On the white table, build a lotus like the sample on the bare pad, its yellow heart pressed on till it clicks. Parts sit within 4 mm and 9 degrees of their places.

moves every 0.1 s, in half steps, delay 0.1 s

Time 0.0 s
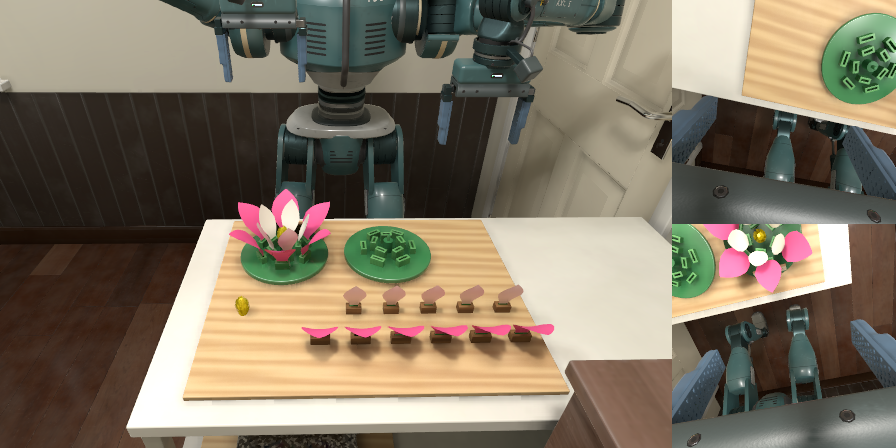C535 R469557429500600500400500498110e402515458 L559579416501600500400501498110e617533463

hold
B502498494
B506494480
B512489462
B516484448
B518482442
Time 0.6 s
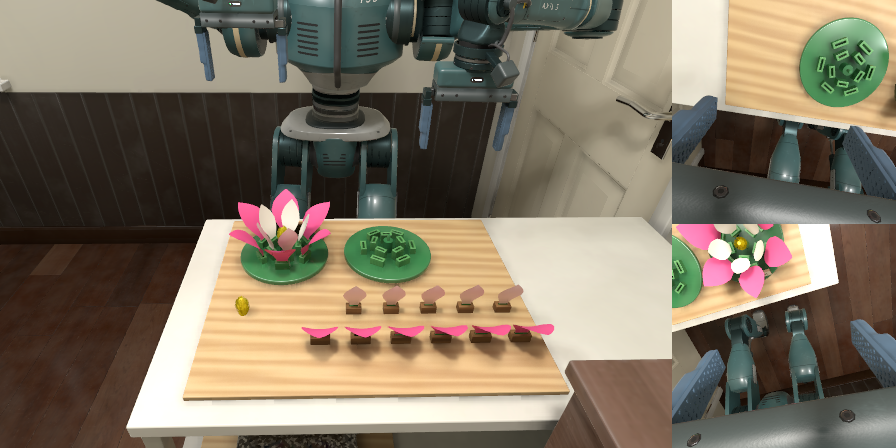C535 R459557429499600500400499507110e396515462 L547579408500600500400500506110e610533453

B517483445
B514487454
B509492470
B504497488
hold
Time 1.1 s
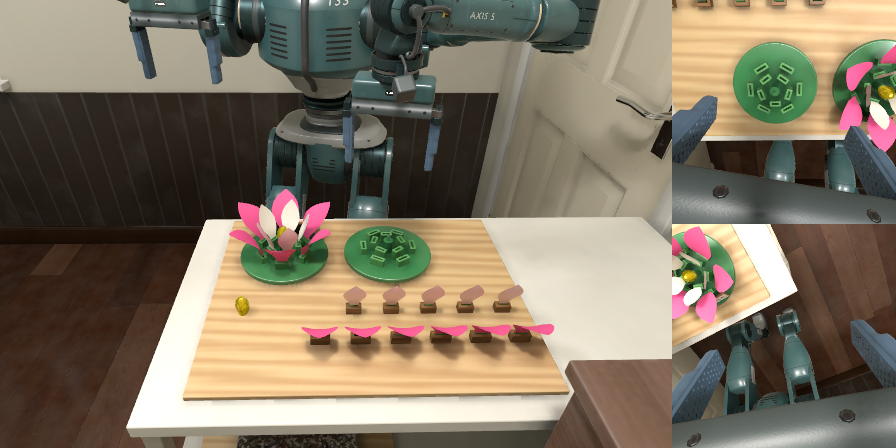C535 R435557430500600500403500523110e377515475 L519579395501600500403501523110e587533427

hold
hold
hold
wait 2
E503499
E521495
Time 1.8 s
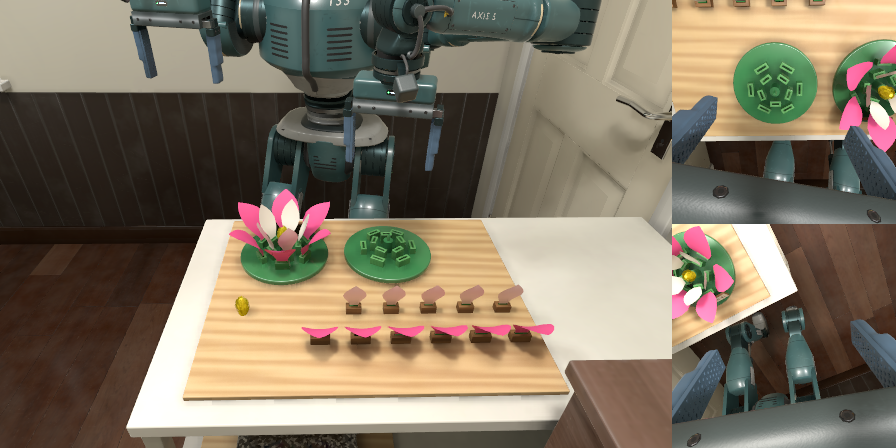C535 R436557430500600500403500523110e377515475 L520579396501600500403501523110e587533427

E551488
E580482
E593479
E585481
E557487
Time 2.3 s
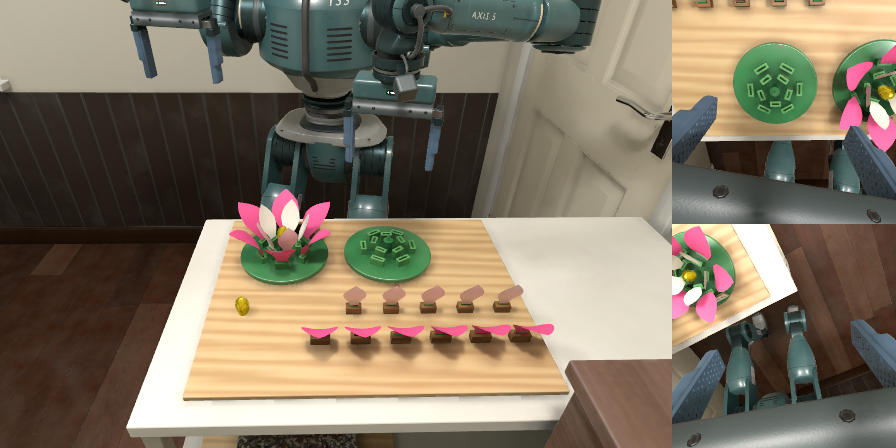C535 R436557430500600500403500523110e377515475 L520579396501600500403501523110e587533427

hold
hold
hold
hold
hold
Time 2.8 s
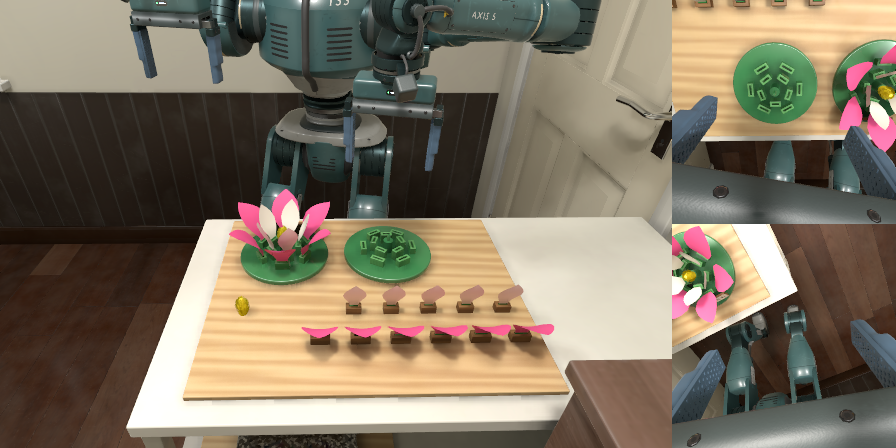C535 R436557430500600500403500523110e377515475 L520579396501600500403501523110e587533427

hold
L506512514500494500500
L513526533500486500500
L522538548500478500500
L524544555500472500500
L522540548501476502500
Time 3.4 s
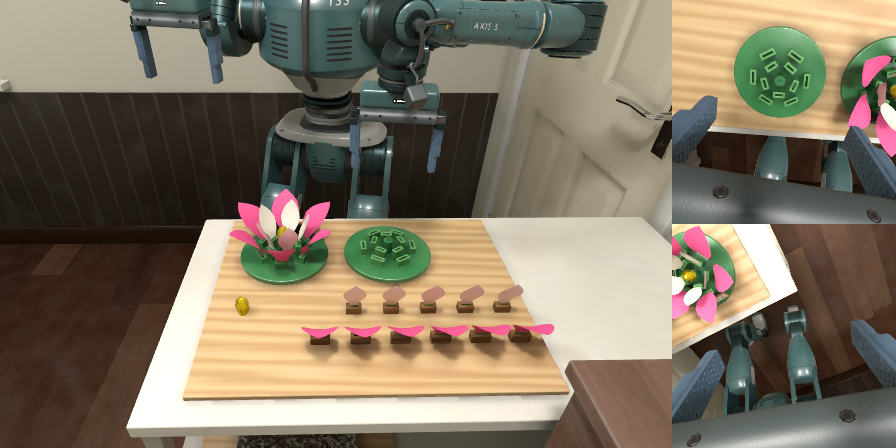C535 R436557430500600500403500523110e377515475 L523585403501600500401501510110e591535430

L516530538501484502500
L509516521
hold
L500500500
hold
L503500497500500500460
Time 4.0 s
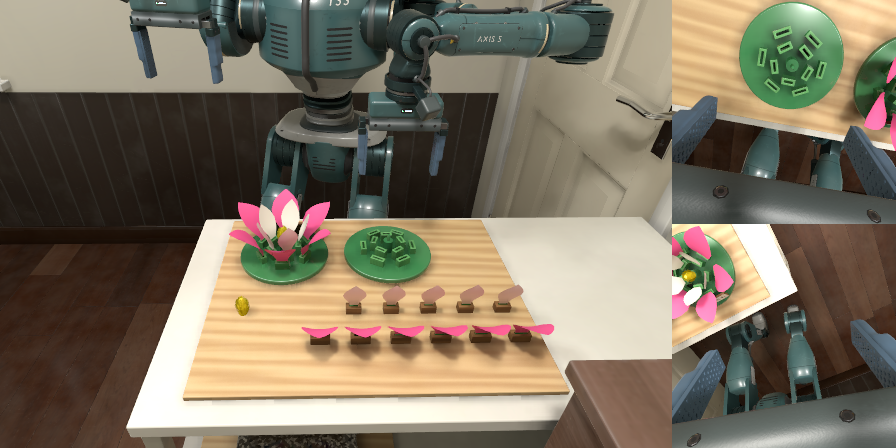C535 R435557430500600500403500523110e377515475 L526590410500600500400500500110e597538434

L515500477500500500460
L532500453500500500460
L549500429
L563500412e508496509
L569500403e503498503
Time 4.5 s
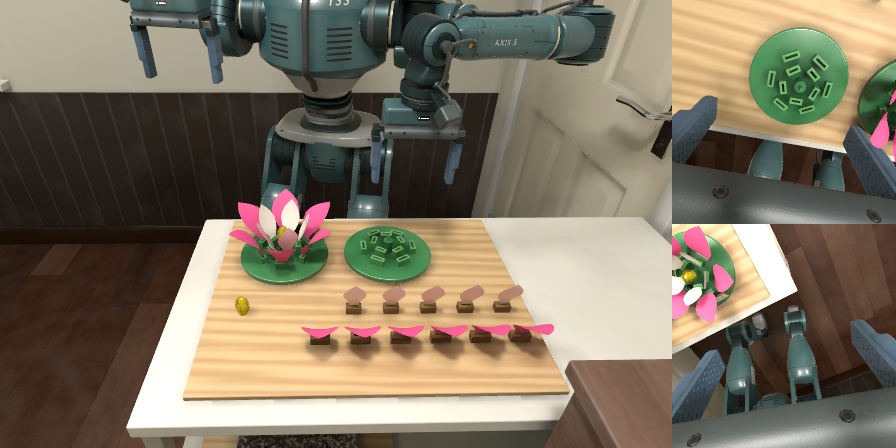C535 R436557430500600500403500523110e377515475 L532590401499600500400499500110e599539435

L570498399498500499460e493500494
L570500399498500499460
L570500399498500499468
L571498397
L570500399
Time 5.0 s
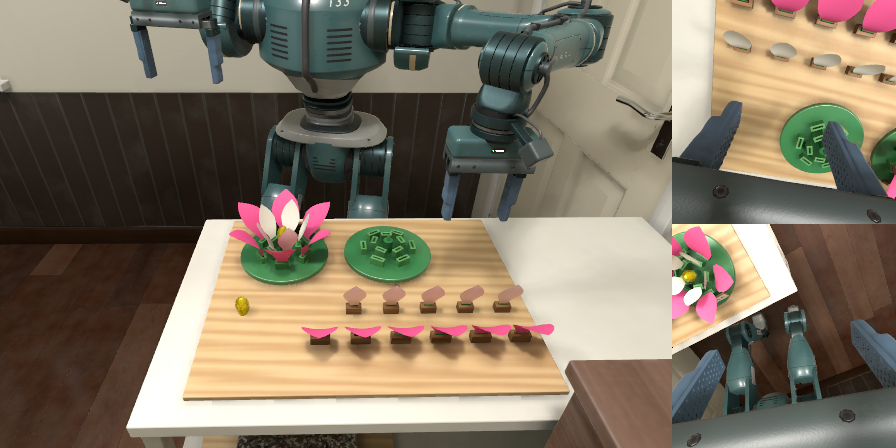C535 R436557430500600500403500523110e377515475 L552591374499600501400499500066e597539433

L567508405
L558522413
L537556444
L516586473e477528485
L505588489e491528493
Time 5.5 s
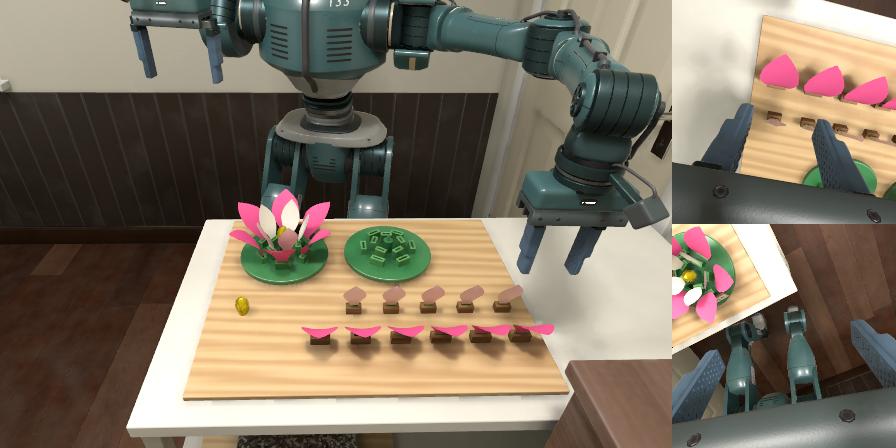C535 R435557430500600500403500523110e377515475 L568596351500600501400500500052e584542424

L501568496e496526499
L498538499e499518502
hold
hold
L500500500
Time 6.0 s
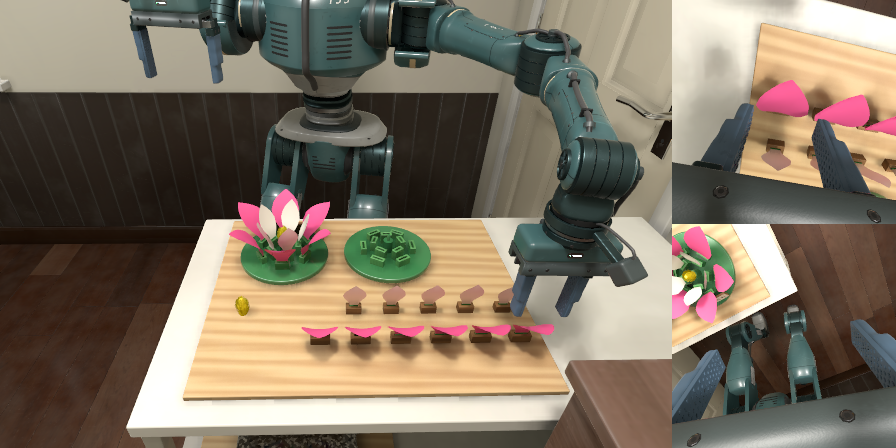C535 R436557430500600500403500523110e377514475 L569611350500600500400500500052e582548423

L500502500
L503504503
L507510504
L505514504
L502520501
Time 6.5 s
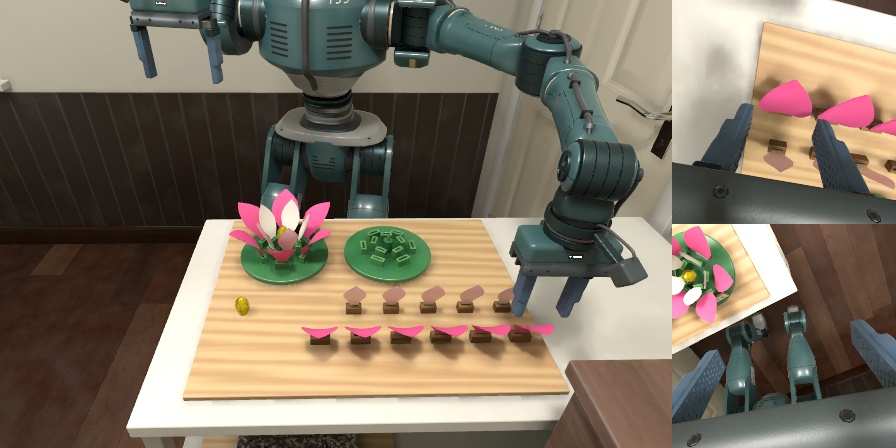C535 R436557430500600500403500523110e377514475 L570612351500600500400500500052e583548424

L500526500
L500530500
L498524499
L498516499
L498506499
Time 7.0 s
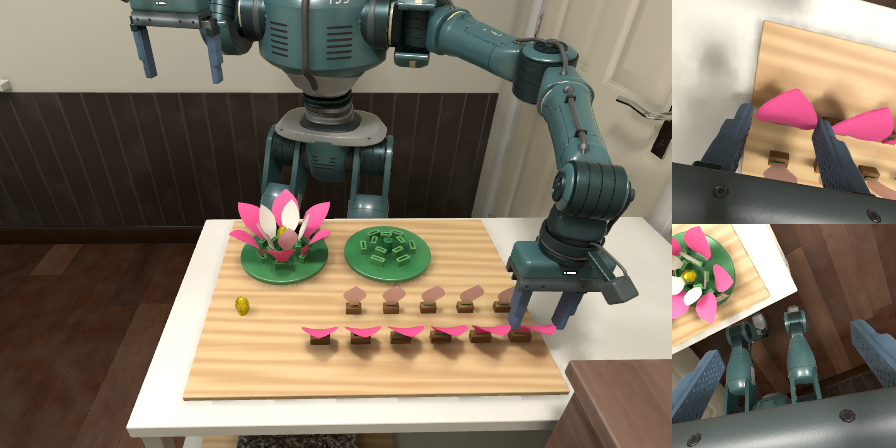C535 R436557430500600500403500523110e377514475 L570619351500600501400500500052e582551423

hold
hold
L500500500500500500497
L500500500500500500496
hold
L500500500500500500497
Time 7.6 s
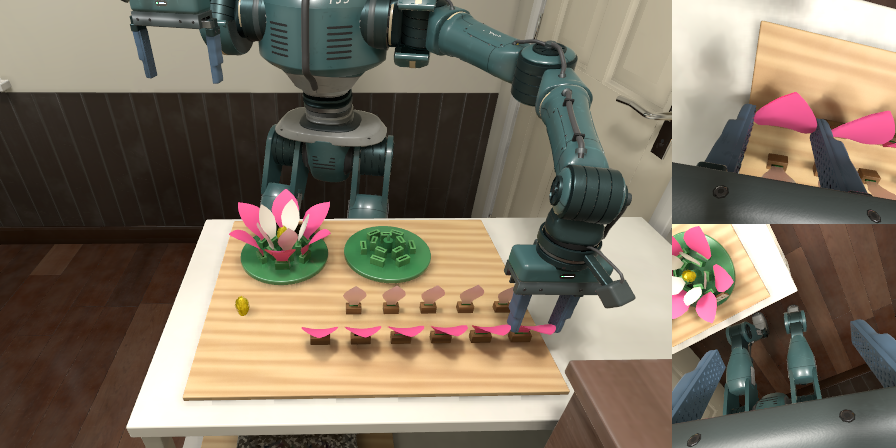C535 R436557430500600500403500523110e377514475 L570620351500600500400500500049e582552423

hold
hold
L499498502500500500497
L499496504
L499486502
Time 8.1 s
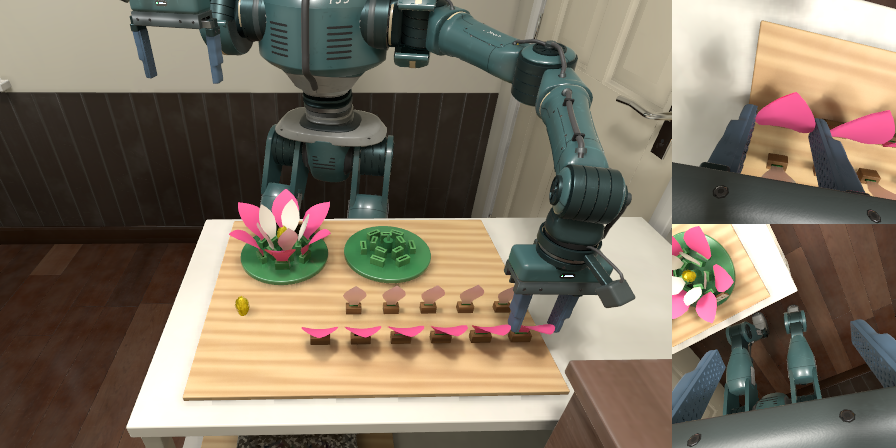C535 R436557430500600500403500523110e377514475 L570620351500600500400500500046e583552423

L500470500500500500497
L500446500500502500500
L499420502501506498500
L495412509501524498497
L487422525500556500496e526464518
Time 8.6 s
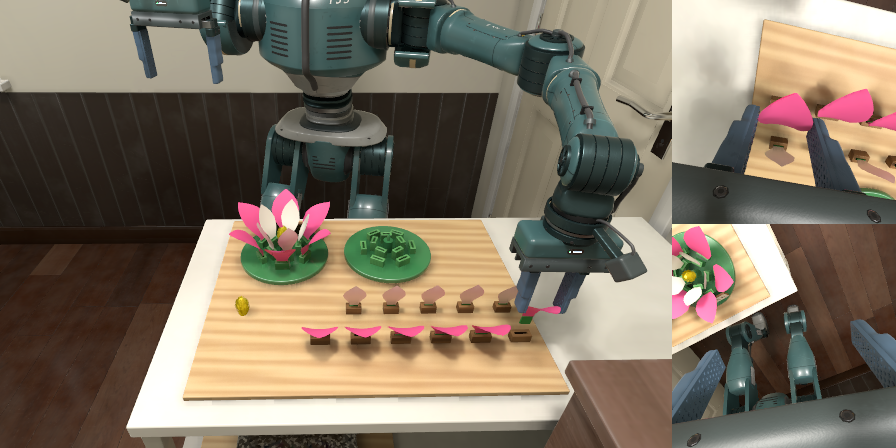C535 R436557430500600500403500523110e377514475 L570608351501600500400501502042e584547424

L478450540500578500508e536470527
L473476553500588500508
L470492556500590500500
L467498557500592500500
L467502557500592500500
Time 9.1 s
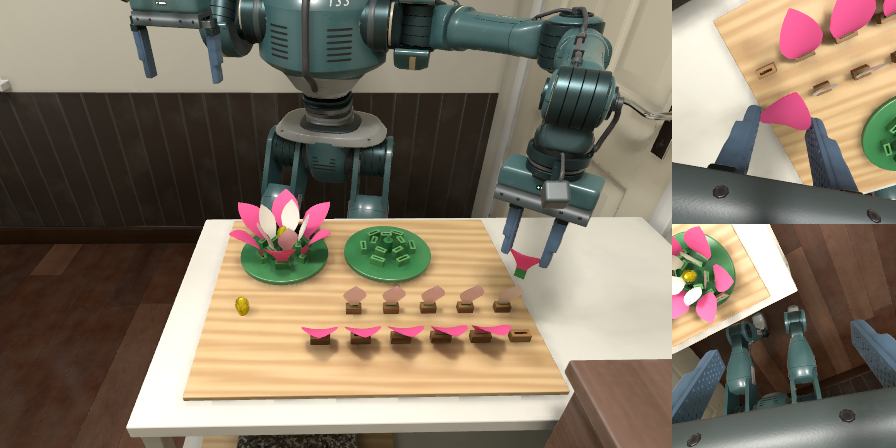C535 R436557430500600500403500523110e377515475 L563596362501600499425501567040e594541431

L467502557500592500508
L467500557500590500500e524496524
L467500557500590500500
L467500557500592500500
L467502557500592500508
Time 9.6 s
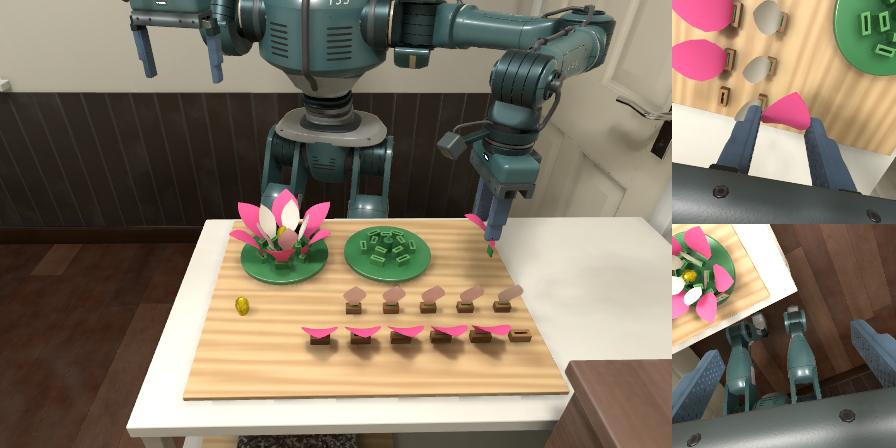C535 R436557430500600500403500523110e377514475 L554596378500600499503501600038e601542437

L468500555499590502500
L469500558499590502500e511496513
L469502558500590500500
L467500557499592502500
L467500557499592502500
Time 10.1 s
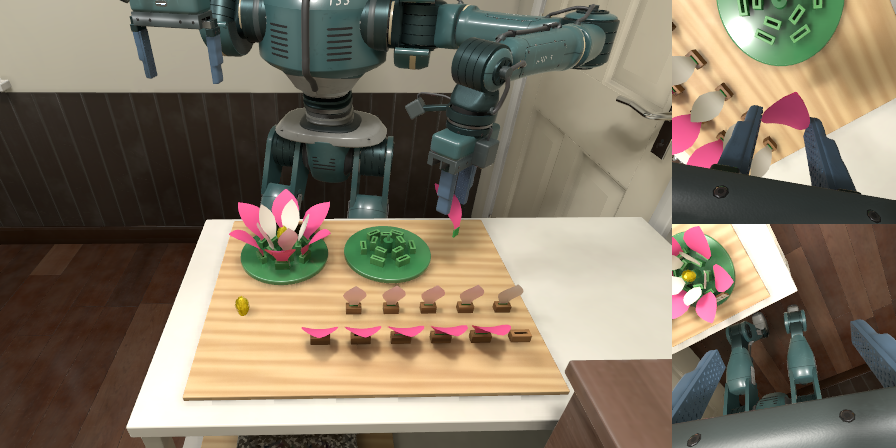C535 R436557430500600500403500523110e377515475 L545596394499600499579502561037e605542441

L467500559499592502508
L467500559500590500500
L467502559500590500500e499496498
L468518555502580501500e494498492
L471544550502558501500
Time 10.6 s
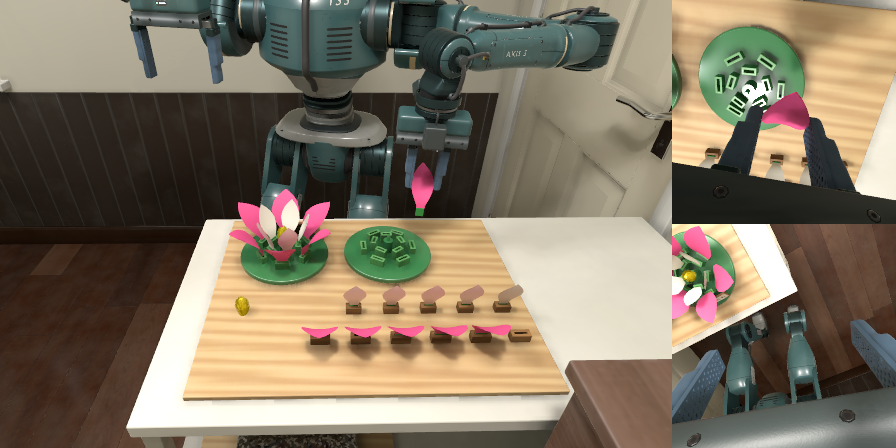C535 R436557430500600500403500523110e377514475 L536596410497600501598503479037e605543442

L481560536501534502500
L491556516499514502500
L499540504
L500518500
hold
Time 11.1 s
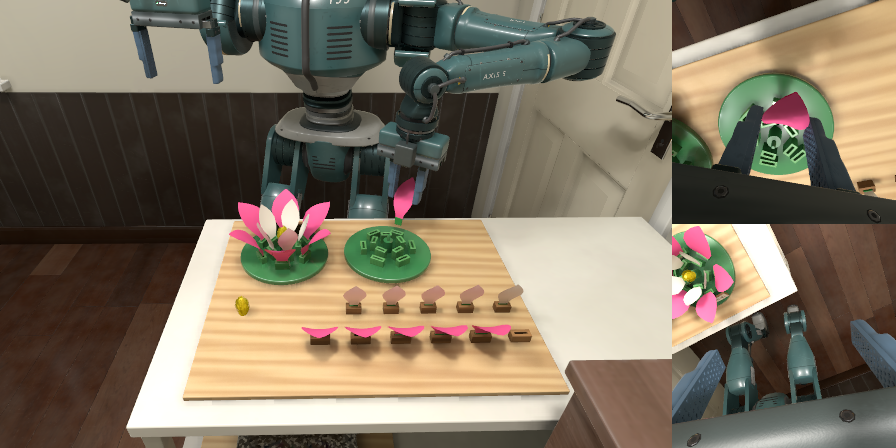C535 R436557430500600500403500523110e377514475 L531609418497600502587504451037e604547440

hold
hold
hold
L498508499499502496500
L496514499498502493500
L498514501
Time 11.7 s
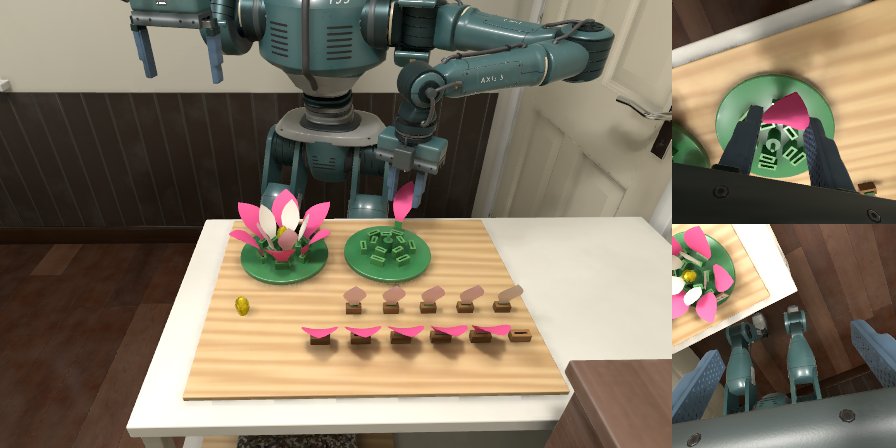C535 R436557430500600500403500523110e377514475 L531610418499600502587502451037e603547440

L501512502
L501510504
L501510504
L500510500498500499500
L501512498
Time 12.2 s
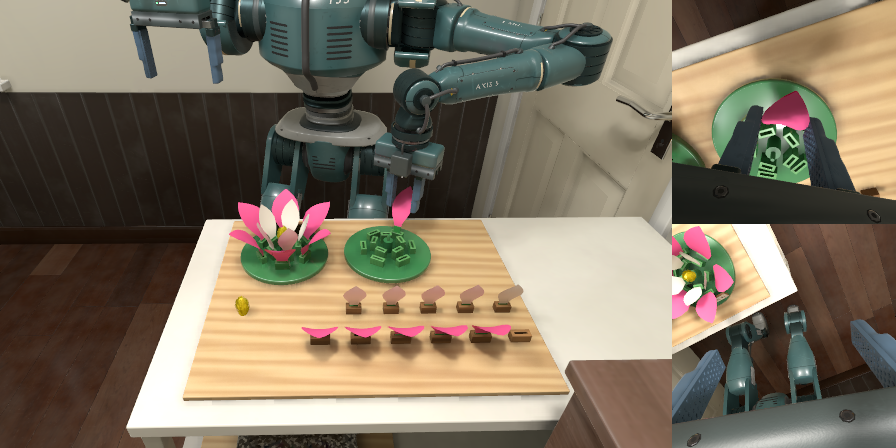C535 R436557430500600500403500523110e377514475 L531613419500600501587500451037e603548439

L500514500
L500512500
L500506500
L500502500
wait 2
L500502500499500502516
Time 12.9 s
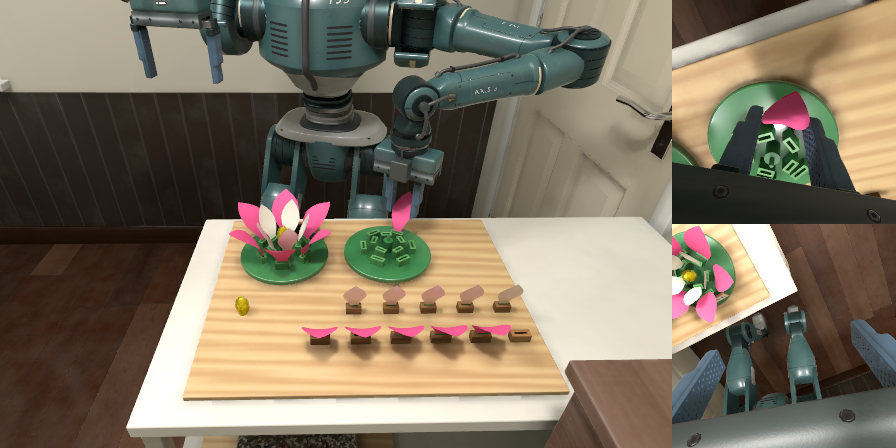C535 R436557430500600500403500523110e377514475 L531616419500600500587500451037e602549439

hold
L500502500500500500500
hold
hold
hold
L500484500
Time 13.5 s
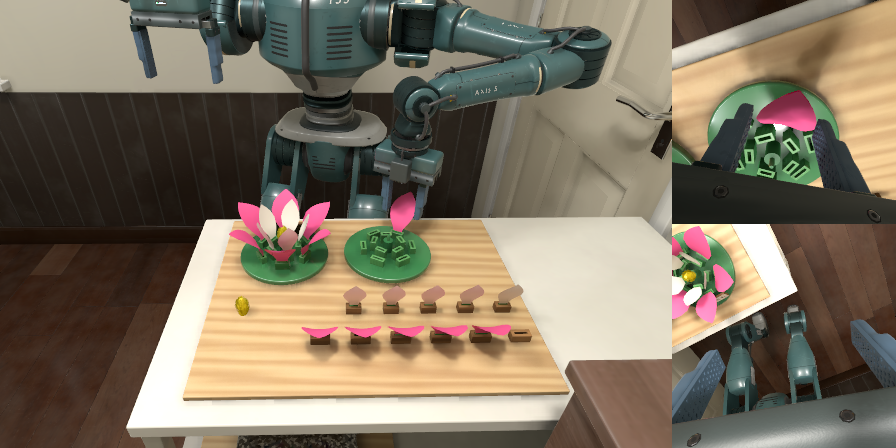C535 R436557430500600500403500523110e377514475 L531616419500600500587500451053e603549439

L500458500
L504444487500488500500
L512446464500468500500
Re502500501 L518462445500442500500e500480500
L519482439500420500500
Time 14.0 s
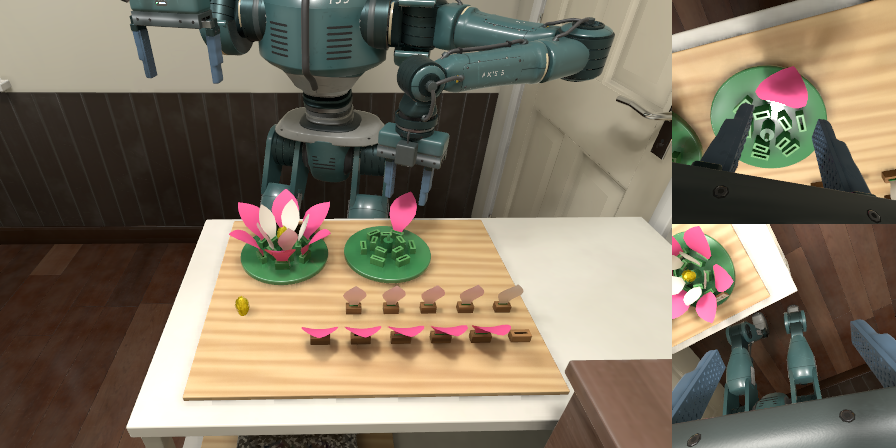C535 R436557430500600500403500523110e377514475 L532606415500600500592500461053e603546439

L519496441500408500500
L521500441500402500500
L521500441500404500500
L521500440500404500500e488494490
L521500440500402500500
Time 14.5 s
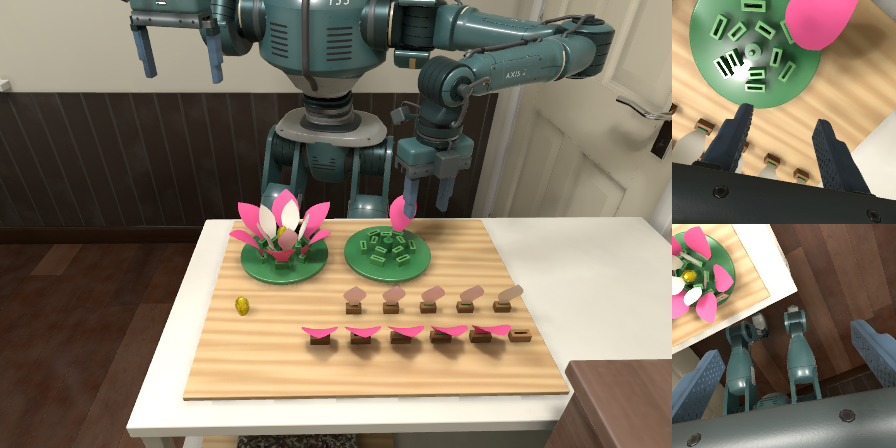C535 R436557430500600500403500523110e377514475 L538604398500600500590500544053e602545438

L519500441500404500500
L519500441500404500500
L521500441500404500500
L521500441500404500500e478496481
L521500441501404498500e475494478
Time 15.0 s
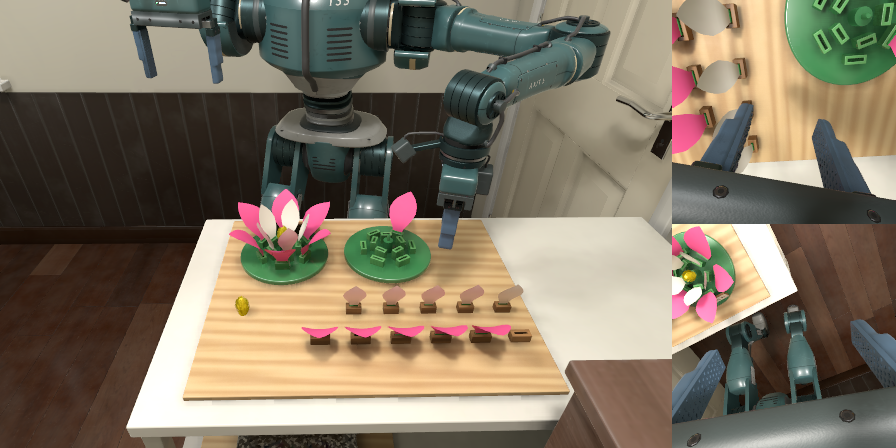C535 R436557430500600500403500523110e377514475 L544604382500600500519500598053e598545434

L521498440498402499500e475500478
L521500441498402499500e474498480
L519500441500404500500
L519500441500404500500
L519504441500404500500
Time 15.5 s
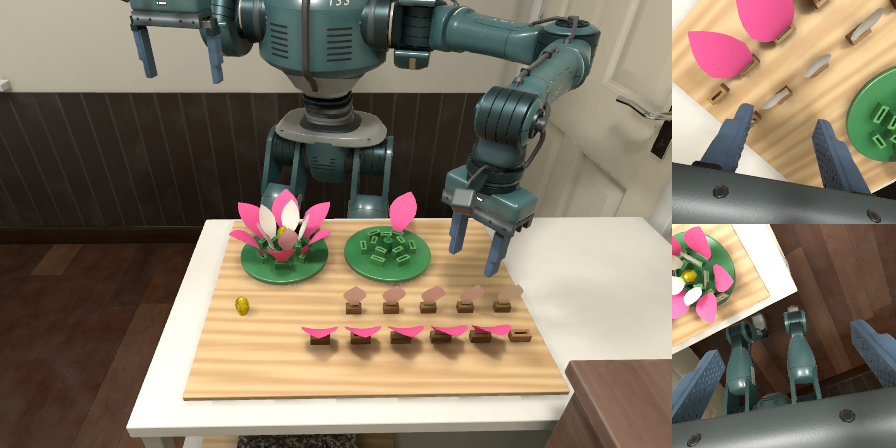C535 R436557430500600500403500523110e377514475 L550604365501600500433500574053e590544428

L521506440499402502500
L517520449499418502500
L512540464500444500500
L507540481498468499500
L502520492498488499500
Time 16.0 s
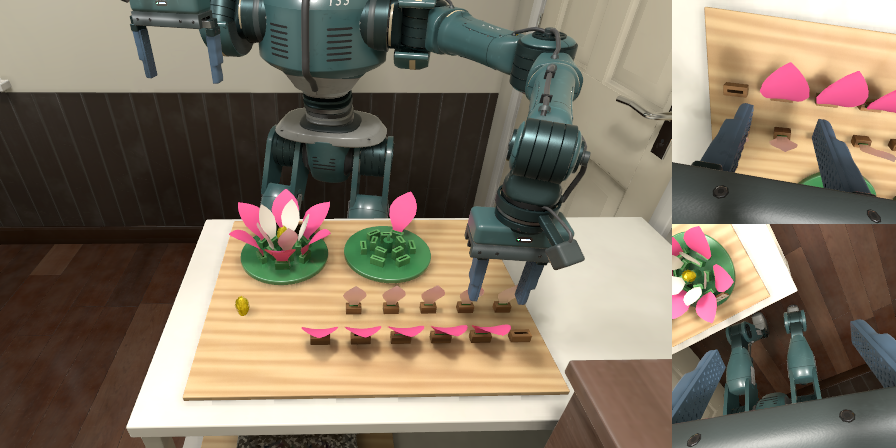C535 R436557430500600500403500523110e377514475 L555609352500600501400500505053e579548422

L501504498
hold
hold
L501514498500498500500
L501526496e491504495
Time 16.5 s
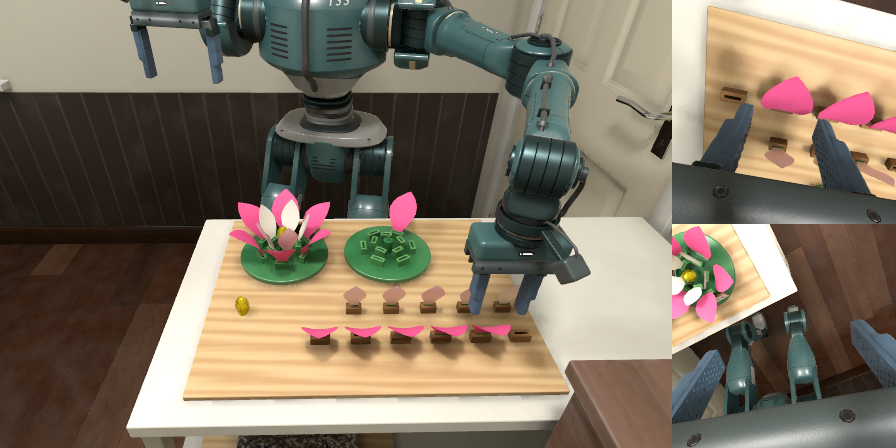C535 R436557430500600500403500523110e377514475 L555611351500600500400500500053e579549421

L501534498500498500500
L500534500
L500526500
L496514499
L496506499
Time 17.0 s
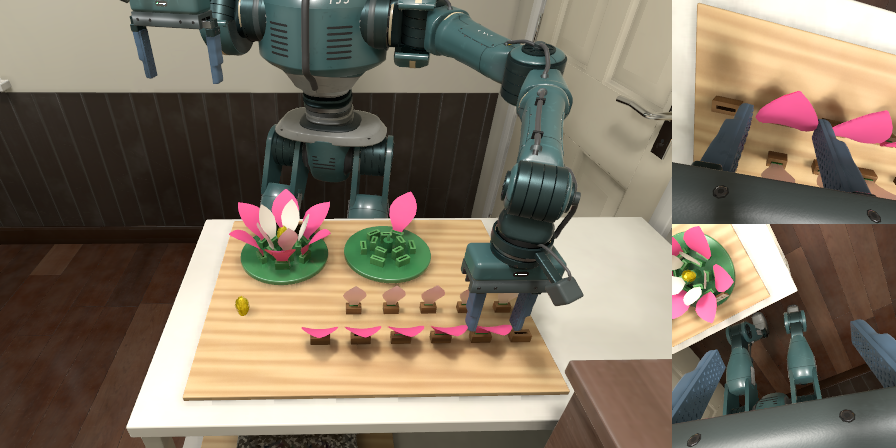C535 R436557430500600500403500523110e377514475 L555619350500600500400500498053e577552421

hold
hold
hold
L500498500500500500497
hold
L500500500500500500496
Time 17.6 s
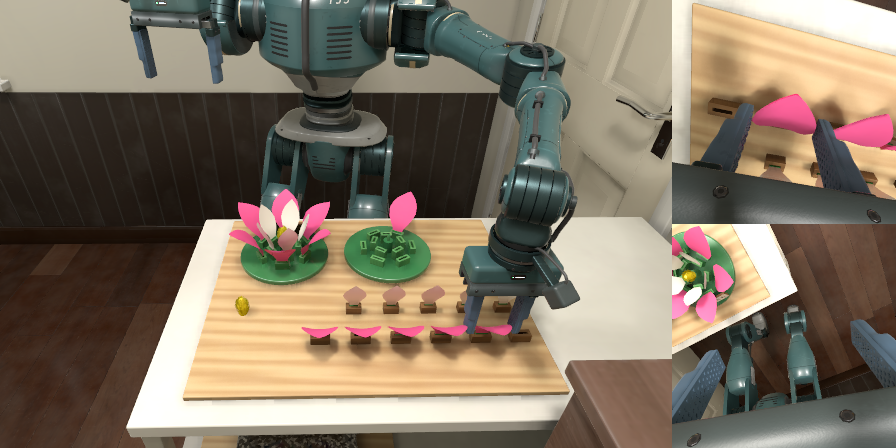C535 R436557430500600500403500523110e377514475 L554620350500600500400500498050e577552421

L500500500500500500497
hold
hold
L501500502500500500497
L501498504500500500496
L501486504
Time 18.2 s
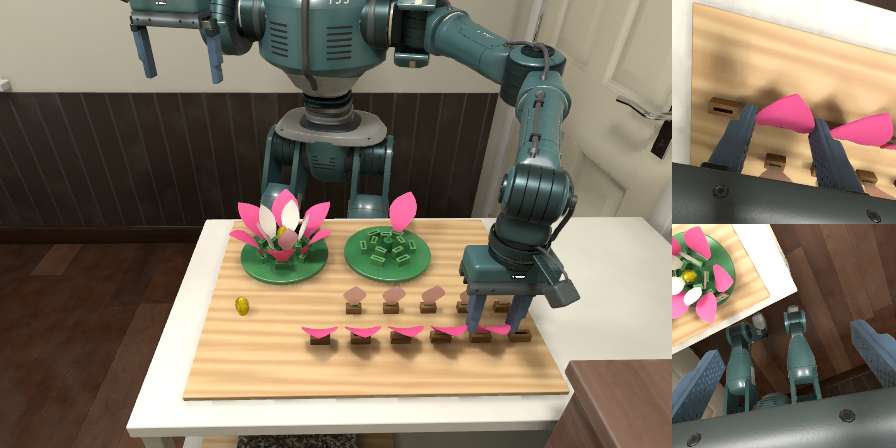C535 R436557430500600500403500523110e377514475 L554620350500600500400500498045e577552421

L499468502
L500442500500502500497
L500418500500506500500
L493404510500524500500
L483410531501552498497e525456515
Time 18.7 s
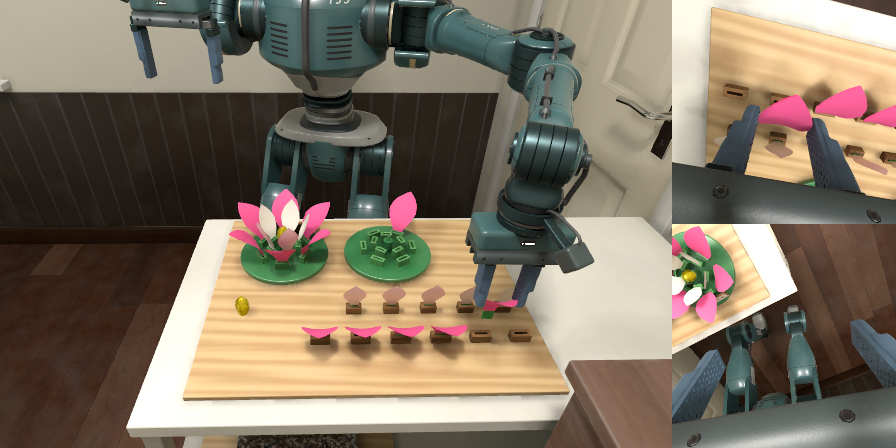C535 R436557430500600500403500523110e377514475 L554605351500600500400500503042e579547421

L473436553501576498496e537466523
L460470574500588500508e546488528
L453492586500594500508e544500527
L449502592501594498500e537502525
L447502591502594501500e527498520
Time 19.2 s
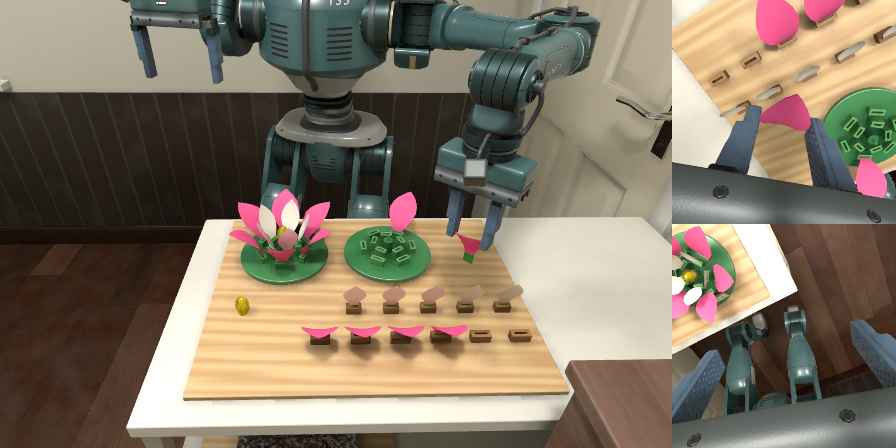C535 R436557430500600500403500523110e377514475 L544593369501600499430501571039e589541427

L447502591502596501500
L449502592500594500508
L449504592500594500500
L447502591502594501500
L448502589502594499500e497494497
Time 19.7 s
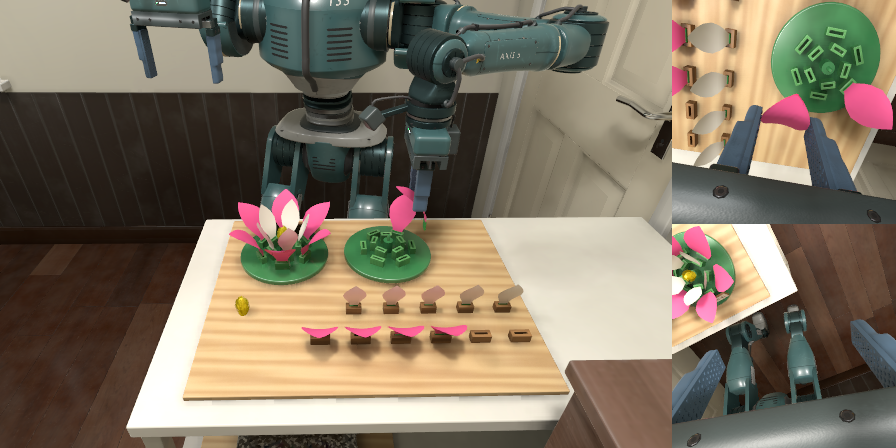C535 R436557430500600500403500523110e377514475 L530593394500600498512501599038e595541432

L447504591502594501500
L447506591500594500508
L457526577500578500500
L471556552502552501500
L484572529502528501500
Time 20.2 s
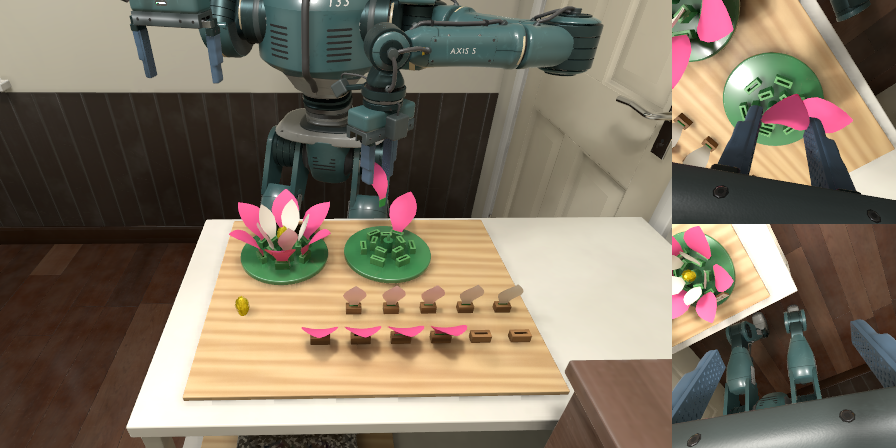C535 R435557430500600500403500523110e377515475 L517597416500600499580501559037e592542429

L495566511
L499544502e496514499
L500518500
hold
L500500500500500500500
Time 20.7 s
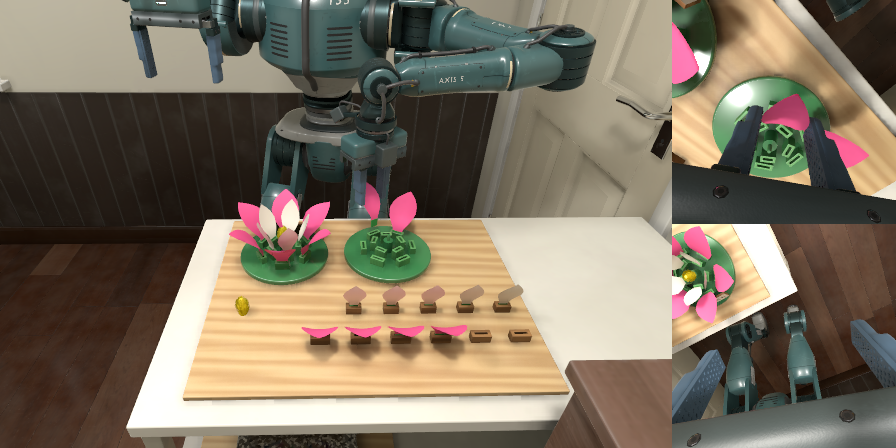C535 R436557430500600500403500523110e377514475 L516609419500600499585501553037e590547428

hold
L501502496501502498500
L502508492501504496500
L500514494
L499512498
L498510501
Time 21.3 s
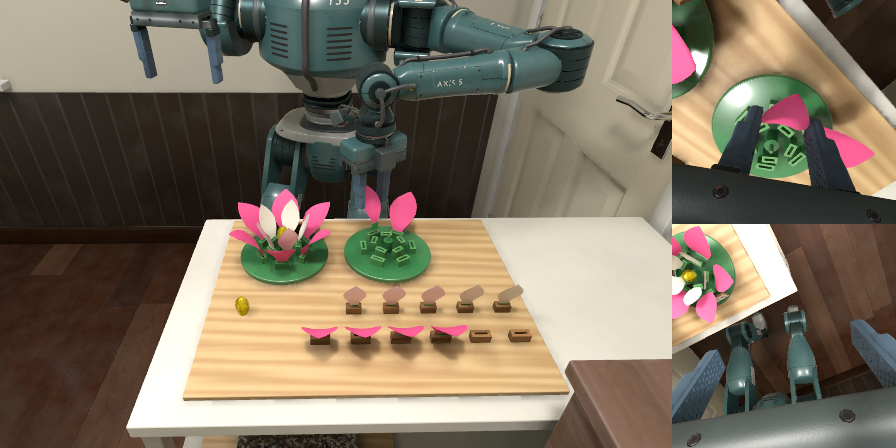C535 R436557430500600500403500523110e377514475 L516611418501600500586499551037e589548427

L498508501
L498510501
L500512500
L501512498
L502512501499500498500
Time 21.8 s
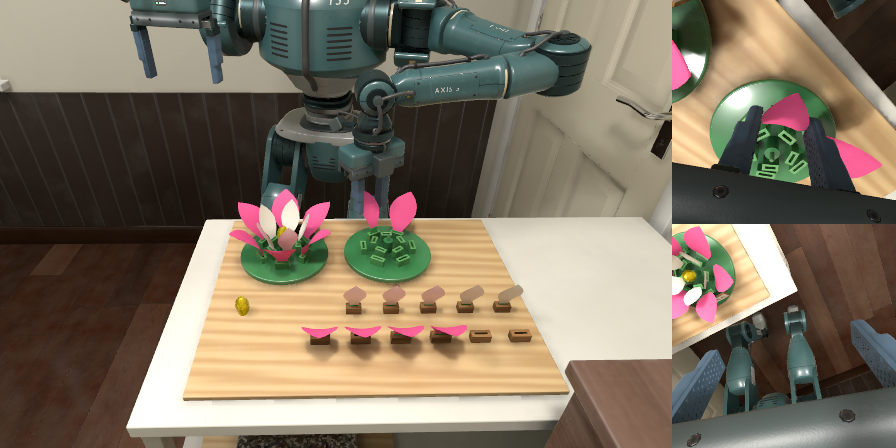C535 R436557430500600500403500523110e377514475 L515614418501600500586499551037e589549427

L500510500
L500506500
hold
hold
L500500500500500500515
hold
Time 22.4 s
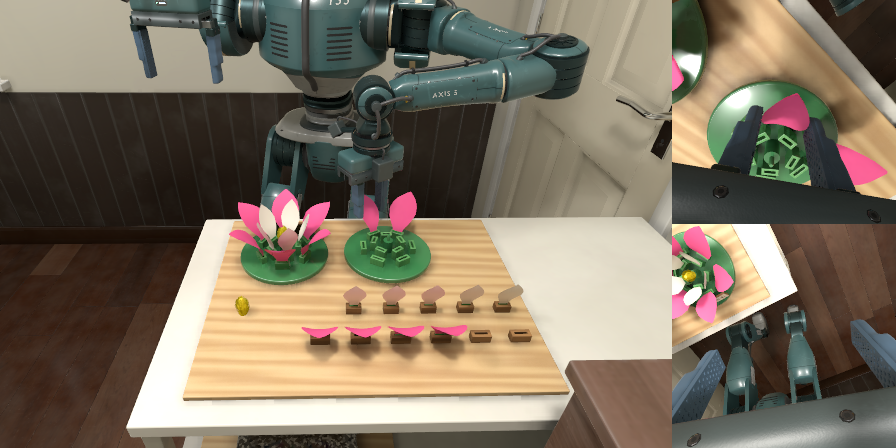C535 R436557430500600500403500523110e377514475 L515616418502600499586499551037e588550427

hold
hold
L500500500
hold
L500488500
L500464500
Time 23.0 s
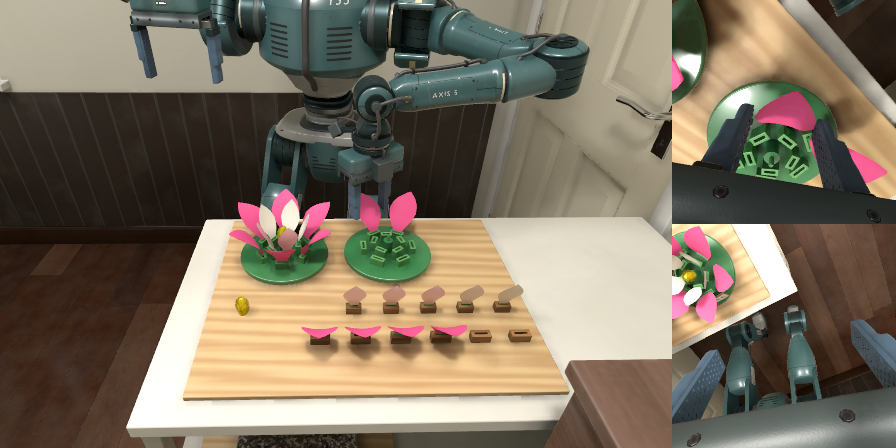C535 R436557430500600500403500523110e377514475 L516616418502600499586498551052e588550426

L506446487500492500500
L512442466500480500500
L519458447500458500500
L524480432499432502500e507488506
L526496422501416502500e503492503
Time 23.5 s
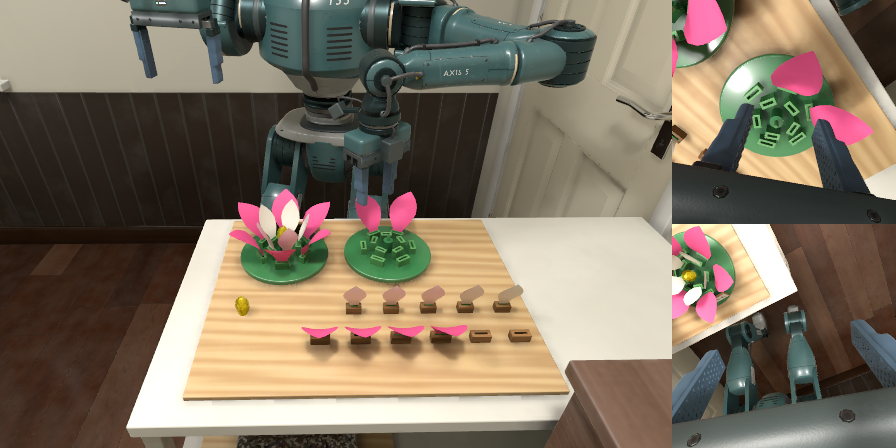C535 R436557430500600500403500523110e377514475 L518604411502600499576499565052e590545428

L529500421499410502500
L528500423500410500500
L527500420500410500500
L526500422500410500500
L526500422498408499500e482498489
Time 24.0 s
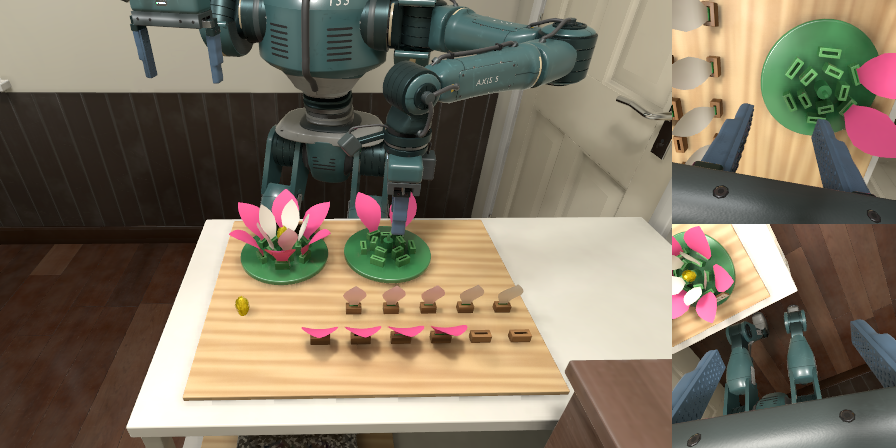C535 R436557430500600500403500523110e377514475 L526603390501600501503499600052e589545427

L526500422498410499500e480494488
L527498420498412499500
L529500421498410499500
L528500423498410501500
L526504422498410501500
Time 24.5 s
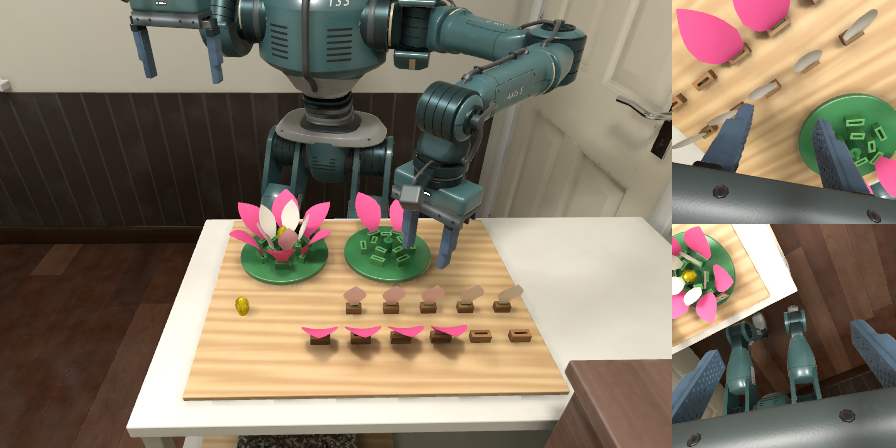C535 R436557430500600500403500523110e377514475 L533603368501600501426500567052e583545423

L526510422500412500500e449504475
L522524438500428500500e454506481
L513540462498456499500
L507540483498480499500
L502520492498492499500
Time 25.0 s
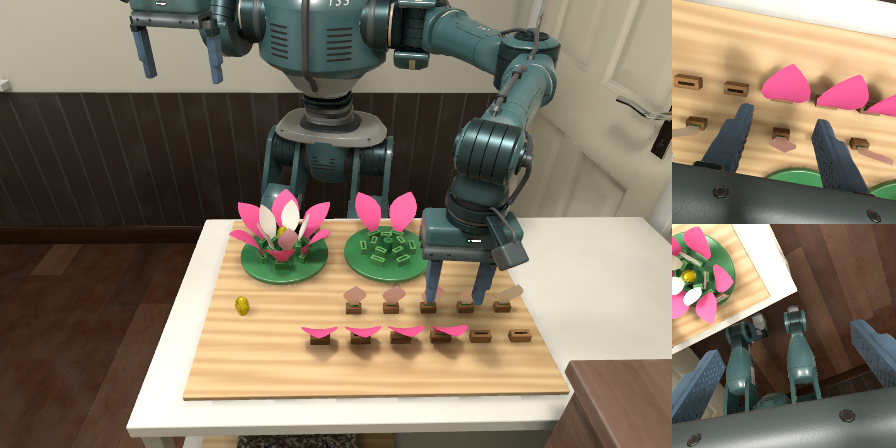C535 R436557430500600500403500523110e377514475 L540609351500600501400500503052e572547418

hold
hold
L500500500
L500508500
L501520498
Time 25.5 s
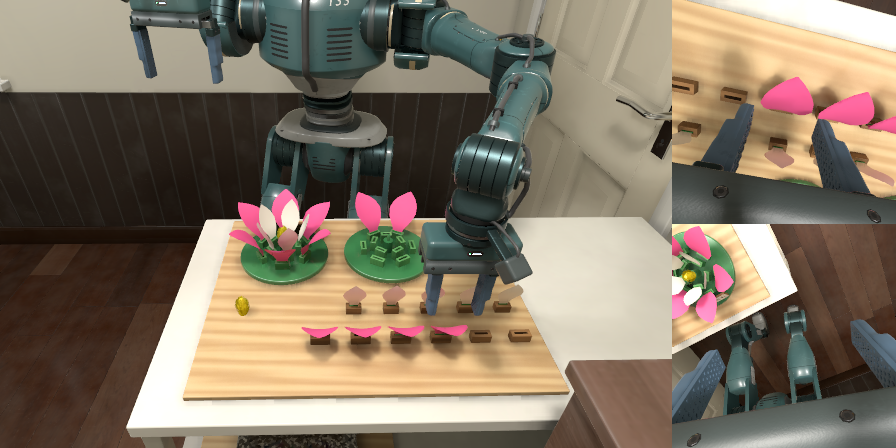C535 R436557430500600500403500523110e377514475 L540611350500600500400500500052e571549418

L501530498
L500534500502498501500
L498530499
L498522499
L496512499
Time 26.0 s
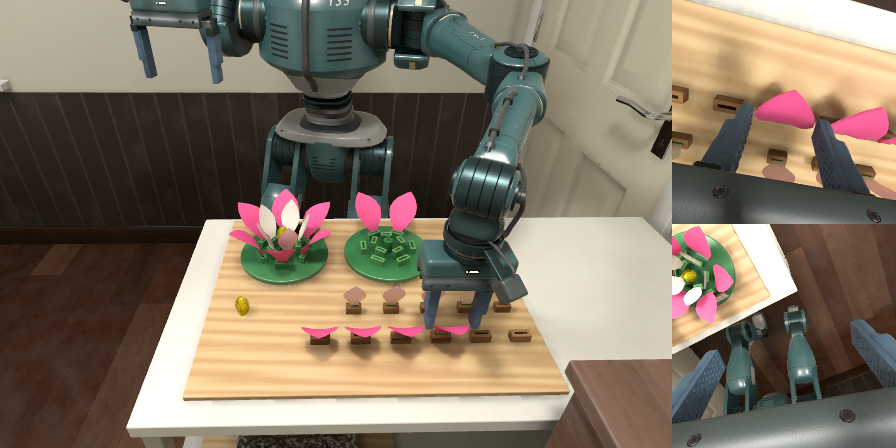C535 R436557430500600500403500523110e377514475 L540618350500600501400500499052e569552418

hold
hold
hold
L500500500500500500497
hold
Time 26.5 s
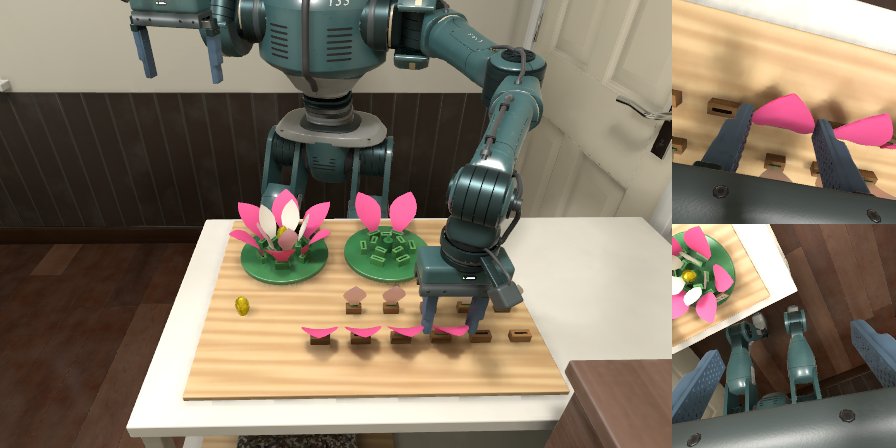C535 R436557430500600500403500523110e377514475 L539620350500600501400500499052e568553418

L500500500500500500497
hold
hold
L500500500500500500497
L500500500500500500496
hold
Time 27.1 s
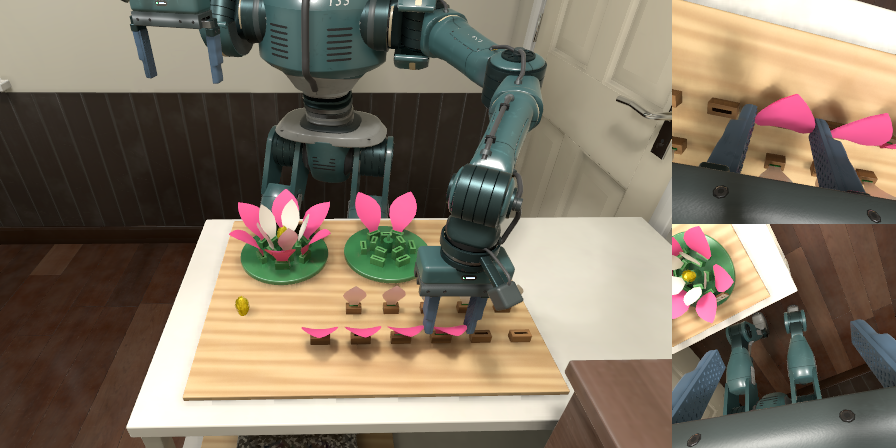C535 R436557430500600500403500523110e377514475 L539620350500600501400500499046e568553418

L501500502
L503498503
L503486503500500500497
L499468502500500500496
L499442502500502500500
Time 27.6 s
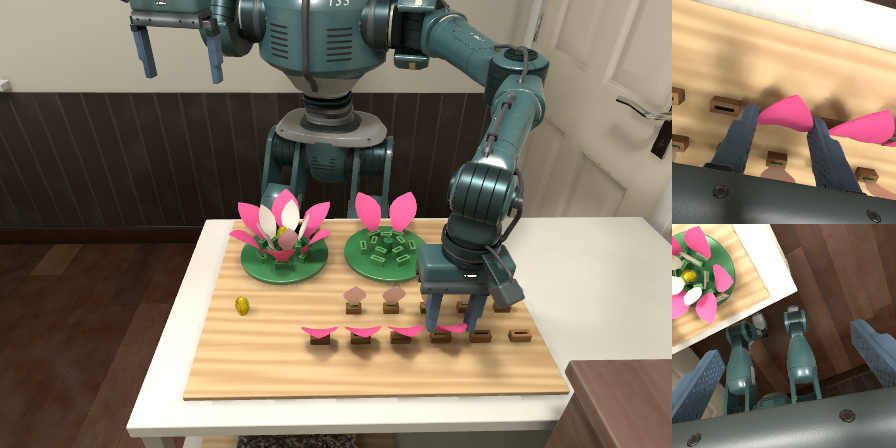C535 R436557430500600500403500523110e377514475 L540619350500600500400500499043e570553418

L500416500500504500500
L495404511500520500497e511450505
L483408531501544498500
L467434557499562498500
L452470582500572500500
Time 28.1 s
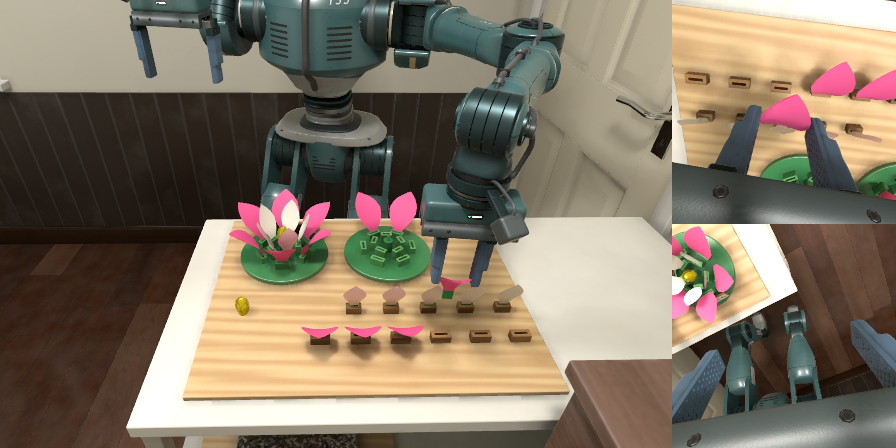C535 R436557430500600500403500523110e377514475 L538597353500600500401500516039e573542419

L445494599501576498497
L441502606501578498496e529498515
L438502607500580500508e521492512
L439502605502580501508
L439504605502578499500
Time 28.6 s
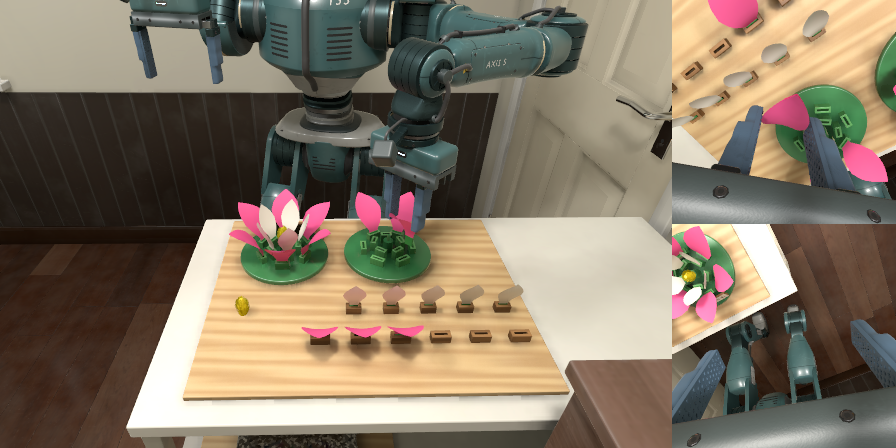C535 R435557430500600500403500523110e377514475 L523593379501600498437502577037e583540424

L437508605502578499500
L448528587502566501500
L464558560500546500500
L481572532500524500500
L490566512e495524496
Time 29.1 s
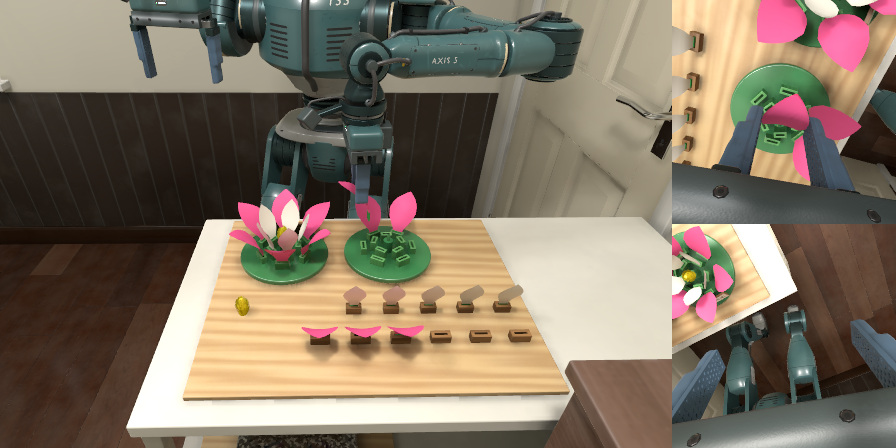C535 R435557430500600500403500523110e377514475 L509599403501600498495502600036e581543422

L498546501e498514499
L500520500500500500500
hold
L500500500
hold
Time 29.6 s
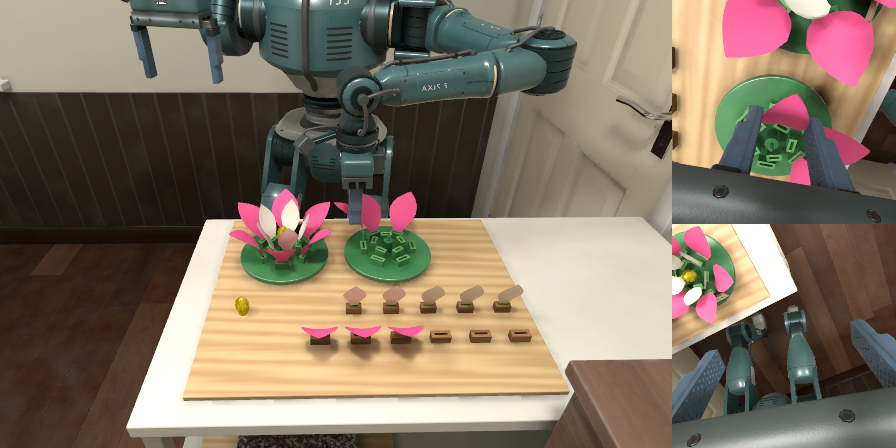C535 R436557430500600500403500523110e377514475 L508609405501600498499502600036e580547422

L502502499502500501500
L507508498505502504500
L507512498505502504500
L502512499
L499510498
L496510499
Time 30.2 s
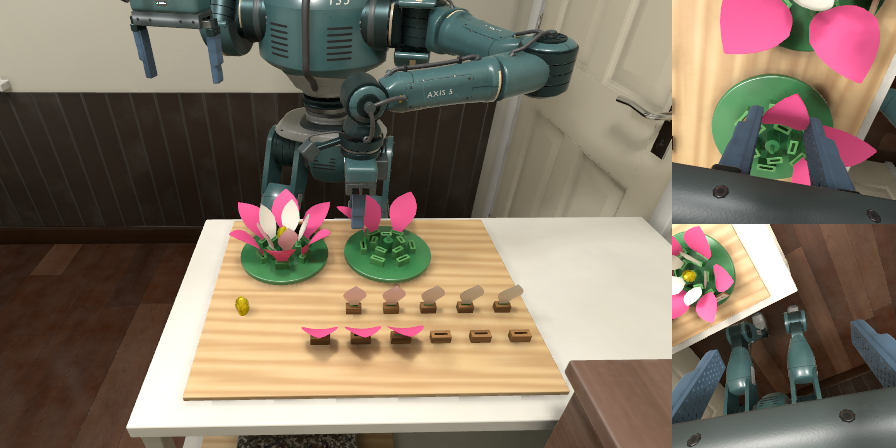C535 R436557430500600500403500523110e377514475 L509611405500600501500499600036e581548422

L498510499
L500512500
L500512500
L500514500501500498500
L500510500
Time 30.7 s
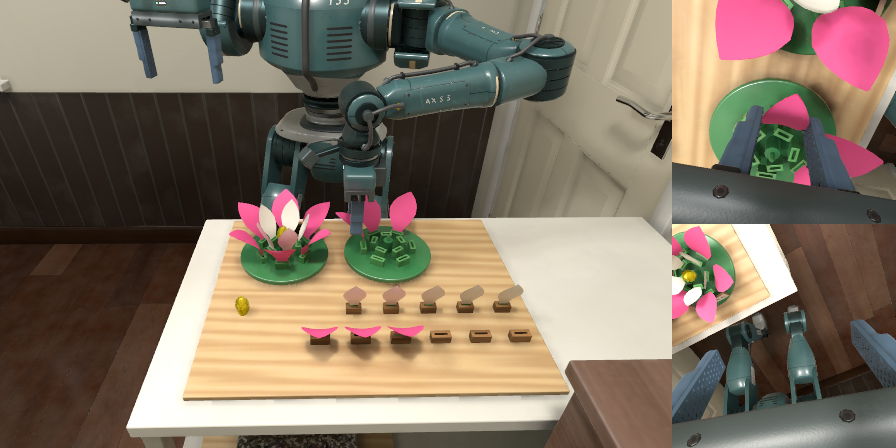C535 R436557430500600500403500523110e377514475 L508614404500600501500499600036e581550422

L500504500
hold
hold
L500500500500500500516
hold
hold
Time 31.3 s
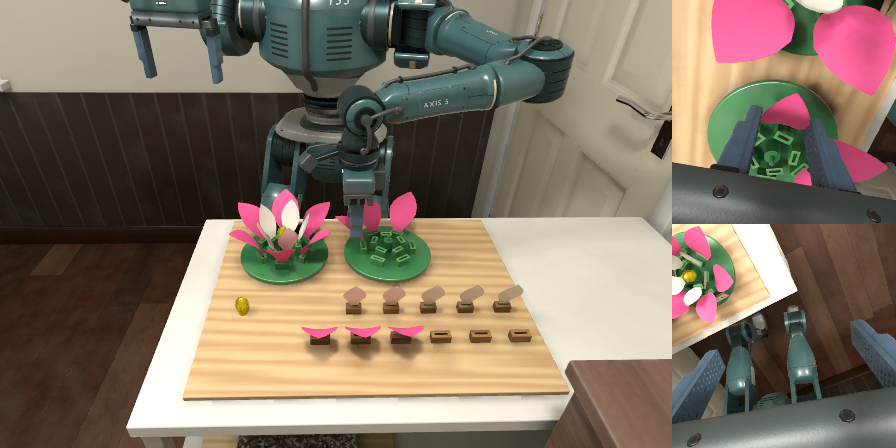C535 R436557430500600500403500523110e377514475 L508616404500600501500499600042e580550422

hold
L500486500
L500462500
L504446487500492500500
L510444463500480500500
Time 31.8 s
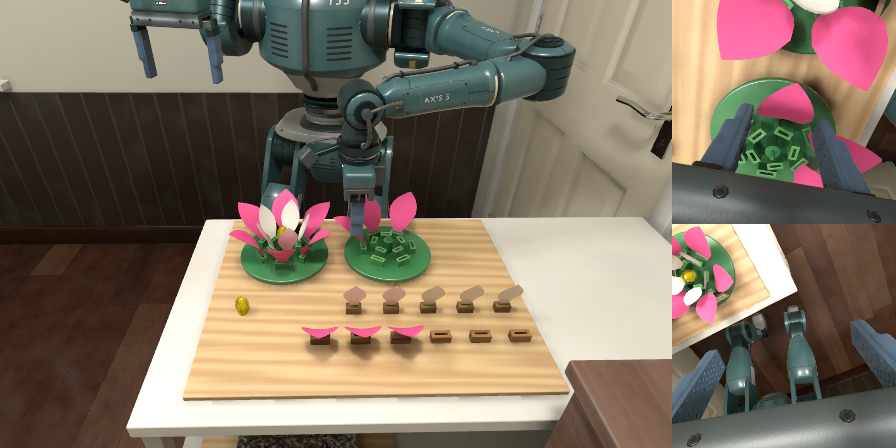C535 R436557430500600500403500523110e377514475 L508612404500600501500499600052e580549422

L520460437500458500500
L526480410500430500500e494486498
L530496396500414500500e487490494
L531500390498410499500
L533500391498408499500
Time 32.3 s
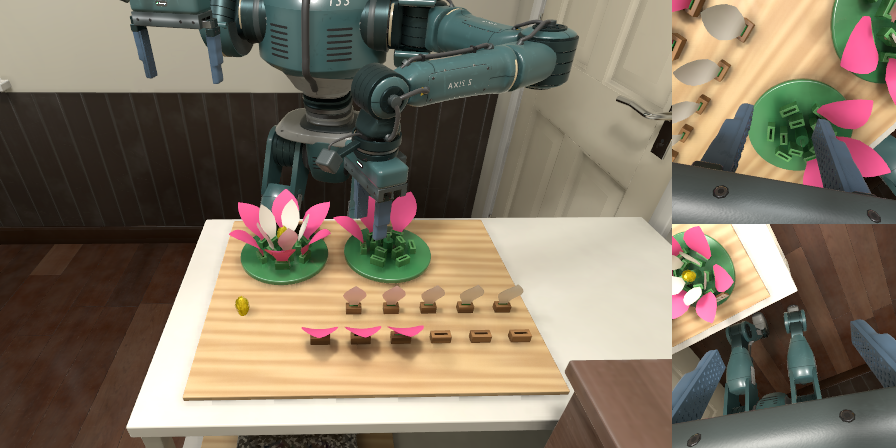C535 R436557430500600500403500523110e377515475 L514603385500600501452499588052e579544421

L533500391500408500500
L530506394500410500500
L528512400498412499500
L522526421498430499500e442510484
L513544454498458499500e458514488
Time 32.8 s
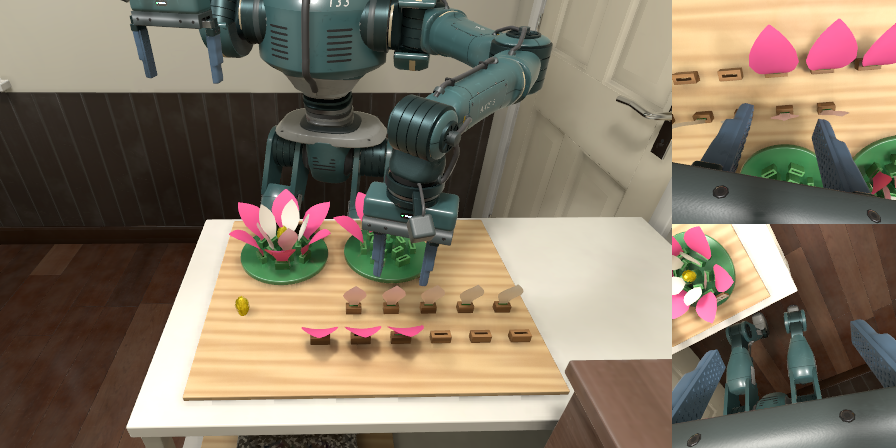C535 R436557430500600500403500523110e377515475 L523604356500600501402499521052e567546417

L506542479498480499500
L502522494498494499500
hold
hold
hold
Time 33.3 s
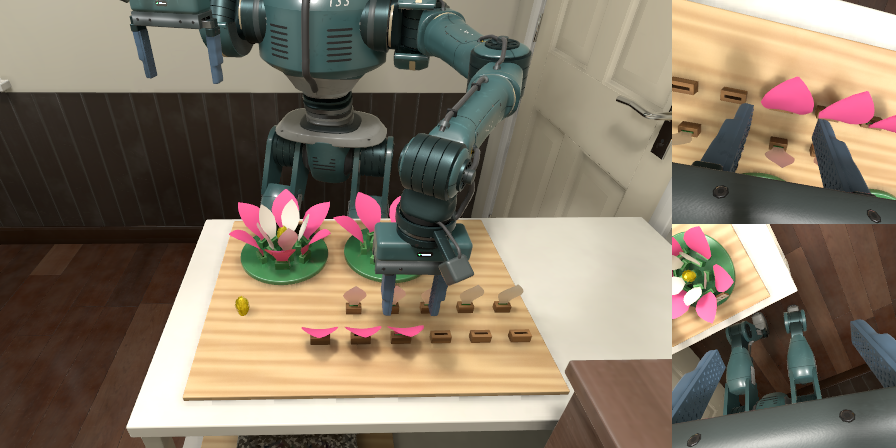C535 R436557430500600500403500523110e377514475 L525611350500600500400500500052e561549415

L501514498500498500500
L501528496
L499536498
L498534499
L498524501
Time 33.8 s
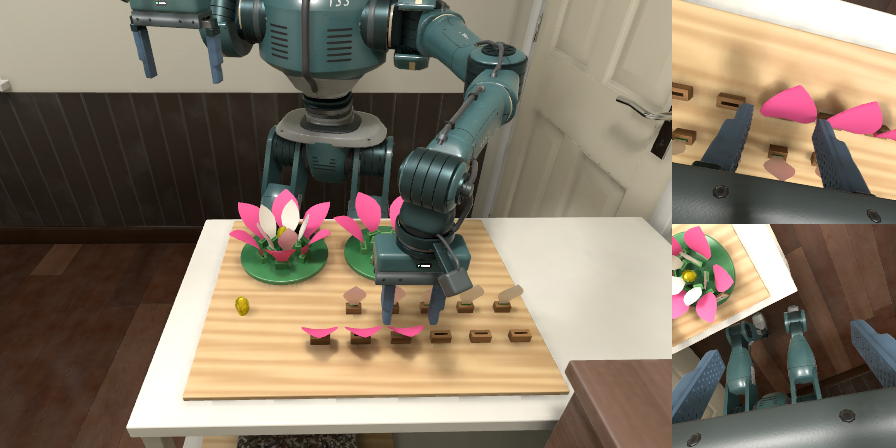C535 R436557430500600500403500523110e377514475 L525616349500600500400500499052e560551415

L498518501
hold
hold
hold
hold
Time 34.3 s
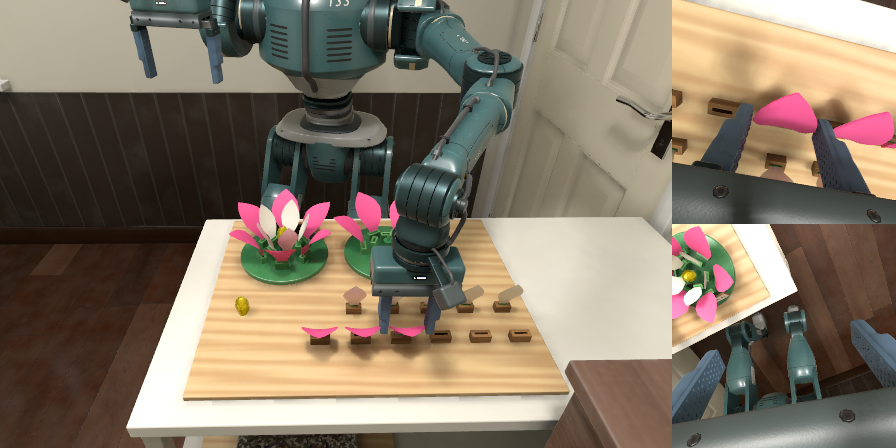C535 R436557430500600500403500523110e377514475 L524620350500600500400500500052e559553415

L500500500500500500497
L500500500500500500496
L500500500500500500497
hold
hold
L499498502500500500497
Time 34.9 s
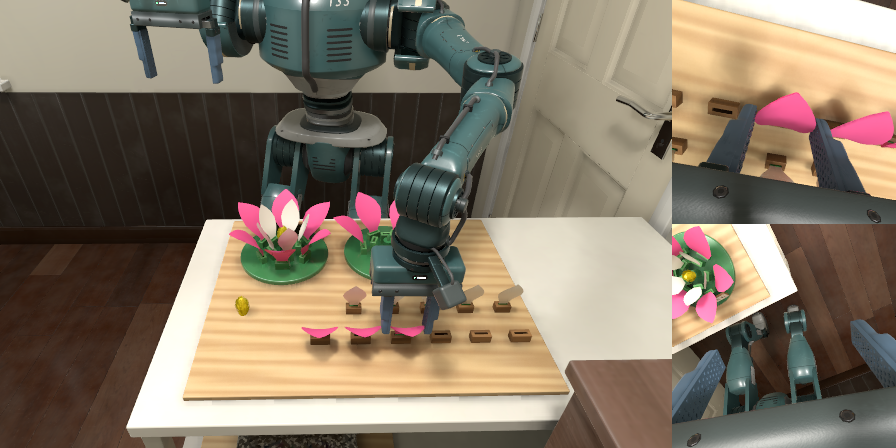C535 R436557430500600500403500523110e377514475 L524620350500600500400500500047e559553415

L499494502500500500496
L499482502501500498508
L499464502500500500508
L499438502500500500500
L499416502500502500500
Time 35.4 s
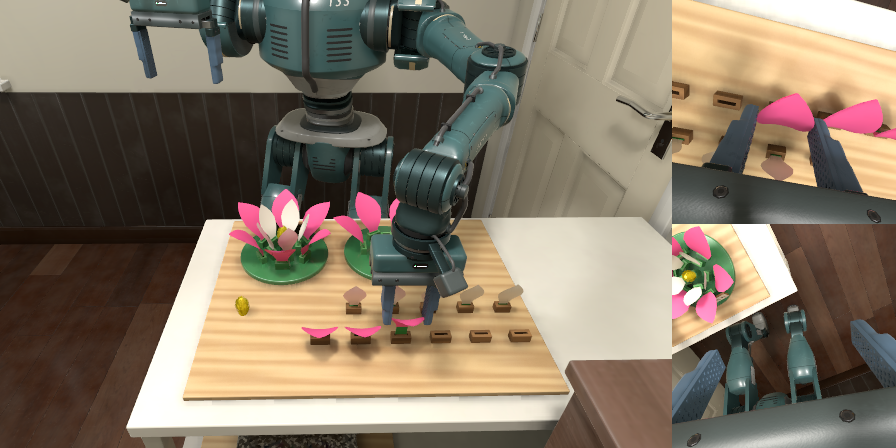C535 R436557430500600500403500523110e377514475 L524614350500600500400500499044e560551415

L499408512500510500500
L495412526500520500508e524454505
L488438557500528500500e548466514
L483472589502532501500e565484521
L483492605502532499508e568496525
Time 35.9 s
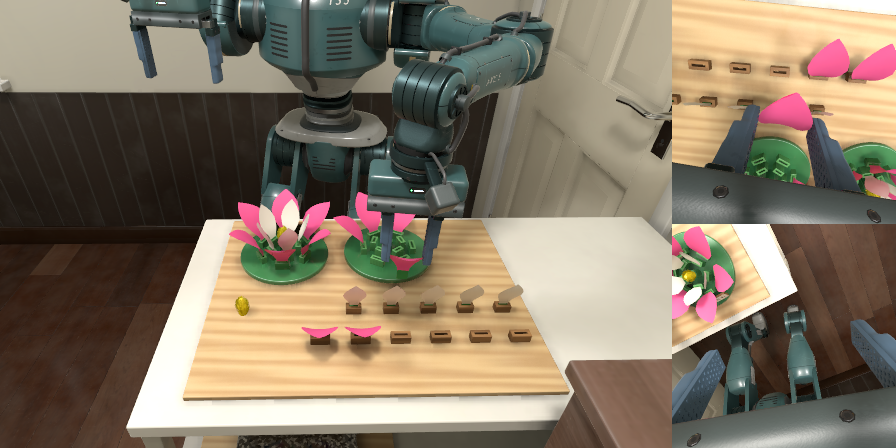C535 R435557430500600500403500523110e377514475 L522593359500600499401500516042e567541417

L480500609501532498500e557496525
L478508608500532500500
L479516602502530501508
L485542575502524501500
L492570541502514501500
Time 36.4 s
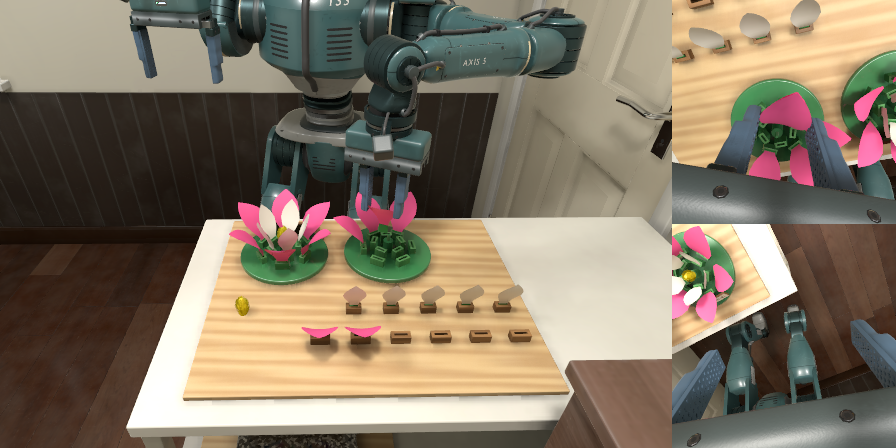C535 R436557430500600500403500523110e377514475 L517595387500600499410501544040e582541423

L495572517502506501508
L498554506
L499528502
L500510500500500500508
hold
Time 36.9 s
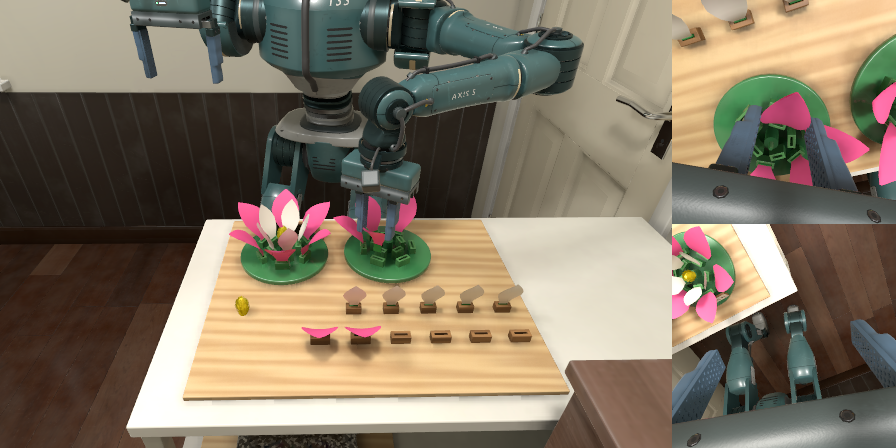C535 R436557430500600500403500523110e377514475 L516609391500600499412500548039e583547424

hold
L503508503499502502500
L505514505499504504508
L503514503
L501512498e500500500
L499510496e493496496
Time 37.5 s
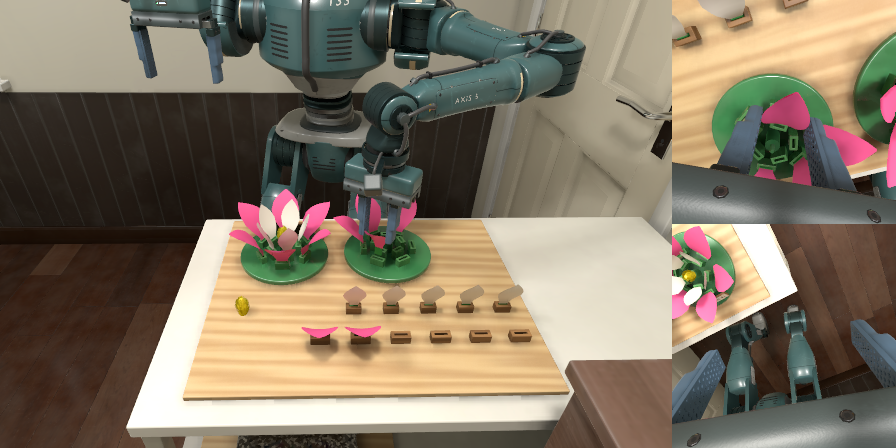C535 R436557430500600500403500523110e377514475 L517611392498600499413499550037e585549424

L497508495
L499510498
L502512501502500499508
L501514502
L500512500
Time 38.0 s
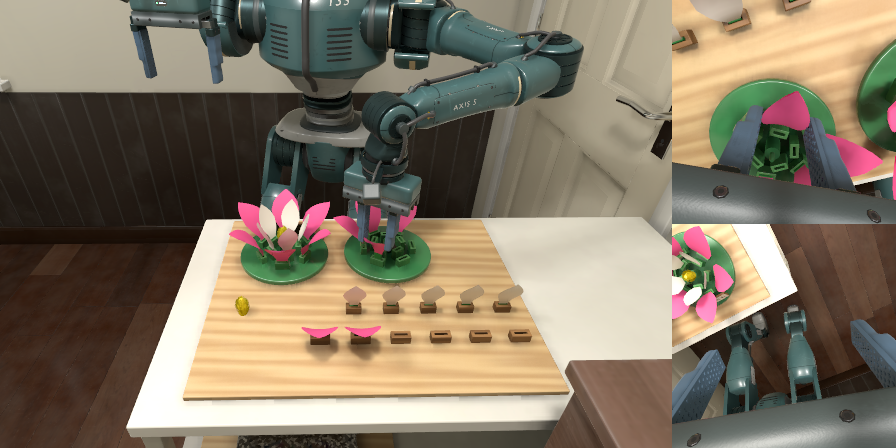C535 R436557430500600500403500523110e377514475 L517614391499600500413499550037e584549424

L500508500
L500502500
hold
hold
L500500500500500500516
hold
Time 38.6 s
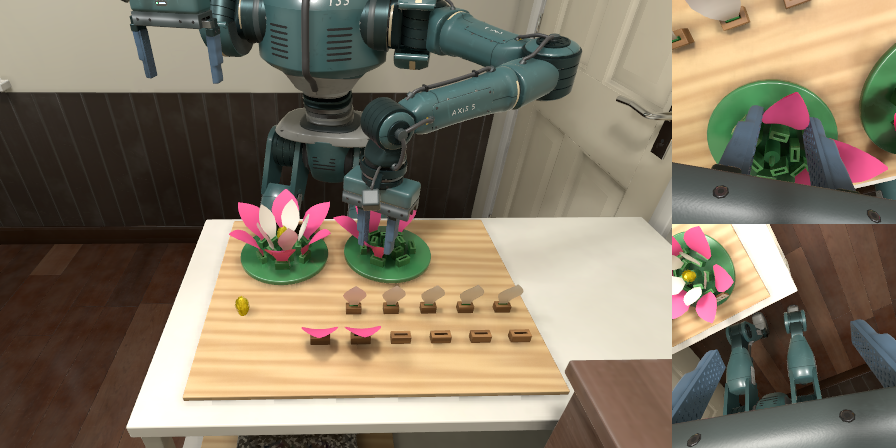C535 R436557430500600500403500523110e377514475 L517616391499600500413499550036e584550424

hold
hold
L500486500
L500464500
L499448489500498500500
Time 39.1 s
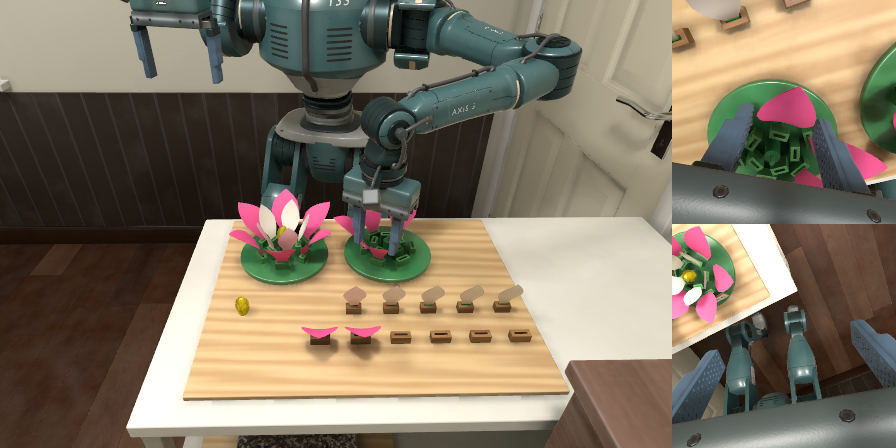C535 R436557430500600500403500523110e377514475 L517615391499600500413499550052e584549424

L494444469500492500500
L490458441500482500500
L485480413500472500500
L482494395500464500500e430496470
L481502391501460498500e415498470
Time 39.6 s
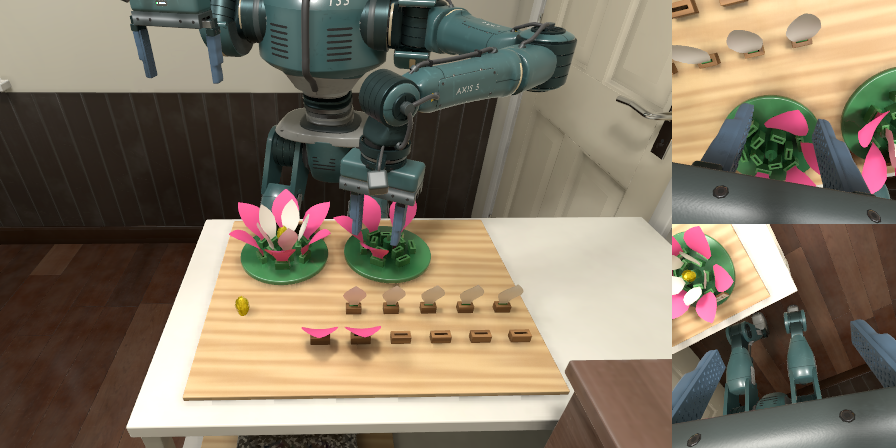C535 R436557430500600500403500523110e377514475 L515603379499600500407499538052e577545421

L482506395501462498500e406500473
L483512408498466499500
L487520421498470499500
L493536452498480499500
L496542476498488499500
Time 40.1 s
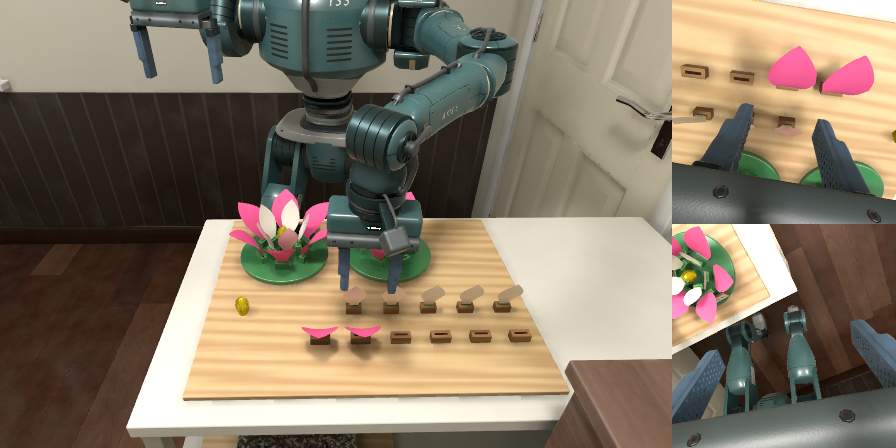C535 R436557430500600500403500523110e377514475 L510606353500600501400500505052e552547414

L499528489
hold
hold
hold
L501514498
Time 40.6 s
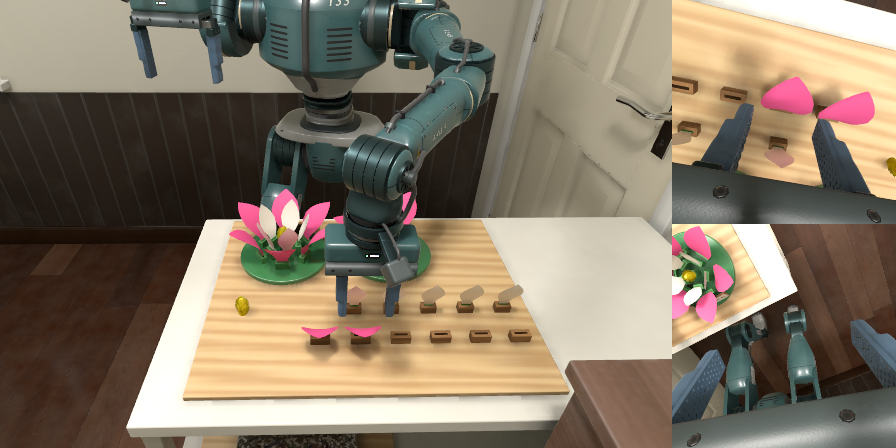C535 R436557430500600500403500523110e377514475 L510611350500600501400500500052e547550414

L501528498
L500534500
L500532500
L498524499
L496516499
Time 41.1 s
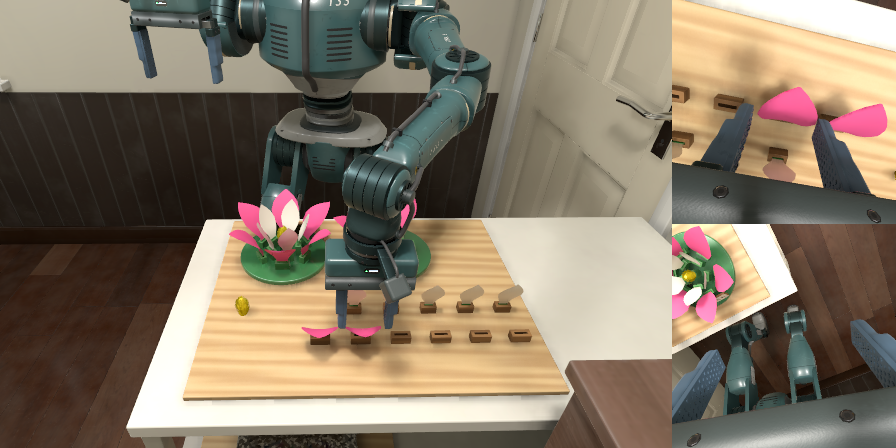C535 R436557430500600500403500523110e377514475 L510618349500600501400500500052e546553414

L496506499
hold
hold
hold
L500500500498498499497
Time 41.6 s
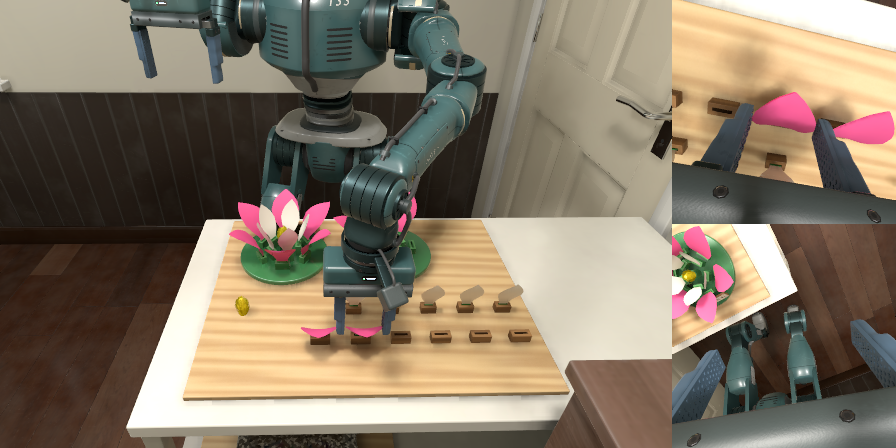C535 R436557430500600500403500523110e377514475 L509620349500600500400500500052e545554414

hold
L500500500500500500497
hold
hold
hold
L502498501500500500497
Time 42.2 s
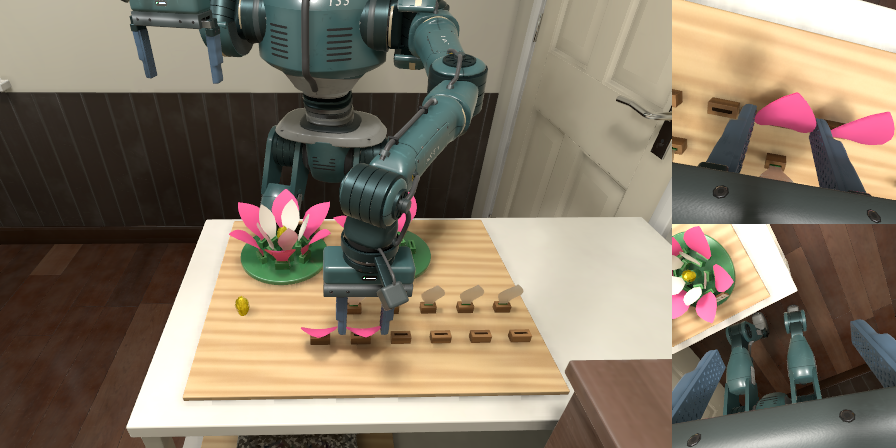C535 R436557430500600500403500523110e377514475 L509620349500600500400500500047e545554414

L501496502500500500508
L501486502500500500508
L501470502
L502446501
L500420500500498500508e509456498
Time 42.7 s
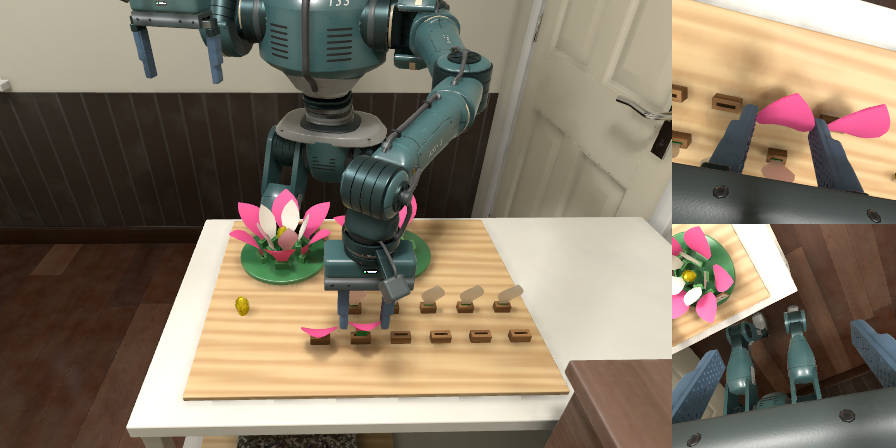C535 R436557430500600500403500523110e377514475 L510616350500600500400500500045e547553414

L504404509502492501500e520448502
L515408527502482499508e543452504
L526430547500476500500e574464509
L540466570500474500508e601482518
L550490587502472501500e607492526
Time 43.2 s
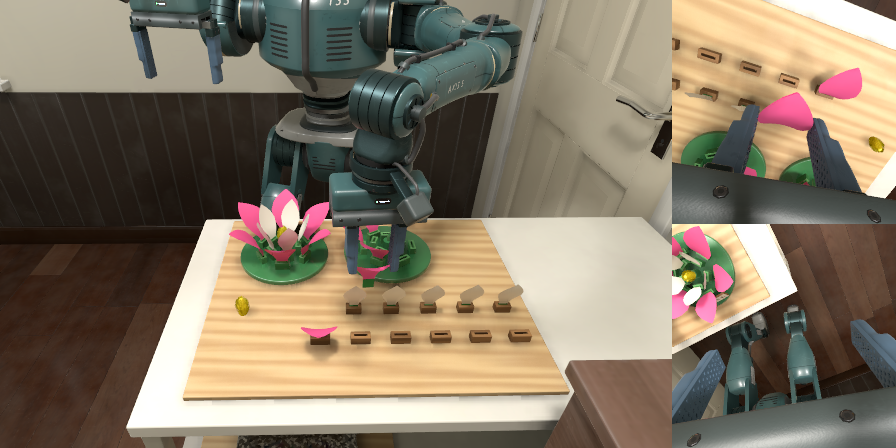C535 R435557430500600500403500523110e377514475 L512594355500600499401500488043e558541415

L553500598502468499508e606500536
L556504603502468499500e603500546
L556508603502468501500
L550520593504470501508
L536550564502478501500
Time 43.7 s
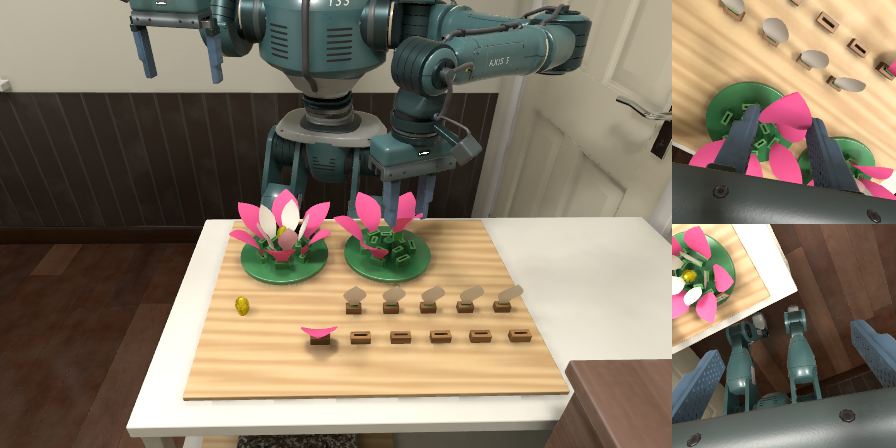C535 R436557430500600500403500523110e377514475 L527593381501600499408500460041e587540426

L519572537502486499500
L508570515502494499508
L503552505
L500526500
L500506500499500502508
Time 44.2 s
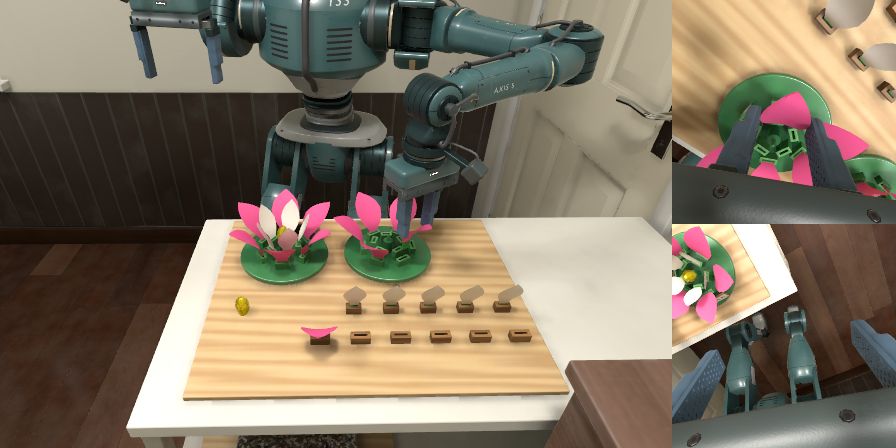C535 R436557430500600500403500523110e377514475 L532608391501600501414501450039e594546431

L500500500
L500500500500500500500
L498502499498500499500
L497508503496500501508
L498514506495502503500
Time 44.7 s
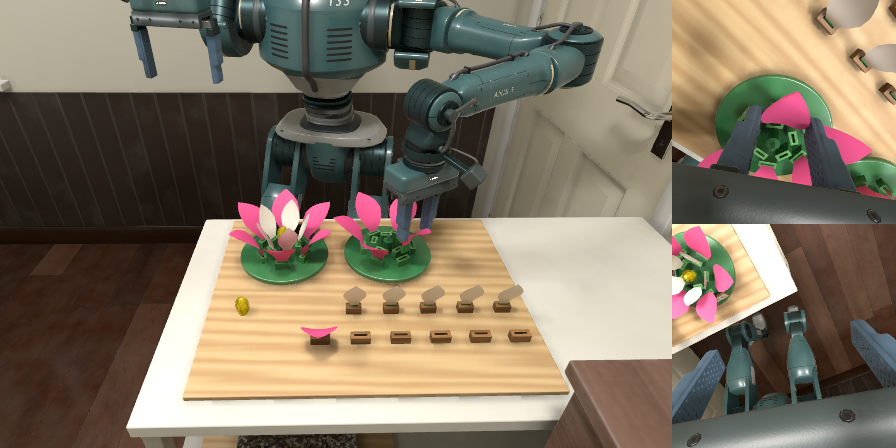C535 R436557430500600500403500523110e377514475 L532609391500600500414500450038e595547431

L501514502497502503500
L502512499
L502510499
L502510499
L502512499500500500508
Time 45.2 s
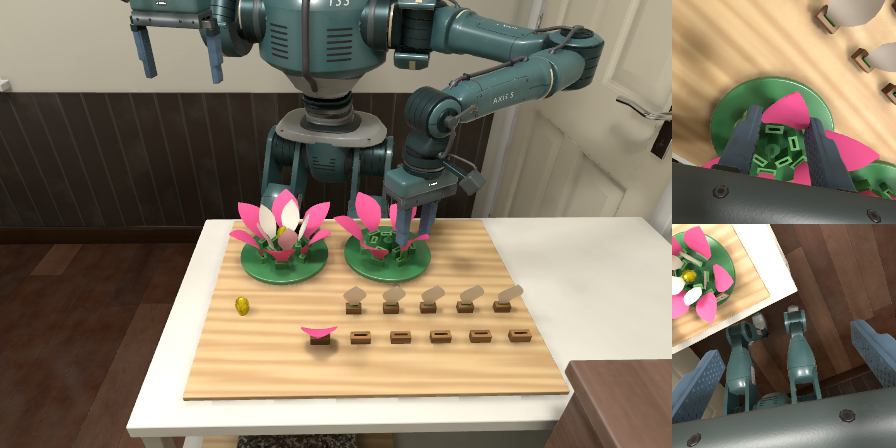C535 R436557430500600500403500523110e377514475 L532612392499600498413498450037e596548432

L500512500e500500500
L498512499502500501500e497498497
L498512499e497498497
hold
hold
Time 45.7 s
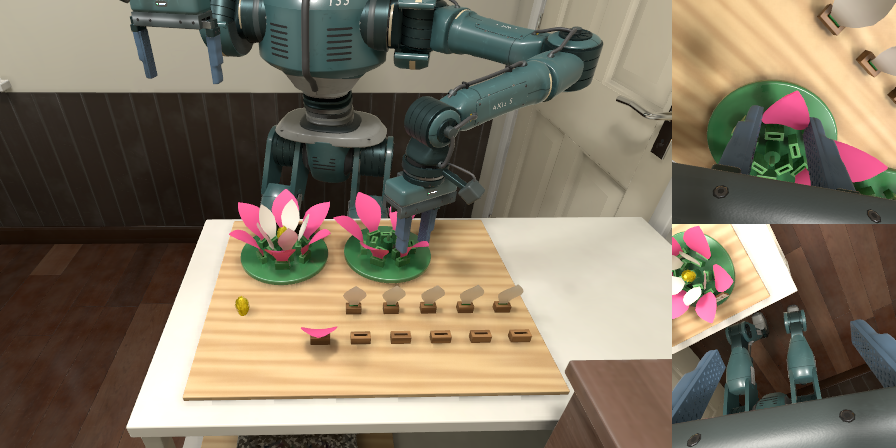C535 R436557430500600500403500523110e377514475 L532616392498600499413498450036e595548432

hold
L500500500500500500516
hold
hold
hold
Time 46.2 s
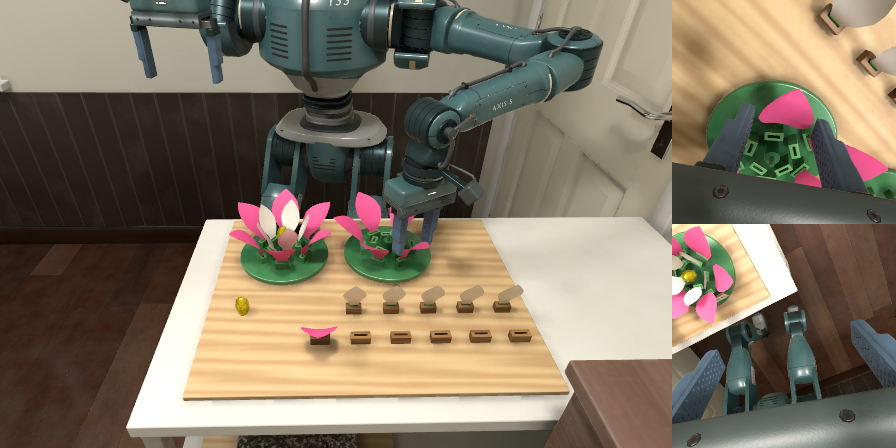C535 R436557430500600500403500523110e377514475 L532616392498600499413498450052e595548432

L500494500
L500472500
L495450496
L481442480500504500500
L463452460500510500500
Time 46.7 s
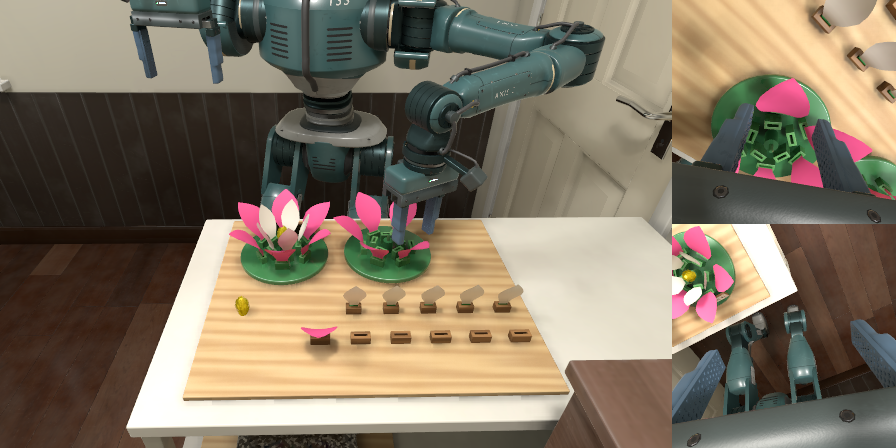C535 R436557430500600500403500523110e377514475 L531608391498600499413498451052e595547432

L445474439500520500500
L431492422501528498500
L424500416501532498500
L421502413500532500500e390498456
L423502414498532499500e378496461
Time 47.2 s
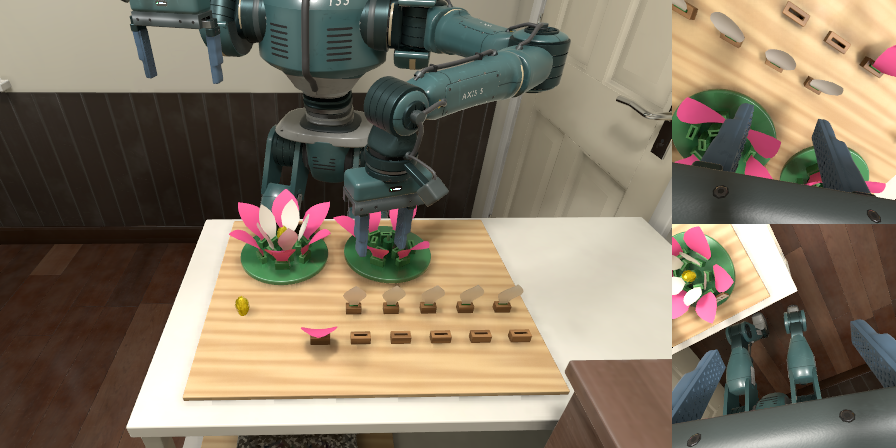C535 R436557430500600500403500523110e377514475 L514603372499600500404499471052e576545420

L427502419498530499500
L440506433498526499500
L453510445498520499500
L461516454498516499500
L472532467498512499500
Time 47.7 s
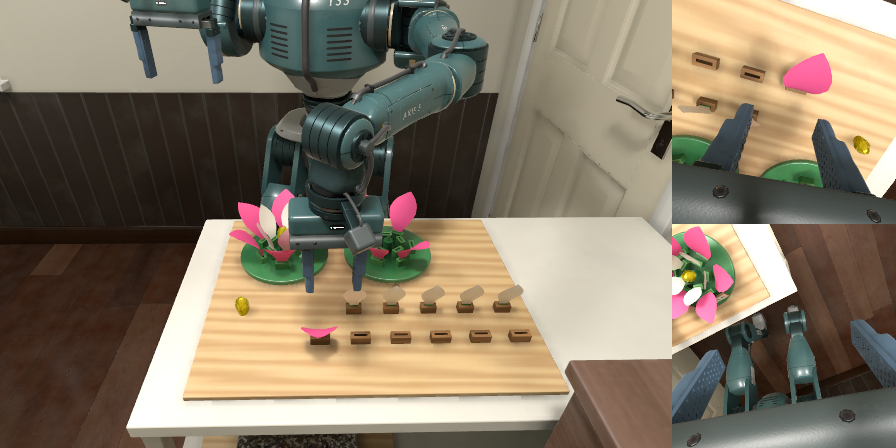C535 R436557430500600500403500523110e377514475 L498605353499600501400499495052e544546414

L485542481498508499500
L496530491498504499500
L499510496
hold
hold
L499514498
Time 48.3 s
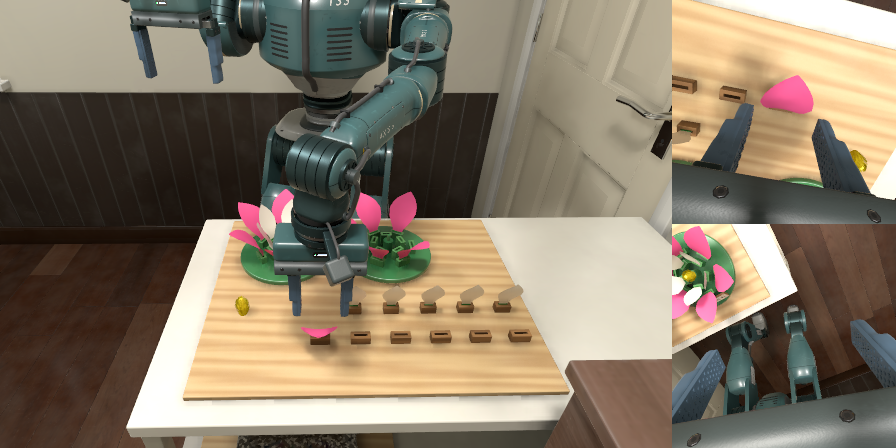C535 R436557430500600500403500523110e377514475 L495611350500600500400500500052e530550416

L497528497501502498500
L497534497
L499532498
L500524500
L500514500
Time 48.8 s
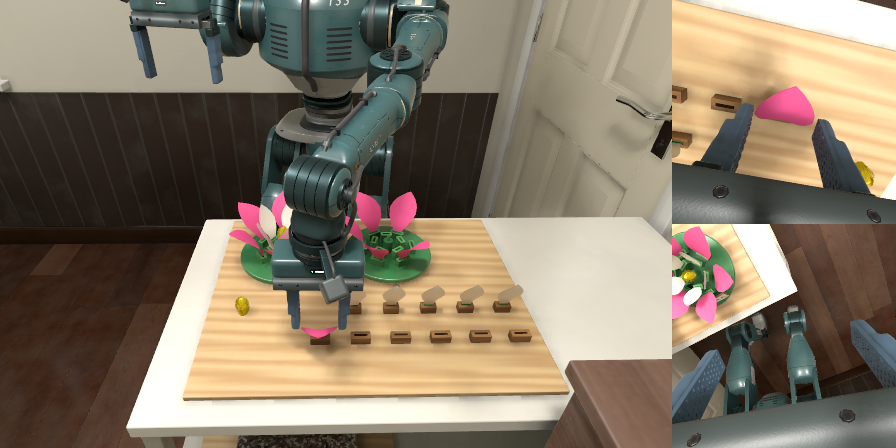C535 R435557430500600500403500523110e377514475 L494618349500600500400500501052e521554418

L500506500e508500500
Le511498497
L501500498
L498500499
L498500501500500500500e508498500
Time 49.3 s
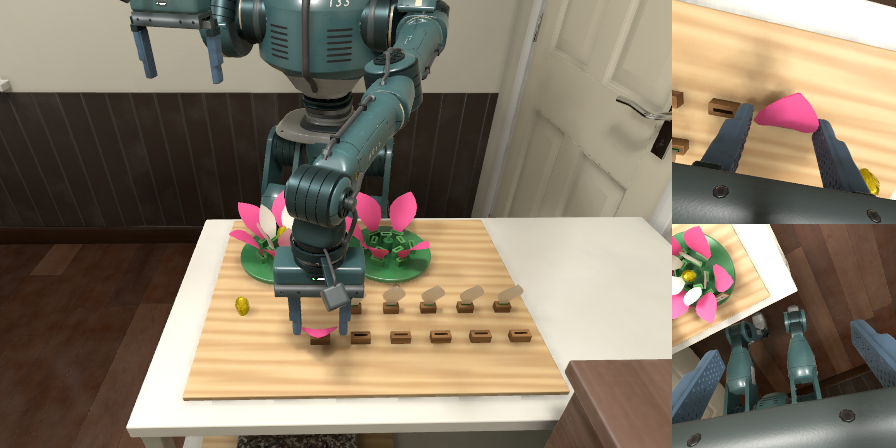C535 R436557430500600500403500523110e377515475 L494620349501600500400501501052e521555418

Le513498498
L502500499
hold
hold
L500500500500500500497
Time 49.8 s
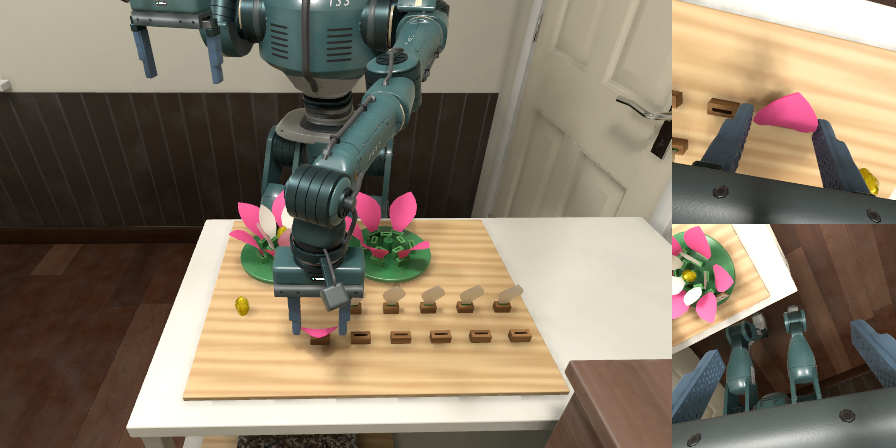C535 R436557430500600500403500523110e377514475 L494620349500600500400500501052e522555418

L500500500500500500496
hold
L500500500500500500497
hold
hold
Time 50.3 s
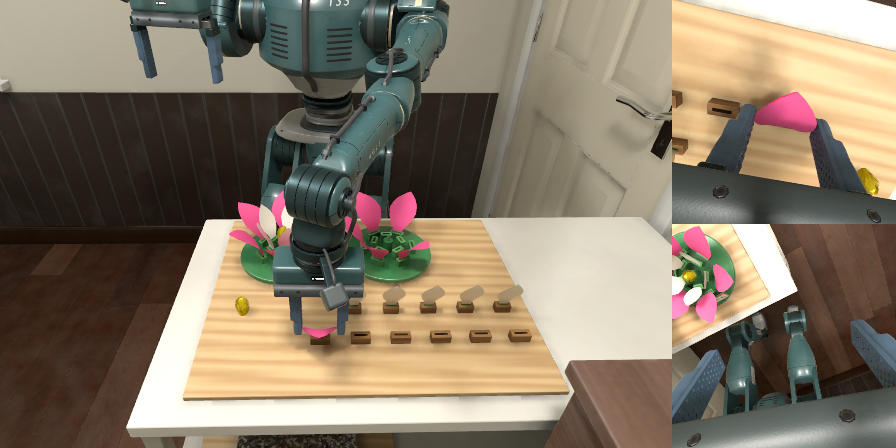C535 R436557430500600500403500523110e377514475 L494620349501600500400501501048e521555418

hold
L499498502500500500497
L499494504500500500496
L499478502
L500458500
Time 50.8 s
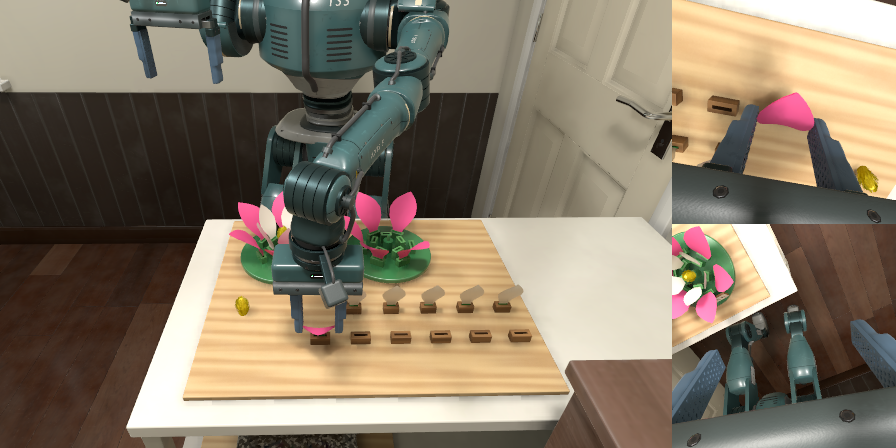C535 R436557430500600500403500523110e377514475 L494619350501600500400501501044e525554417

L500432500500498500497
L501412502500494500500
L512406516500478500500
L525416530502460501497
L539448544501452502496
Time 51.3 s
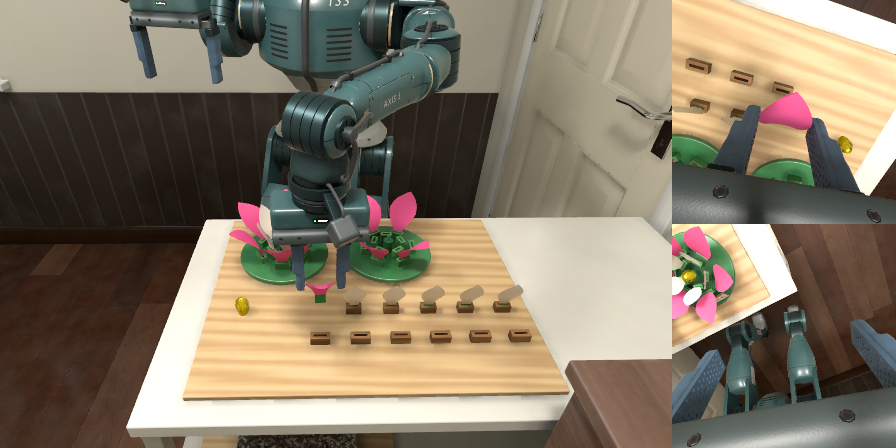C535 R435557430500600500403500523110e377514475 L496598352501600499401501489041e534544415

L547482555501452502508
L554496565502448501508
L564500576502440501500
L573500585502434501500
L576502590502432501500
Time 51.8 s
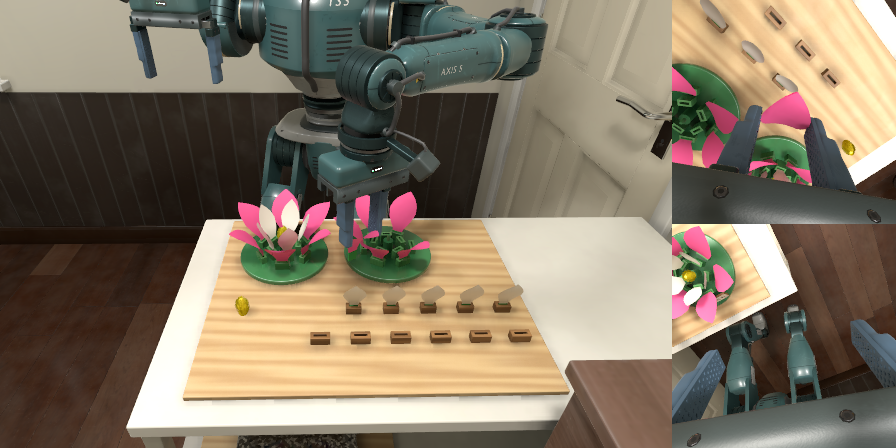C535 R435557430500600500403500523110e377514475 L510593369500600499419499441038e565540416

L574502590502430501508
L574502590502430499500e597498555
L576504590502428499500e593498562
L574508590502430501500e583506565
L568518582502438501500e575510567
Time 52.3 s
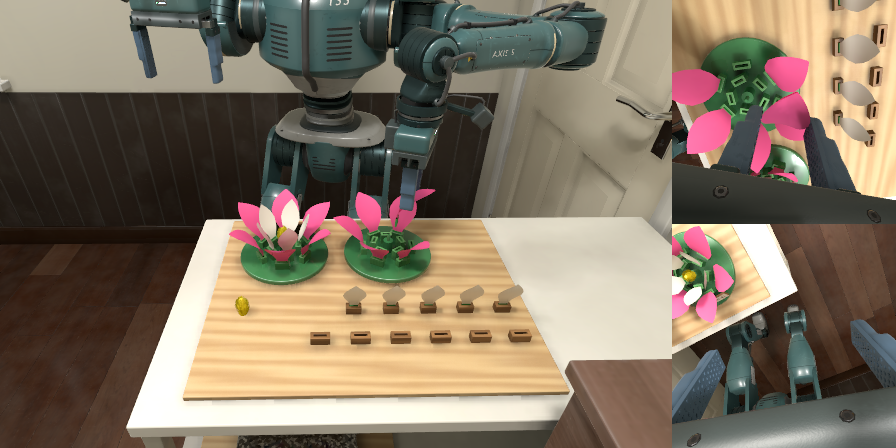C535 R436557430500600500403500523110e377514475 L531593394500600498472498404037e593540430

L550548558502456501500
L528572533502474501508
L511570513
L503552503
L500526500500500500500
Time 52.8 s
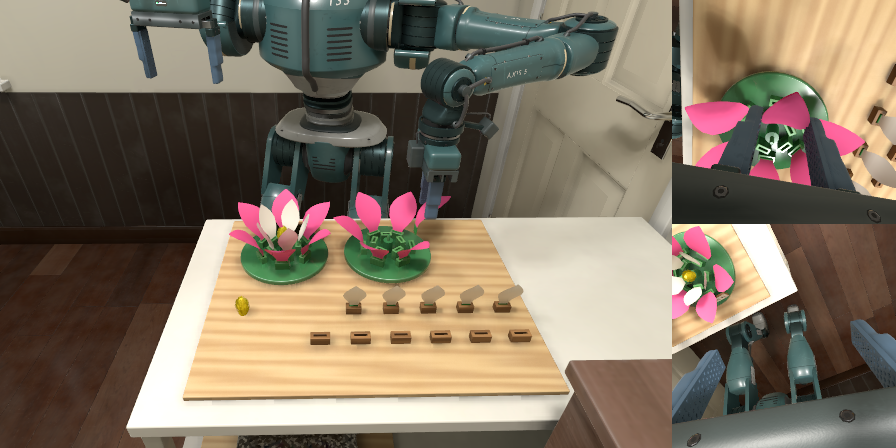C535 R436557430500600500403500523110e377514475 L540607405500600499501499400037e605545442

L501508498
hold
L500500500
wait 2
L496508501501500498500
L493516502499502498500
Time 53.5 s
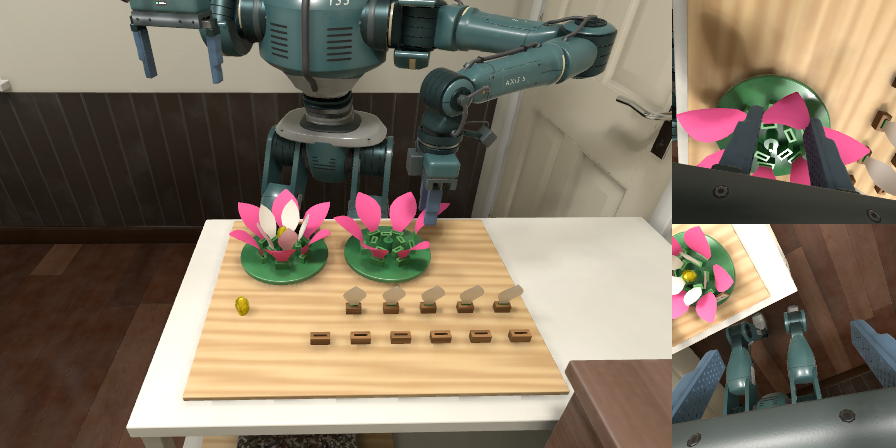C535 R436557430500600500403500523110e377514475 L540609405500600499501499400036e605546442

L497516503
L501512502
L504510501
L502510499
L501510498
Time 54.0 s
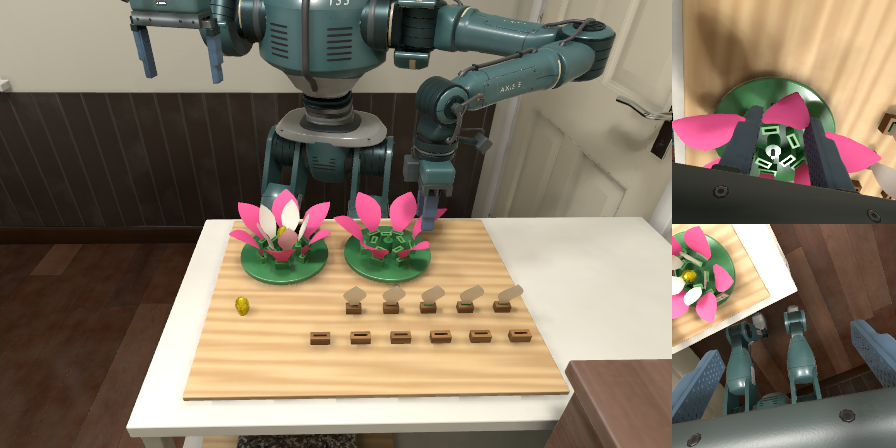C535 R436557430500600500403500523110e377514475 L539613406501600498500498400037e605547441

L500512500
L500512500
L500512500499500502500
hold
L500502500
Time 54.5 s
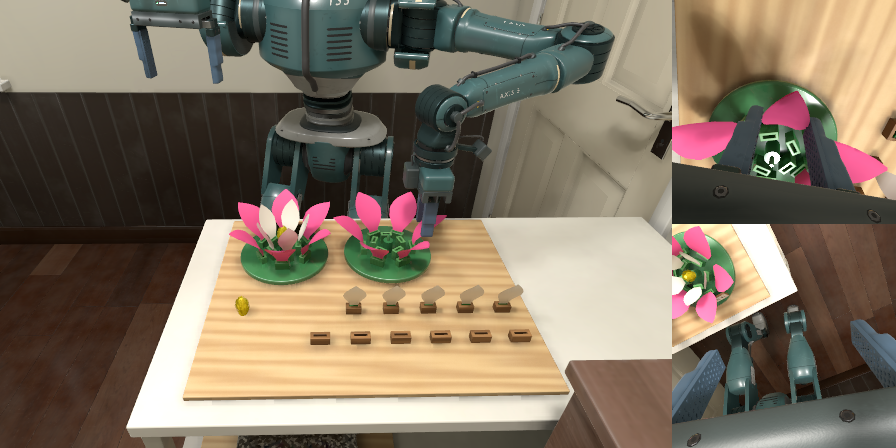C535 R436557430500600500403500523110e377514475 L539616405500600498500498400037e605548441

hold
hold
L500500500500500500515
hold
hold
hold
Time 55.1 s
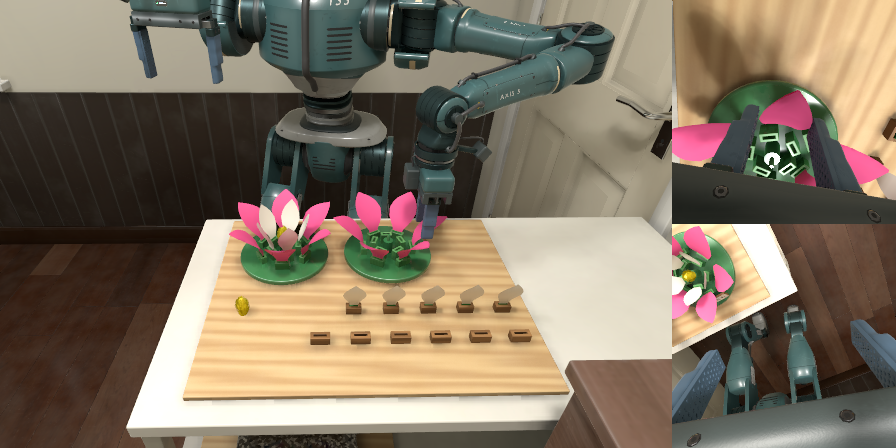C535 R436557430500600500403500523110e377514475 L539616405500600498500498400048e605548441

L500486500
L500460500
L510444488500510500500
L527446464500530500500
L542460439502554501500e503484505
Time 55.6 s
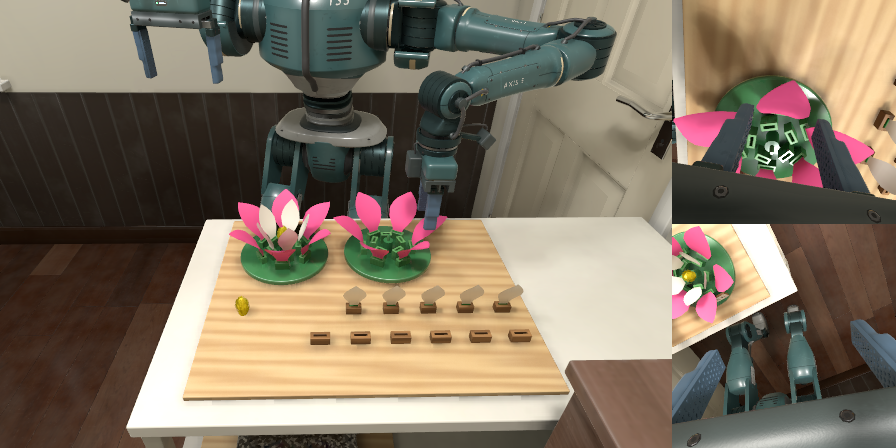C535 R436557430500600500403500523110e377514475 L540609404500600498497498400052e605546442

L553484422502576499500e497486497
L560496413501588498500
L561500409500592500500
L563502412500594500500
L563504412498594499500
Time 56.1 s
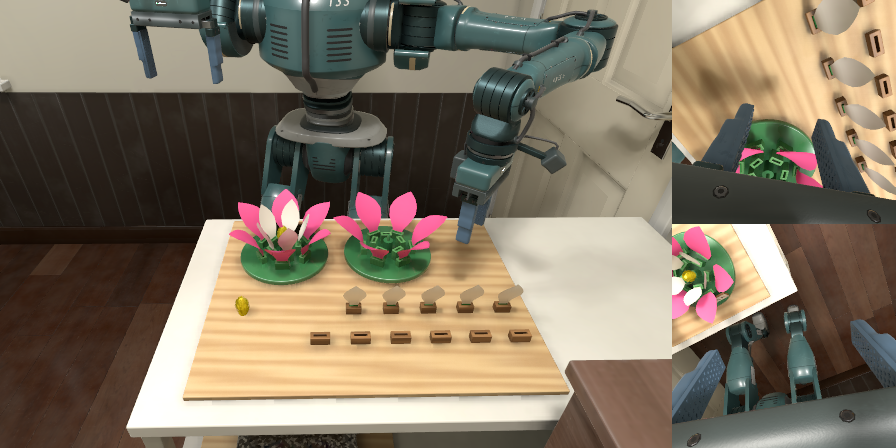C535 R436557430500600500403500523110e377514475 L555604383499600500434499425052e604544440

L553512422499584498500
L536532446499560498500
L521544471498536499500
L510528488498516499500
hold
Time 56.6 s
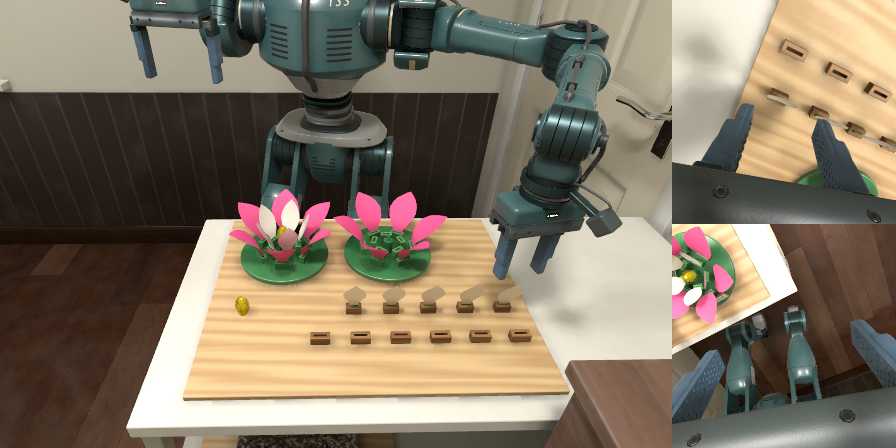C535 R436557430500600500403500523110e377514475 L567610366500600501402500480052e598547434

L498500499
hold
L499502502500500500487e502492501
L498506506500498500500
L497512510498496499500
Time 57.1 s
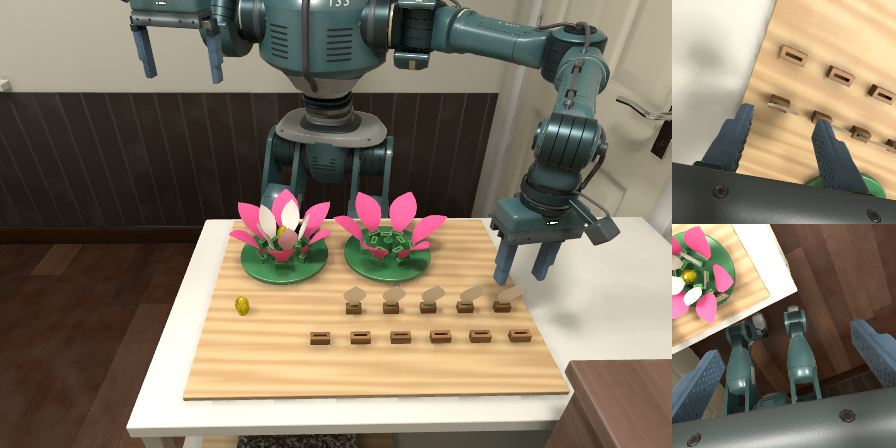C535 R436557430500600500403500523110e377514475 L567611366500600501402500482051e598547434

L498522506
L499528502
L500536500
L500540500
L500528500
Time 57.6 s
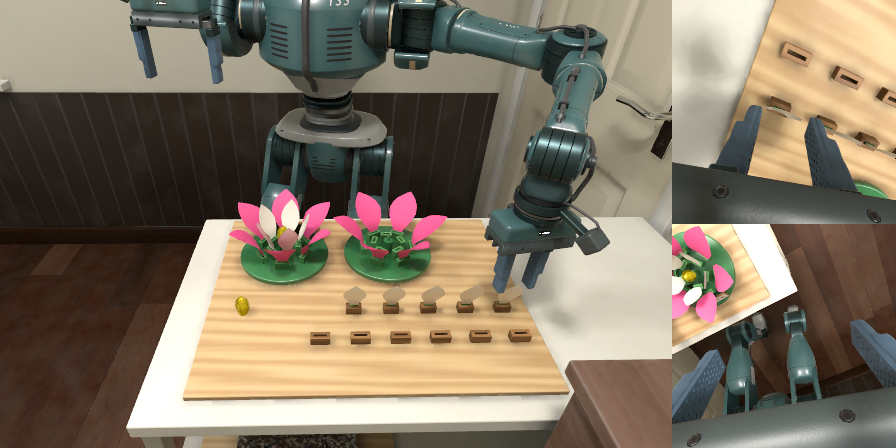C535 R436557430500600500403500523110e377514475 L567617367500600500402500480039e598549434

L500516500
hold
hold
L500500500500500500497
hold
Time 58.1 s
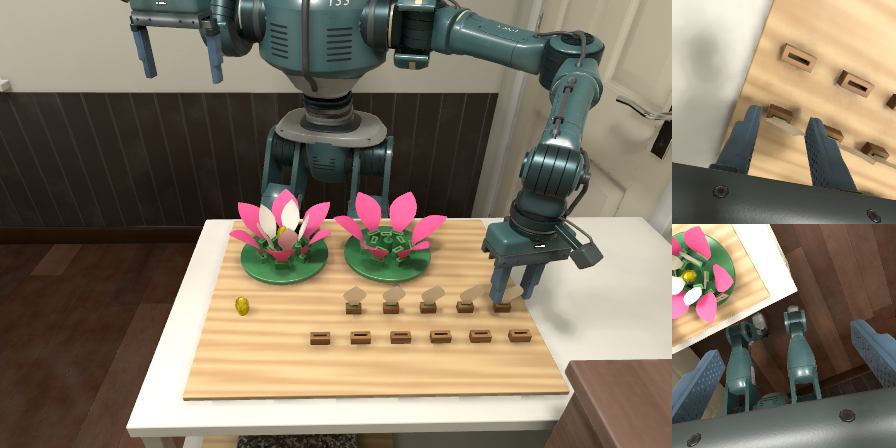C535 R436557430500600500403500523110e377514475 L567621367500600500402500480039e598550434

L500500500500500500497
hold
L500500500500500500497
hold
hold
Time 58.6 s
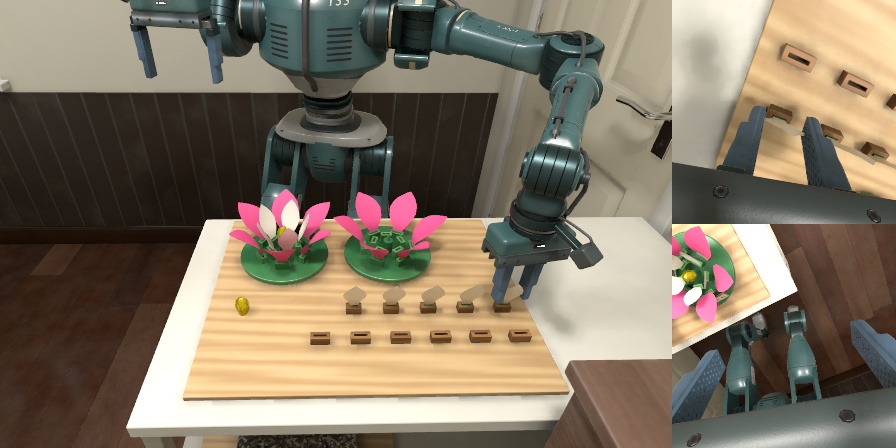C535 R436557430500600500403500523110e377514475 L567621367500600500402500480032e598550434

L500498500500500500497
L499496502
L499482504
L501462502500500500497
L502438501500506500500
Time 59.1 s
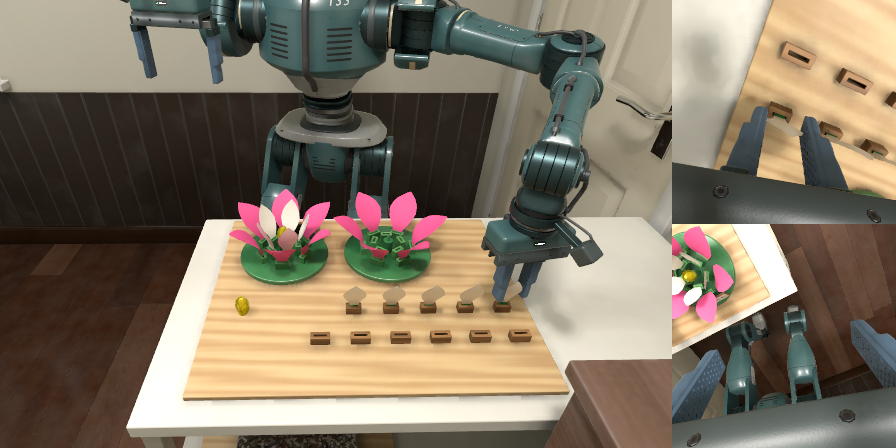C535 R436557430500600500403500523110e377514475 L567620368500600500402500480029e598550434

L500418500500514500500
L497418503500540500500
L494434507501572498497e501476502
L488452511501592498496e501478502
L482468520500596500508e505484505
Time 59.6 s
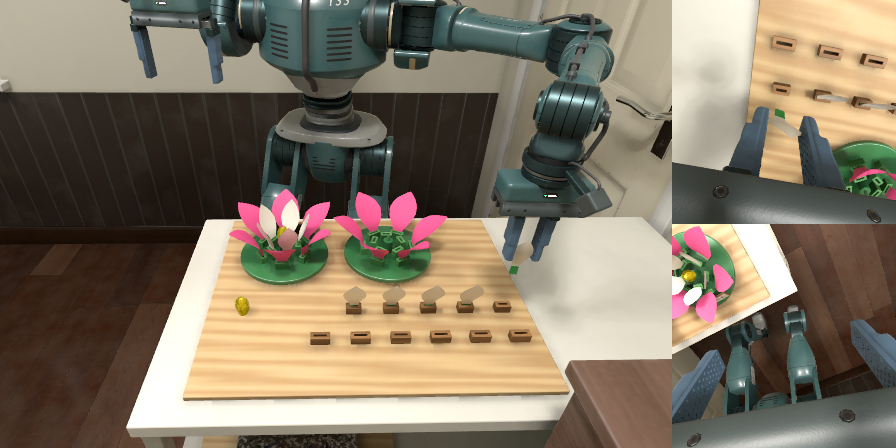C535 R436557430500600500403500523110e377514475 L567600368500600499401500512027e600544436

L480480527500598500508
L474488532500598500500
L472494534500598500500
L471500535501598498500
L472500534501598498500e505496505
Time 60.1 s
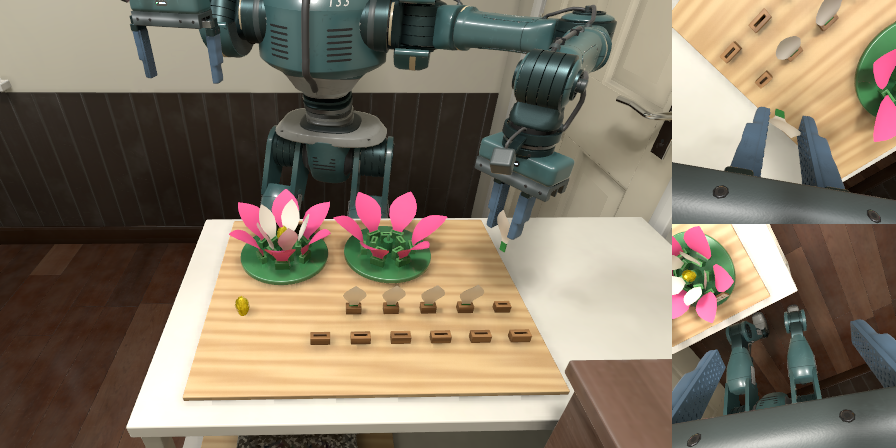C535 R436557430500600500403500523110e377515475 L560595376500600500450500586026e602542438

L472500534500598500500
L472500534500598500500
L472502534500596500500
L472502534501596498500
L471500535501598498500e501494502
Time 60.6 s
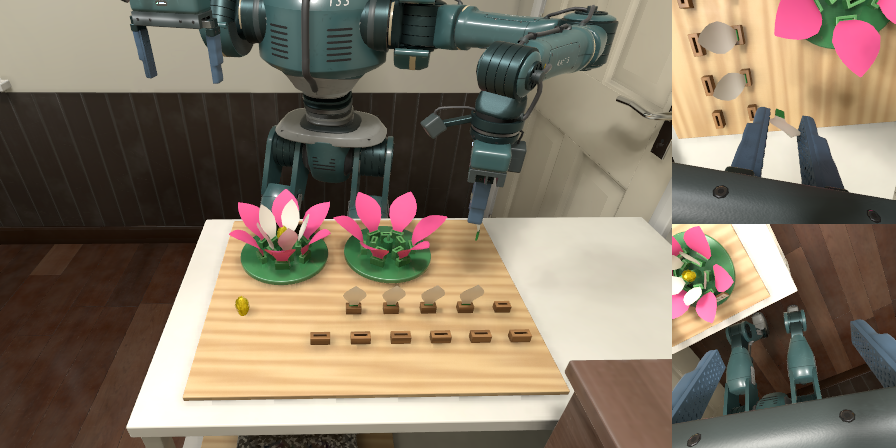C535 R436557430500600500403500523110e377514475 L552595385501600500539500592025e603542440

L471500535500598500500
L472500534500596500500
L472500534500596500500
L470500533501598498500
L470500533501598498500e495496495
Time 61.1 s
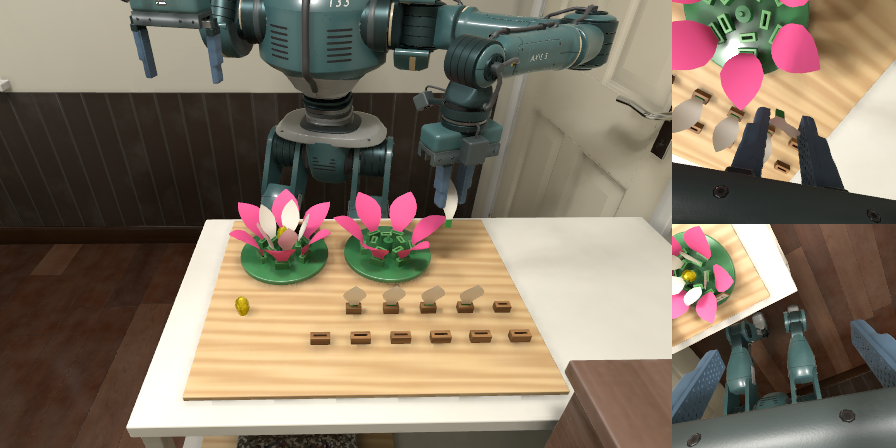C535 R436557430500600500403500523110e377515475 L544595395501600499597499524025e604542440

L471500535500598500500e497496497
L471504535500598500500e497498497
L472510534500596500500e493502494
L475526530500586500500e493506494
L478548527500572500500
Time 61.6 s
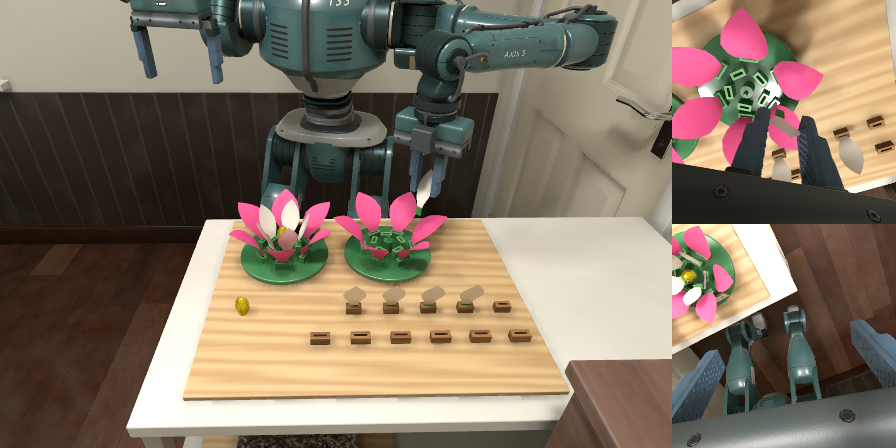C535 R436557430500600500403500523110e377514475 L536596404501600498577498436025e603542439

L484562518500546500500
L494558507
L498538501500502500500
L500516500
hold
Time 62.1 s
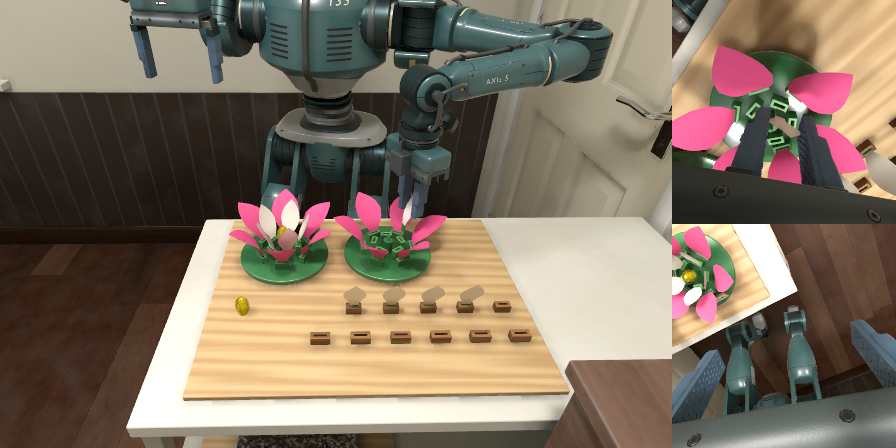C535 R436557430500600500403500523110e377514475 L533609408501600498550498413025e601546437

hold
hold
L497508497499506498500
L495516495499510496500
L497516497501508498500
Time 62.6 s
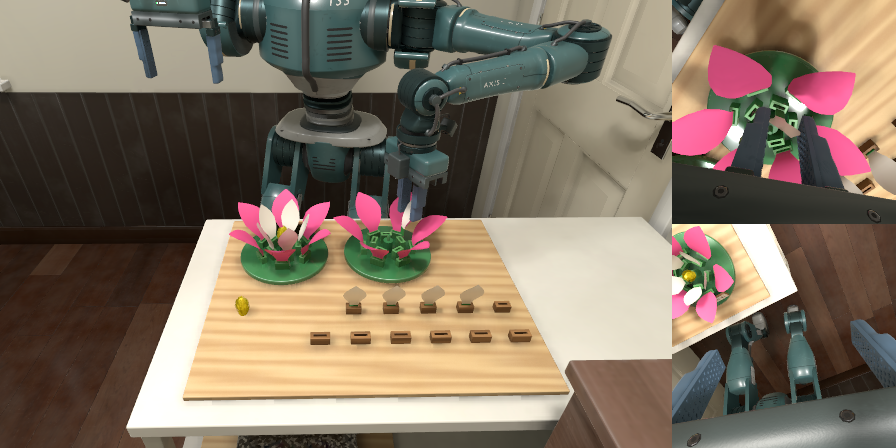C535 R436557430500600500403500523110e377514475 L532611408502600497547497412025e601547437

L502512501
L503510503
L503510503
L500510500
L500512500
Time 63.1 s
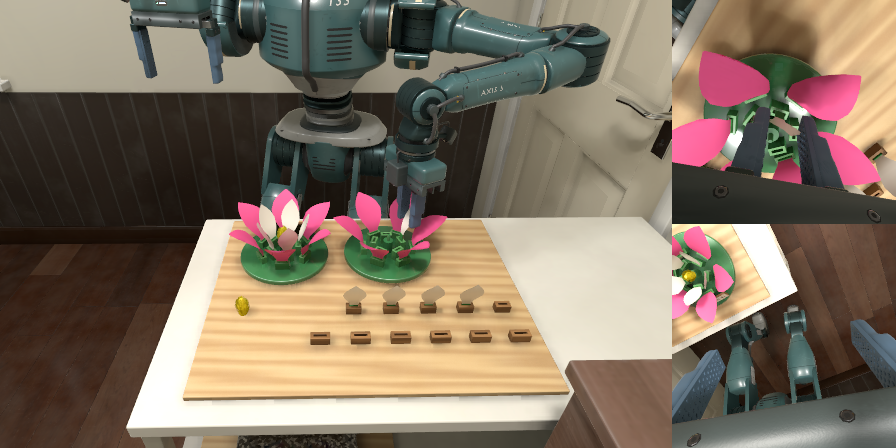C535 R436557430500600500403500523110e377514475 L533614408502600498545497411025e600548436

L500514500499500502500
L500512500
hold
L500502500
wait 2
L500502500500500500514
hold
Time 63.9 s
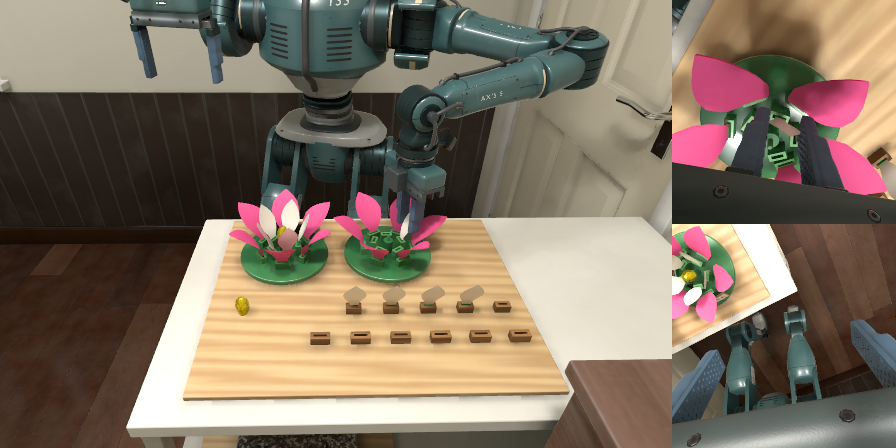C535 R436557430500600500403500523110e377514475 L533617408501600497545497411025e601549437

hold
hold
hold
hold
L498486499
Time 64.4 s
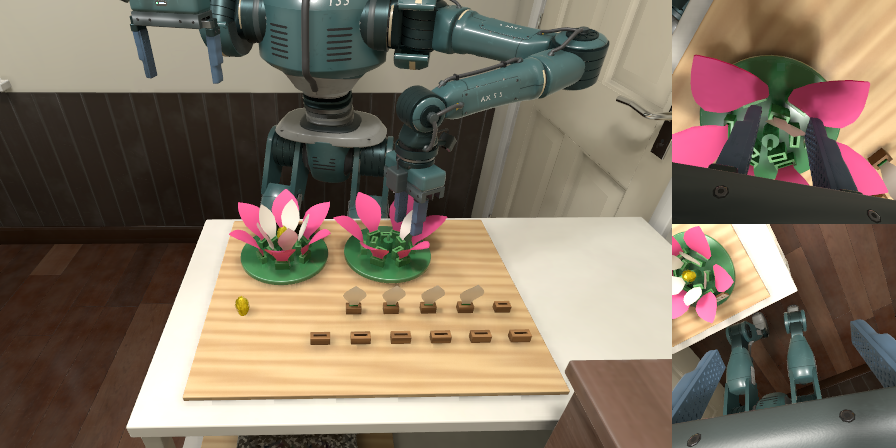C535 R436557430500600500403500523110e377514475 L533617408501600497545497411039e601549437

L498462499
L503442497500488500500
L507436491500464500500
Re500500500 L509450484500440500500e500478500
L512470474500422500500
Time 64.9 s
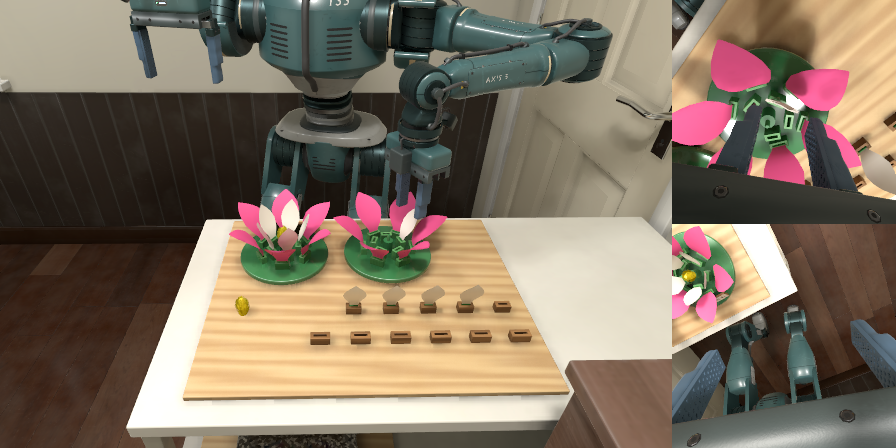C535 R436557430500600500403500523110e377514475 L533606407502600497556497417039e601546437

L515486471502414501500
L515496469501410502500
L516500467500408500500
L516500467500408500500e497496497
L515500469500408500500e497492497
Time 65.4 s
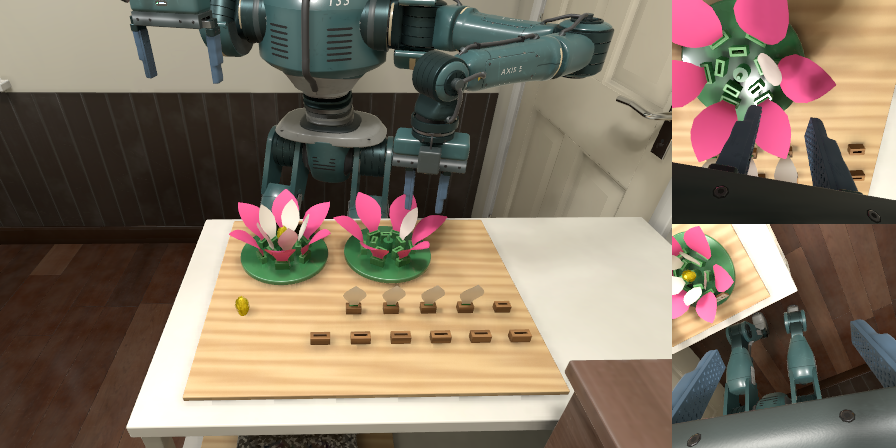C535 R436557430500600500403500523110e377514475 L537602399502600499599498484039e601545437

L515500469500408500500
L516500467499408502500
L516500467499410502500
L516500467500410500500
L513500468500410500500
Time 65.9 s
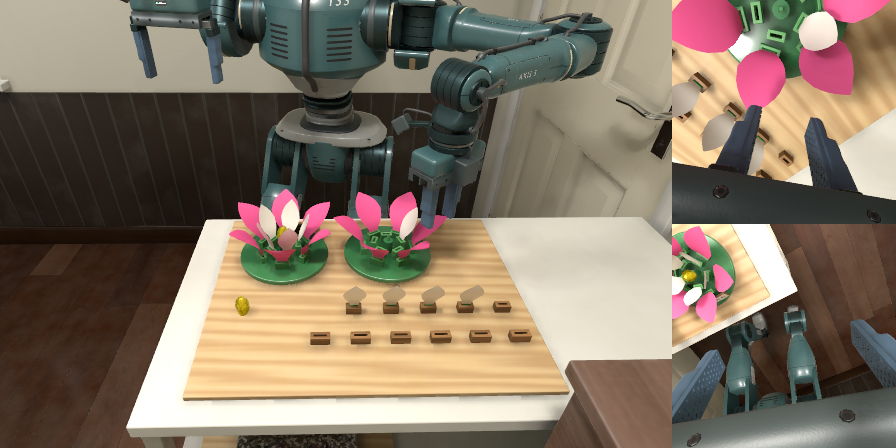C535 R436557430500600500403500523110e377514475 L541602390501600501576499565039e600544436

L515500469500408500500e493498494
L516500467500408500500e493496494
L516500467498410499500e493498494
L515500469500408500500e493500494
L515500469500408500500e491496493
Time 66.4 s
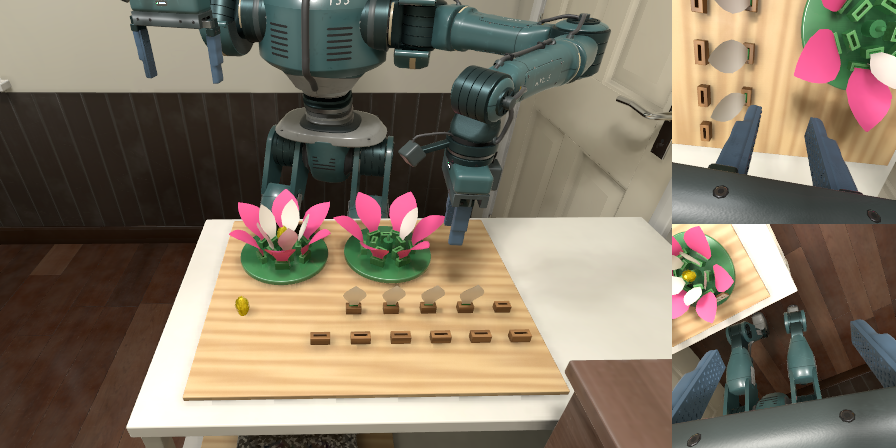C535 R436557430500600500403500523110e377514475 L546602381501600501499499600039e598544434

L516500467500408500500
L514500466500408500500
L514502466500408500500
L515510469498408499500
L514518473498408499500
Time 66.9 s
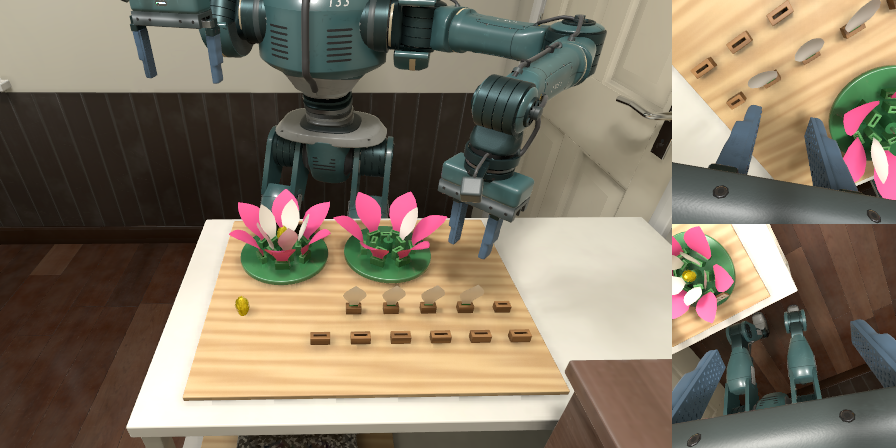C535 R436557430500600500403500523110e377515475 L550602372500600501423499563039e595544431

L510528480500418500500e490506493
L506540487500436500500e491506493
L504536493500458500500
L501518496500482500500
L500504500
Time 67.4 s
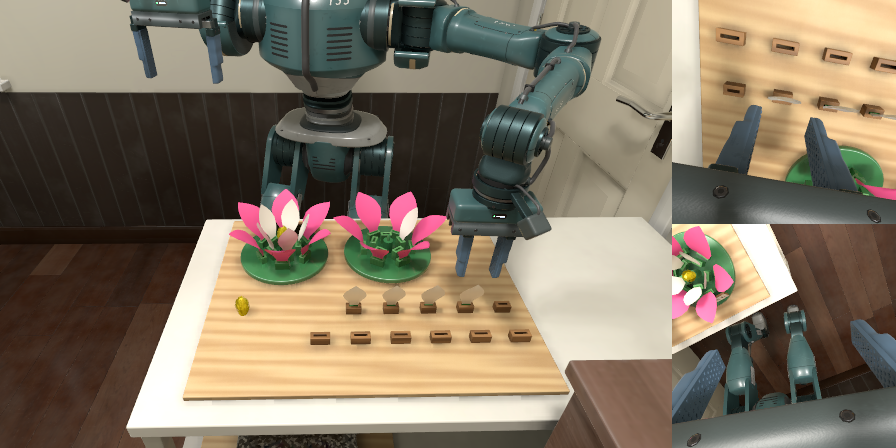C535 R436557430500600500403500523110e377514475 L552610367500600500400500502039e593547430

hold
hold
hold
L499516498
L499532498
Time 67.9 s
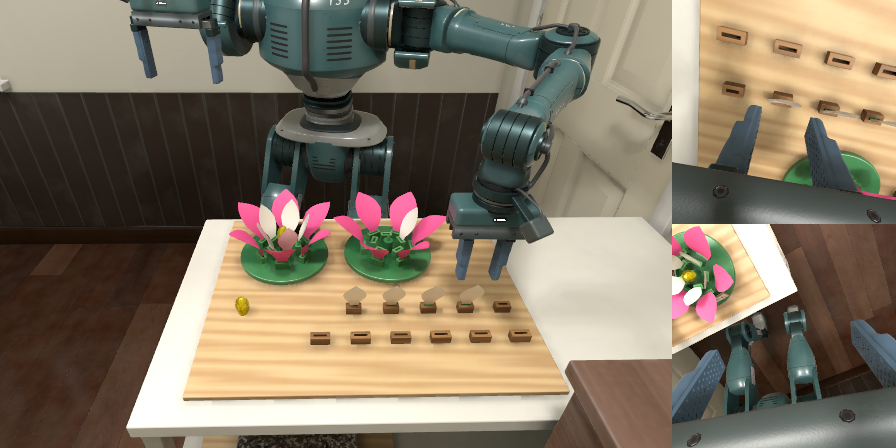C535 R436557430500600500403500523110e377514475 L552611367500600500400500500039e593547430

L498544499
L500544500
L500532500
L500516500
L500506500
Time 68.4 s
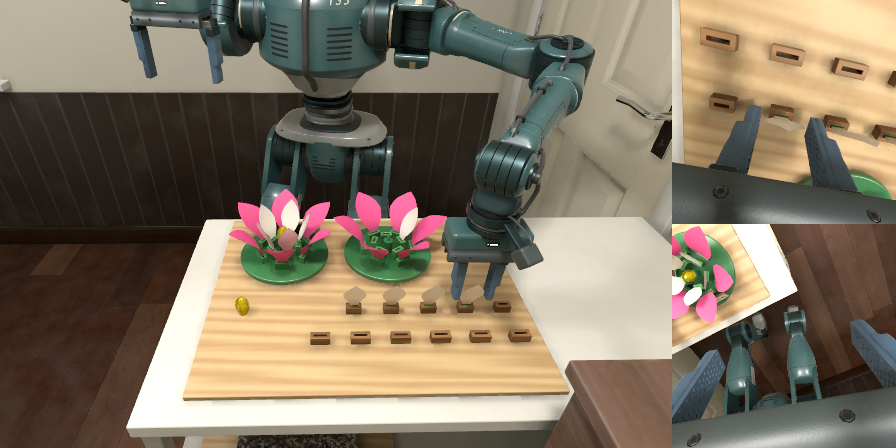C535 R436557430500600500403500523110e377514475 L552621367500600500400500500039e591551429

hold
hold
L500500500500500500497
L500500500500500500496
L500500500500500500497
hold
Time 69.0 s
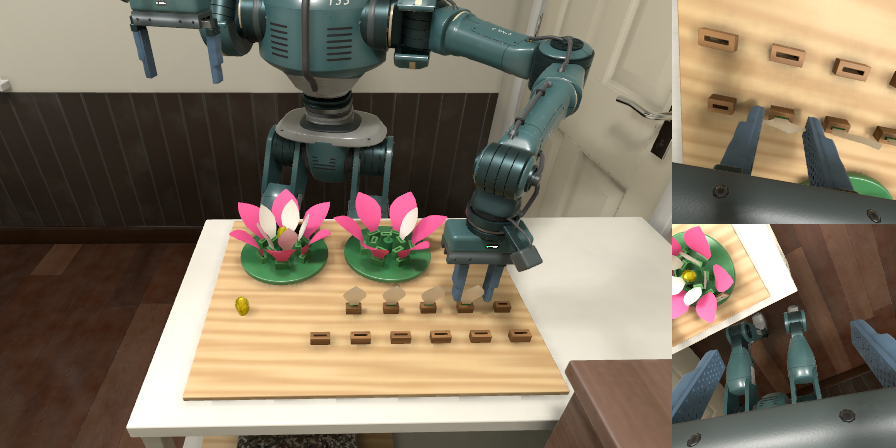C535 R436557430500600500403500523110e377514475 L552621367500600500400500500035e591551429

L500500500500500500497
hold
L500498500
L501496502500500500497
L501486502
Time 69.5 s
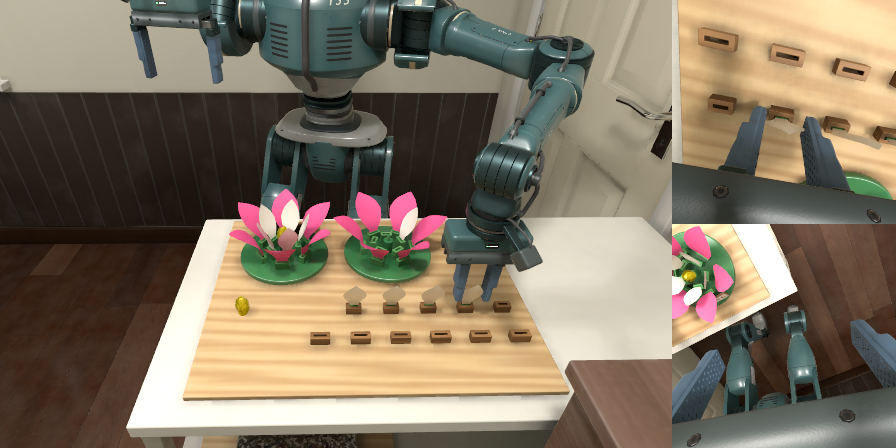C535 R436557430500600500403500523110e377514475 L552621367500600500400500500031e591551429

L501470502
L499444502500504500497
L499418502500508500496
Re499500502 L498408501500530500508e503462503
L496416505500562500508e503466503
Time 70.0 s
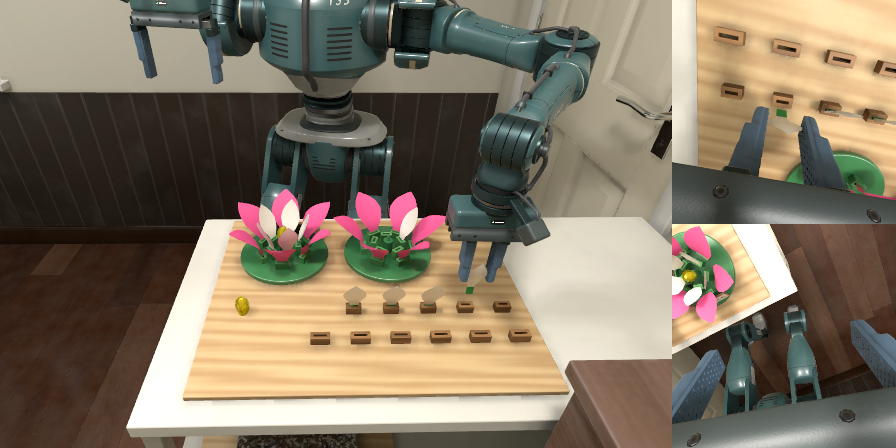C535 R436557430500600500403500523110e377514475 L552609368500600500400500503027e593547430

L491434518500584500500e507478506
L479454536500592500500e509484507
L472474548501594498500e513490512
L468488553501596498500e513494512
L468500555500596500508
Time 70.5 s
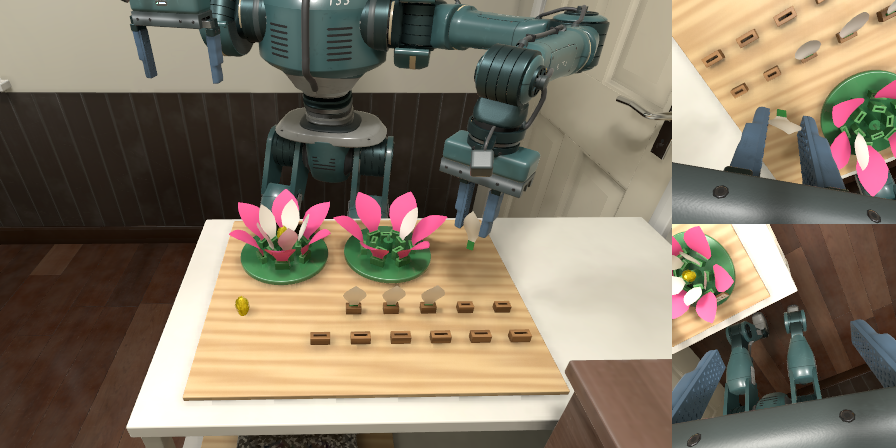C535 R436557430500600500403500523110e377514475 L548593375500600500429500571026e596541432

L465500557500594500500
L465502557500594500500
L467502557501594498500
L467500557501594498500e503498503
L465500557502594501500e503494503
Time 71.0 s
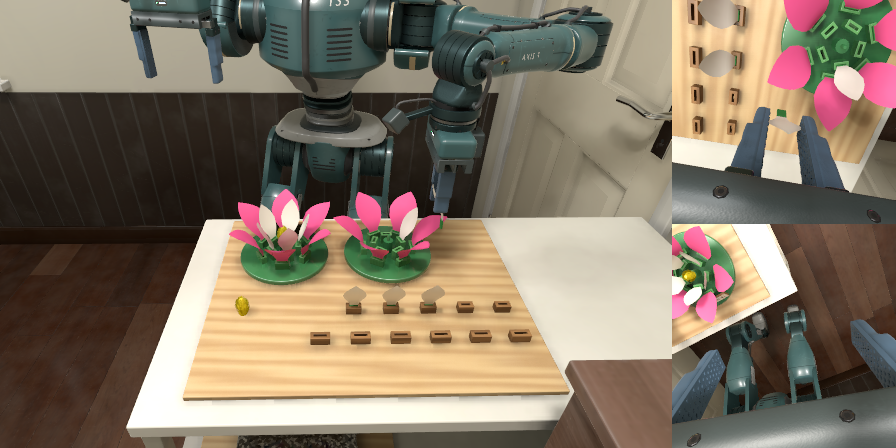C535 R436557430500600500403500523110e377514475 L539593390501600499512501599025e598542435

L465502557502594501500e500496500
L465502557500594500500e497502497
L465502557500596500500e491498493
L468508555501596498500
L472528546500584500500
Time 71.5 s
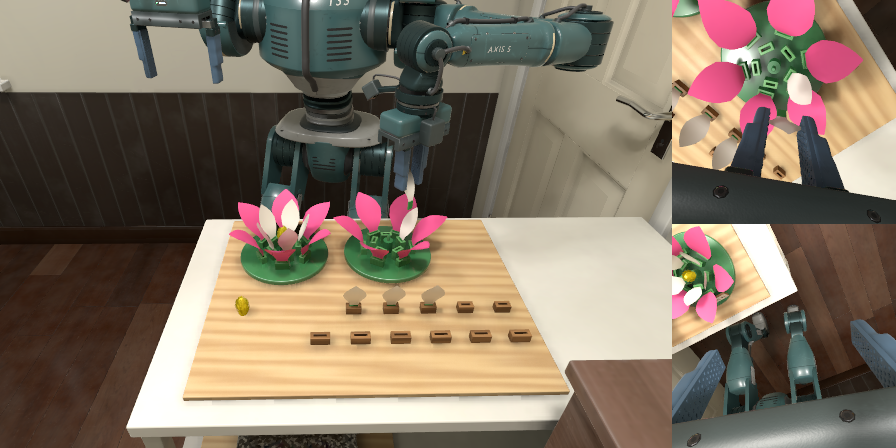C535 R436557430500600500403500523110e377514475 L529593406501600499586500552025e598541434

L478558535500566500500
L488570521500542500500
L495564509500518500500
L499544502
L501518498
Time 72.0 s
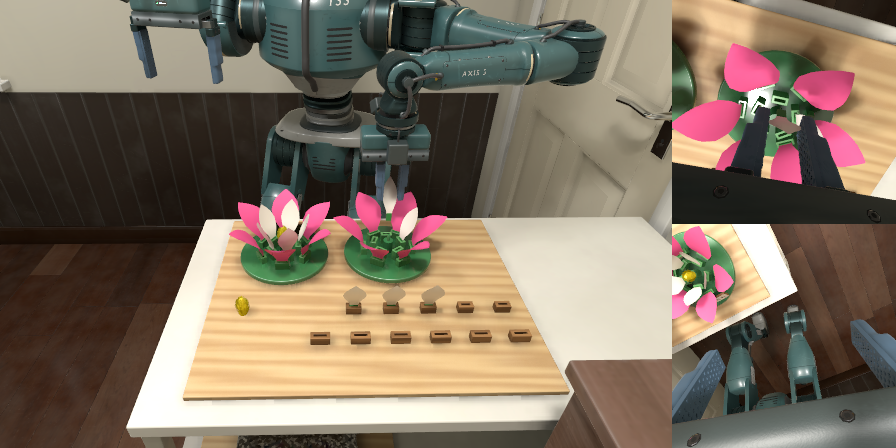C535 R436557430500600500403500523110e377514475 L524607414501600499600499502025e596547432

hold
hold
hold
hold
L499508498502502501500
L497516495504504499500
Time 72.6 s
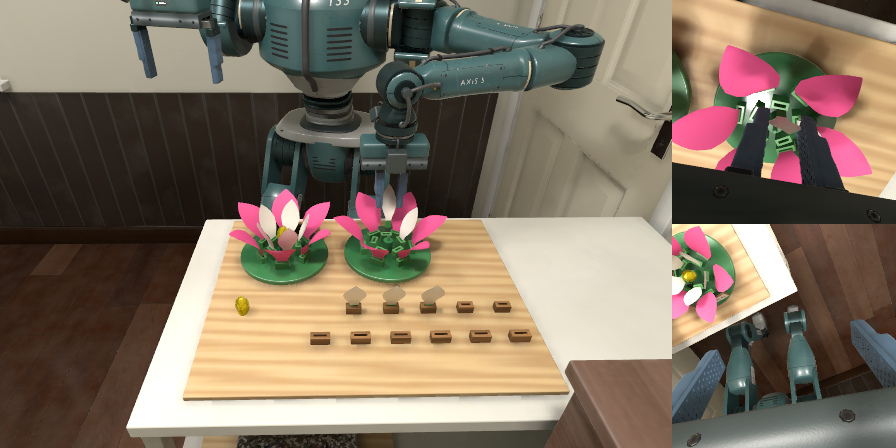C535 R436557430500600500403500523110e377514475 L524609414501600499600499502025e596548432

L499516498
L499512502
L499510504
L499510504
L500510500
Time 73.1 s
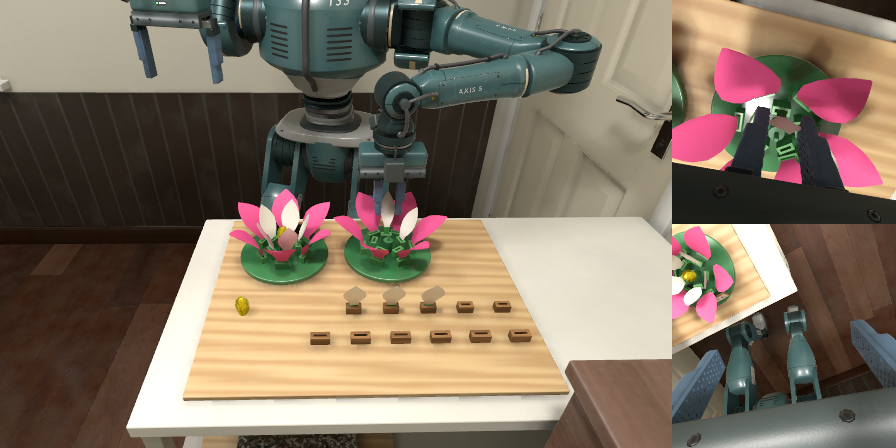C535 R436557430500600500403500523110e377514475 L524613414501600501600499500025e595549432

L501512498498500499500
L501512498
L500512500
L500508500
hold
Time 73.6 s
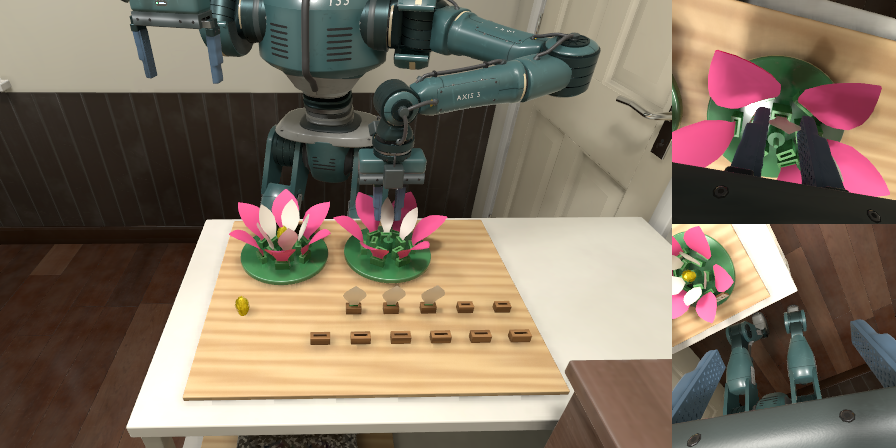C535 R436557430500600500403500523110e377514475 L524616414502600500600498500026e595551432

hold
L500502500500500500513
hold
hold
hold
L500486500
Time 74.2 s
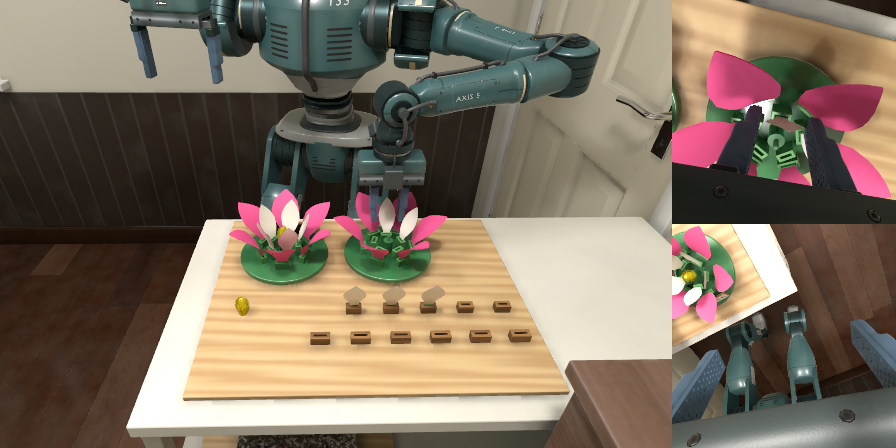C535 R436557430500600500403500523110e377514475 L524617414502600500600498500038e595551432

L500462500e504480501
L502442494500488500500e504470501
L504434485500466500500
L508446471500444500500
L511472460500424500500
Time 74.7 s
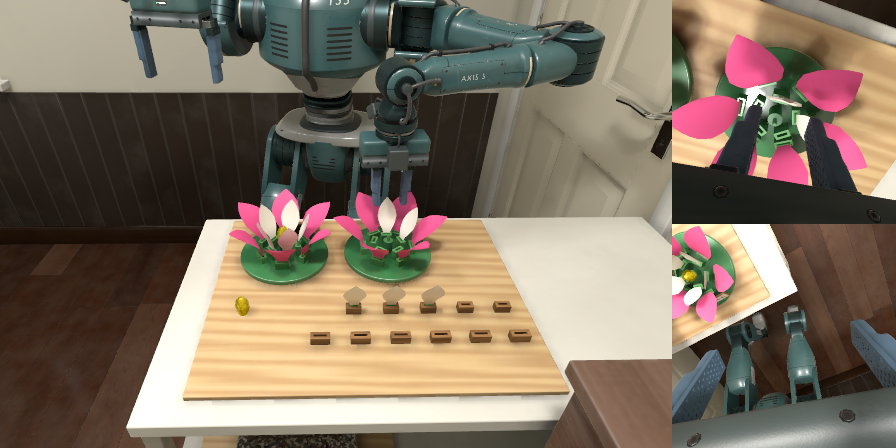C535 R436557430500600500403500523110e377514475 L524605412501600500599499512038e595546432

L514490452500412500500
L514498450500410500500
L514500450499408502500e496494499
L514500452499408502500
L514500450500408500500
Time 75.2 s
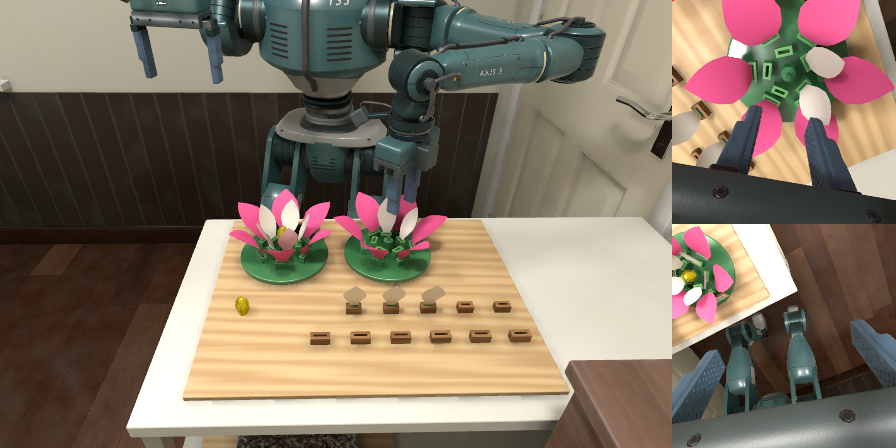C535 R436557430500600500403500523110e377514475 L528602400500600501560499580038e595545432

L512500451500410500500
L512500451500410500500
L514500450500408500500
L516500451500410500500e486494490
L514500452500410500500e486492490
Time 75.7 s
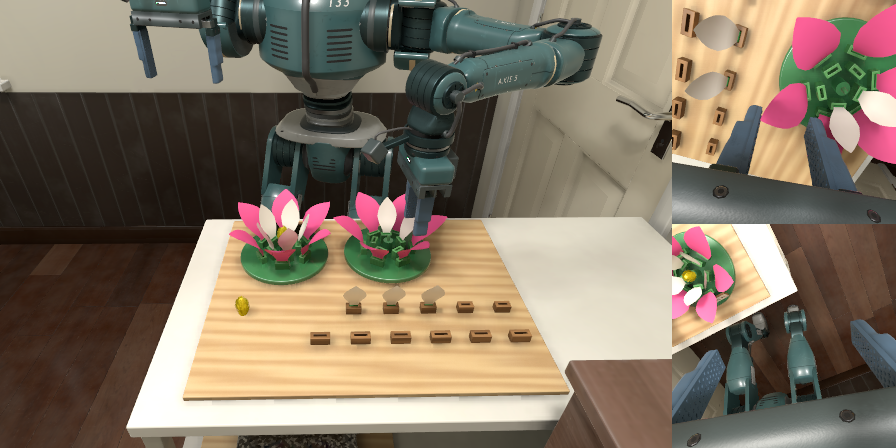C535 R436557430500600500403500523110e377514475 L532602386500600501477499597038e592545429

L514500450498408499500e484494489
L514502450500408500500
L514504452500408500500
L513516456500410500500
L510530465500422500500
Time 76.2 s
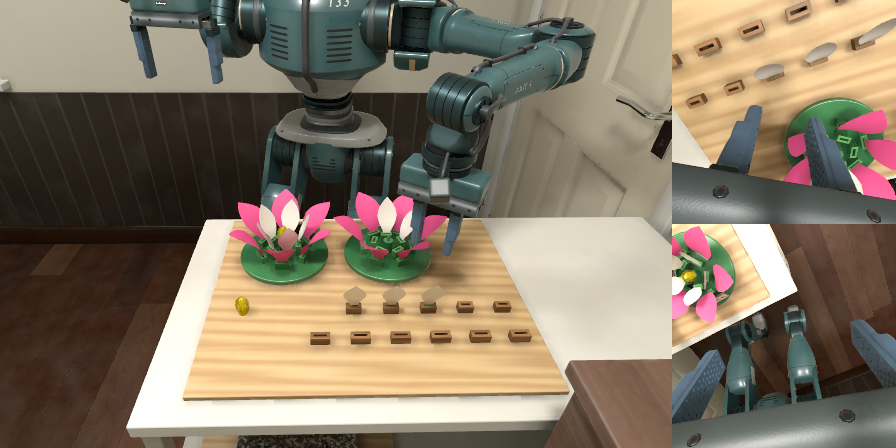C535 R436557430500600500403500523110e377514475 L536602372500600500411500545038e588545426

L506544479500442500500
L503538490500466500500
L501518496500486500500
hold
hold
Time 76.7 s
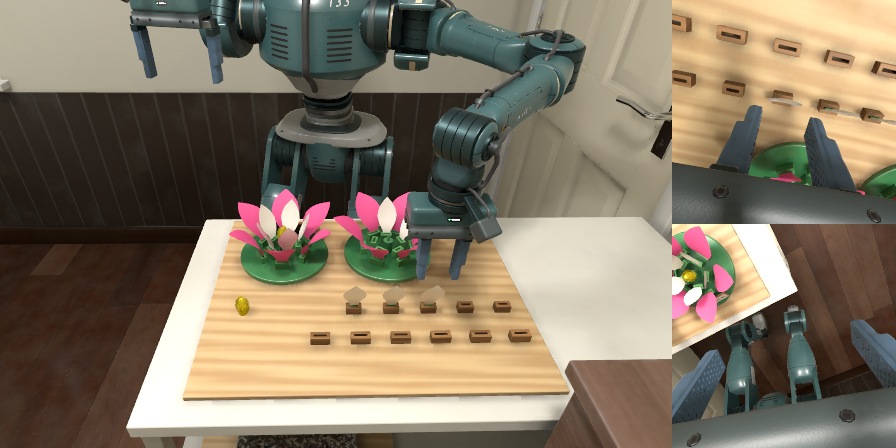C535 R436557430500600500403500523110e377514475 L537610367500600500400500500038e585548424

L498516499
L499534498
L499544498
L500542500e496510499
L500530500498500499500
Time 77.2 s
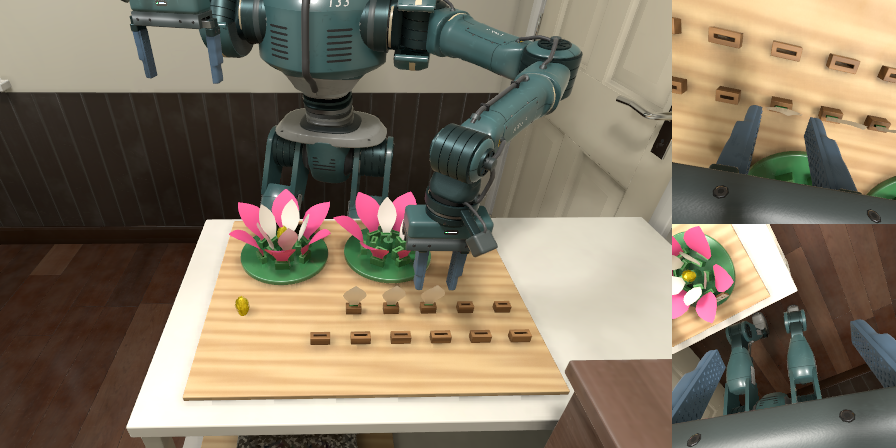C535 R436557430500600500403500523110e377514475 L537617367500600501400500500038e584551424

L500516500
L502508501
hold
L500500500
hold
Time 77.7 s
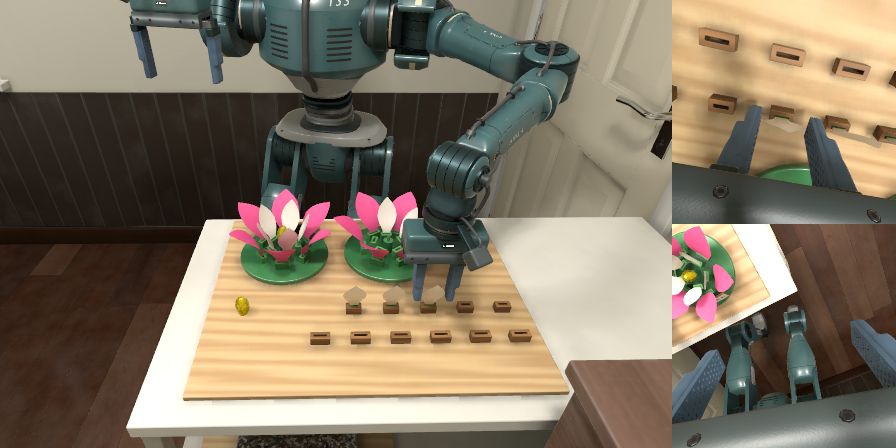C535 R436557430500600500403500523110e377514475 L537621367500600500400500500038e584552424

L500500500500500500497
L500500500500500500496
L500500500500500500497
hold
L500500500500500500497
L499498502
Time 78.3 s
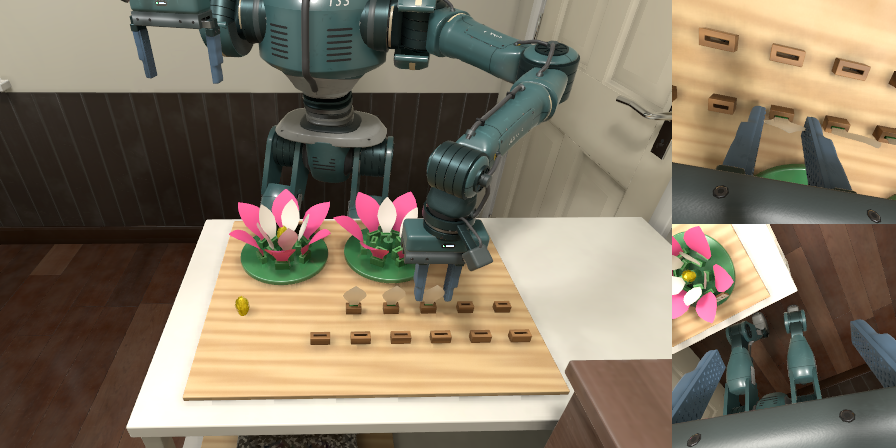C535 R436557430500600500403500523110e377514475 L537621367500600500400500500032e584552424

L499494504
L499478502500500500497
L499460502500500500496
L499434502500502500500
L499412502500510500500
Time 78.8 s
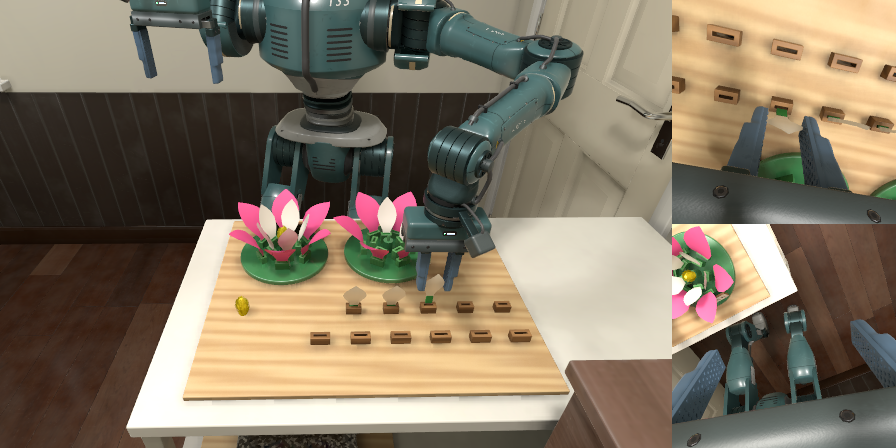C535 R436557430500600500403500523110e377514475 L537615368500600500400500500028e585550424

L496406507500540500500
L490412520500570500497e505460504
L477438545501584498496
L464468569501588498508
L459490578500590500508
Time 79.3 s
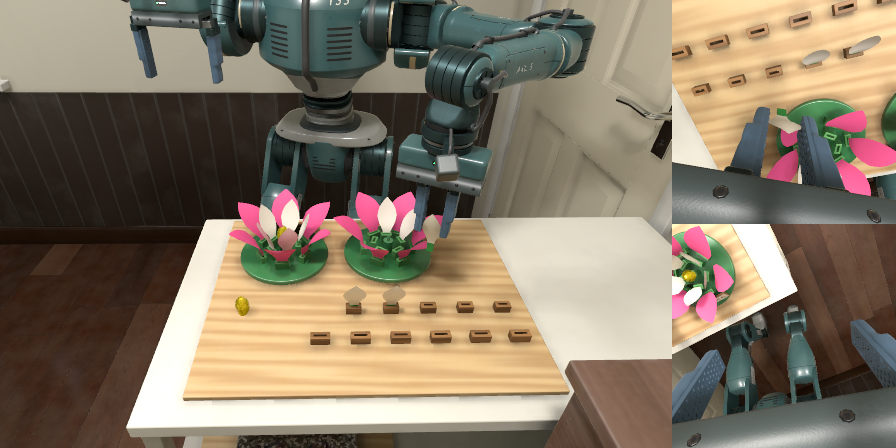C535 R436557430500600500403500523110e377514475 L533593375500600500414500552026e587541426

L458498582502590501500
L458502584502590499500e505498504
L456502583500590500500e498496499
L456506581500590500500e495500496
Re501506498 L460518576502586501500e491504493
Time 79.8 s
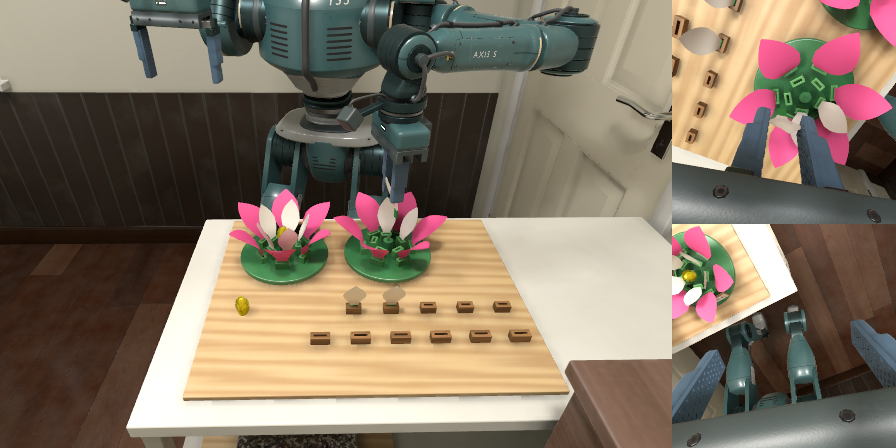C535 R436557430500600500403500523110e377514475 L521593397500600499484501599025e589541427

L470546554502566501500
L481570532502544501500
L492568514500522500500
L498554506
L500528500
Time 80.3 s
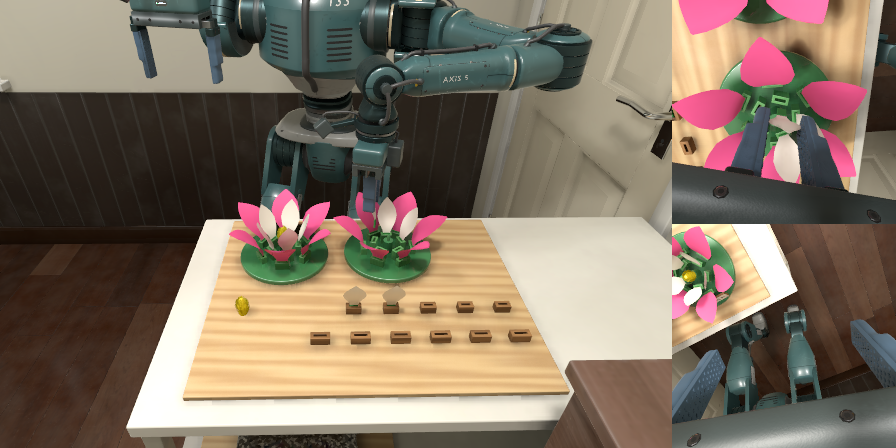C535 R436557430500600500403500523110e377515475 L515607408501600500529500596025e587546426

hold
L500502500
L500500500
L500502500
L503508497502502501500
L505516495504504501500
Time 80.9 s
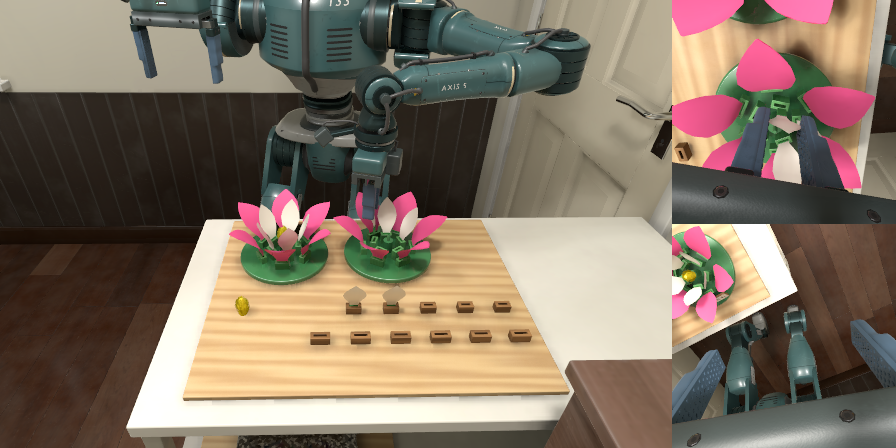C535 R436557430500600500403500523110e377515475 L515609408500600500529500596025e587548426

L503516497
L498512499
L496510501
L496510501
L498510499
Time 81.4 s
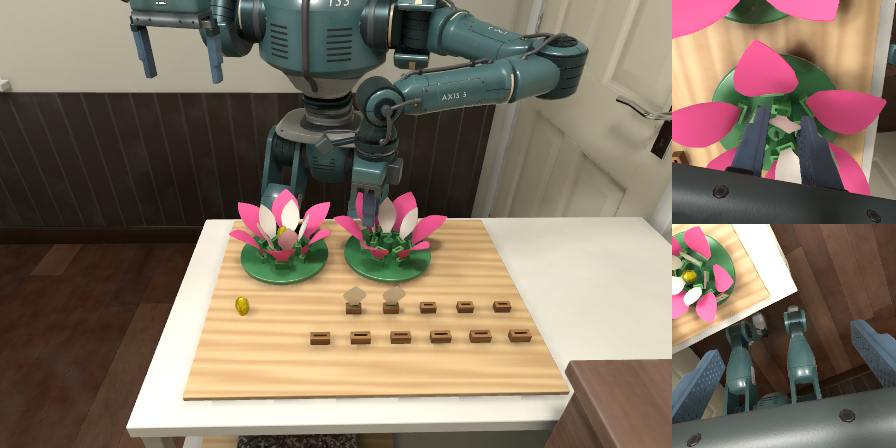C535 R436557430500600500403500523110e377515475 L515613407500600502531498595025e587550426

L500512500
L500512500
L500512500499500498500
hold
hold
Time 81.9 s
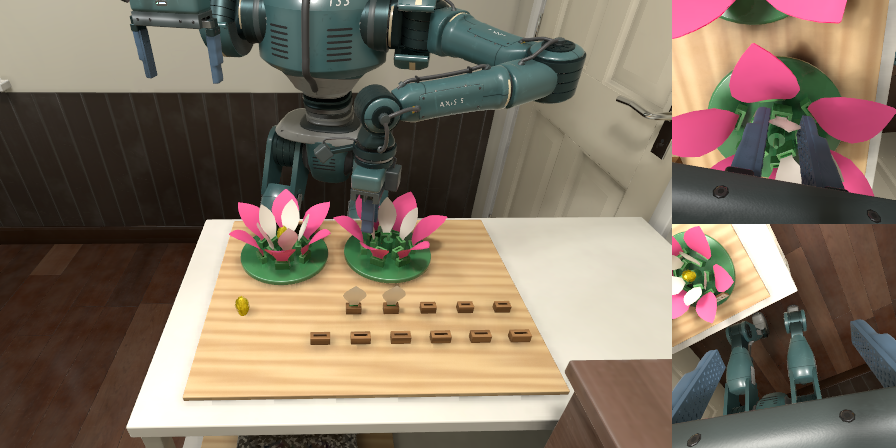C535 R436557430500600500403500523110e377515475 L515616407501600501531499595025e587551426

hold
L500502500500500500513
hold
hold
hold
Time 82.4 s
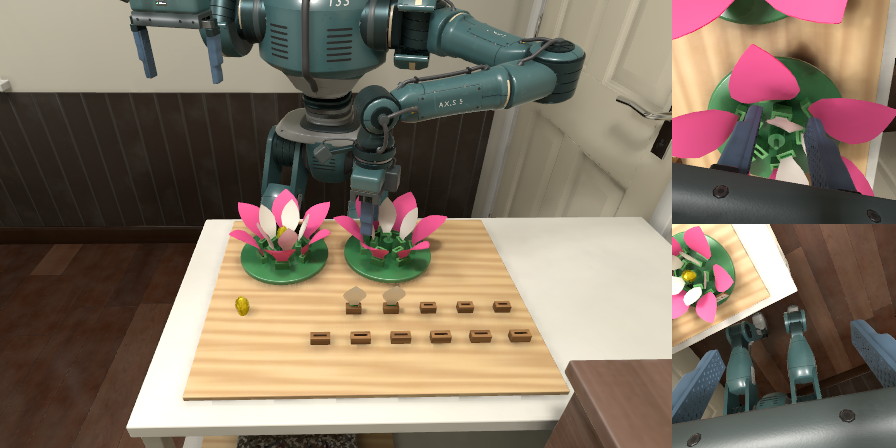C535 R436557430500600500403500523110e377515475 L515616407501600501531499595039e586551426

L500484500
L502458501
Re500498500 L503440490500486500500e504470501
L504434472500460500500e501468498
L508448450500434500500e495478496
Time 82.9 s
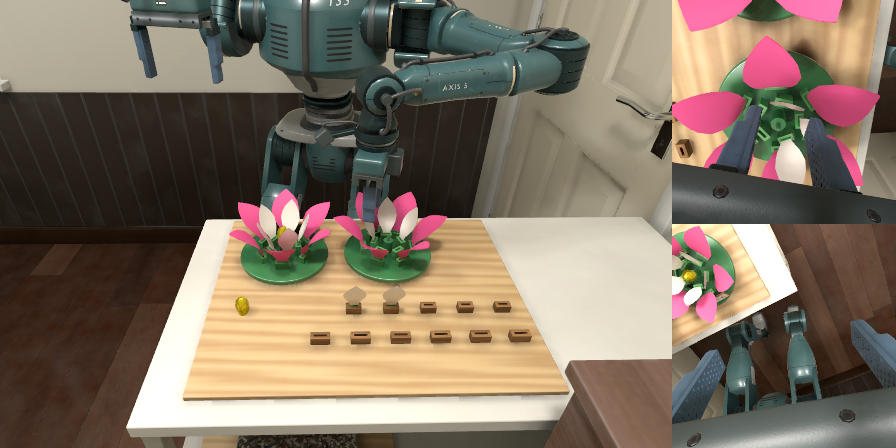C535 R436557430500600500403500523110e377515475 L516607406501600501523499597039e587548426

L510476434500416500500e491490495
L511496424499406502500e486496492
L512500422500404500500
L514498421500402500500
L514500423498404499500
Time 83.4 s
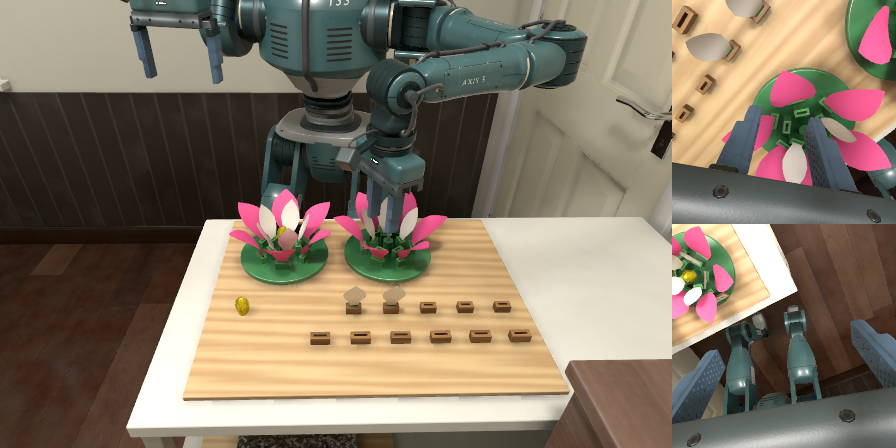C535 R436557430500600500403500523110e377514475 L519602387500600501443499582039e584545424

L513504425498404499500
L511512426500402500500e468502482
L509526440500414500500e471502485
L507544462498440499500e478514490
L505544483498464499500
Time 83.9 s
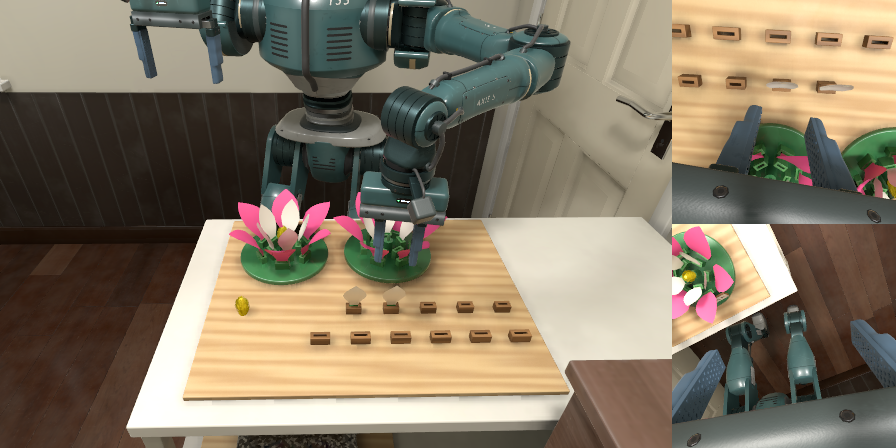C535 R436557430500600500403500523110e377514475 L522606368500600501401500511039e576546420

L502522494
hold
L499498502500500500500
hold
L500500500
L500510500
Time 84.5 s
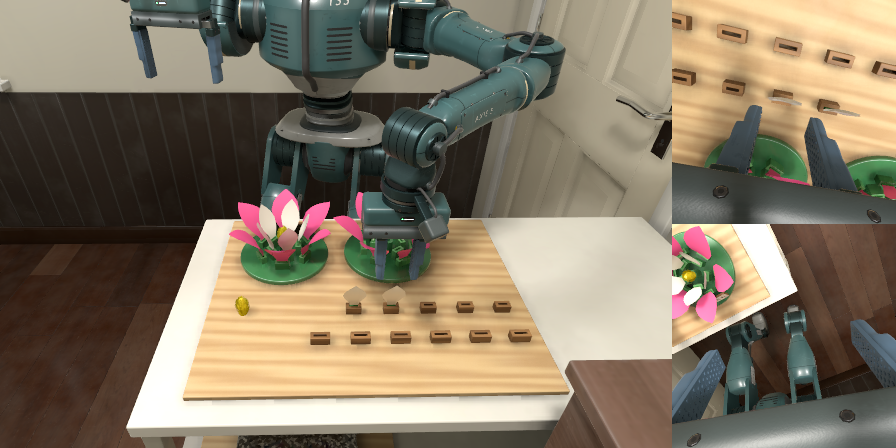C535 R436557430500600500403500523110e377514475 L522610367500600500400500500039e575548420

L499524498
L499538498
L501544498
L500538500
L500524500
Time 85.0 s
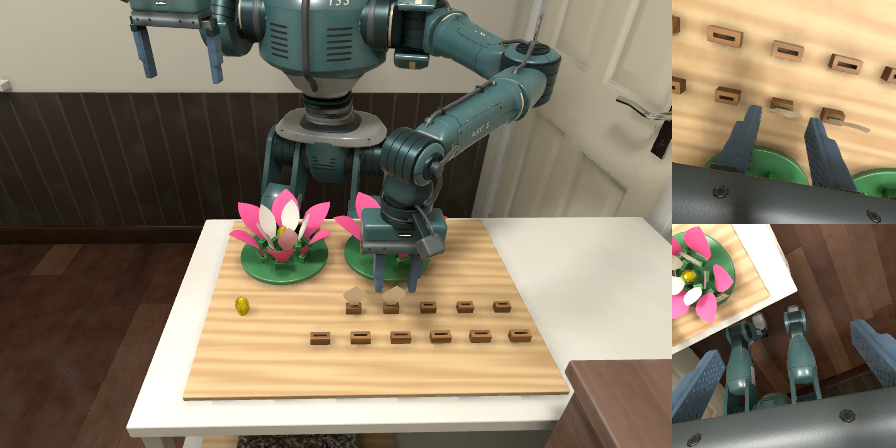C535 R436557430500600500403500523110e377514475 L522618367500600500400500500039e574552419

L500512500
hold
hold
hold
L500500500500500500497
L500500500500500500496
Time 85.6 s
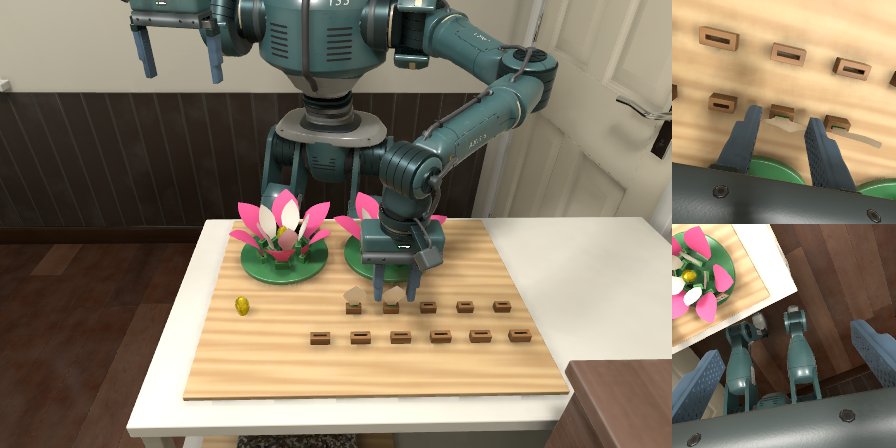C535 R436557430500600500403500523110e377514475 L522621367500600500400500500039e574553419

L500500500500500500497
hold
L500500500500500500497
hold
L499500502
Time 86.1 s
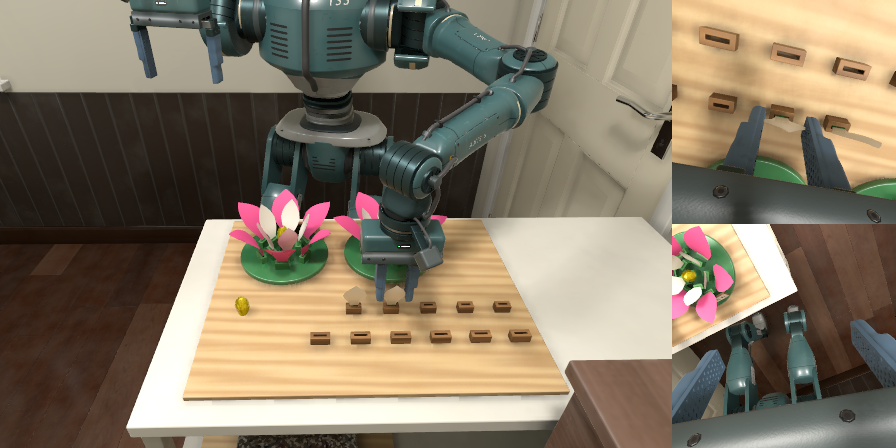C535 R436557430500600500403500523110e377514475 L522621367500600500400500500032e574553419

L499498504500500500497
L499486504
L499470502
L500446500500500500497
L500420500500498500500
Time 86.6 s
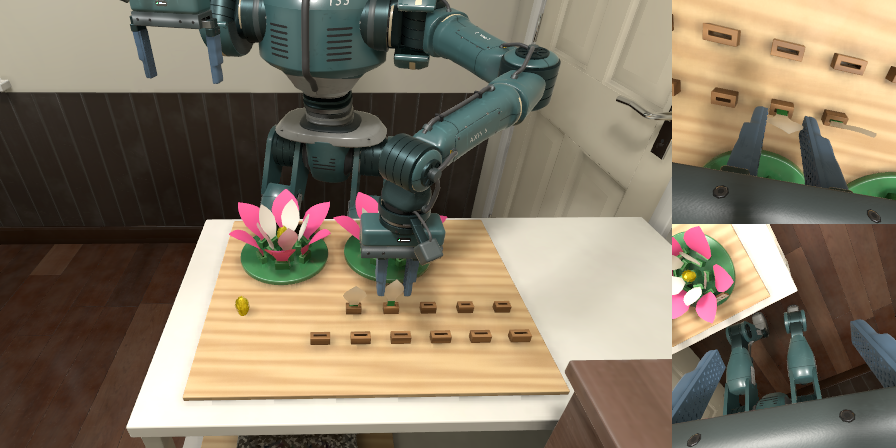C535 R436557430500600500403500523110e377514475 L522618367500600500400500500029e574552420

Re500500500 L502404507500488500500e510454503
L505402520502470501500e515450506
L512422547502458501497
L519460580502452501496
L525488603502450501508
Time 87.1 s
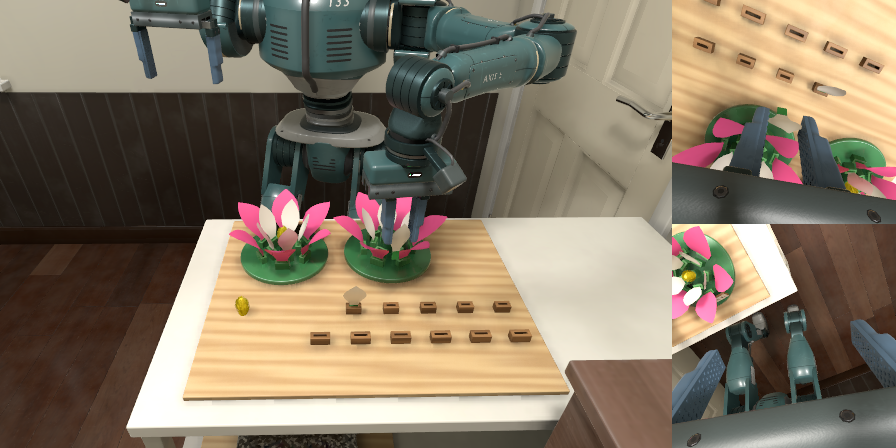C535 R435557430500600500403500523110e377515475 L523595372500600500402500480026e579542422

L525504609502450501508
L520530591502458501500
L513562558502468501500
L506576529502480501500e518524511
L503566511e505514504
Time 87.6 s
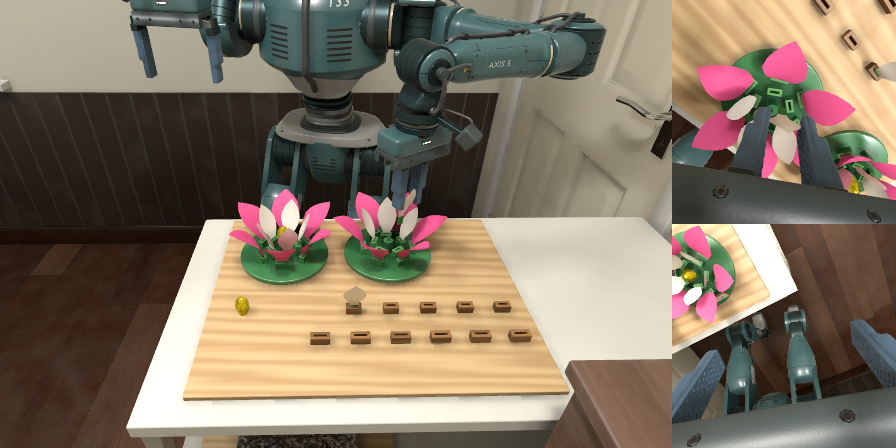C535 R436557430500600500403500523110e377515475 L528599396499600500418499443025e595544432

L501542502e503510503
L500518500
hold
hold
L499508502
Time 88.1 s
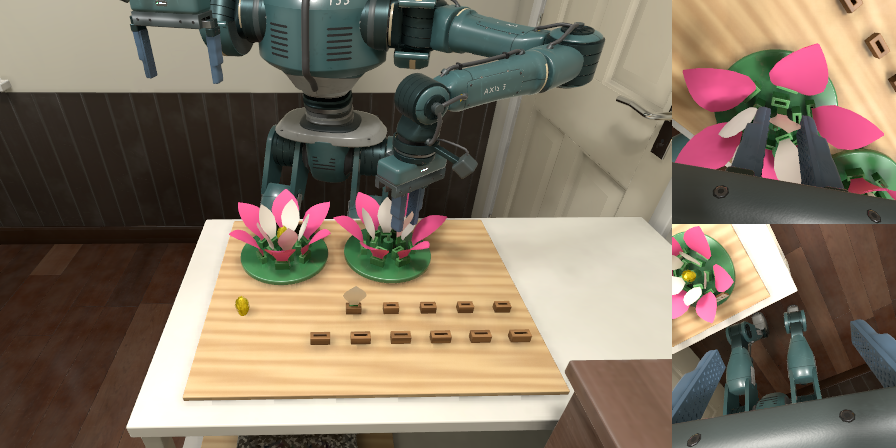C535 R436557430500600500403500523110e377514475 L529609398499600500420499440025e596547432

L501516502
L502518501
L502512499
L502510499
L502510499
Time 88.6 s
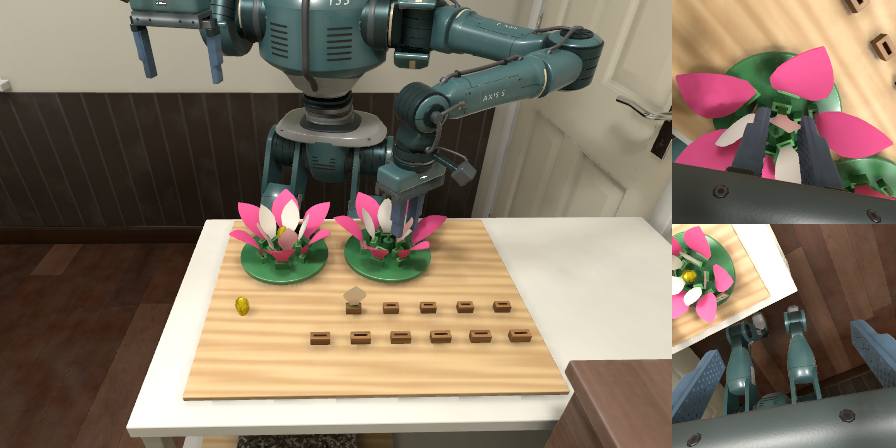C535 R436557430500600500403500523110e377514475 L529612398499600500420499440025e596548432

L501510498
L500512500
L500512500
L500512500
hold
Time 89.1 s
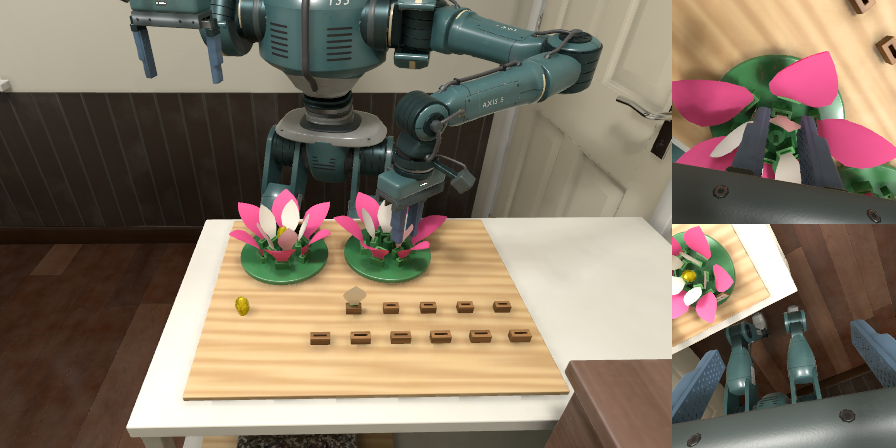C535 R436557430500600500403500523110e377514475 L529616398499600500420499440025e596549432

hold
hold
L500502500500500500514
hold
hold
hold
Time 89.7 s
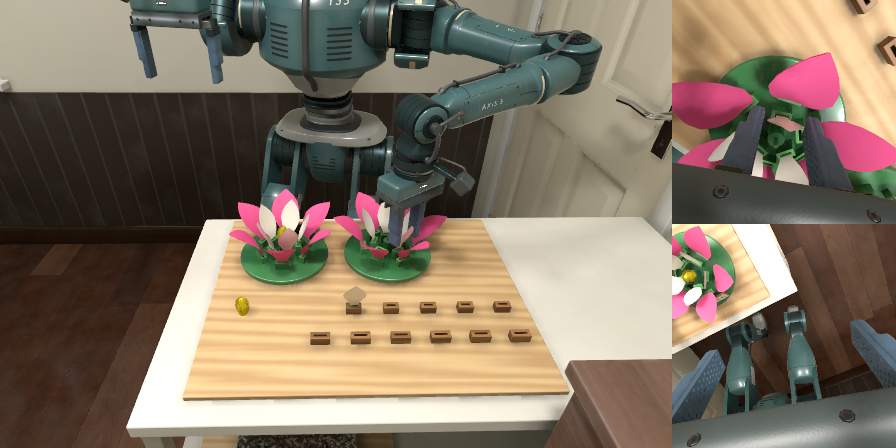C535 R436557430500600500403500523110e377514475 L529616398499600500420499440039e595550432

L500486500
L500464500
L495444495500504500500
L487434486500512500500
L475446464500522500500
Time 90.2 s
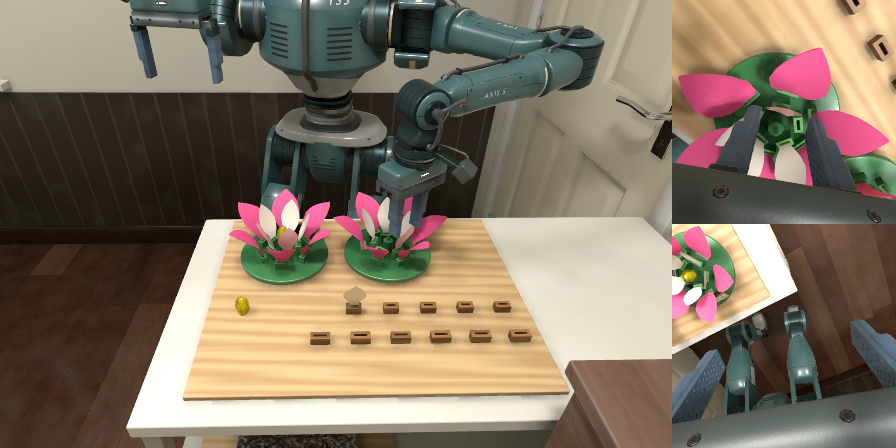C535 R436557430500600500403500523110e377514475 L529609397499600500419499441039e596548432

L455472437500536500500e441486458
L441492421500544500500e419490448
L435498413498548499500e410498450
L437504415498548499500e408500457
L441516421498546499500
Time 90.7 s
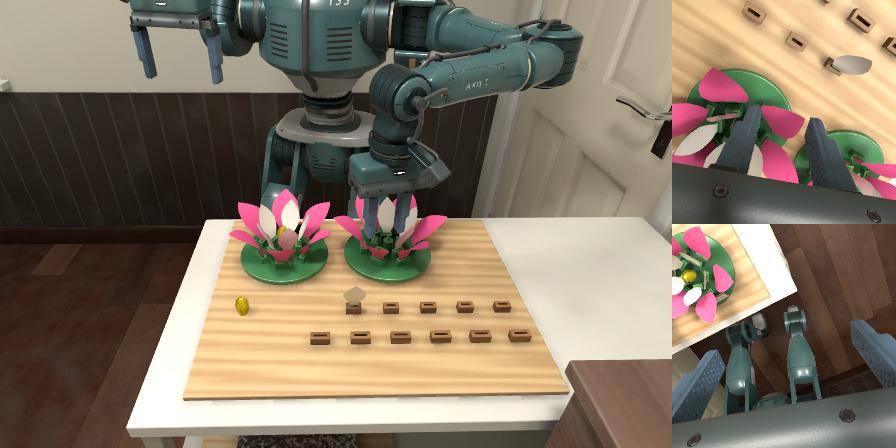C535 R435557430500600500403500523110e377514475 L517602380499600501404500471039e579544421

L455530437498538499500
L476544466498524499500
L493540488498512499500
L499520496
hold
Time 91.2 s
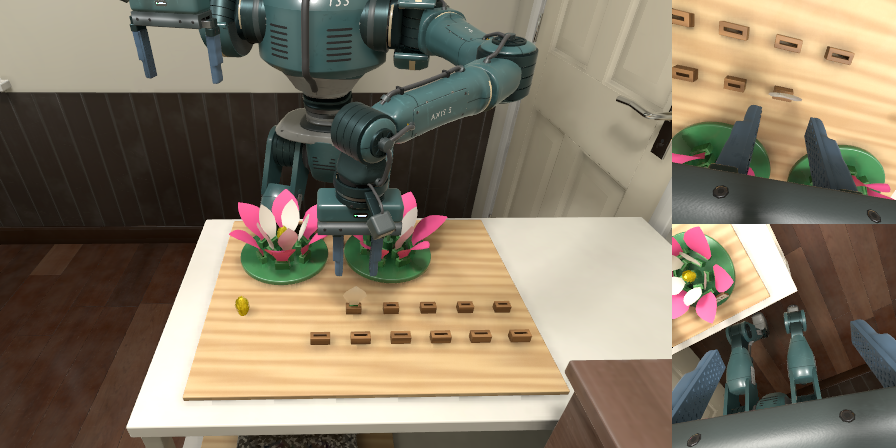C535 R436557430500600500403500523110e377515475 L507610367500600501400500500039e563548416

hold
L501516498
L499534496
L499544498
L500544500
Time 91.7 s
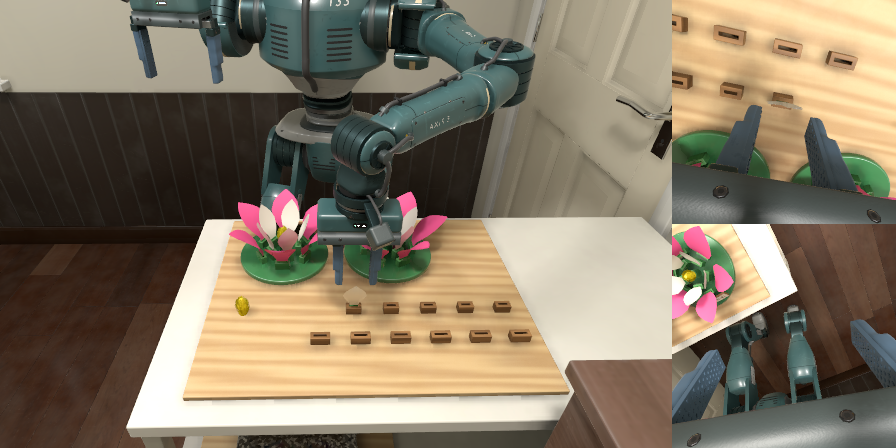C535 R436557430500600500403500523110e377515475 L507614366500600500400500500039e562550416

L500532500
L500518500
hold
L500502500
hold
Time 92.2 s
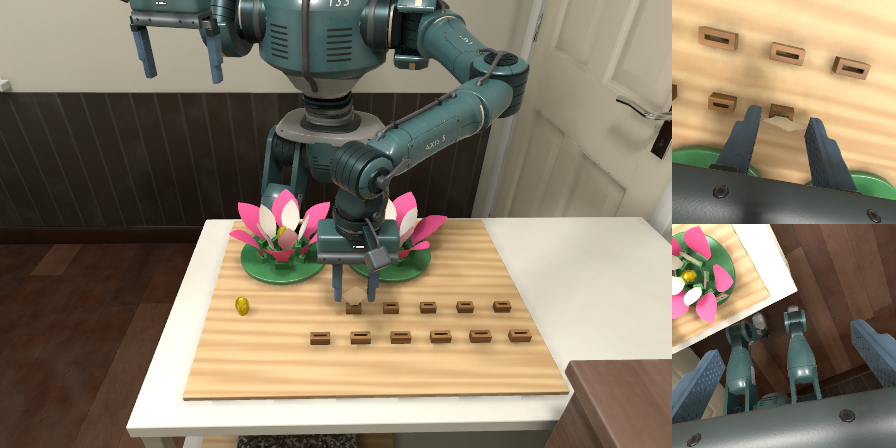C535 R436557430500600500403500523110e377515475 L507621366500600500400500500039e562554416

hold
L500500500500500500497
L500500500500500500496
hold
L500500500500500500497
hold
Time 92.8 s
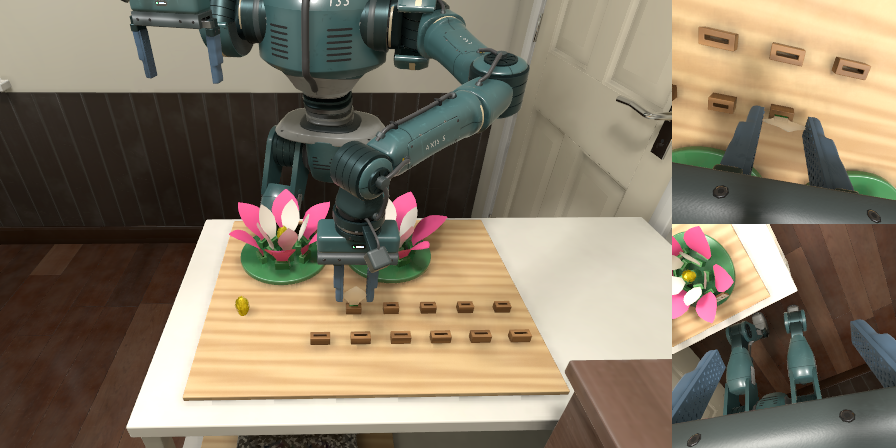C535 R436557430500600500403500523110e377515475 L507621366500600500400500500035e562554416

hold
L500500500500500500497
hold
L500498500
L501496502500500500497
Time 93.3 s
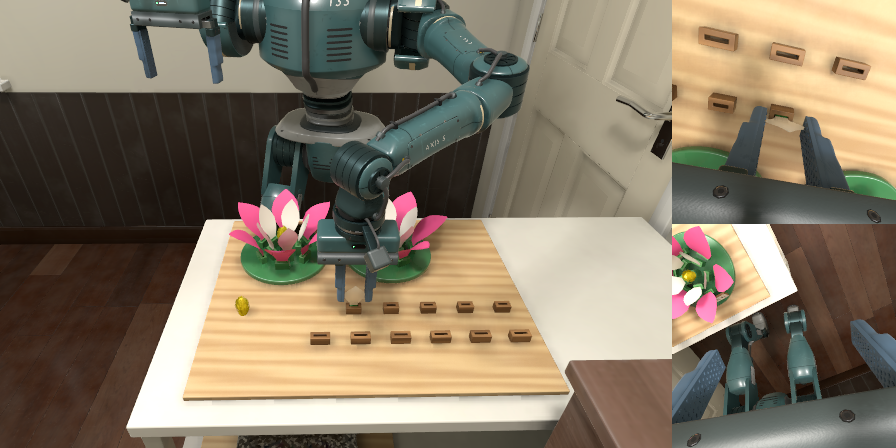C535 R436557430500600500403500523110e377515475 L507621366500600500400500500030e562554416

L501486504
L499470502
L500444500500502500497e506466500
L500416500500504500500
L504402509500514500500
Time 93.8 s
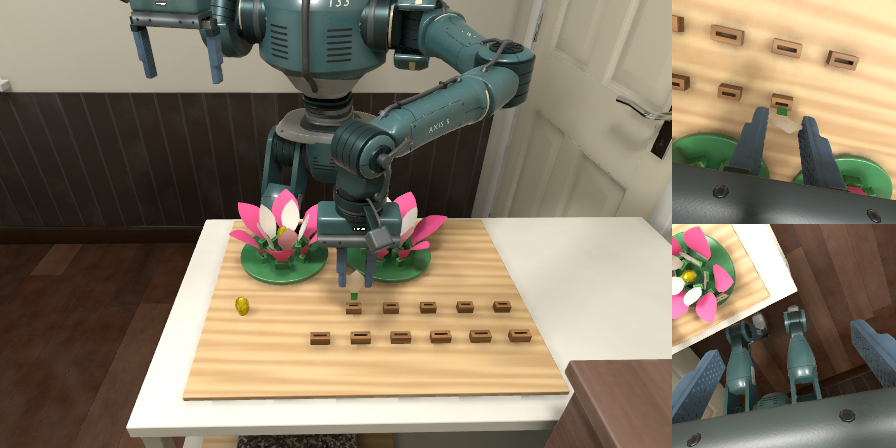C535 R436557430500600500403500523110e377515475 L507612367500600500400500501027e563550416

L508402523500528500500
L520426547502540501497
L533462580502544501496
L542490601500546500508e586490535
L544506608502546501500
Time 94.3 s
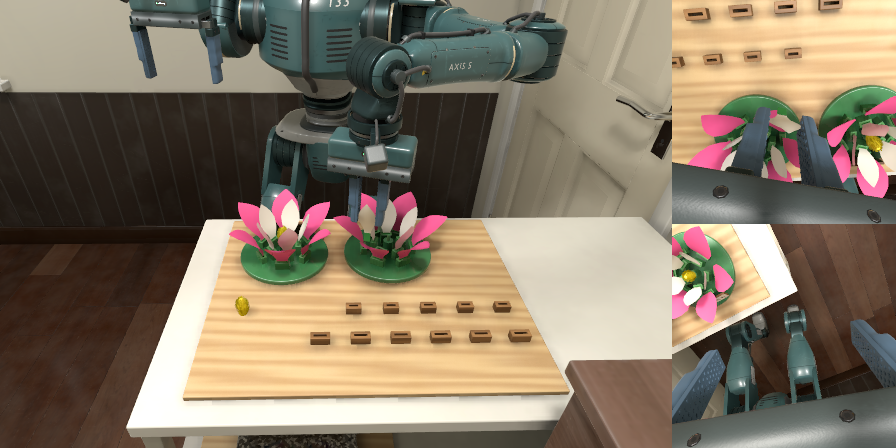C535 R436557430500600500403500523110e377515475 L512593380500600500405500533025e573541419

L536530591502540499508
L523562558502530499500
L510576530502518501500
L503568511
L501544502
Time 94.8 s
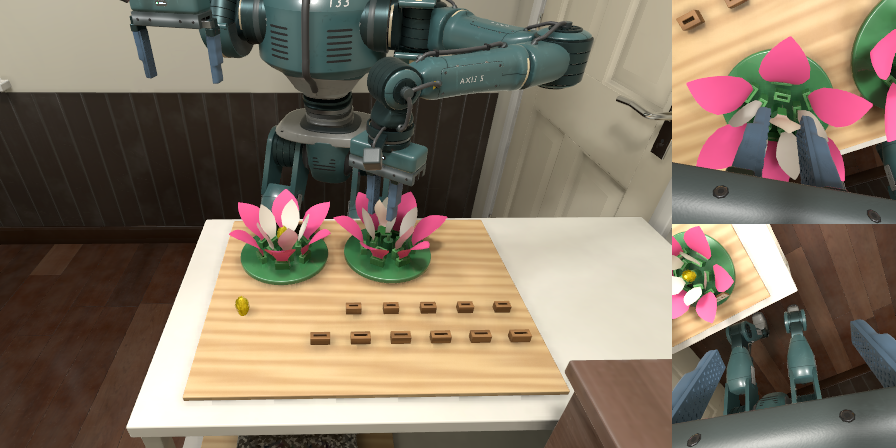C535 R436557430500600500403500523110e377515475 L519605398500600501418499558024e588546426

L500518500500500500500
hold
hold
L501508502
L501516502499500502500
L500516500
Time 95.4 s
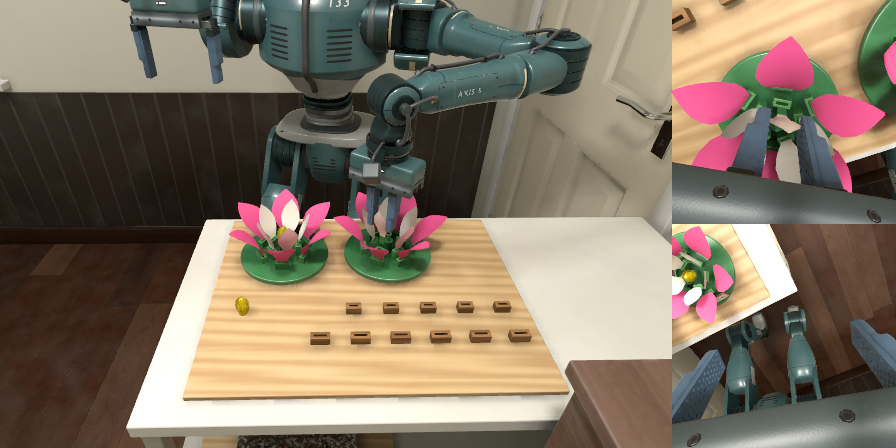C535 R436557430500600500403500523110e377515475 L519610398500600501419499558024e588548426

L499510498
L497510497
L499510498
L501510498
L500512500502500501500
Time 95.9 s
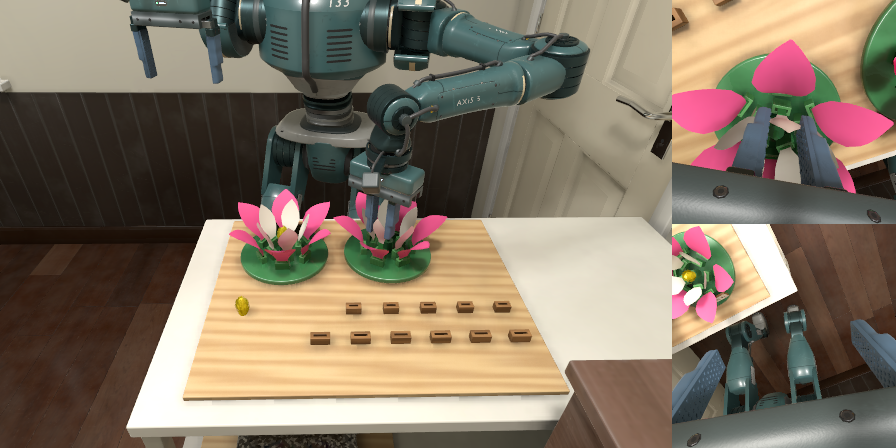C535 R436557430500600500403500523110e377515475 L519613397499600501419499558024e588550426

L499514502
L499512502
L500506500501500498500
hold
hold
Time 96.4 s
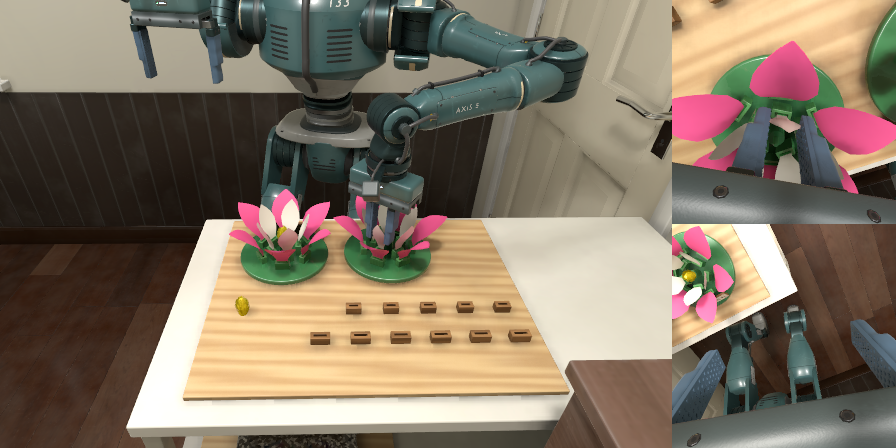C535 R436557430500600500403500523110e377515475 L519616398499600502419498558024e587551426

L500500500500500500515
hold
hold
hold
L500496500
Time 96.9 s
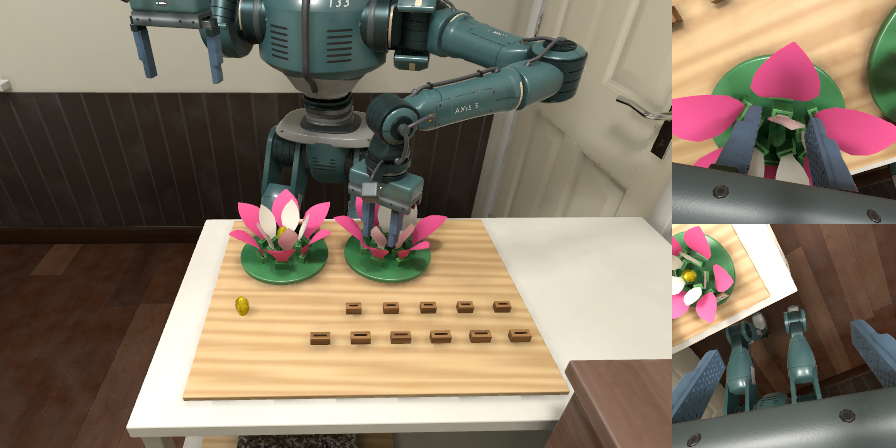C535 R436557430500600500403500523110e377515475 L519616397500600502418499558039e587551426

L499474502e504480501
L496448499
L482436491
L461438483
L432460468
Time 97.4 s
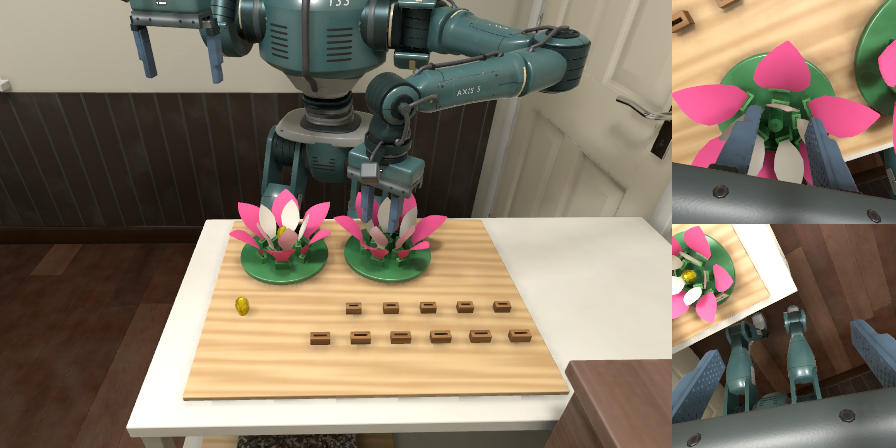C535 R436557430500600500403500523110e377515475 L517607397499600502419499558039e586547425

L407486455
L394500449498500499500
L393500447
L392500448e383494479
L392502448
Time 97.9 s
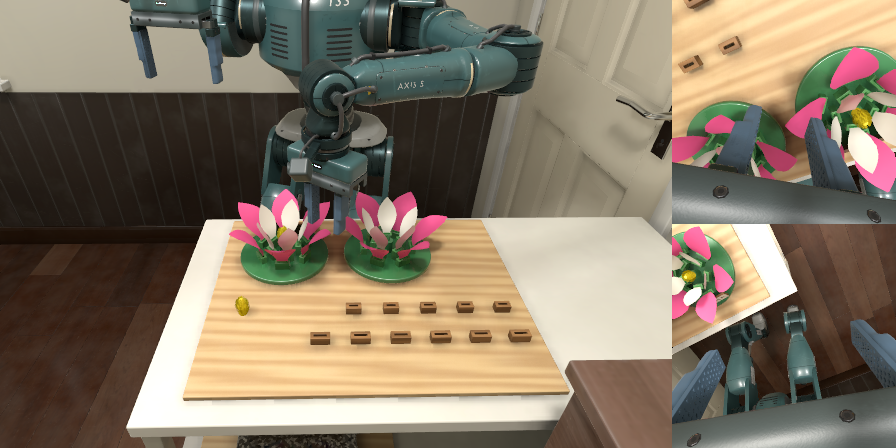C535 R436557430500600500403500523110e377515475 L493601385500600501418499558039e561545415

L398502450
L404508452
L424534460
L447568473496498501500
L471580484
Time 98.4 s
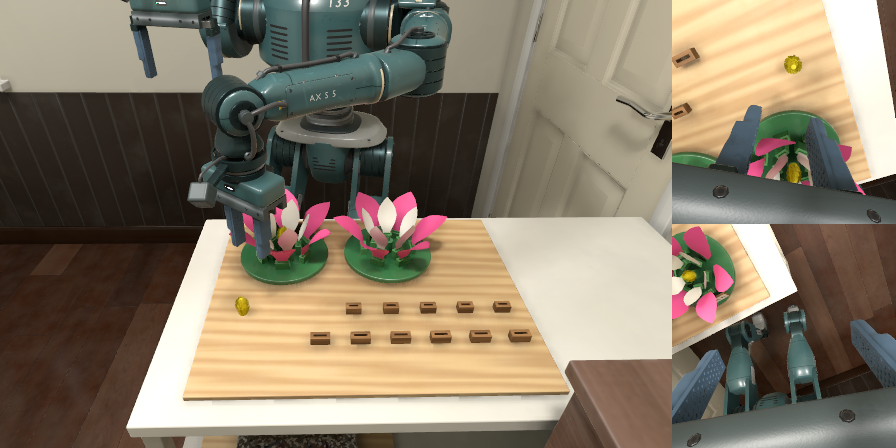C535 R435557430500600500403500523110e377515475 L467605372500600502418499558039e527547416

L490574491
L499546496
L501520498
hold
hold
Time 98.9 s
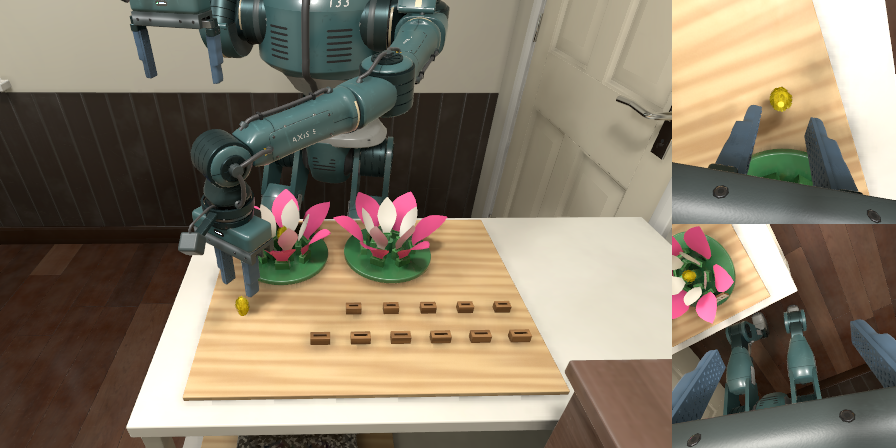C535 R436557430500600500403500523110e377515475 L463619370500600500418500557039e519555419

L500516492
L500530485
L499538489
L499534496
L500528500
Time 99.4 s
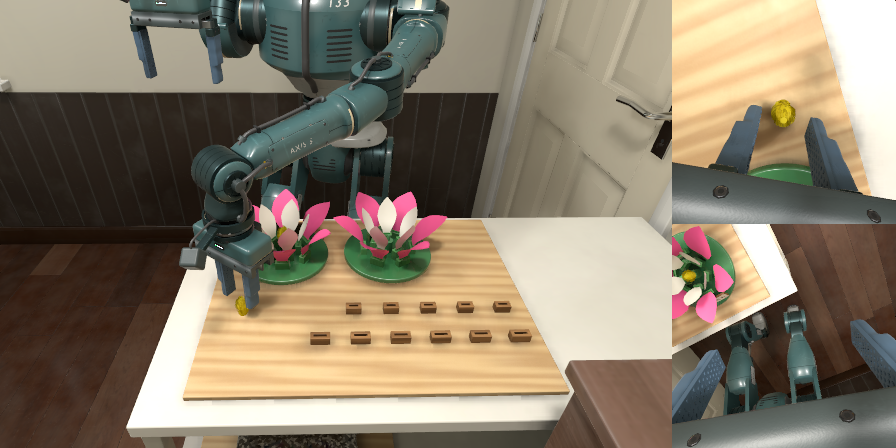C535 R435557430500600500403500523110e377515475 L463625368500600500418500557039e515558421

L500520500
L501510498
L500504500
hold
L500500500
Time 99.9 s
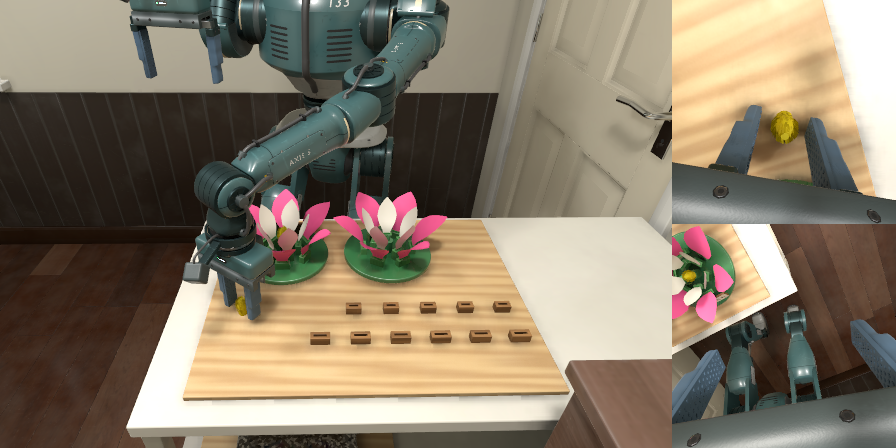C535 R436557430500600500403500523110e377515475 L463629368500600500418500557039e513560423

hold
hold
L500500500500500500461
hold
hold
hold
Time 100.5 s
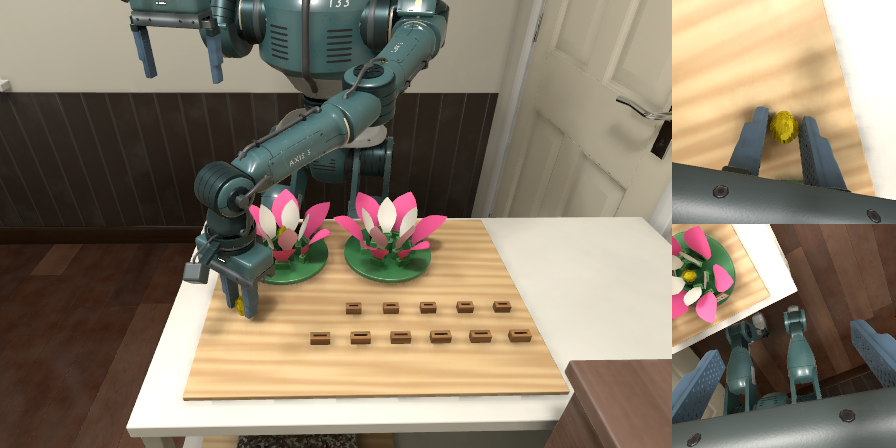C535 R436557430500600500403500523110e377515475 L463629368500600500418500557023e513560423

hold
hold
L500496500
L499472502
L500442500e516466486
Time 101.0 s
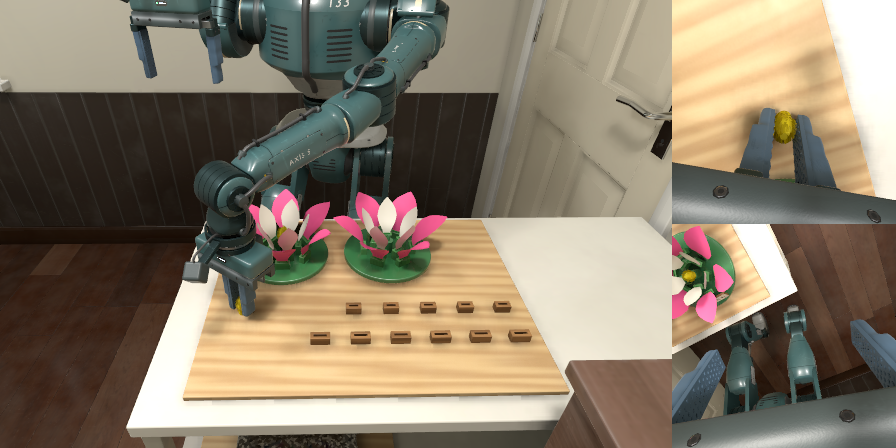C535 R436557430500600500403500523110e377515475 L463628368500600500418500557017e513560423

L501412498e519444485
L503396503e524440482
L525402515
L548420528
L571452541
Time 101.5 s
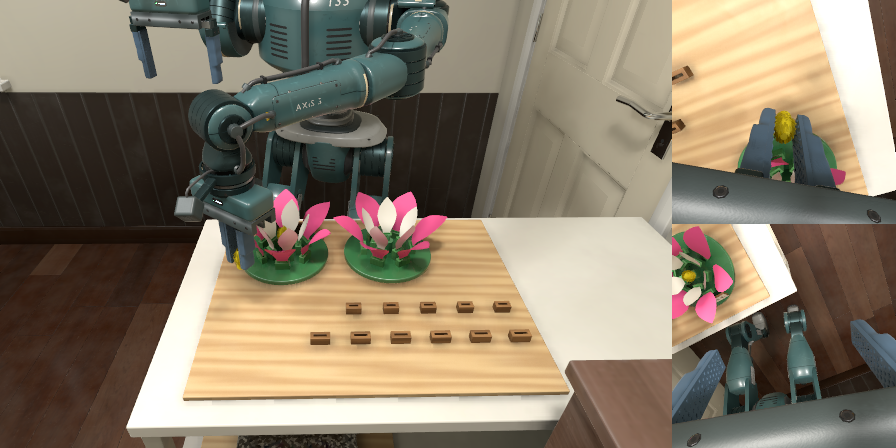C535 R435557430500600500403500523110e377515475 L466604370500600499418500557017e522547417

L589482552
L600498558
L607502562502500499500
L609502564e622498518
Re500500500 L609502564e620494530
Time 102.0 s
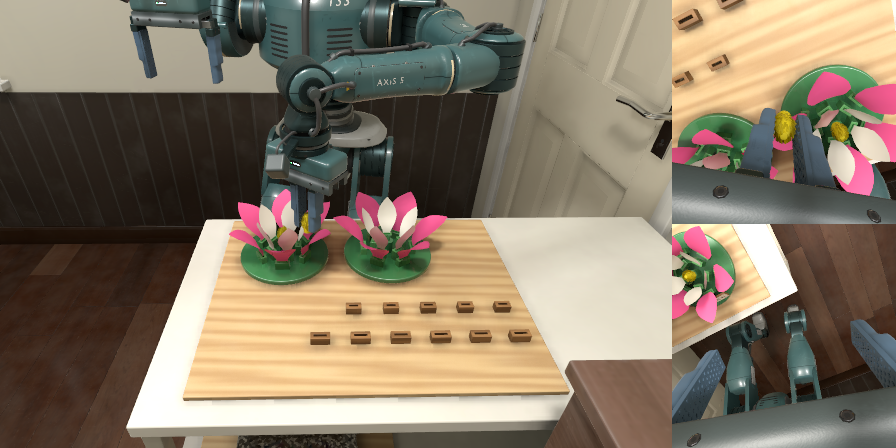C535 R436557430500600500403500523110e377515475 L492600385500600499418500557017e557544415

L609504564e615494541
L609504564e614502551
L596514557
L579538545
L552558529
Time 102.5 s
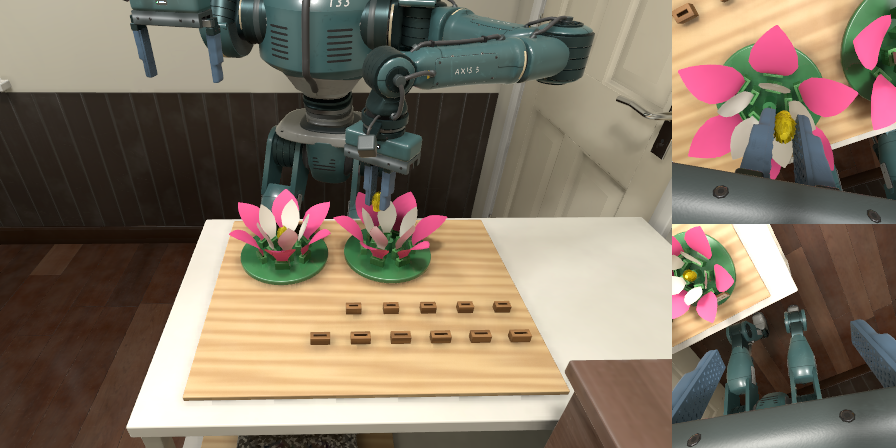C535 R436557430500600500403500523110e377515475 L519602402500600500418500557017e588544426

L521564512
L503548503
L500522500
hold
hold
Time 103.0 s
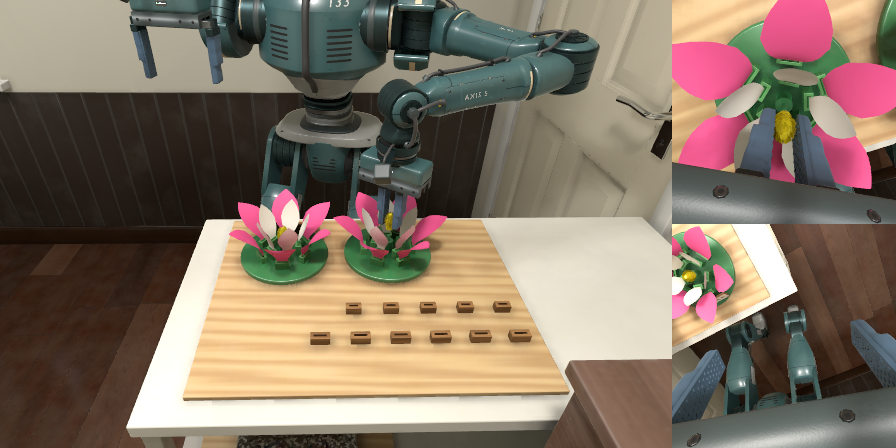C535 R436557430500600500403500523110e377515475 L524613404500600500418500557017e593549430

L501502498
L501508498
L500516500
L499516502
L499514502
L500512500
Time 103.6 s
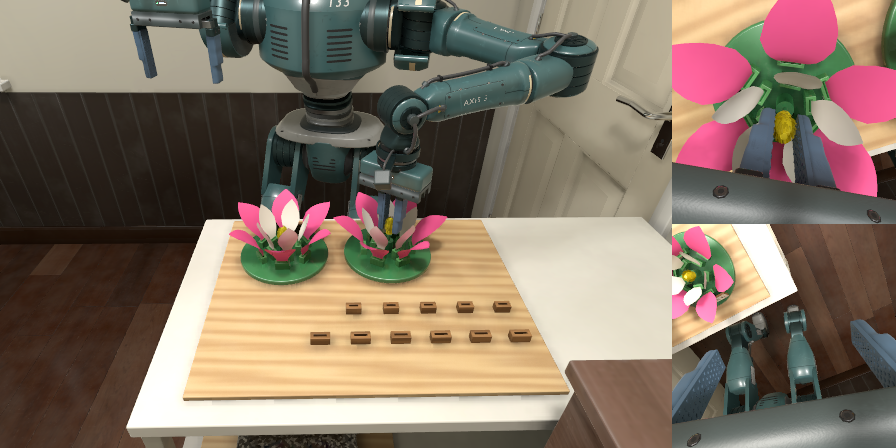C535 R436557430500600500403500523110e377515475 L524616404500600500418500557017e593550430

L500512500
L500510500
L500508500
L501506498
hold
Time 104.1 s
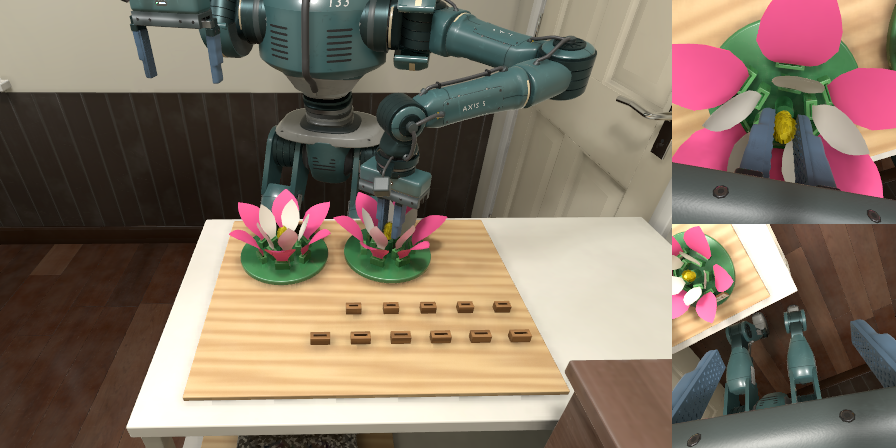C535 R436557430500600500403500523110e377515475 L524619405500600500418500557017e593552430

L501500498498500499500
hold
hold
L501506498
L501510498
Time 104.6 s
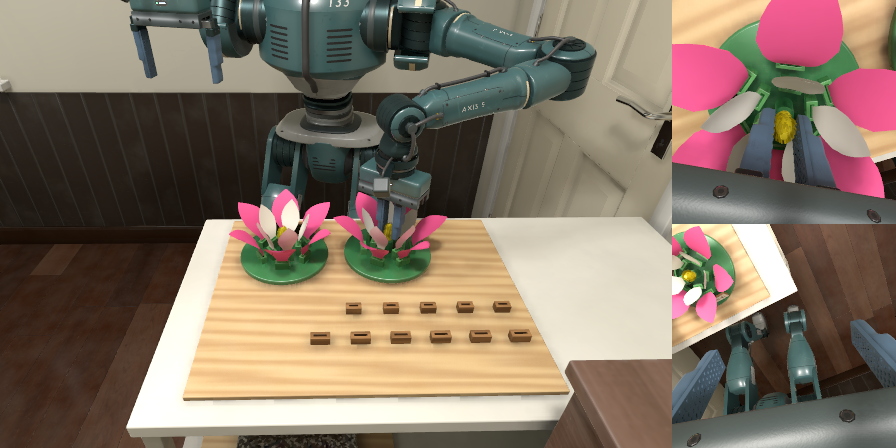C535 R436557430500600500403500523110e377515475 L524619405500600500418500557017e593552430

L501512498
L501512498
L501516498
L501518498
hold
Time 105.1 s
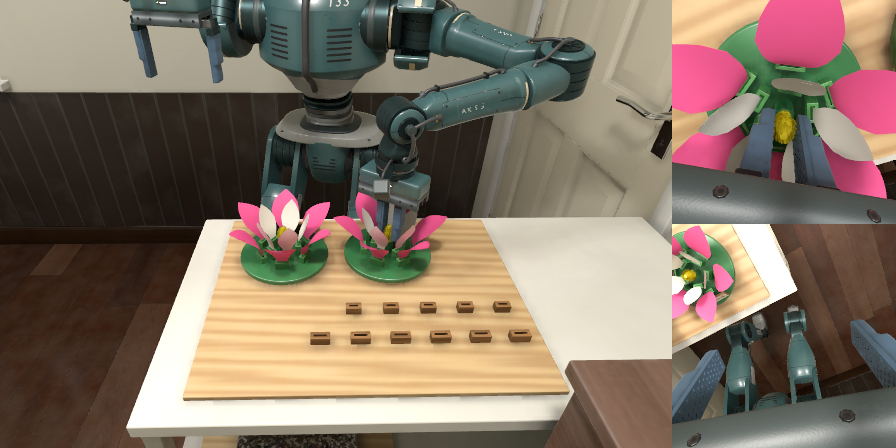C535 R436557430500600500403500523110e377515475 L524620405500600499418500557017e593552430

hold
L501510498
L501502498
L501498498
L501496498
hold
L501494498
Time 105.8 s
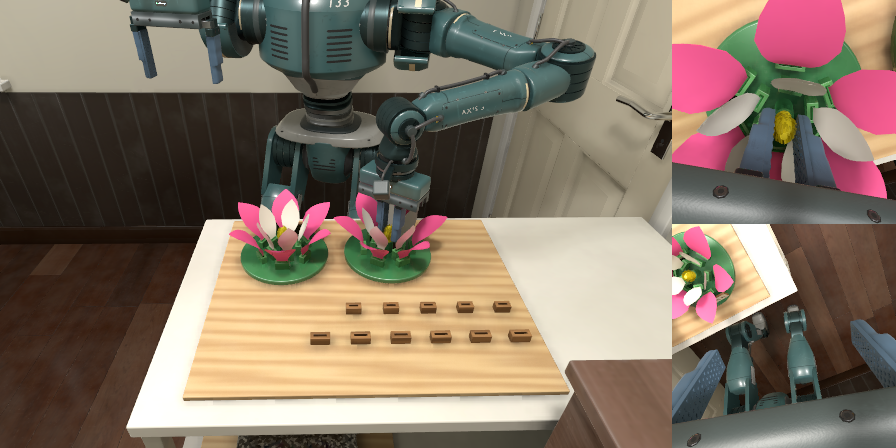C535 R436557430500600500403500523110e377515475 L524620405500600500418500557017e593552430

hold
hold
L498496499500500500511
hold
hold
hold
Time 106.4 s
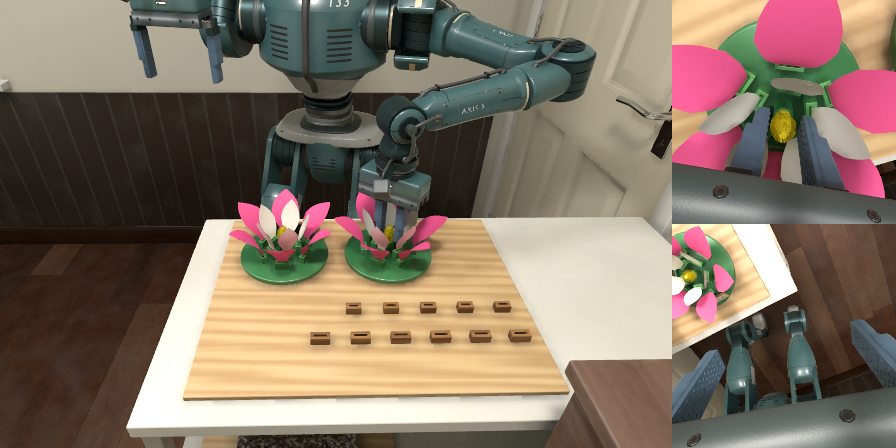C535 R436557430500600500403500523110e377515475 L524619404500600500418500557028e593552430

L501498502
L501480502e502484501
L500454500
L500430500
L499412502
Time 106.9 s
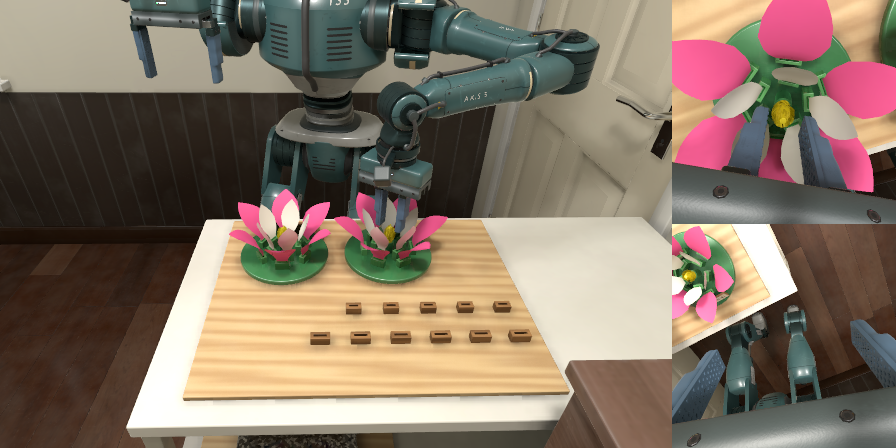C535 R436557430500600500403500523110e377514475 L524612404500600500418500557028e593549430

L499404510
L501408519
L502424523
L500446521
L501472513
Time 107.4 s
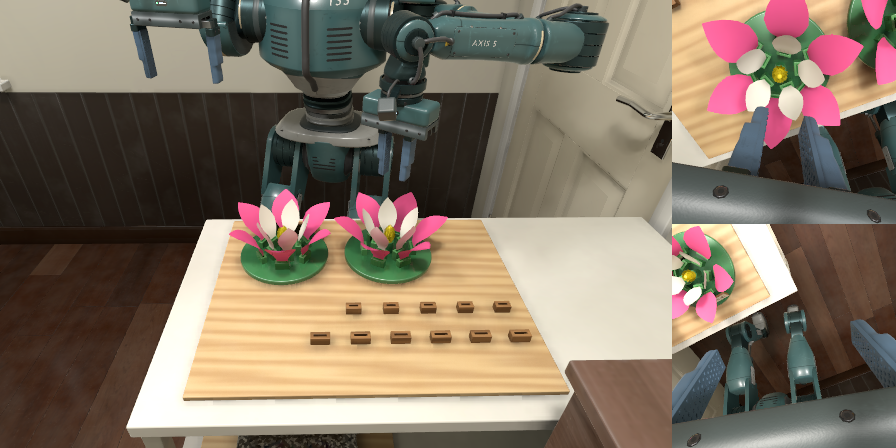C535 R436557430500600500403500523110e377514475 L524589408500600499418500557028e595541432

L499492504
Le498494499
L500502500
hold
hold
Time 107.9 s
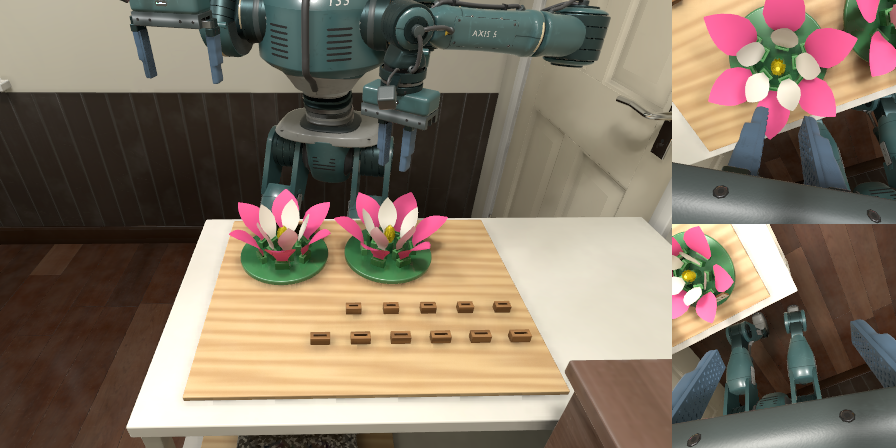C535 R436557430500600500403500523110e377515475 L524587409500600500418500557028e595539432

hold
hold
hold
hold
hold
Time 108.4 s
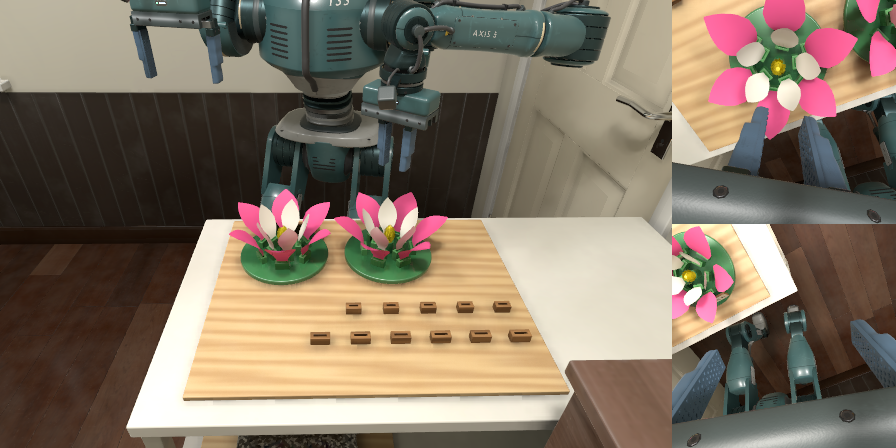C535 R436557430500600500403500523110e377515475 L524587409500600500418500557028e595539432

hold
hold
hold
hold
hold
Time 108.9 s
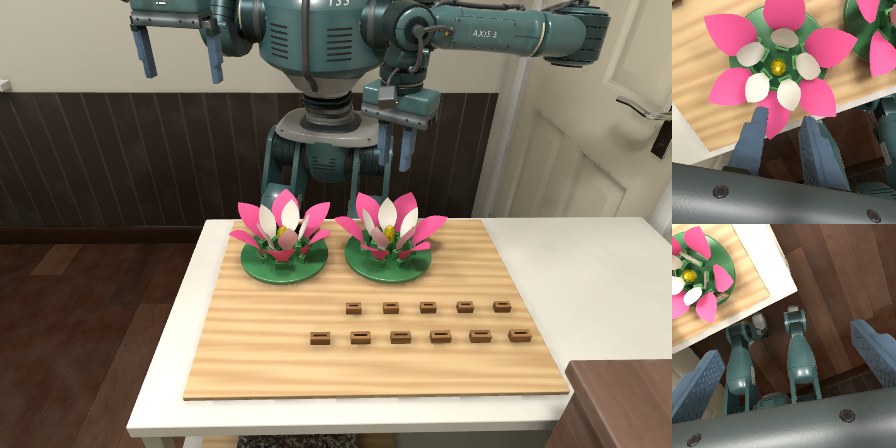C535 R436557430500600500403500523110e377515475 L524587409500600500418500557028e595539432

done
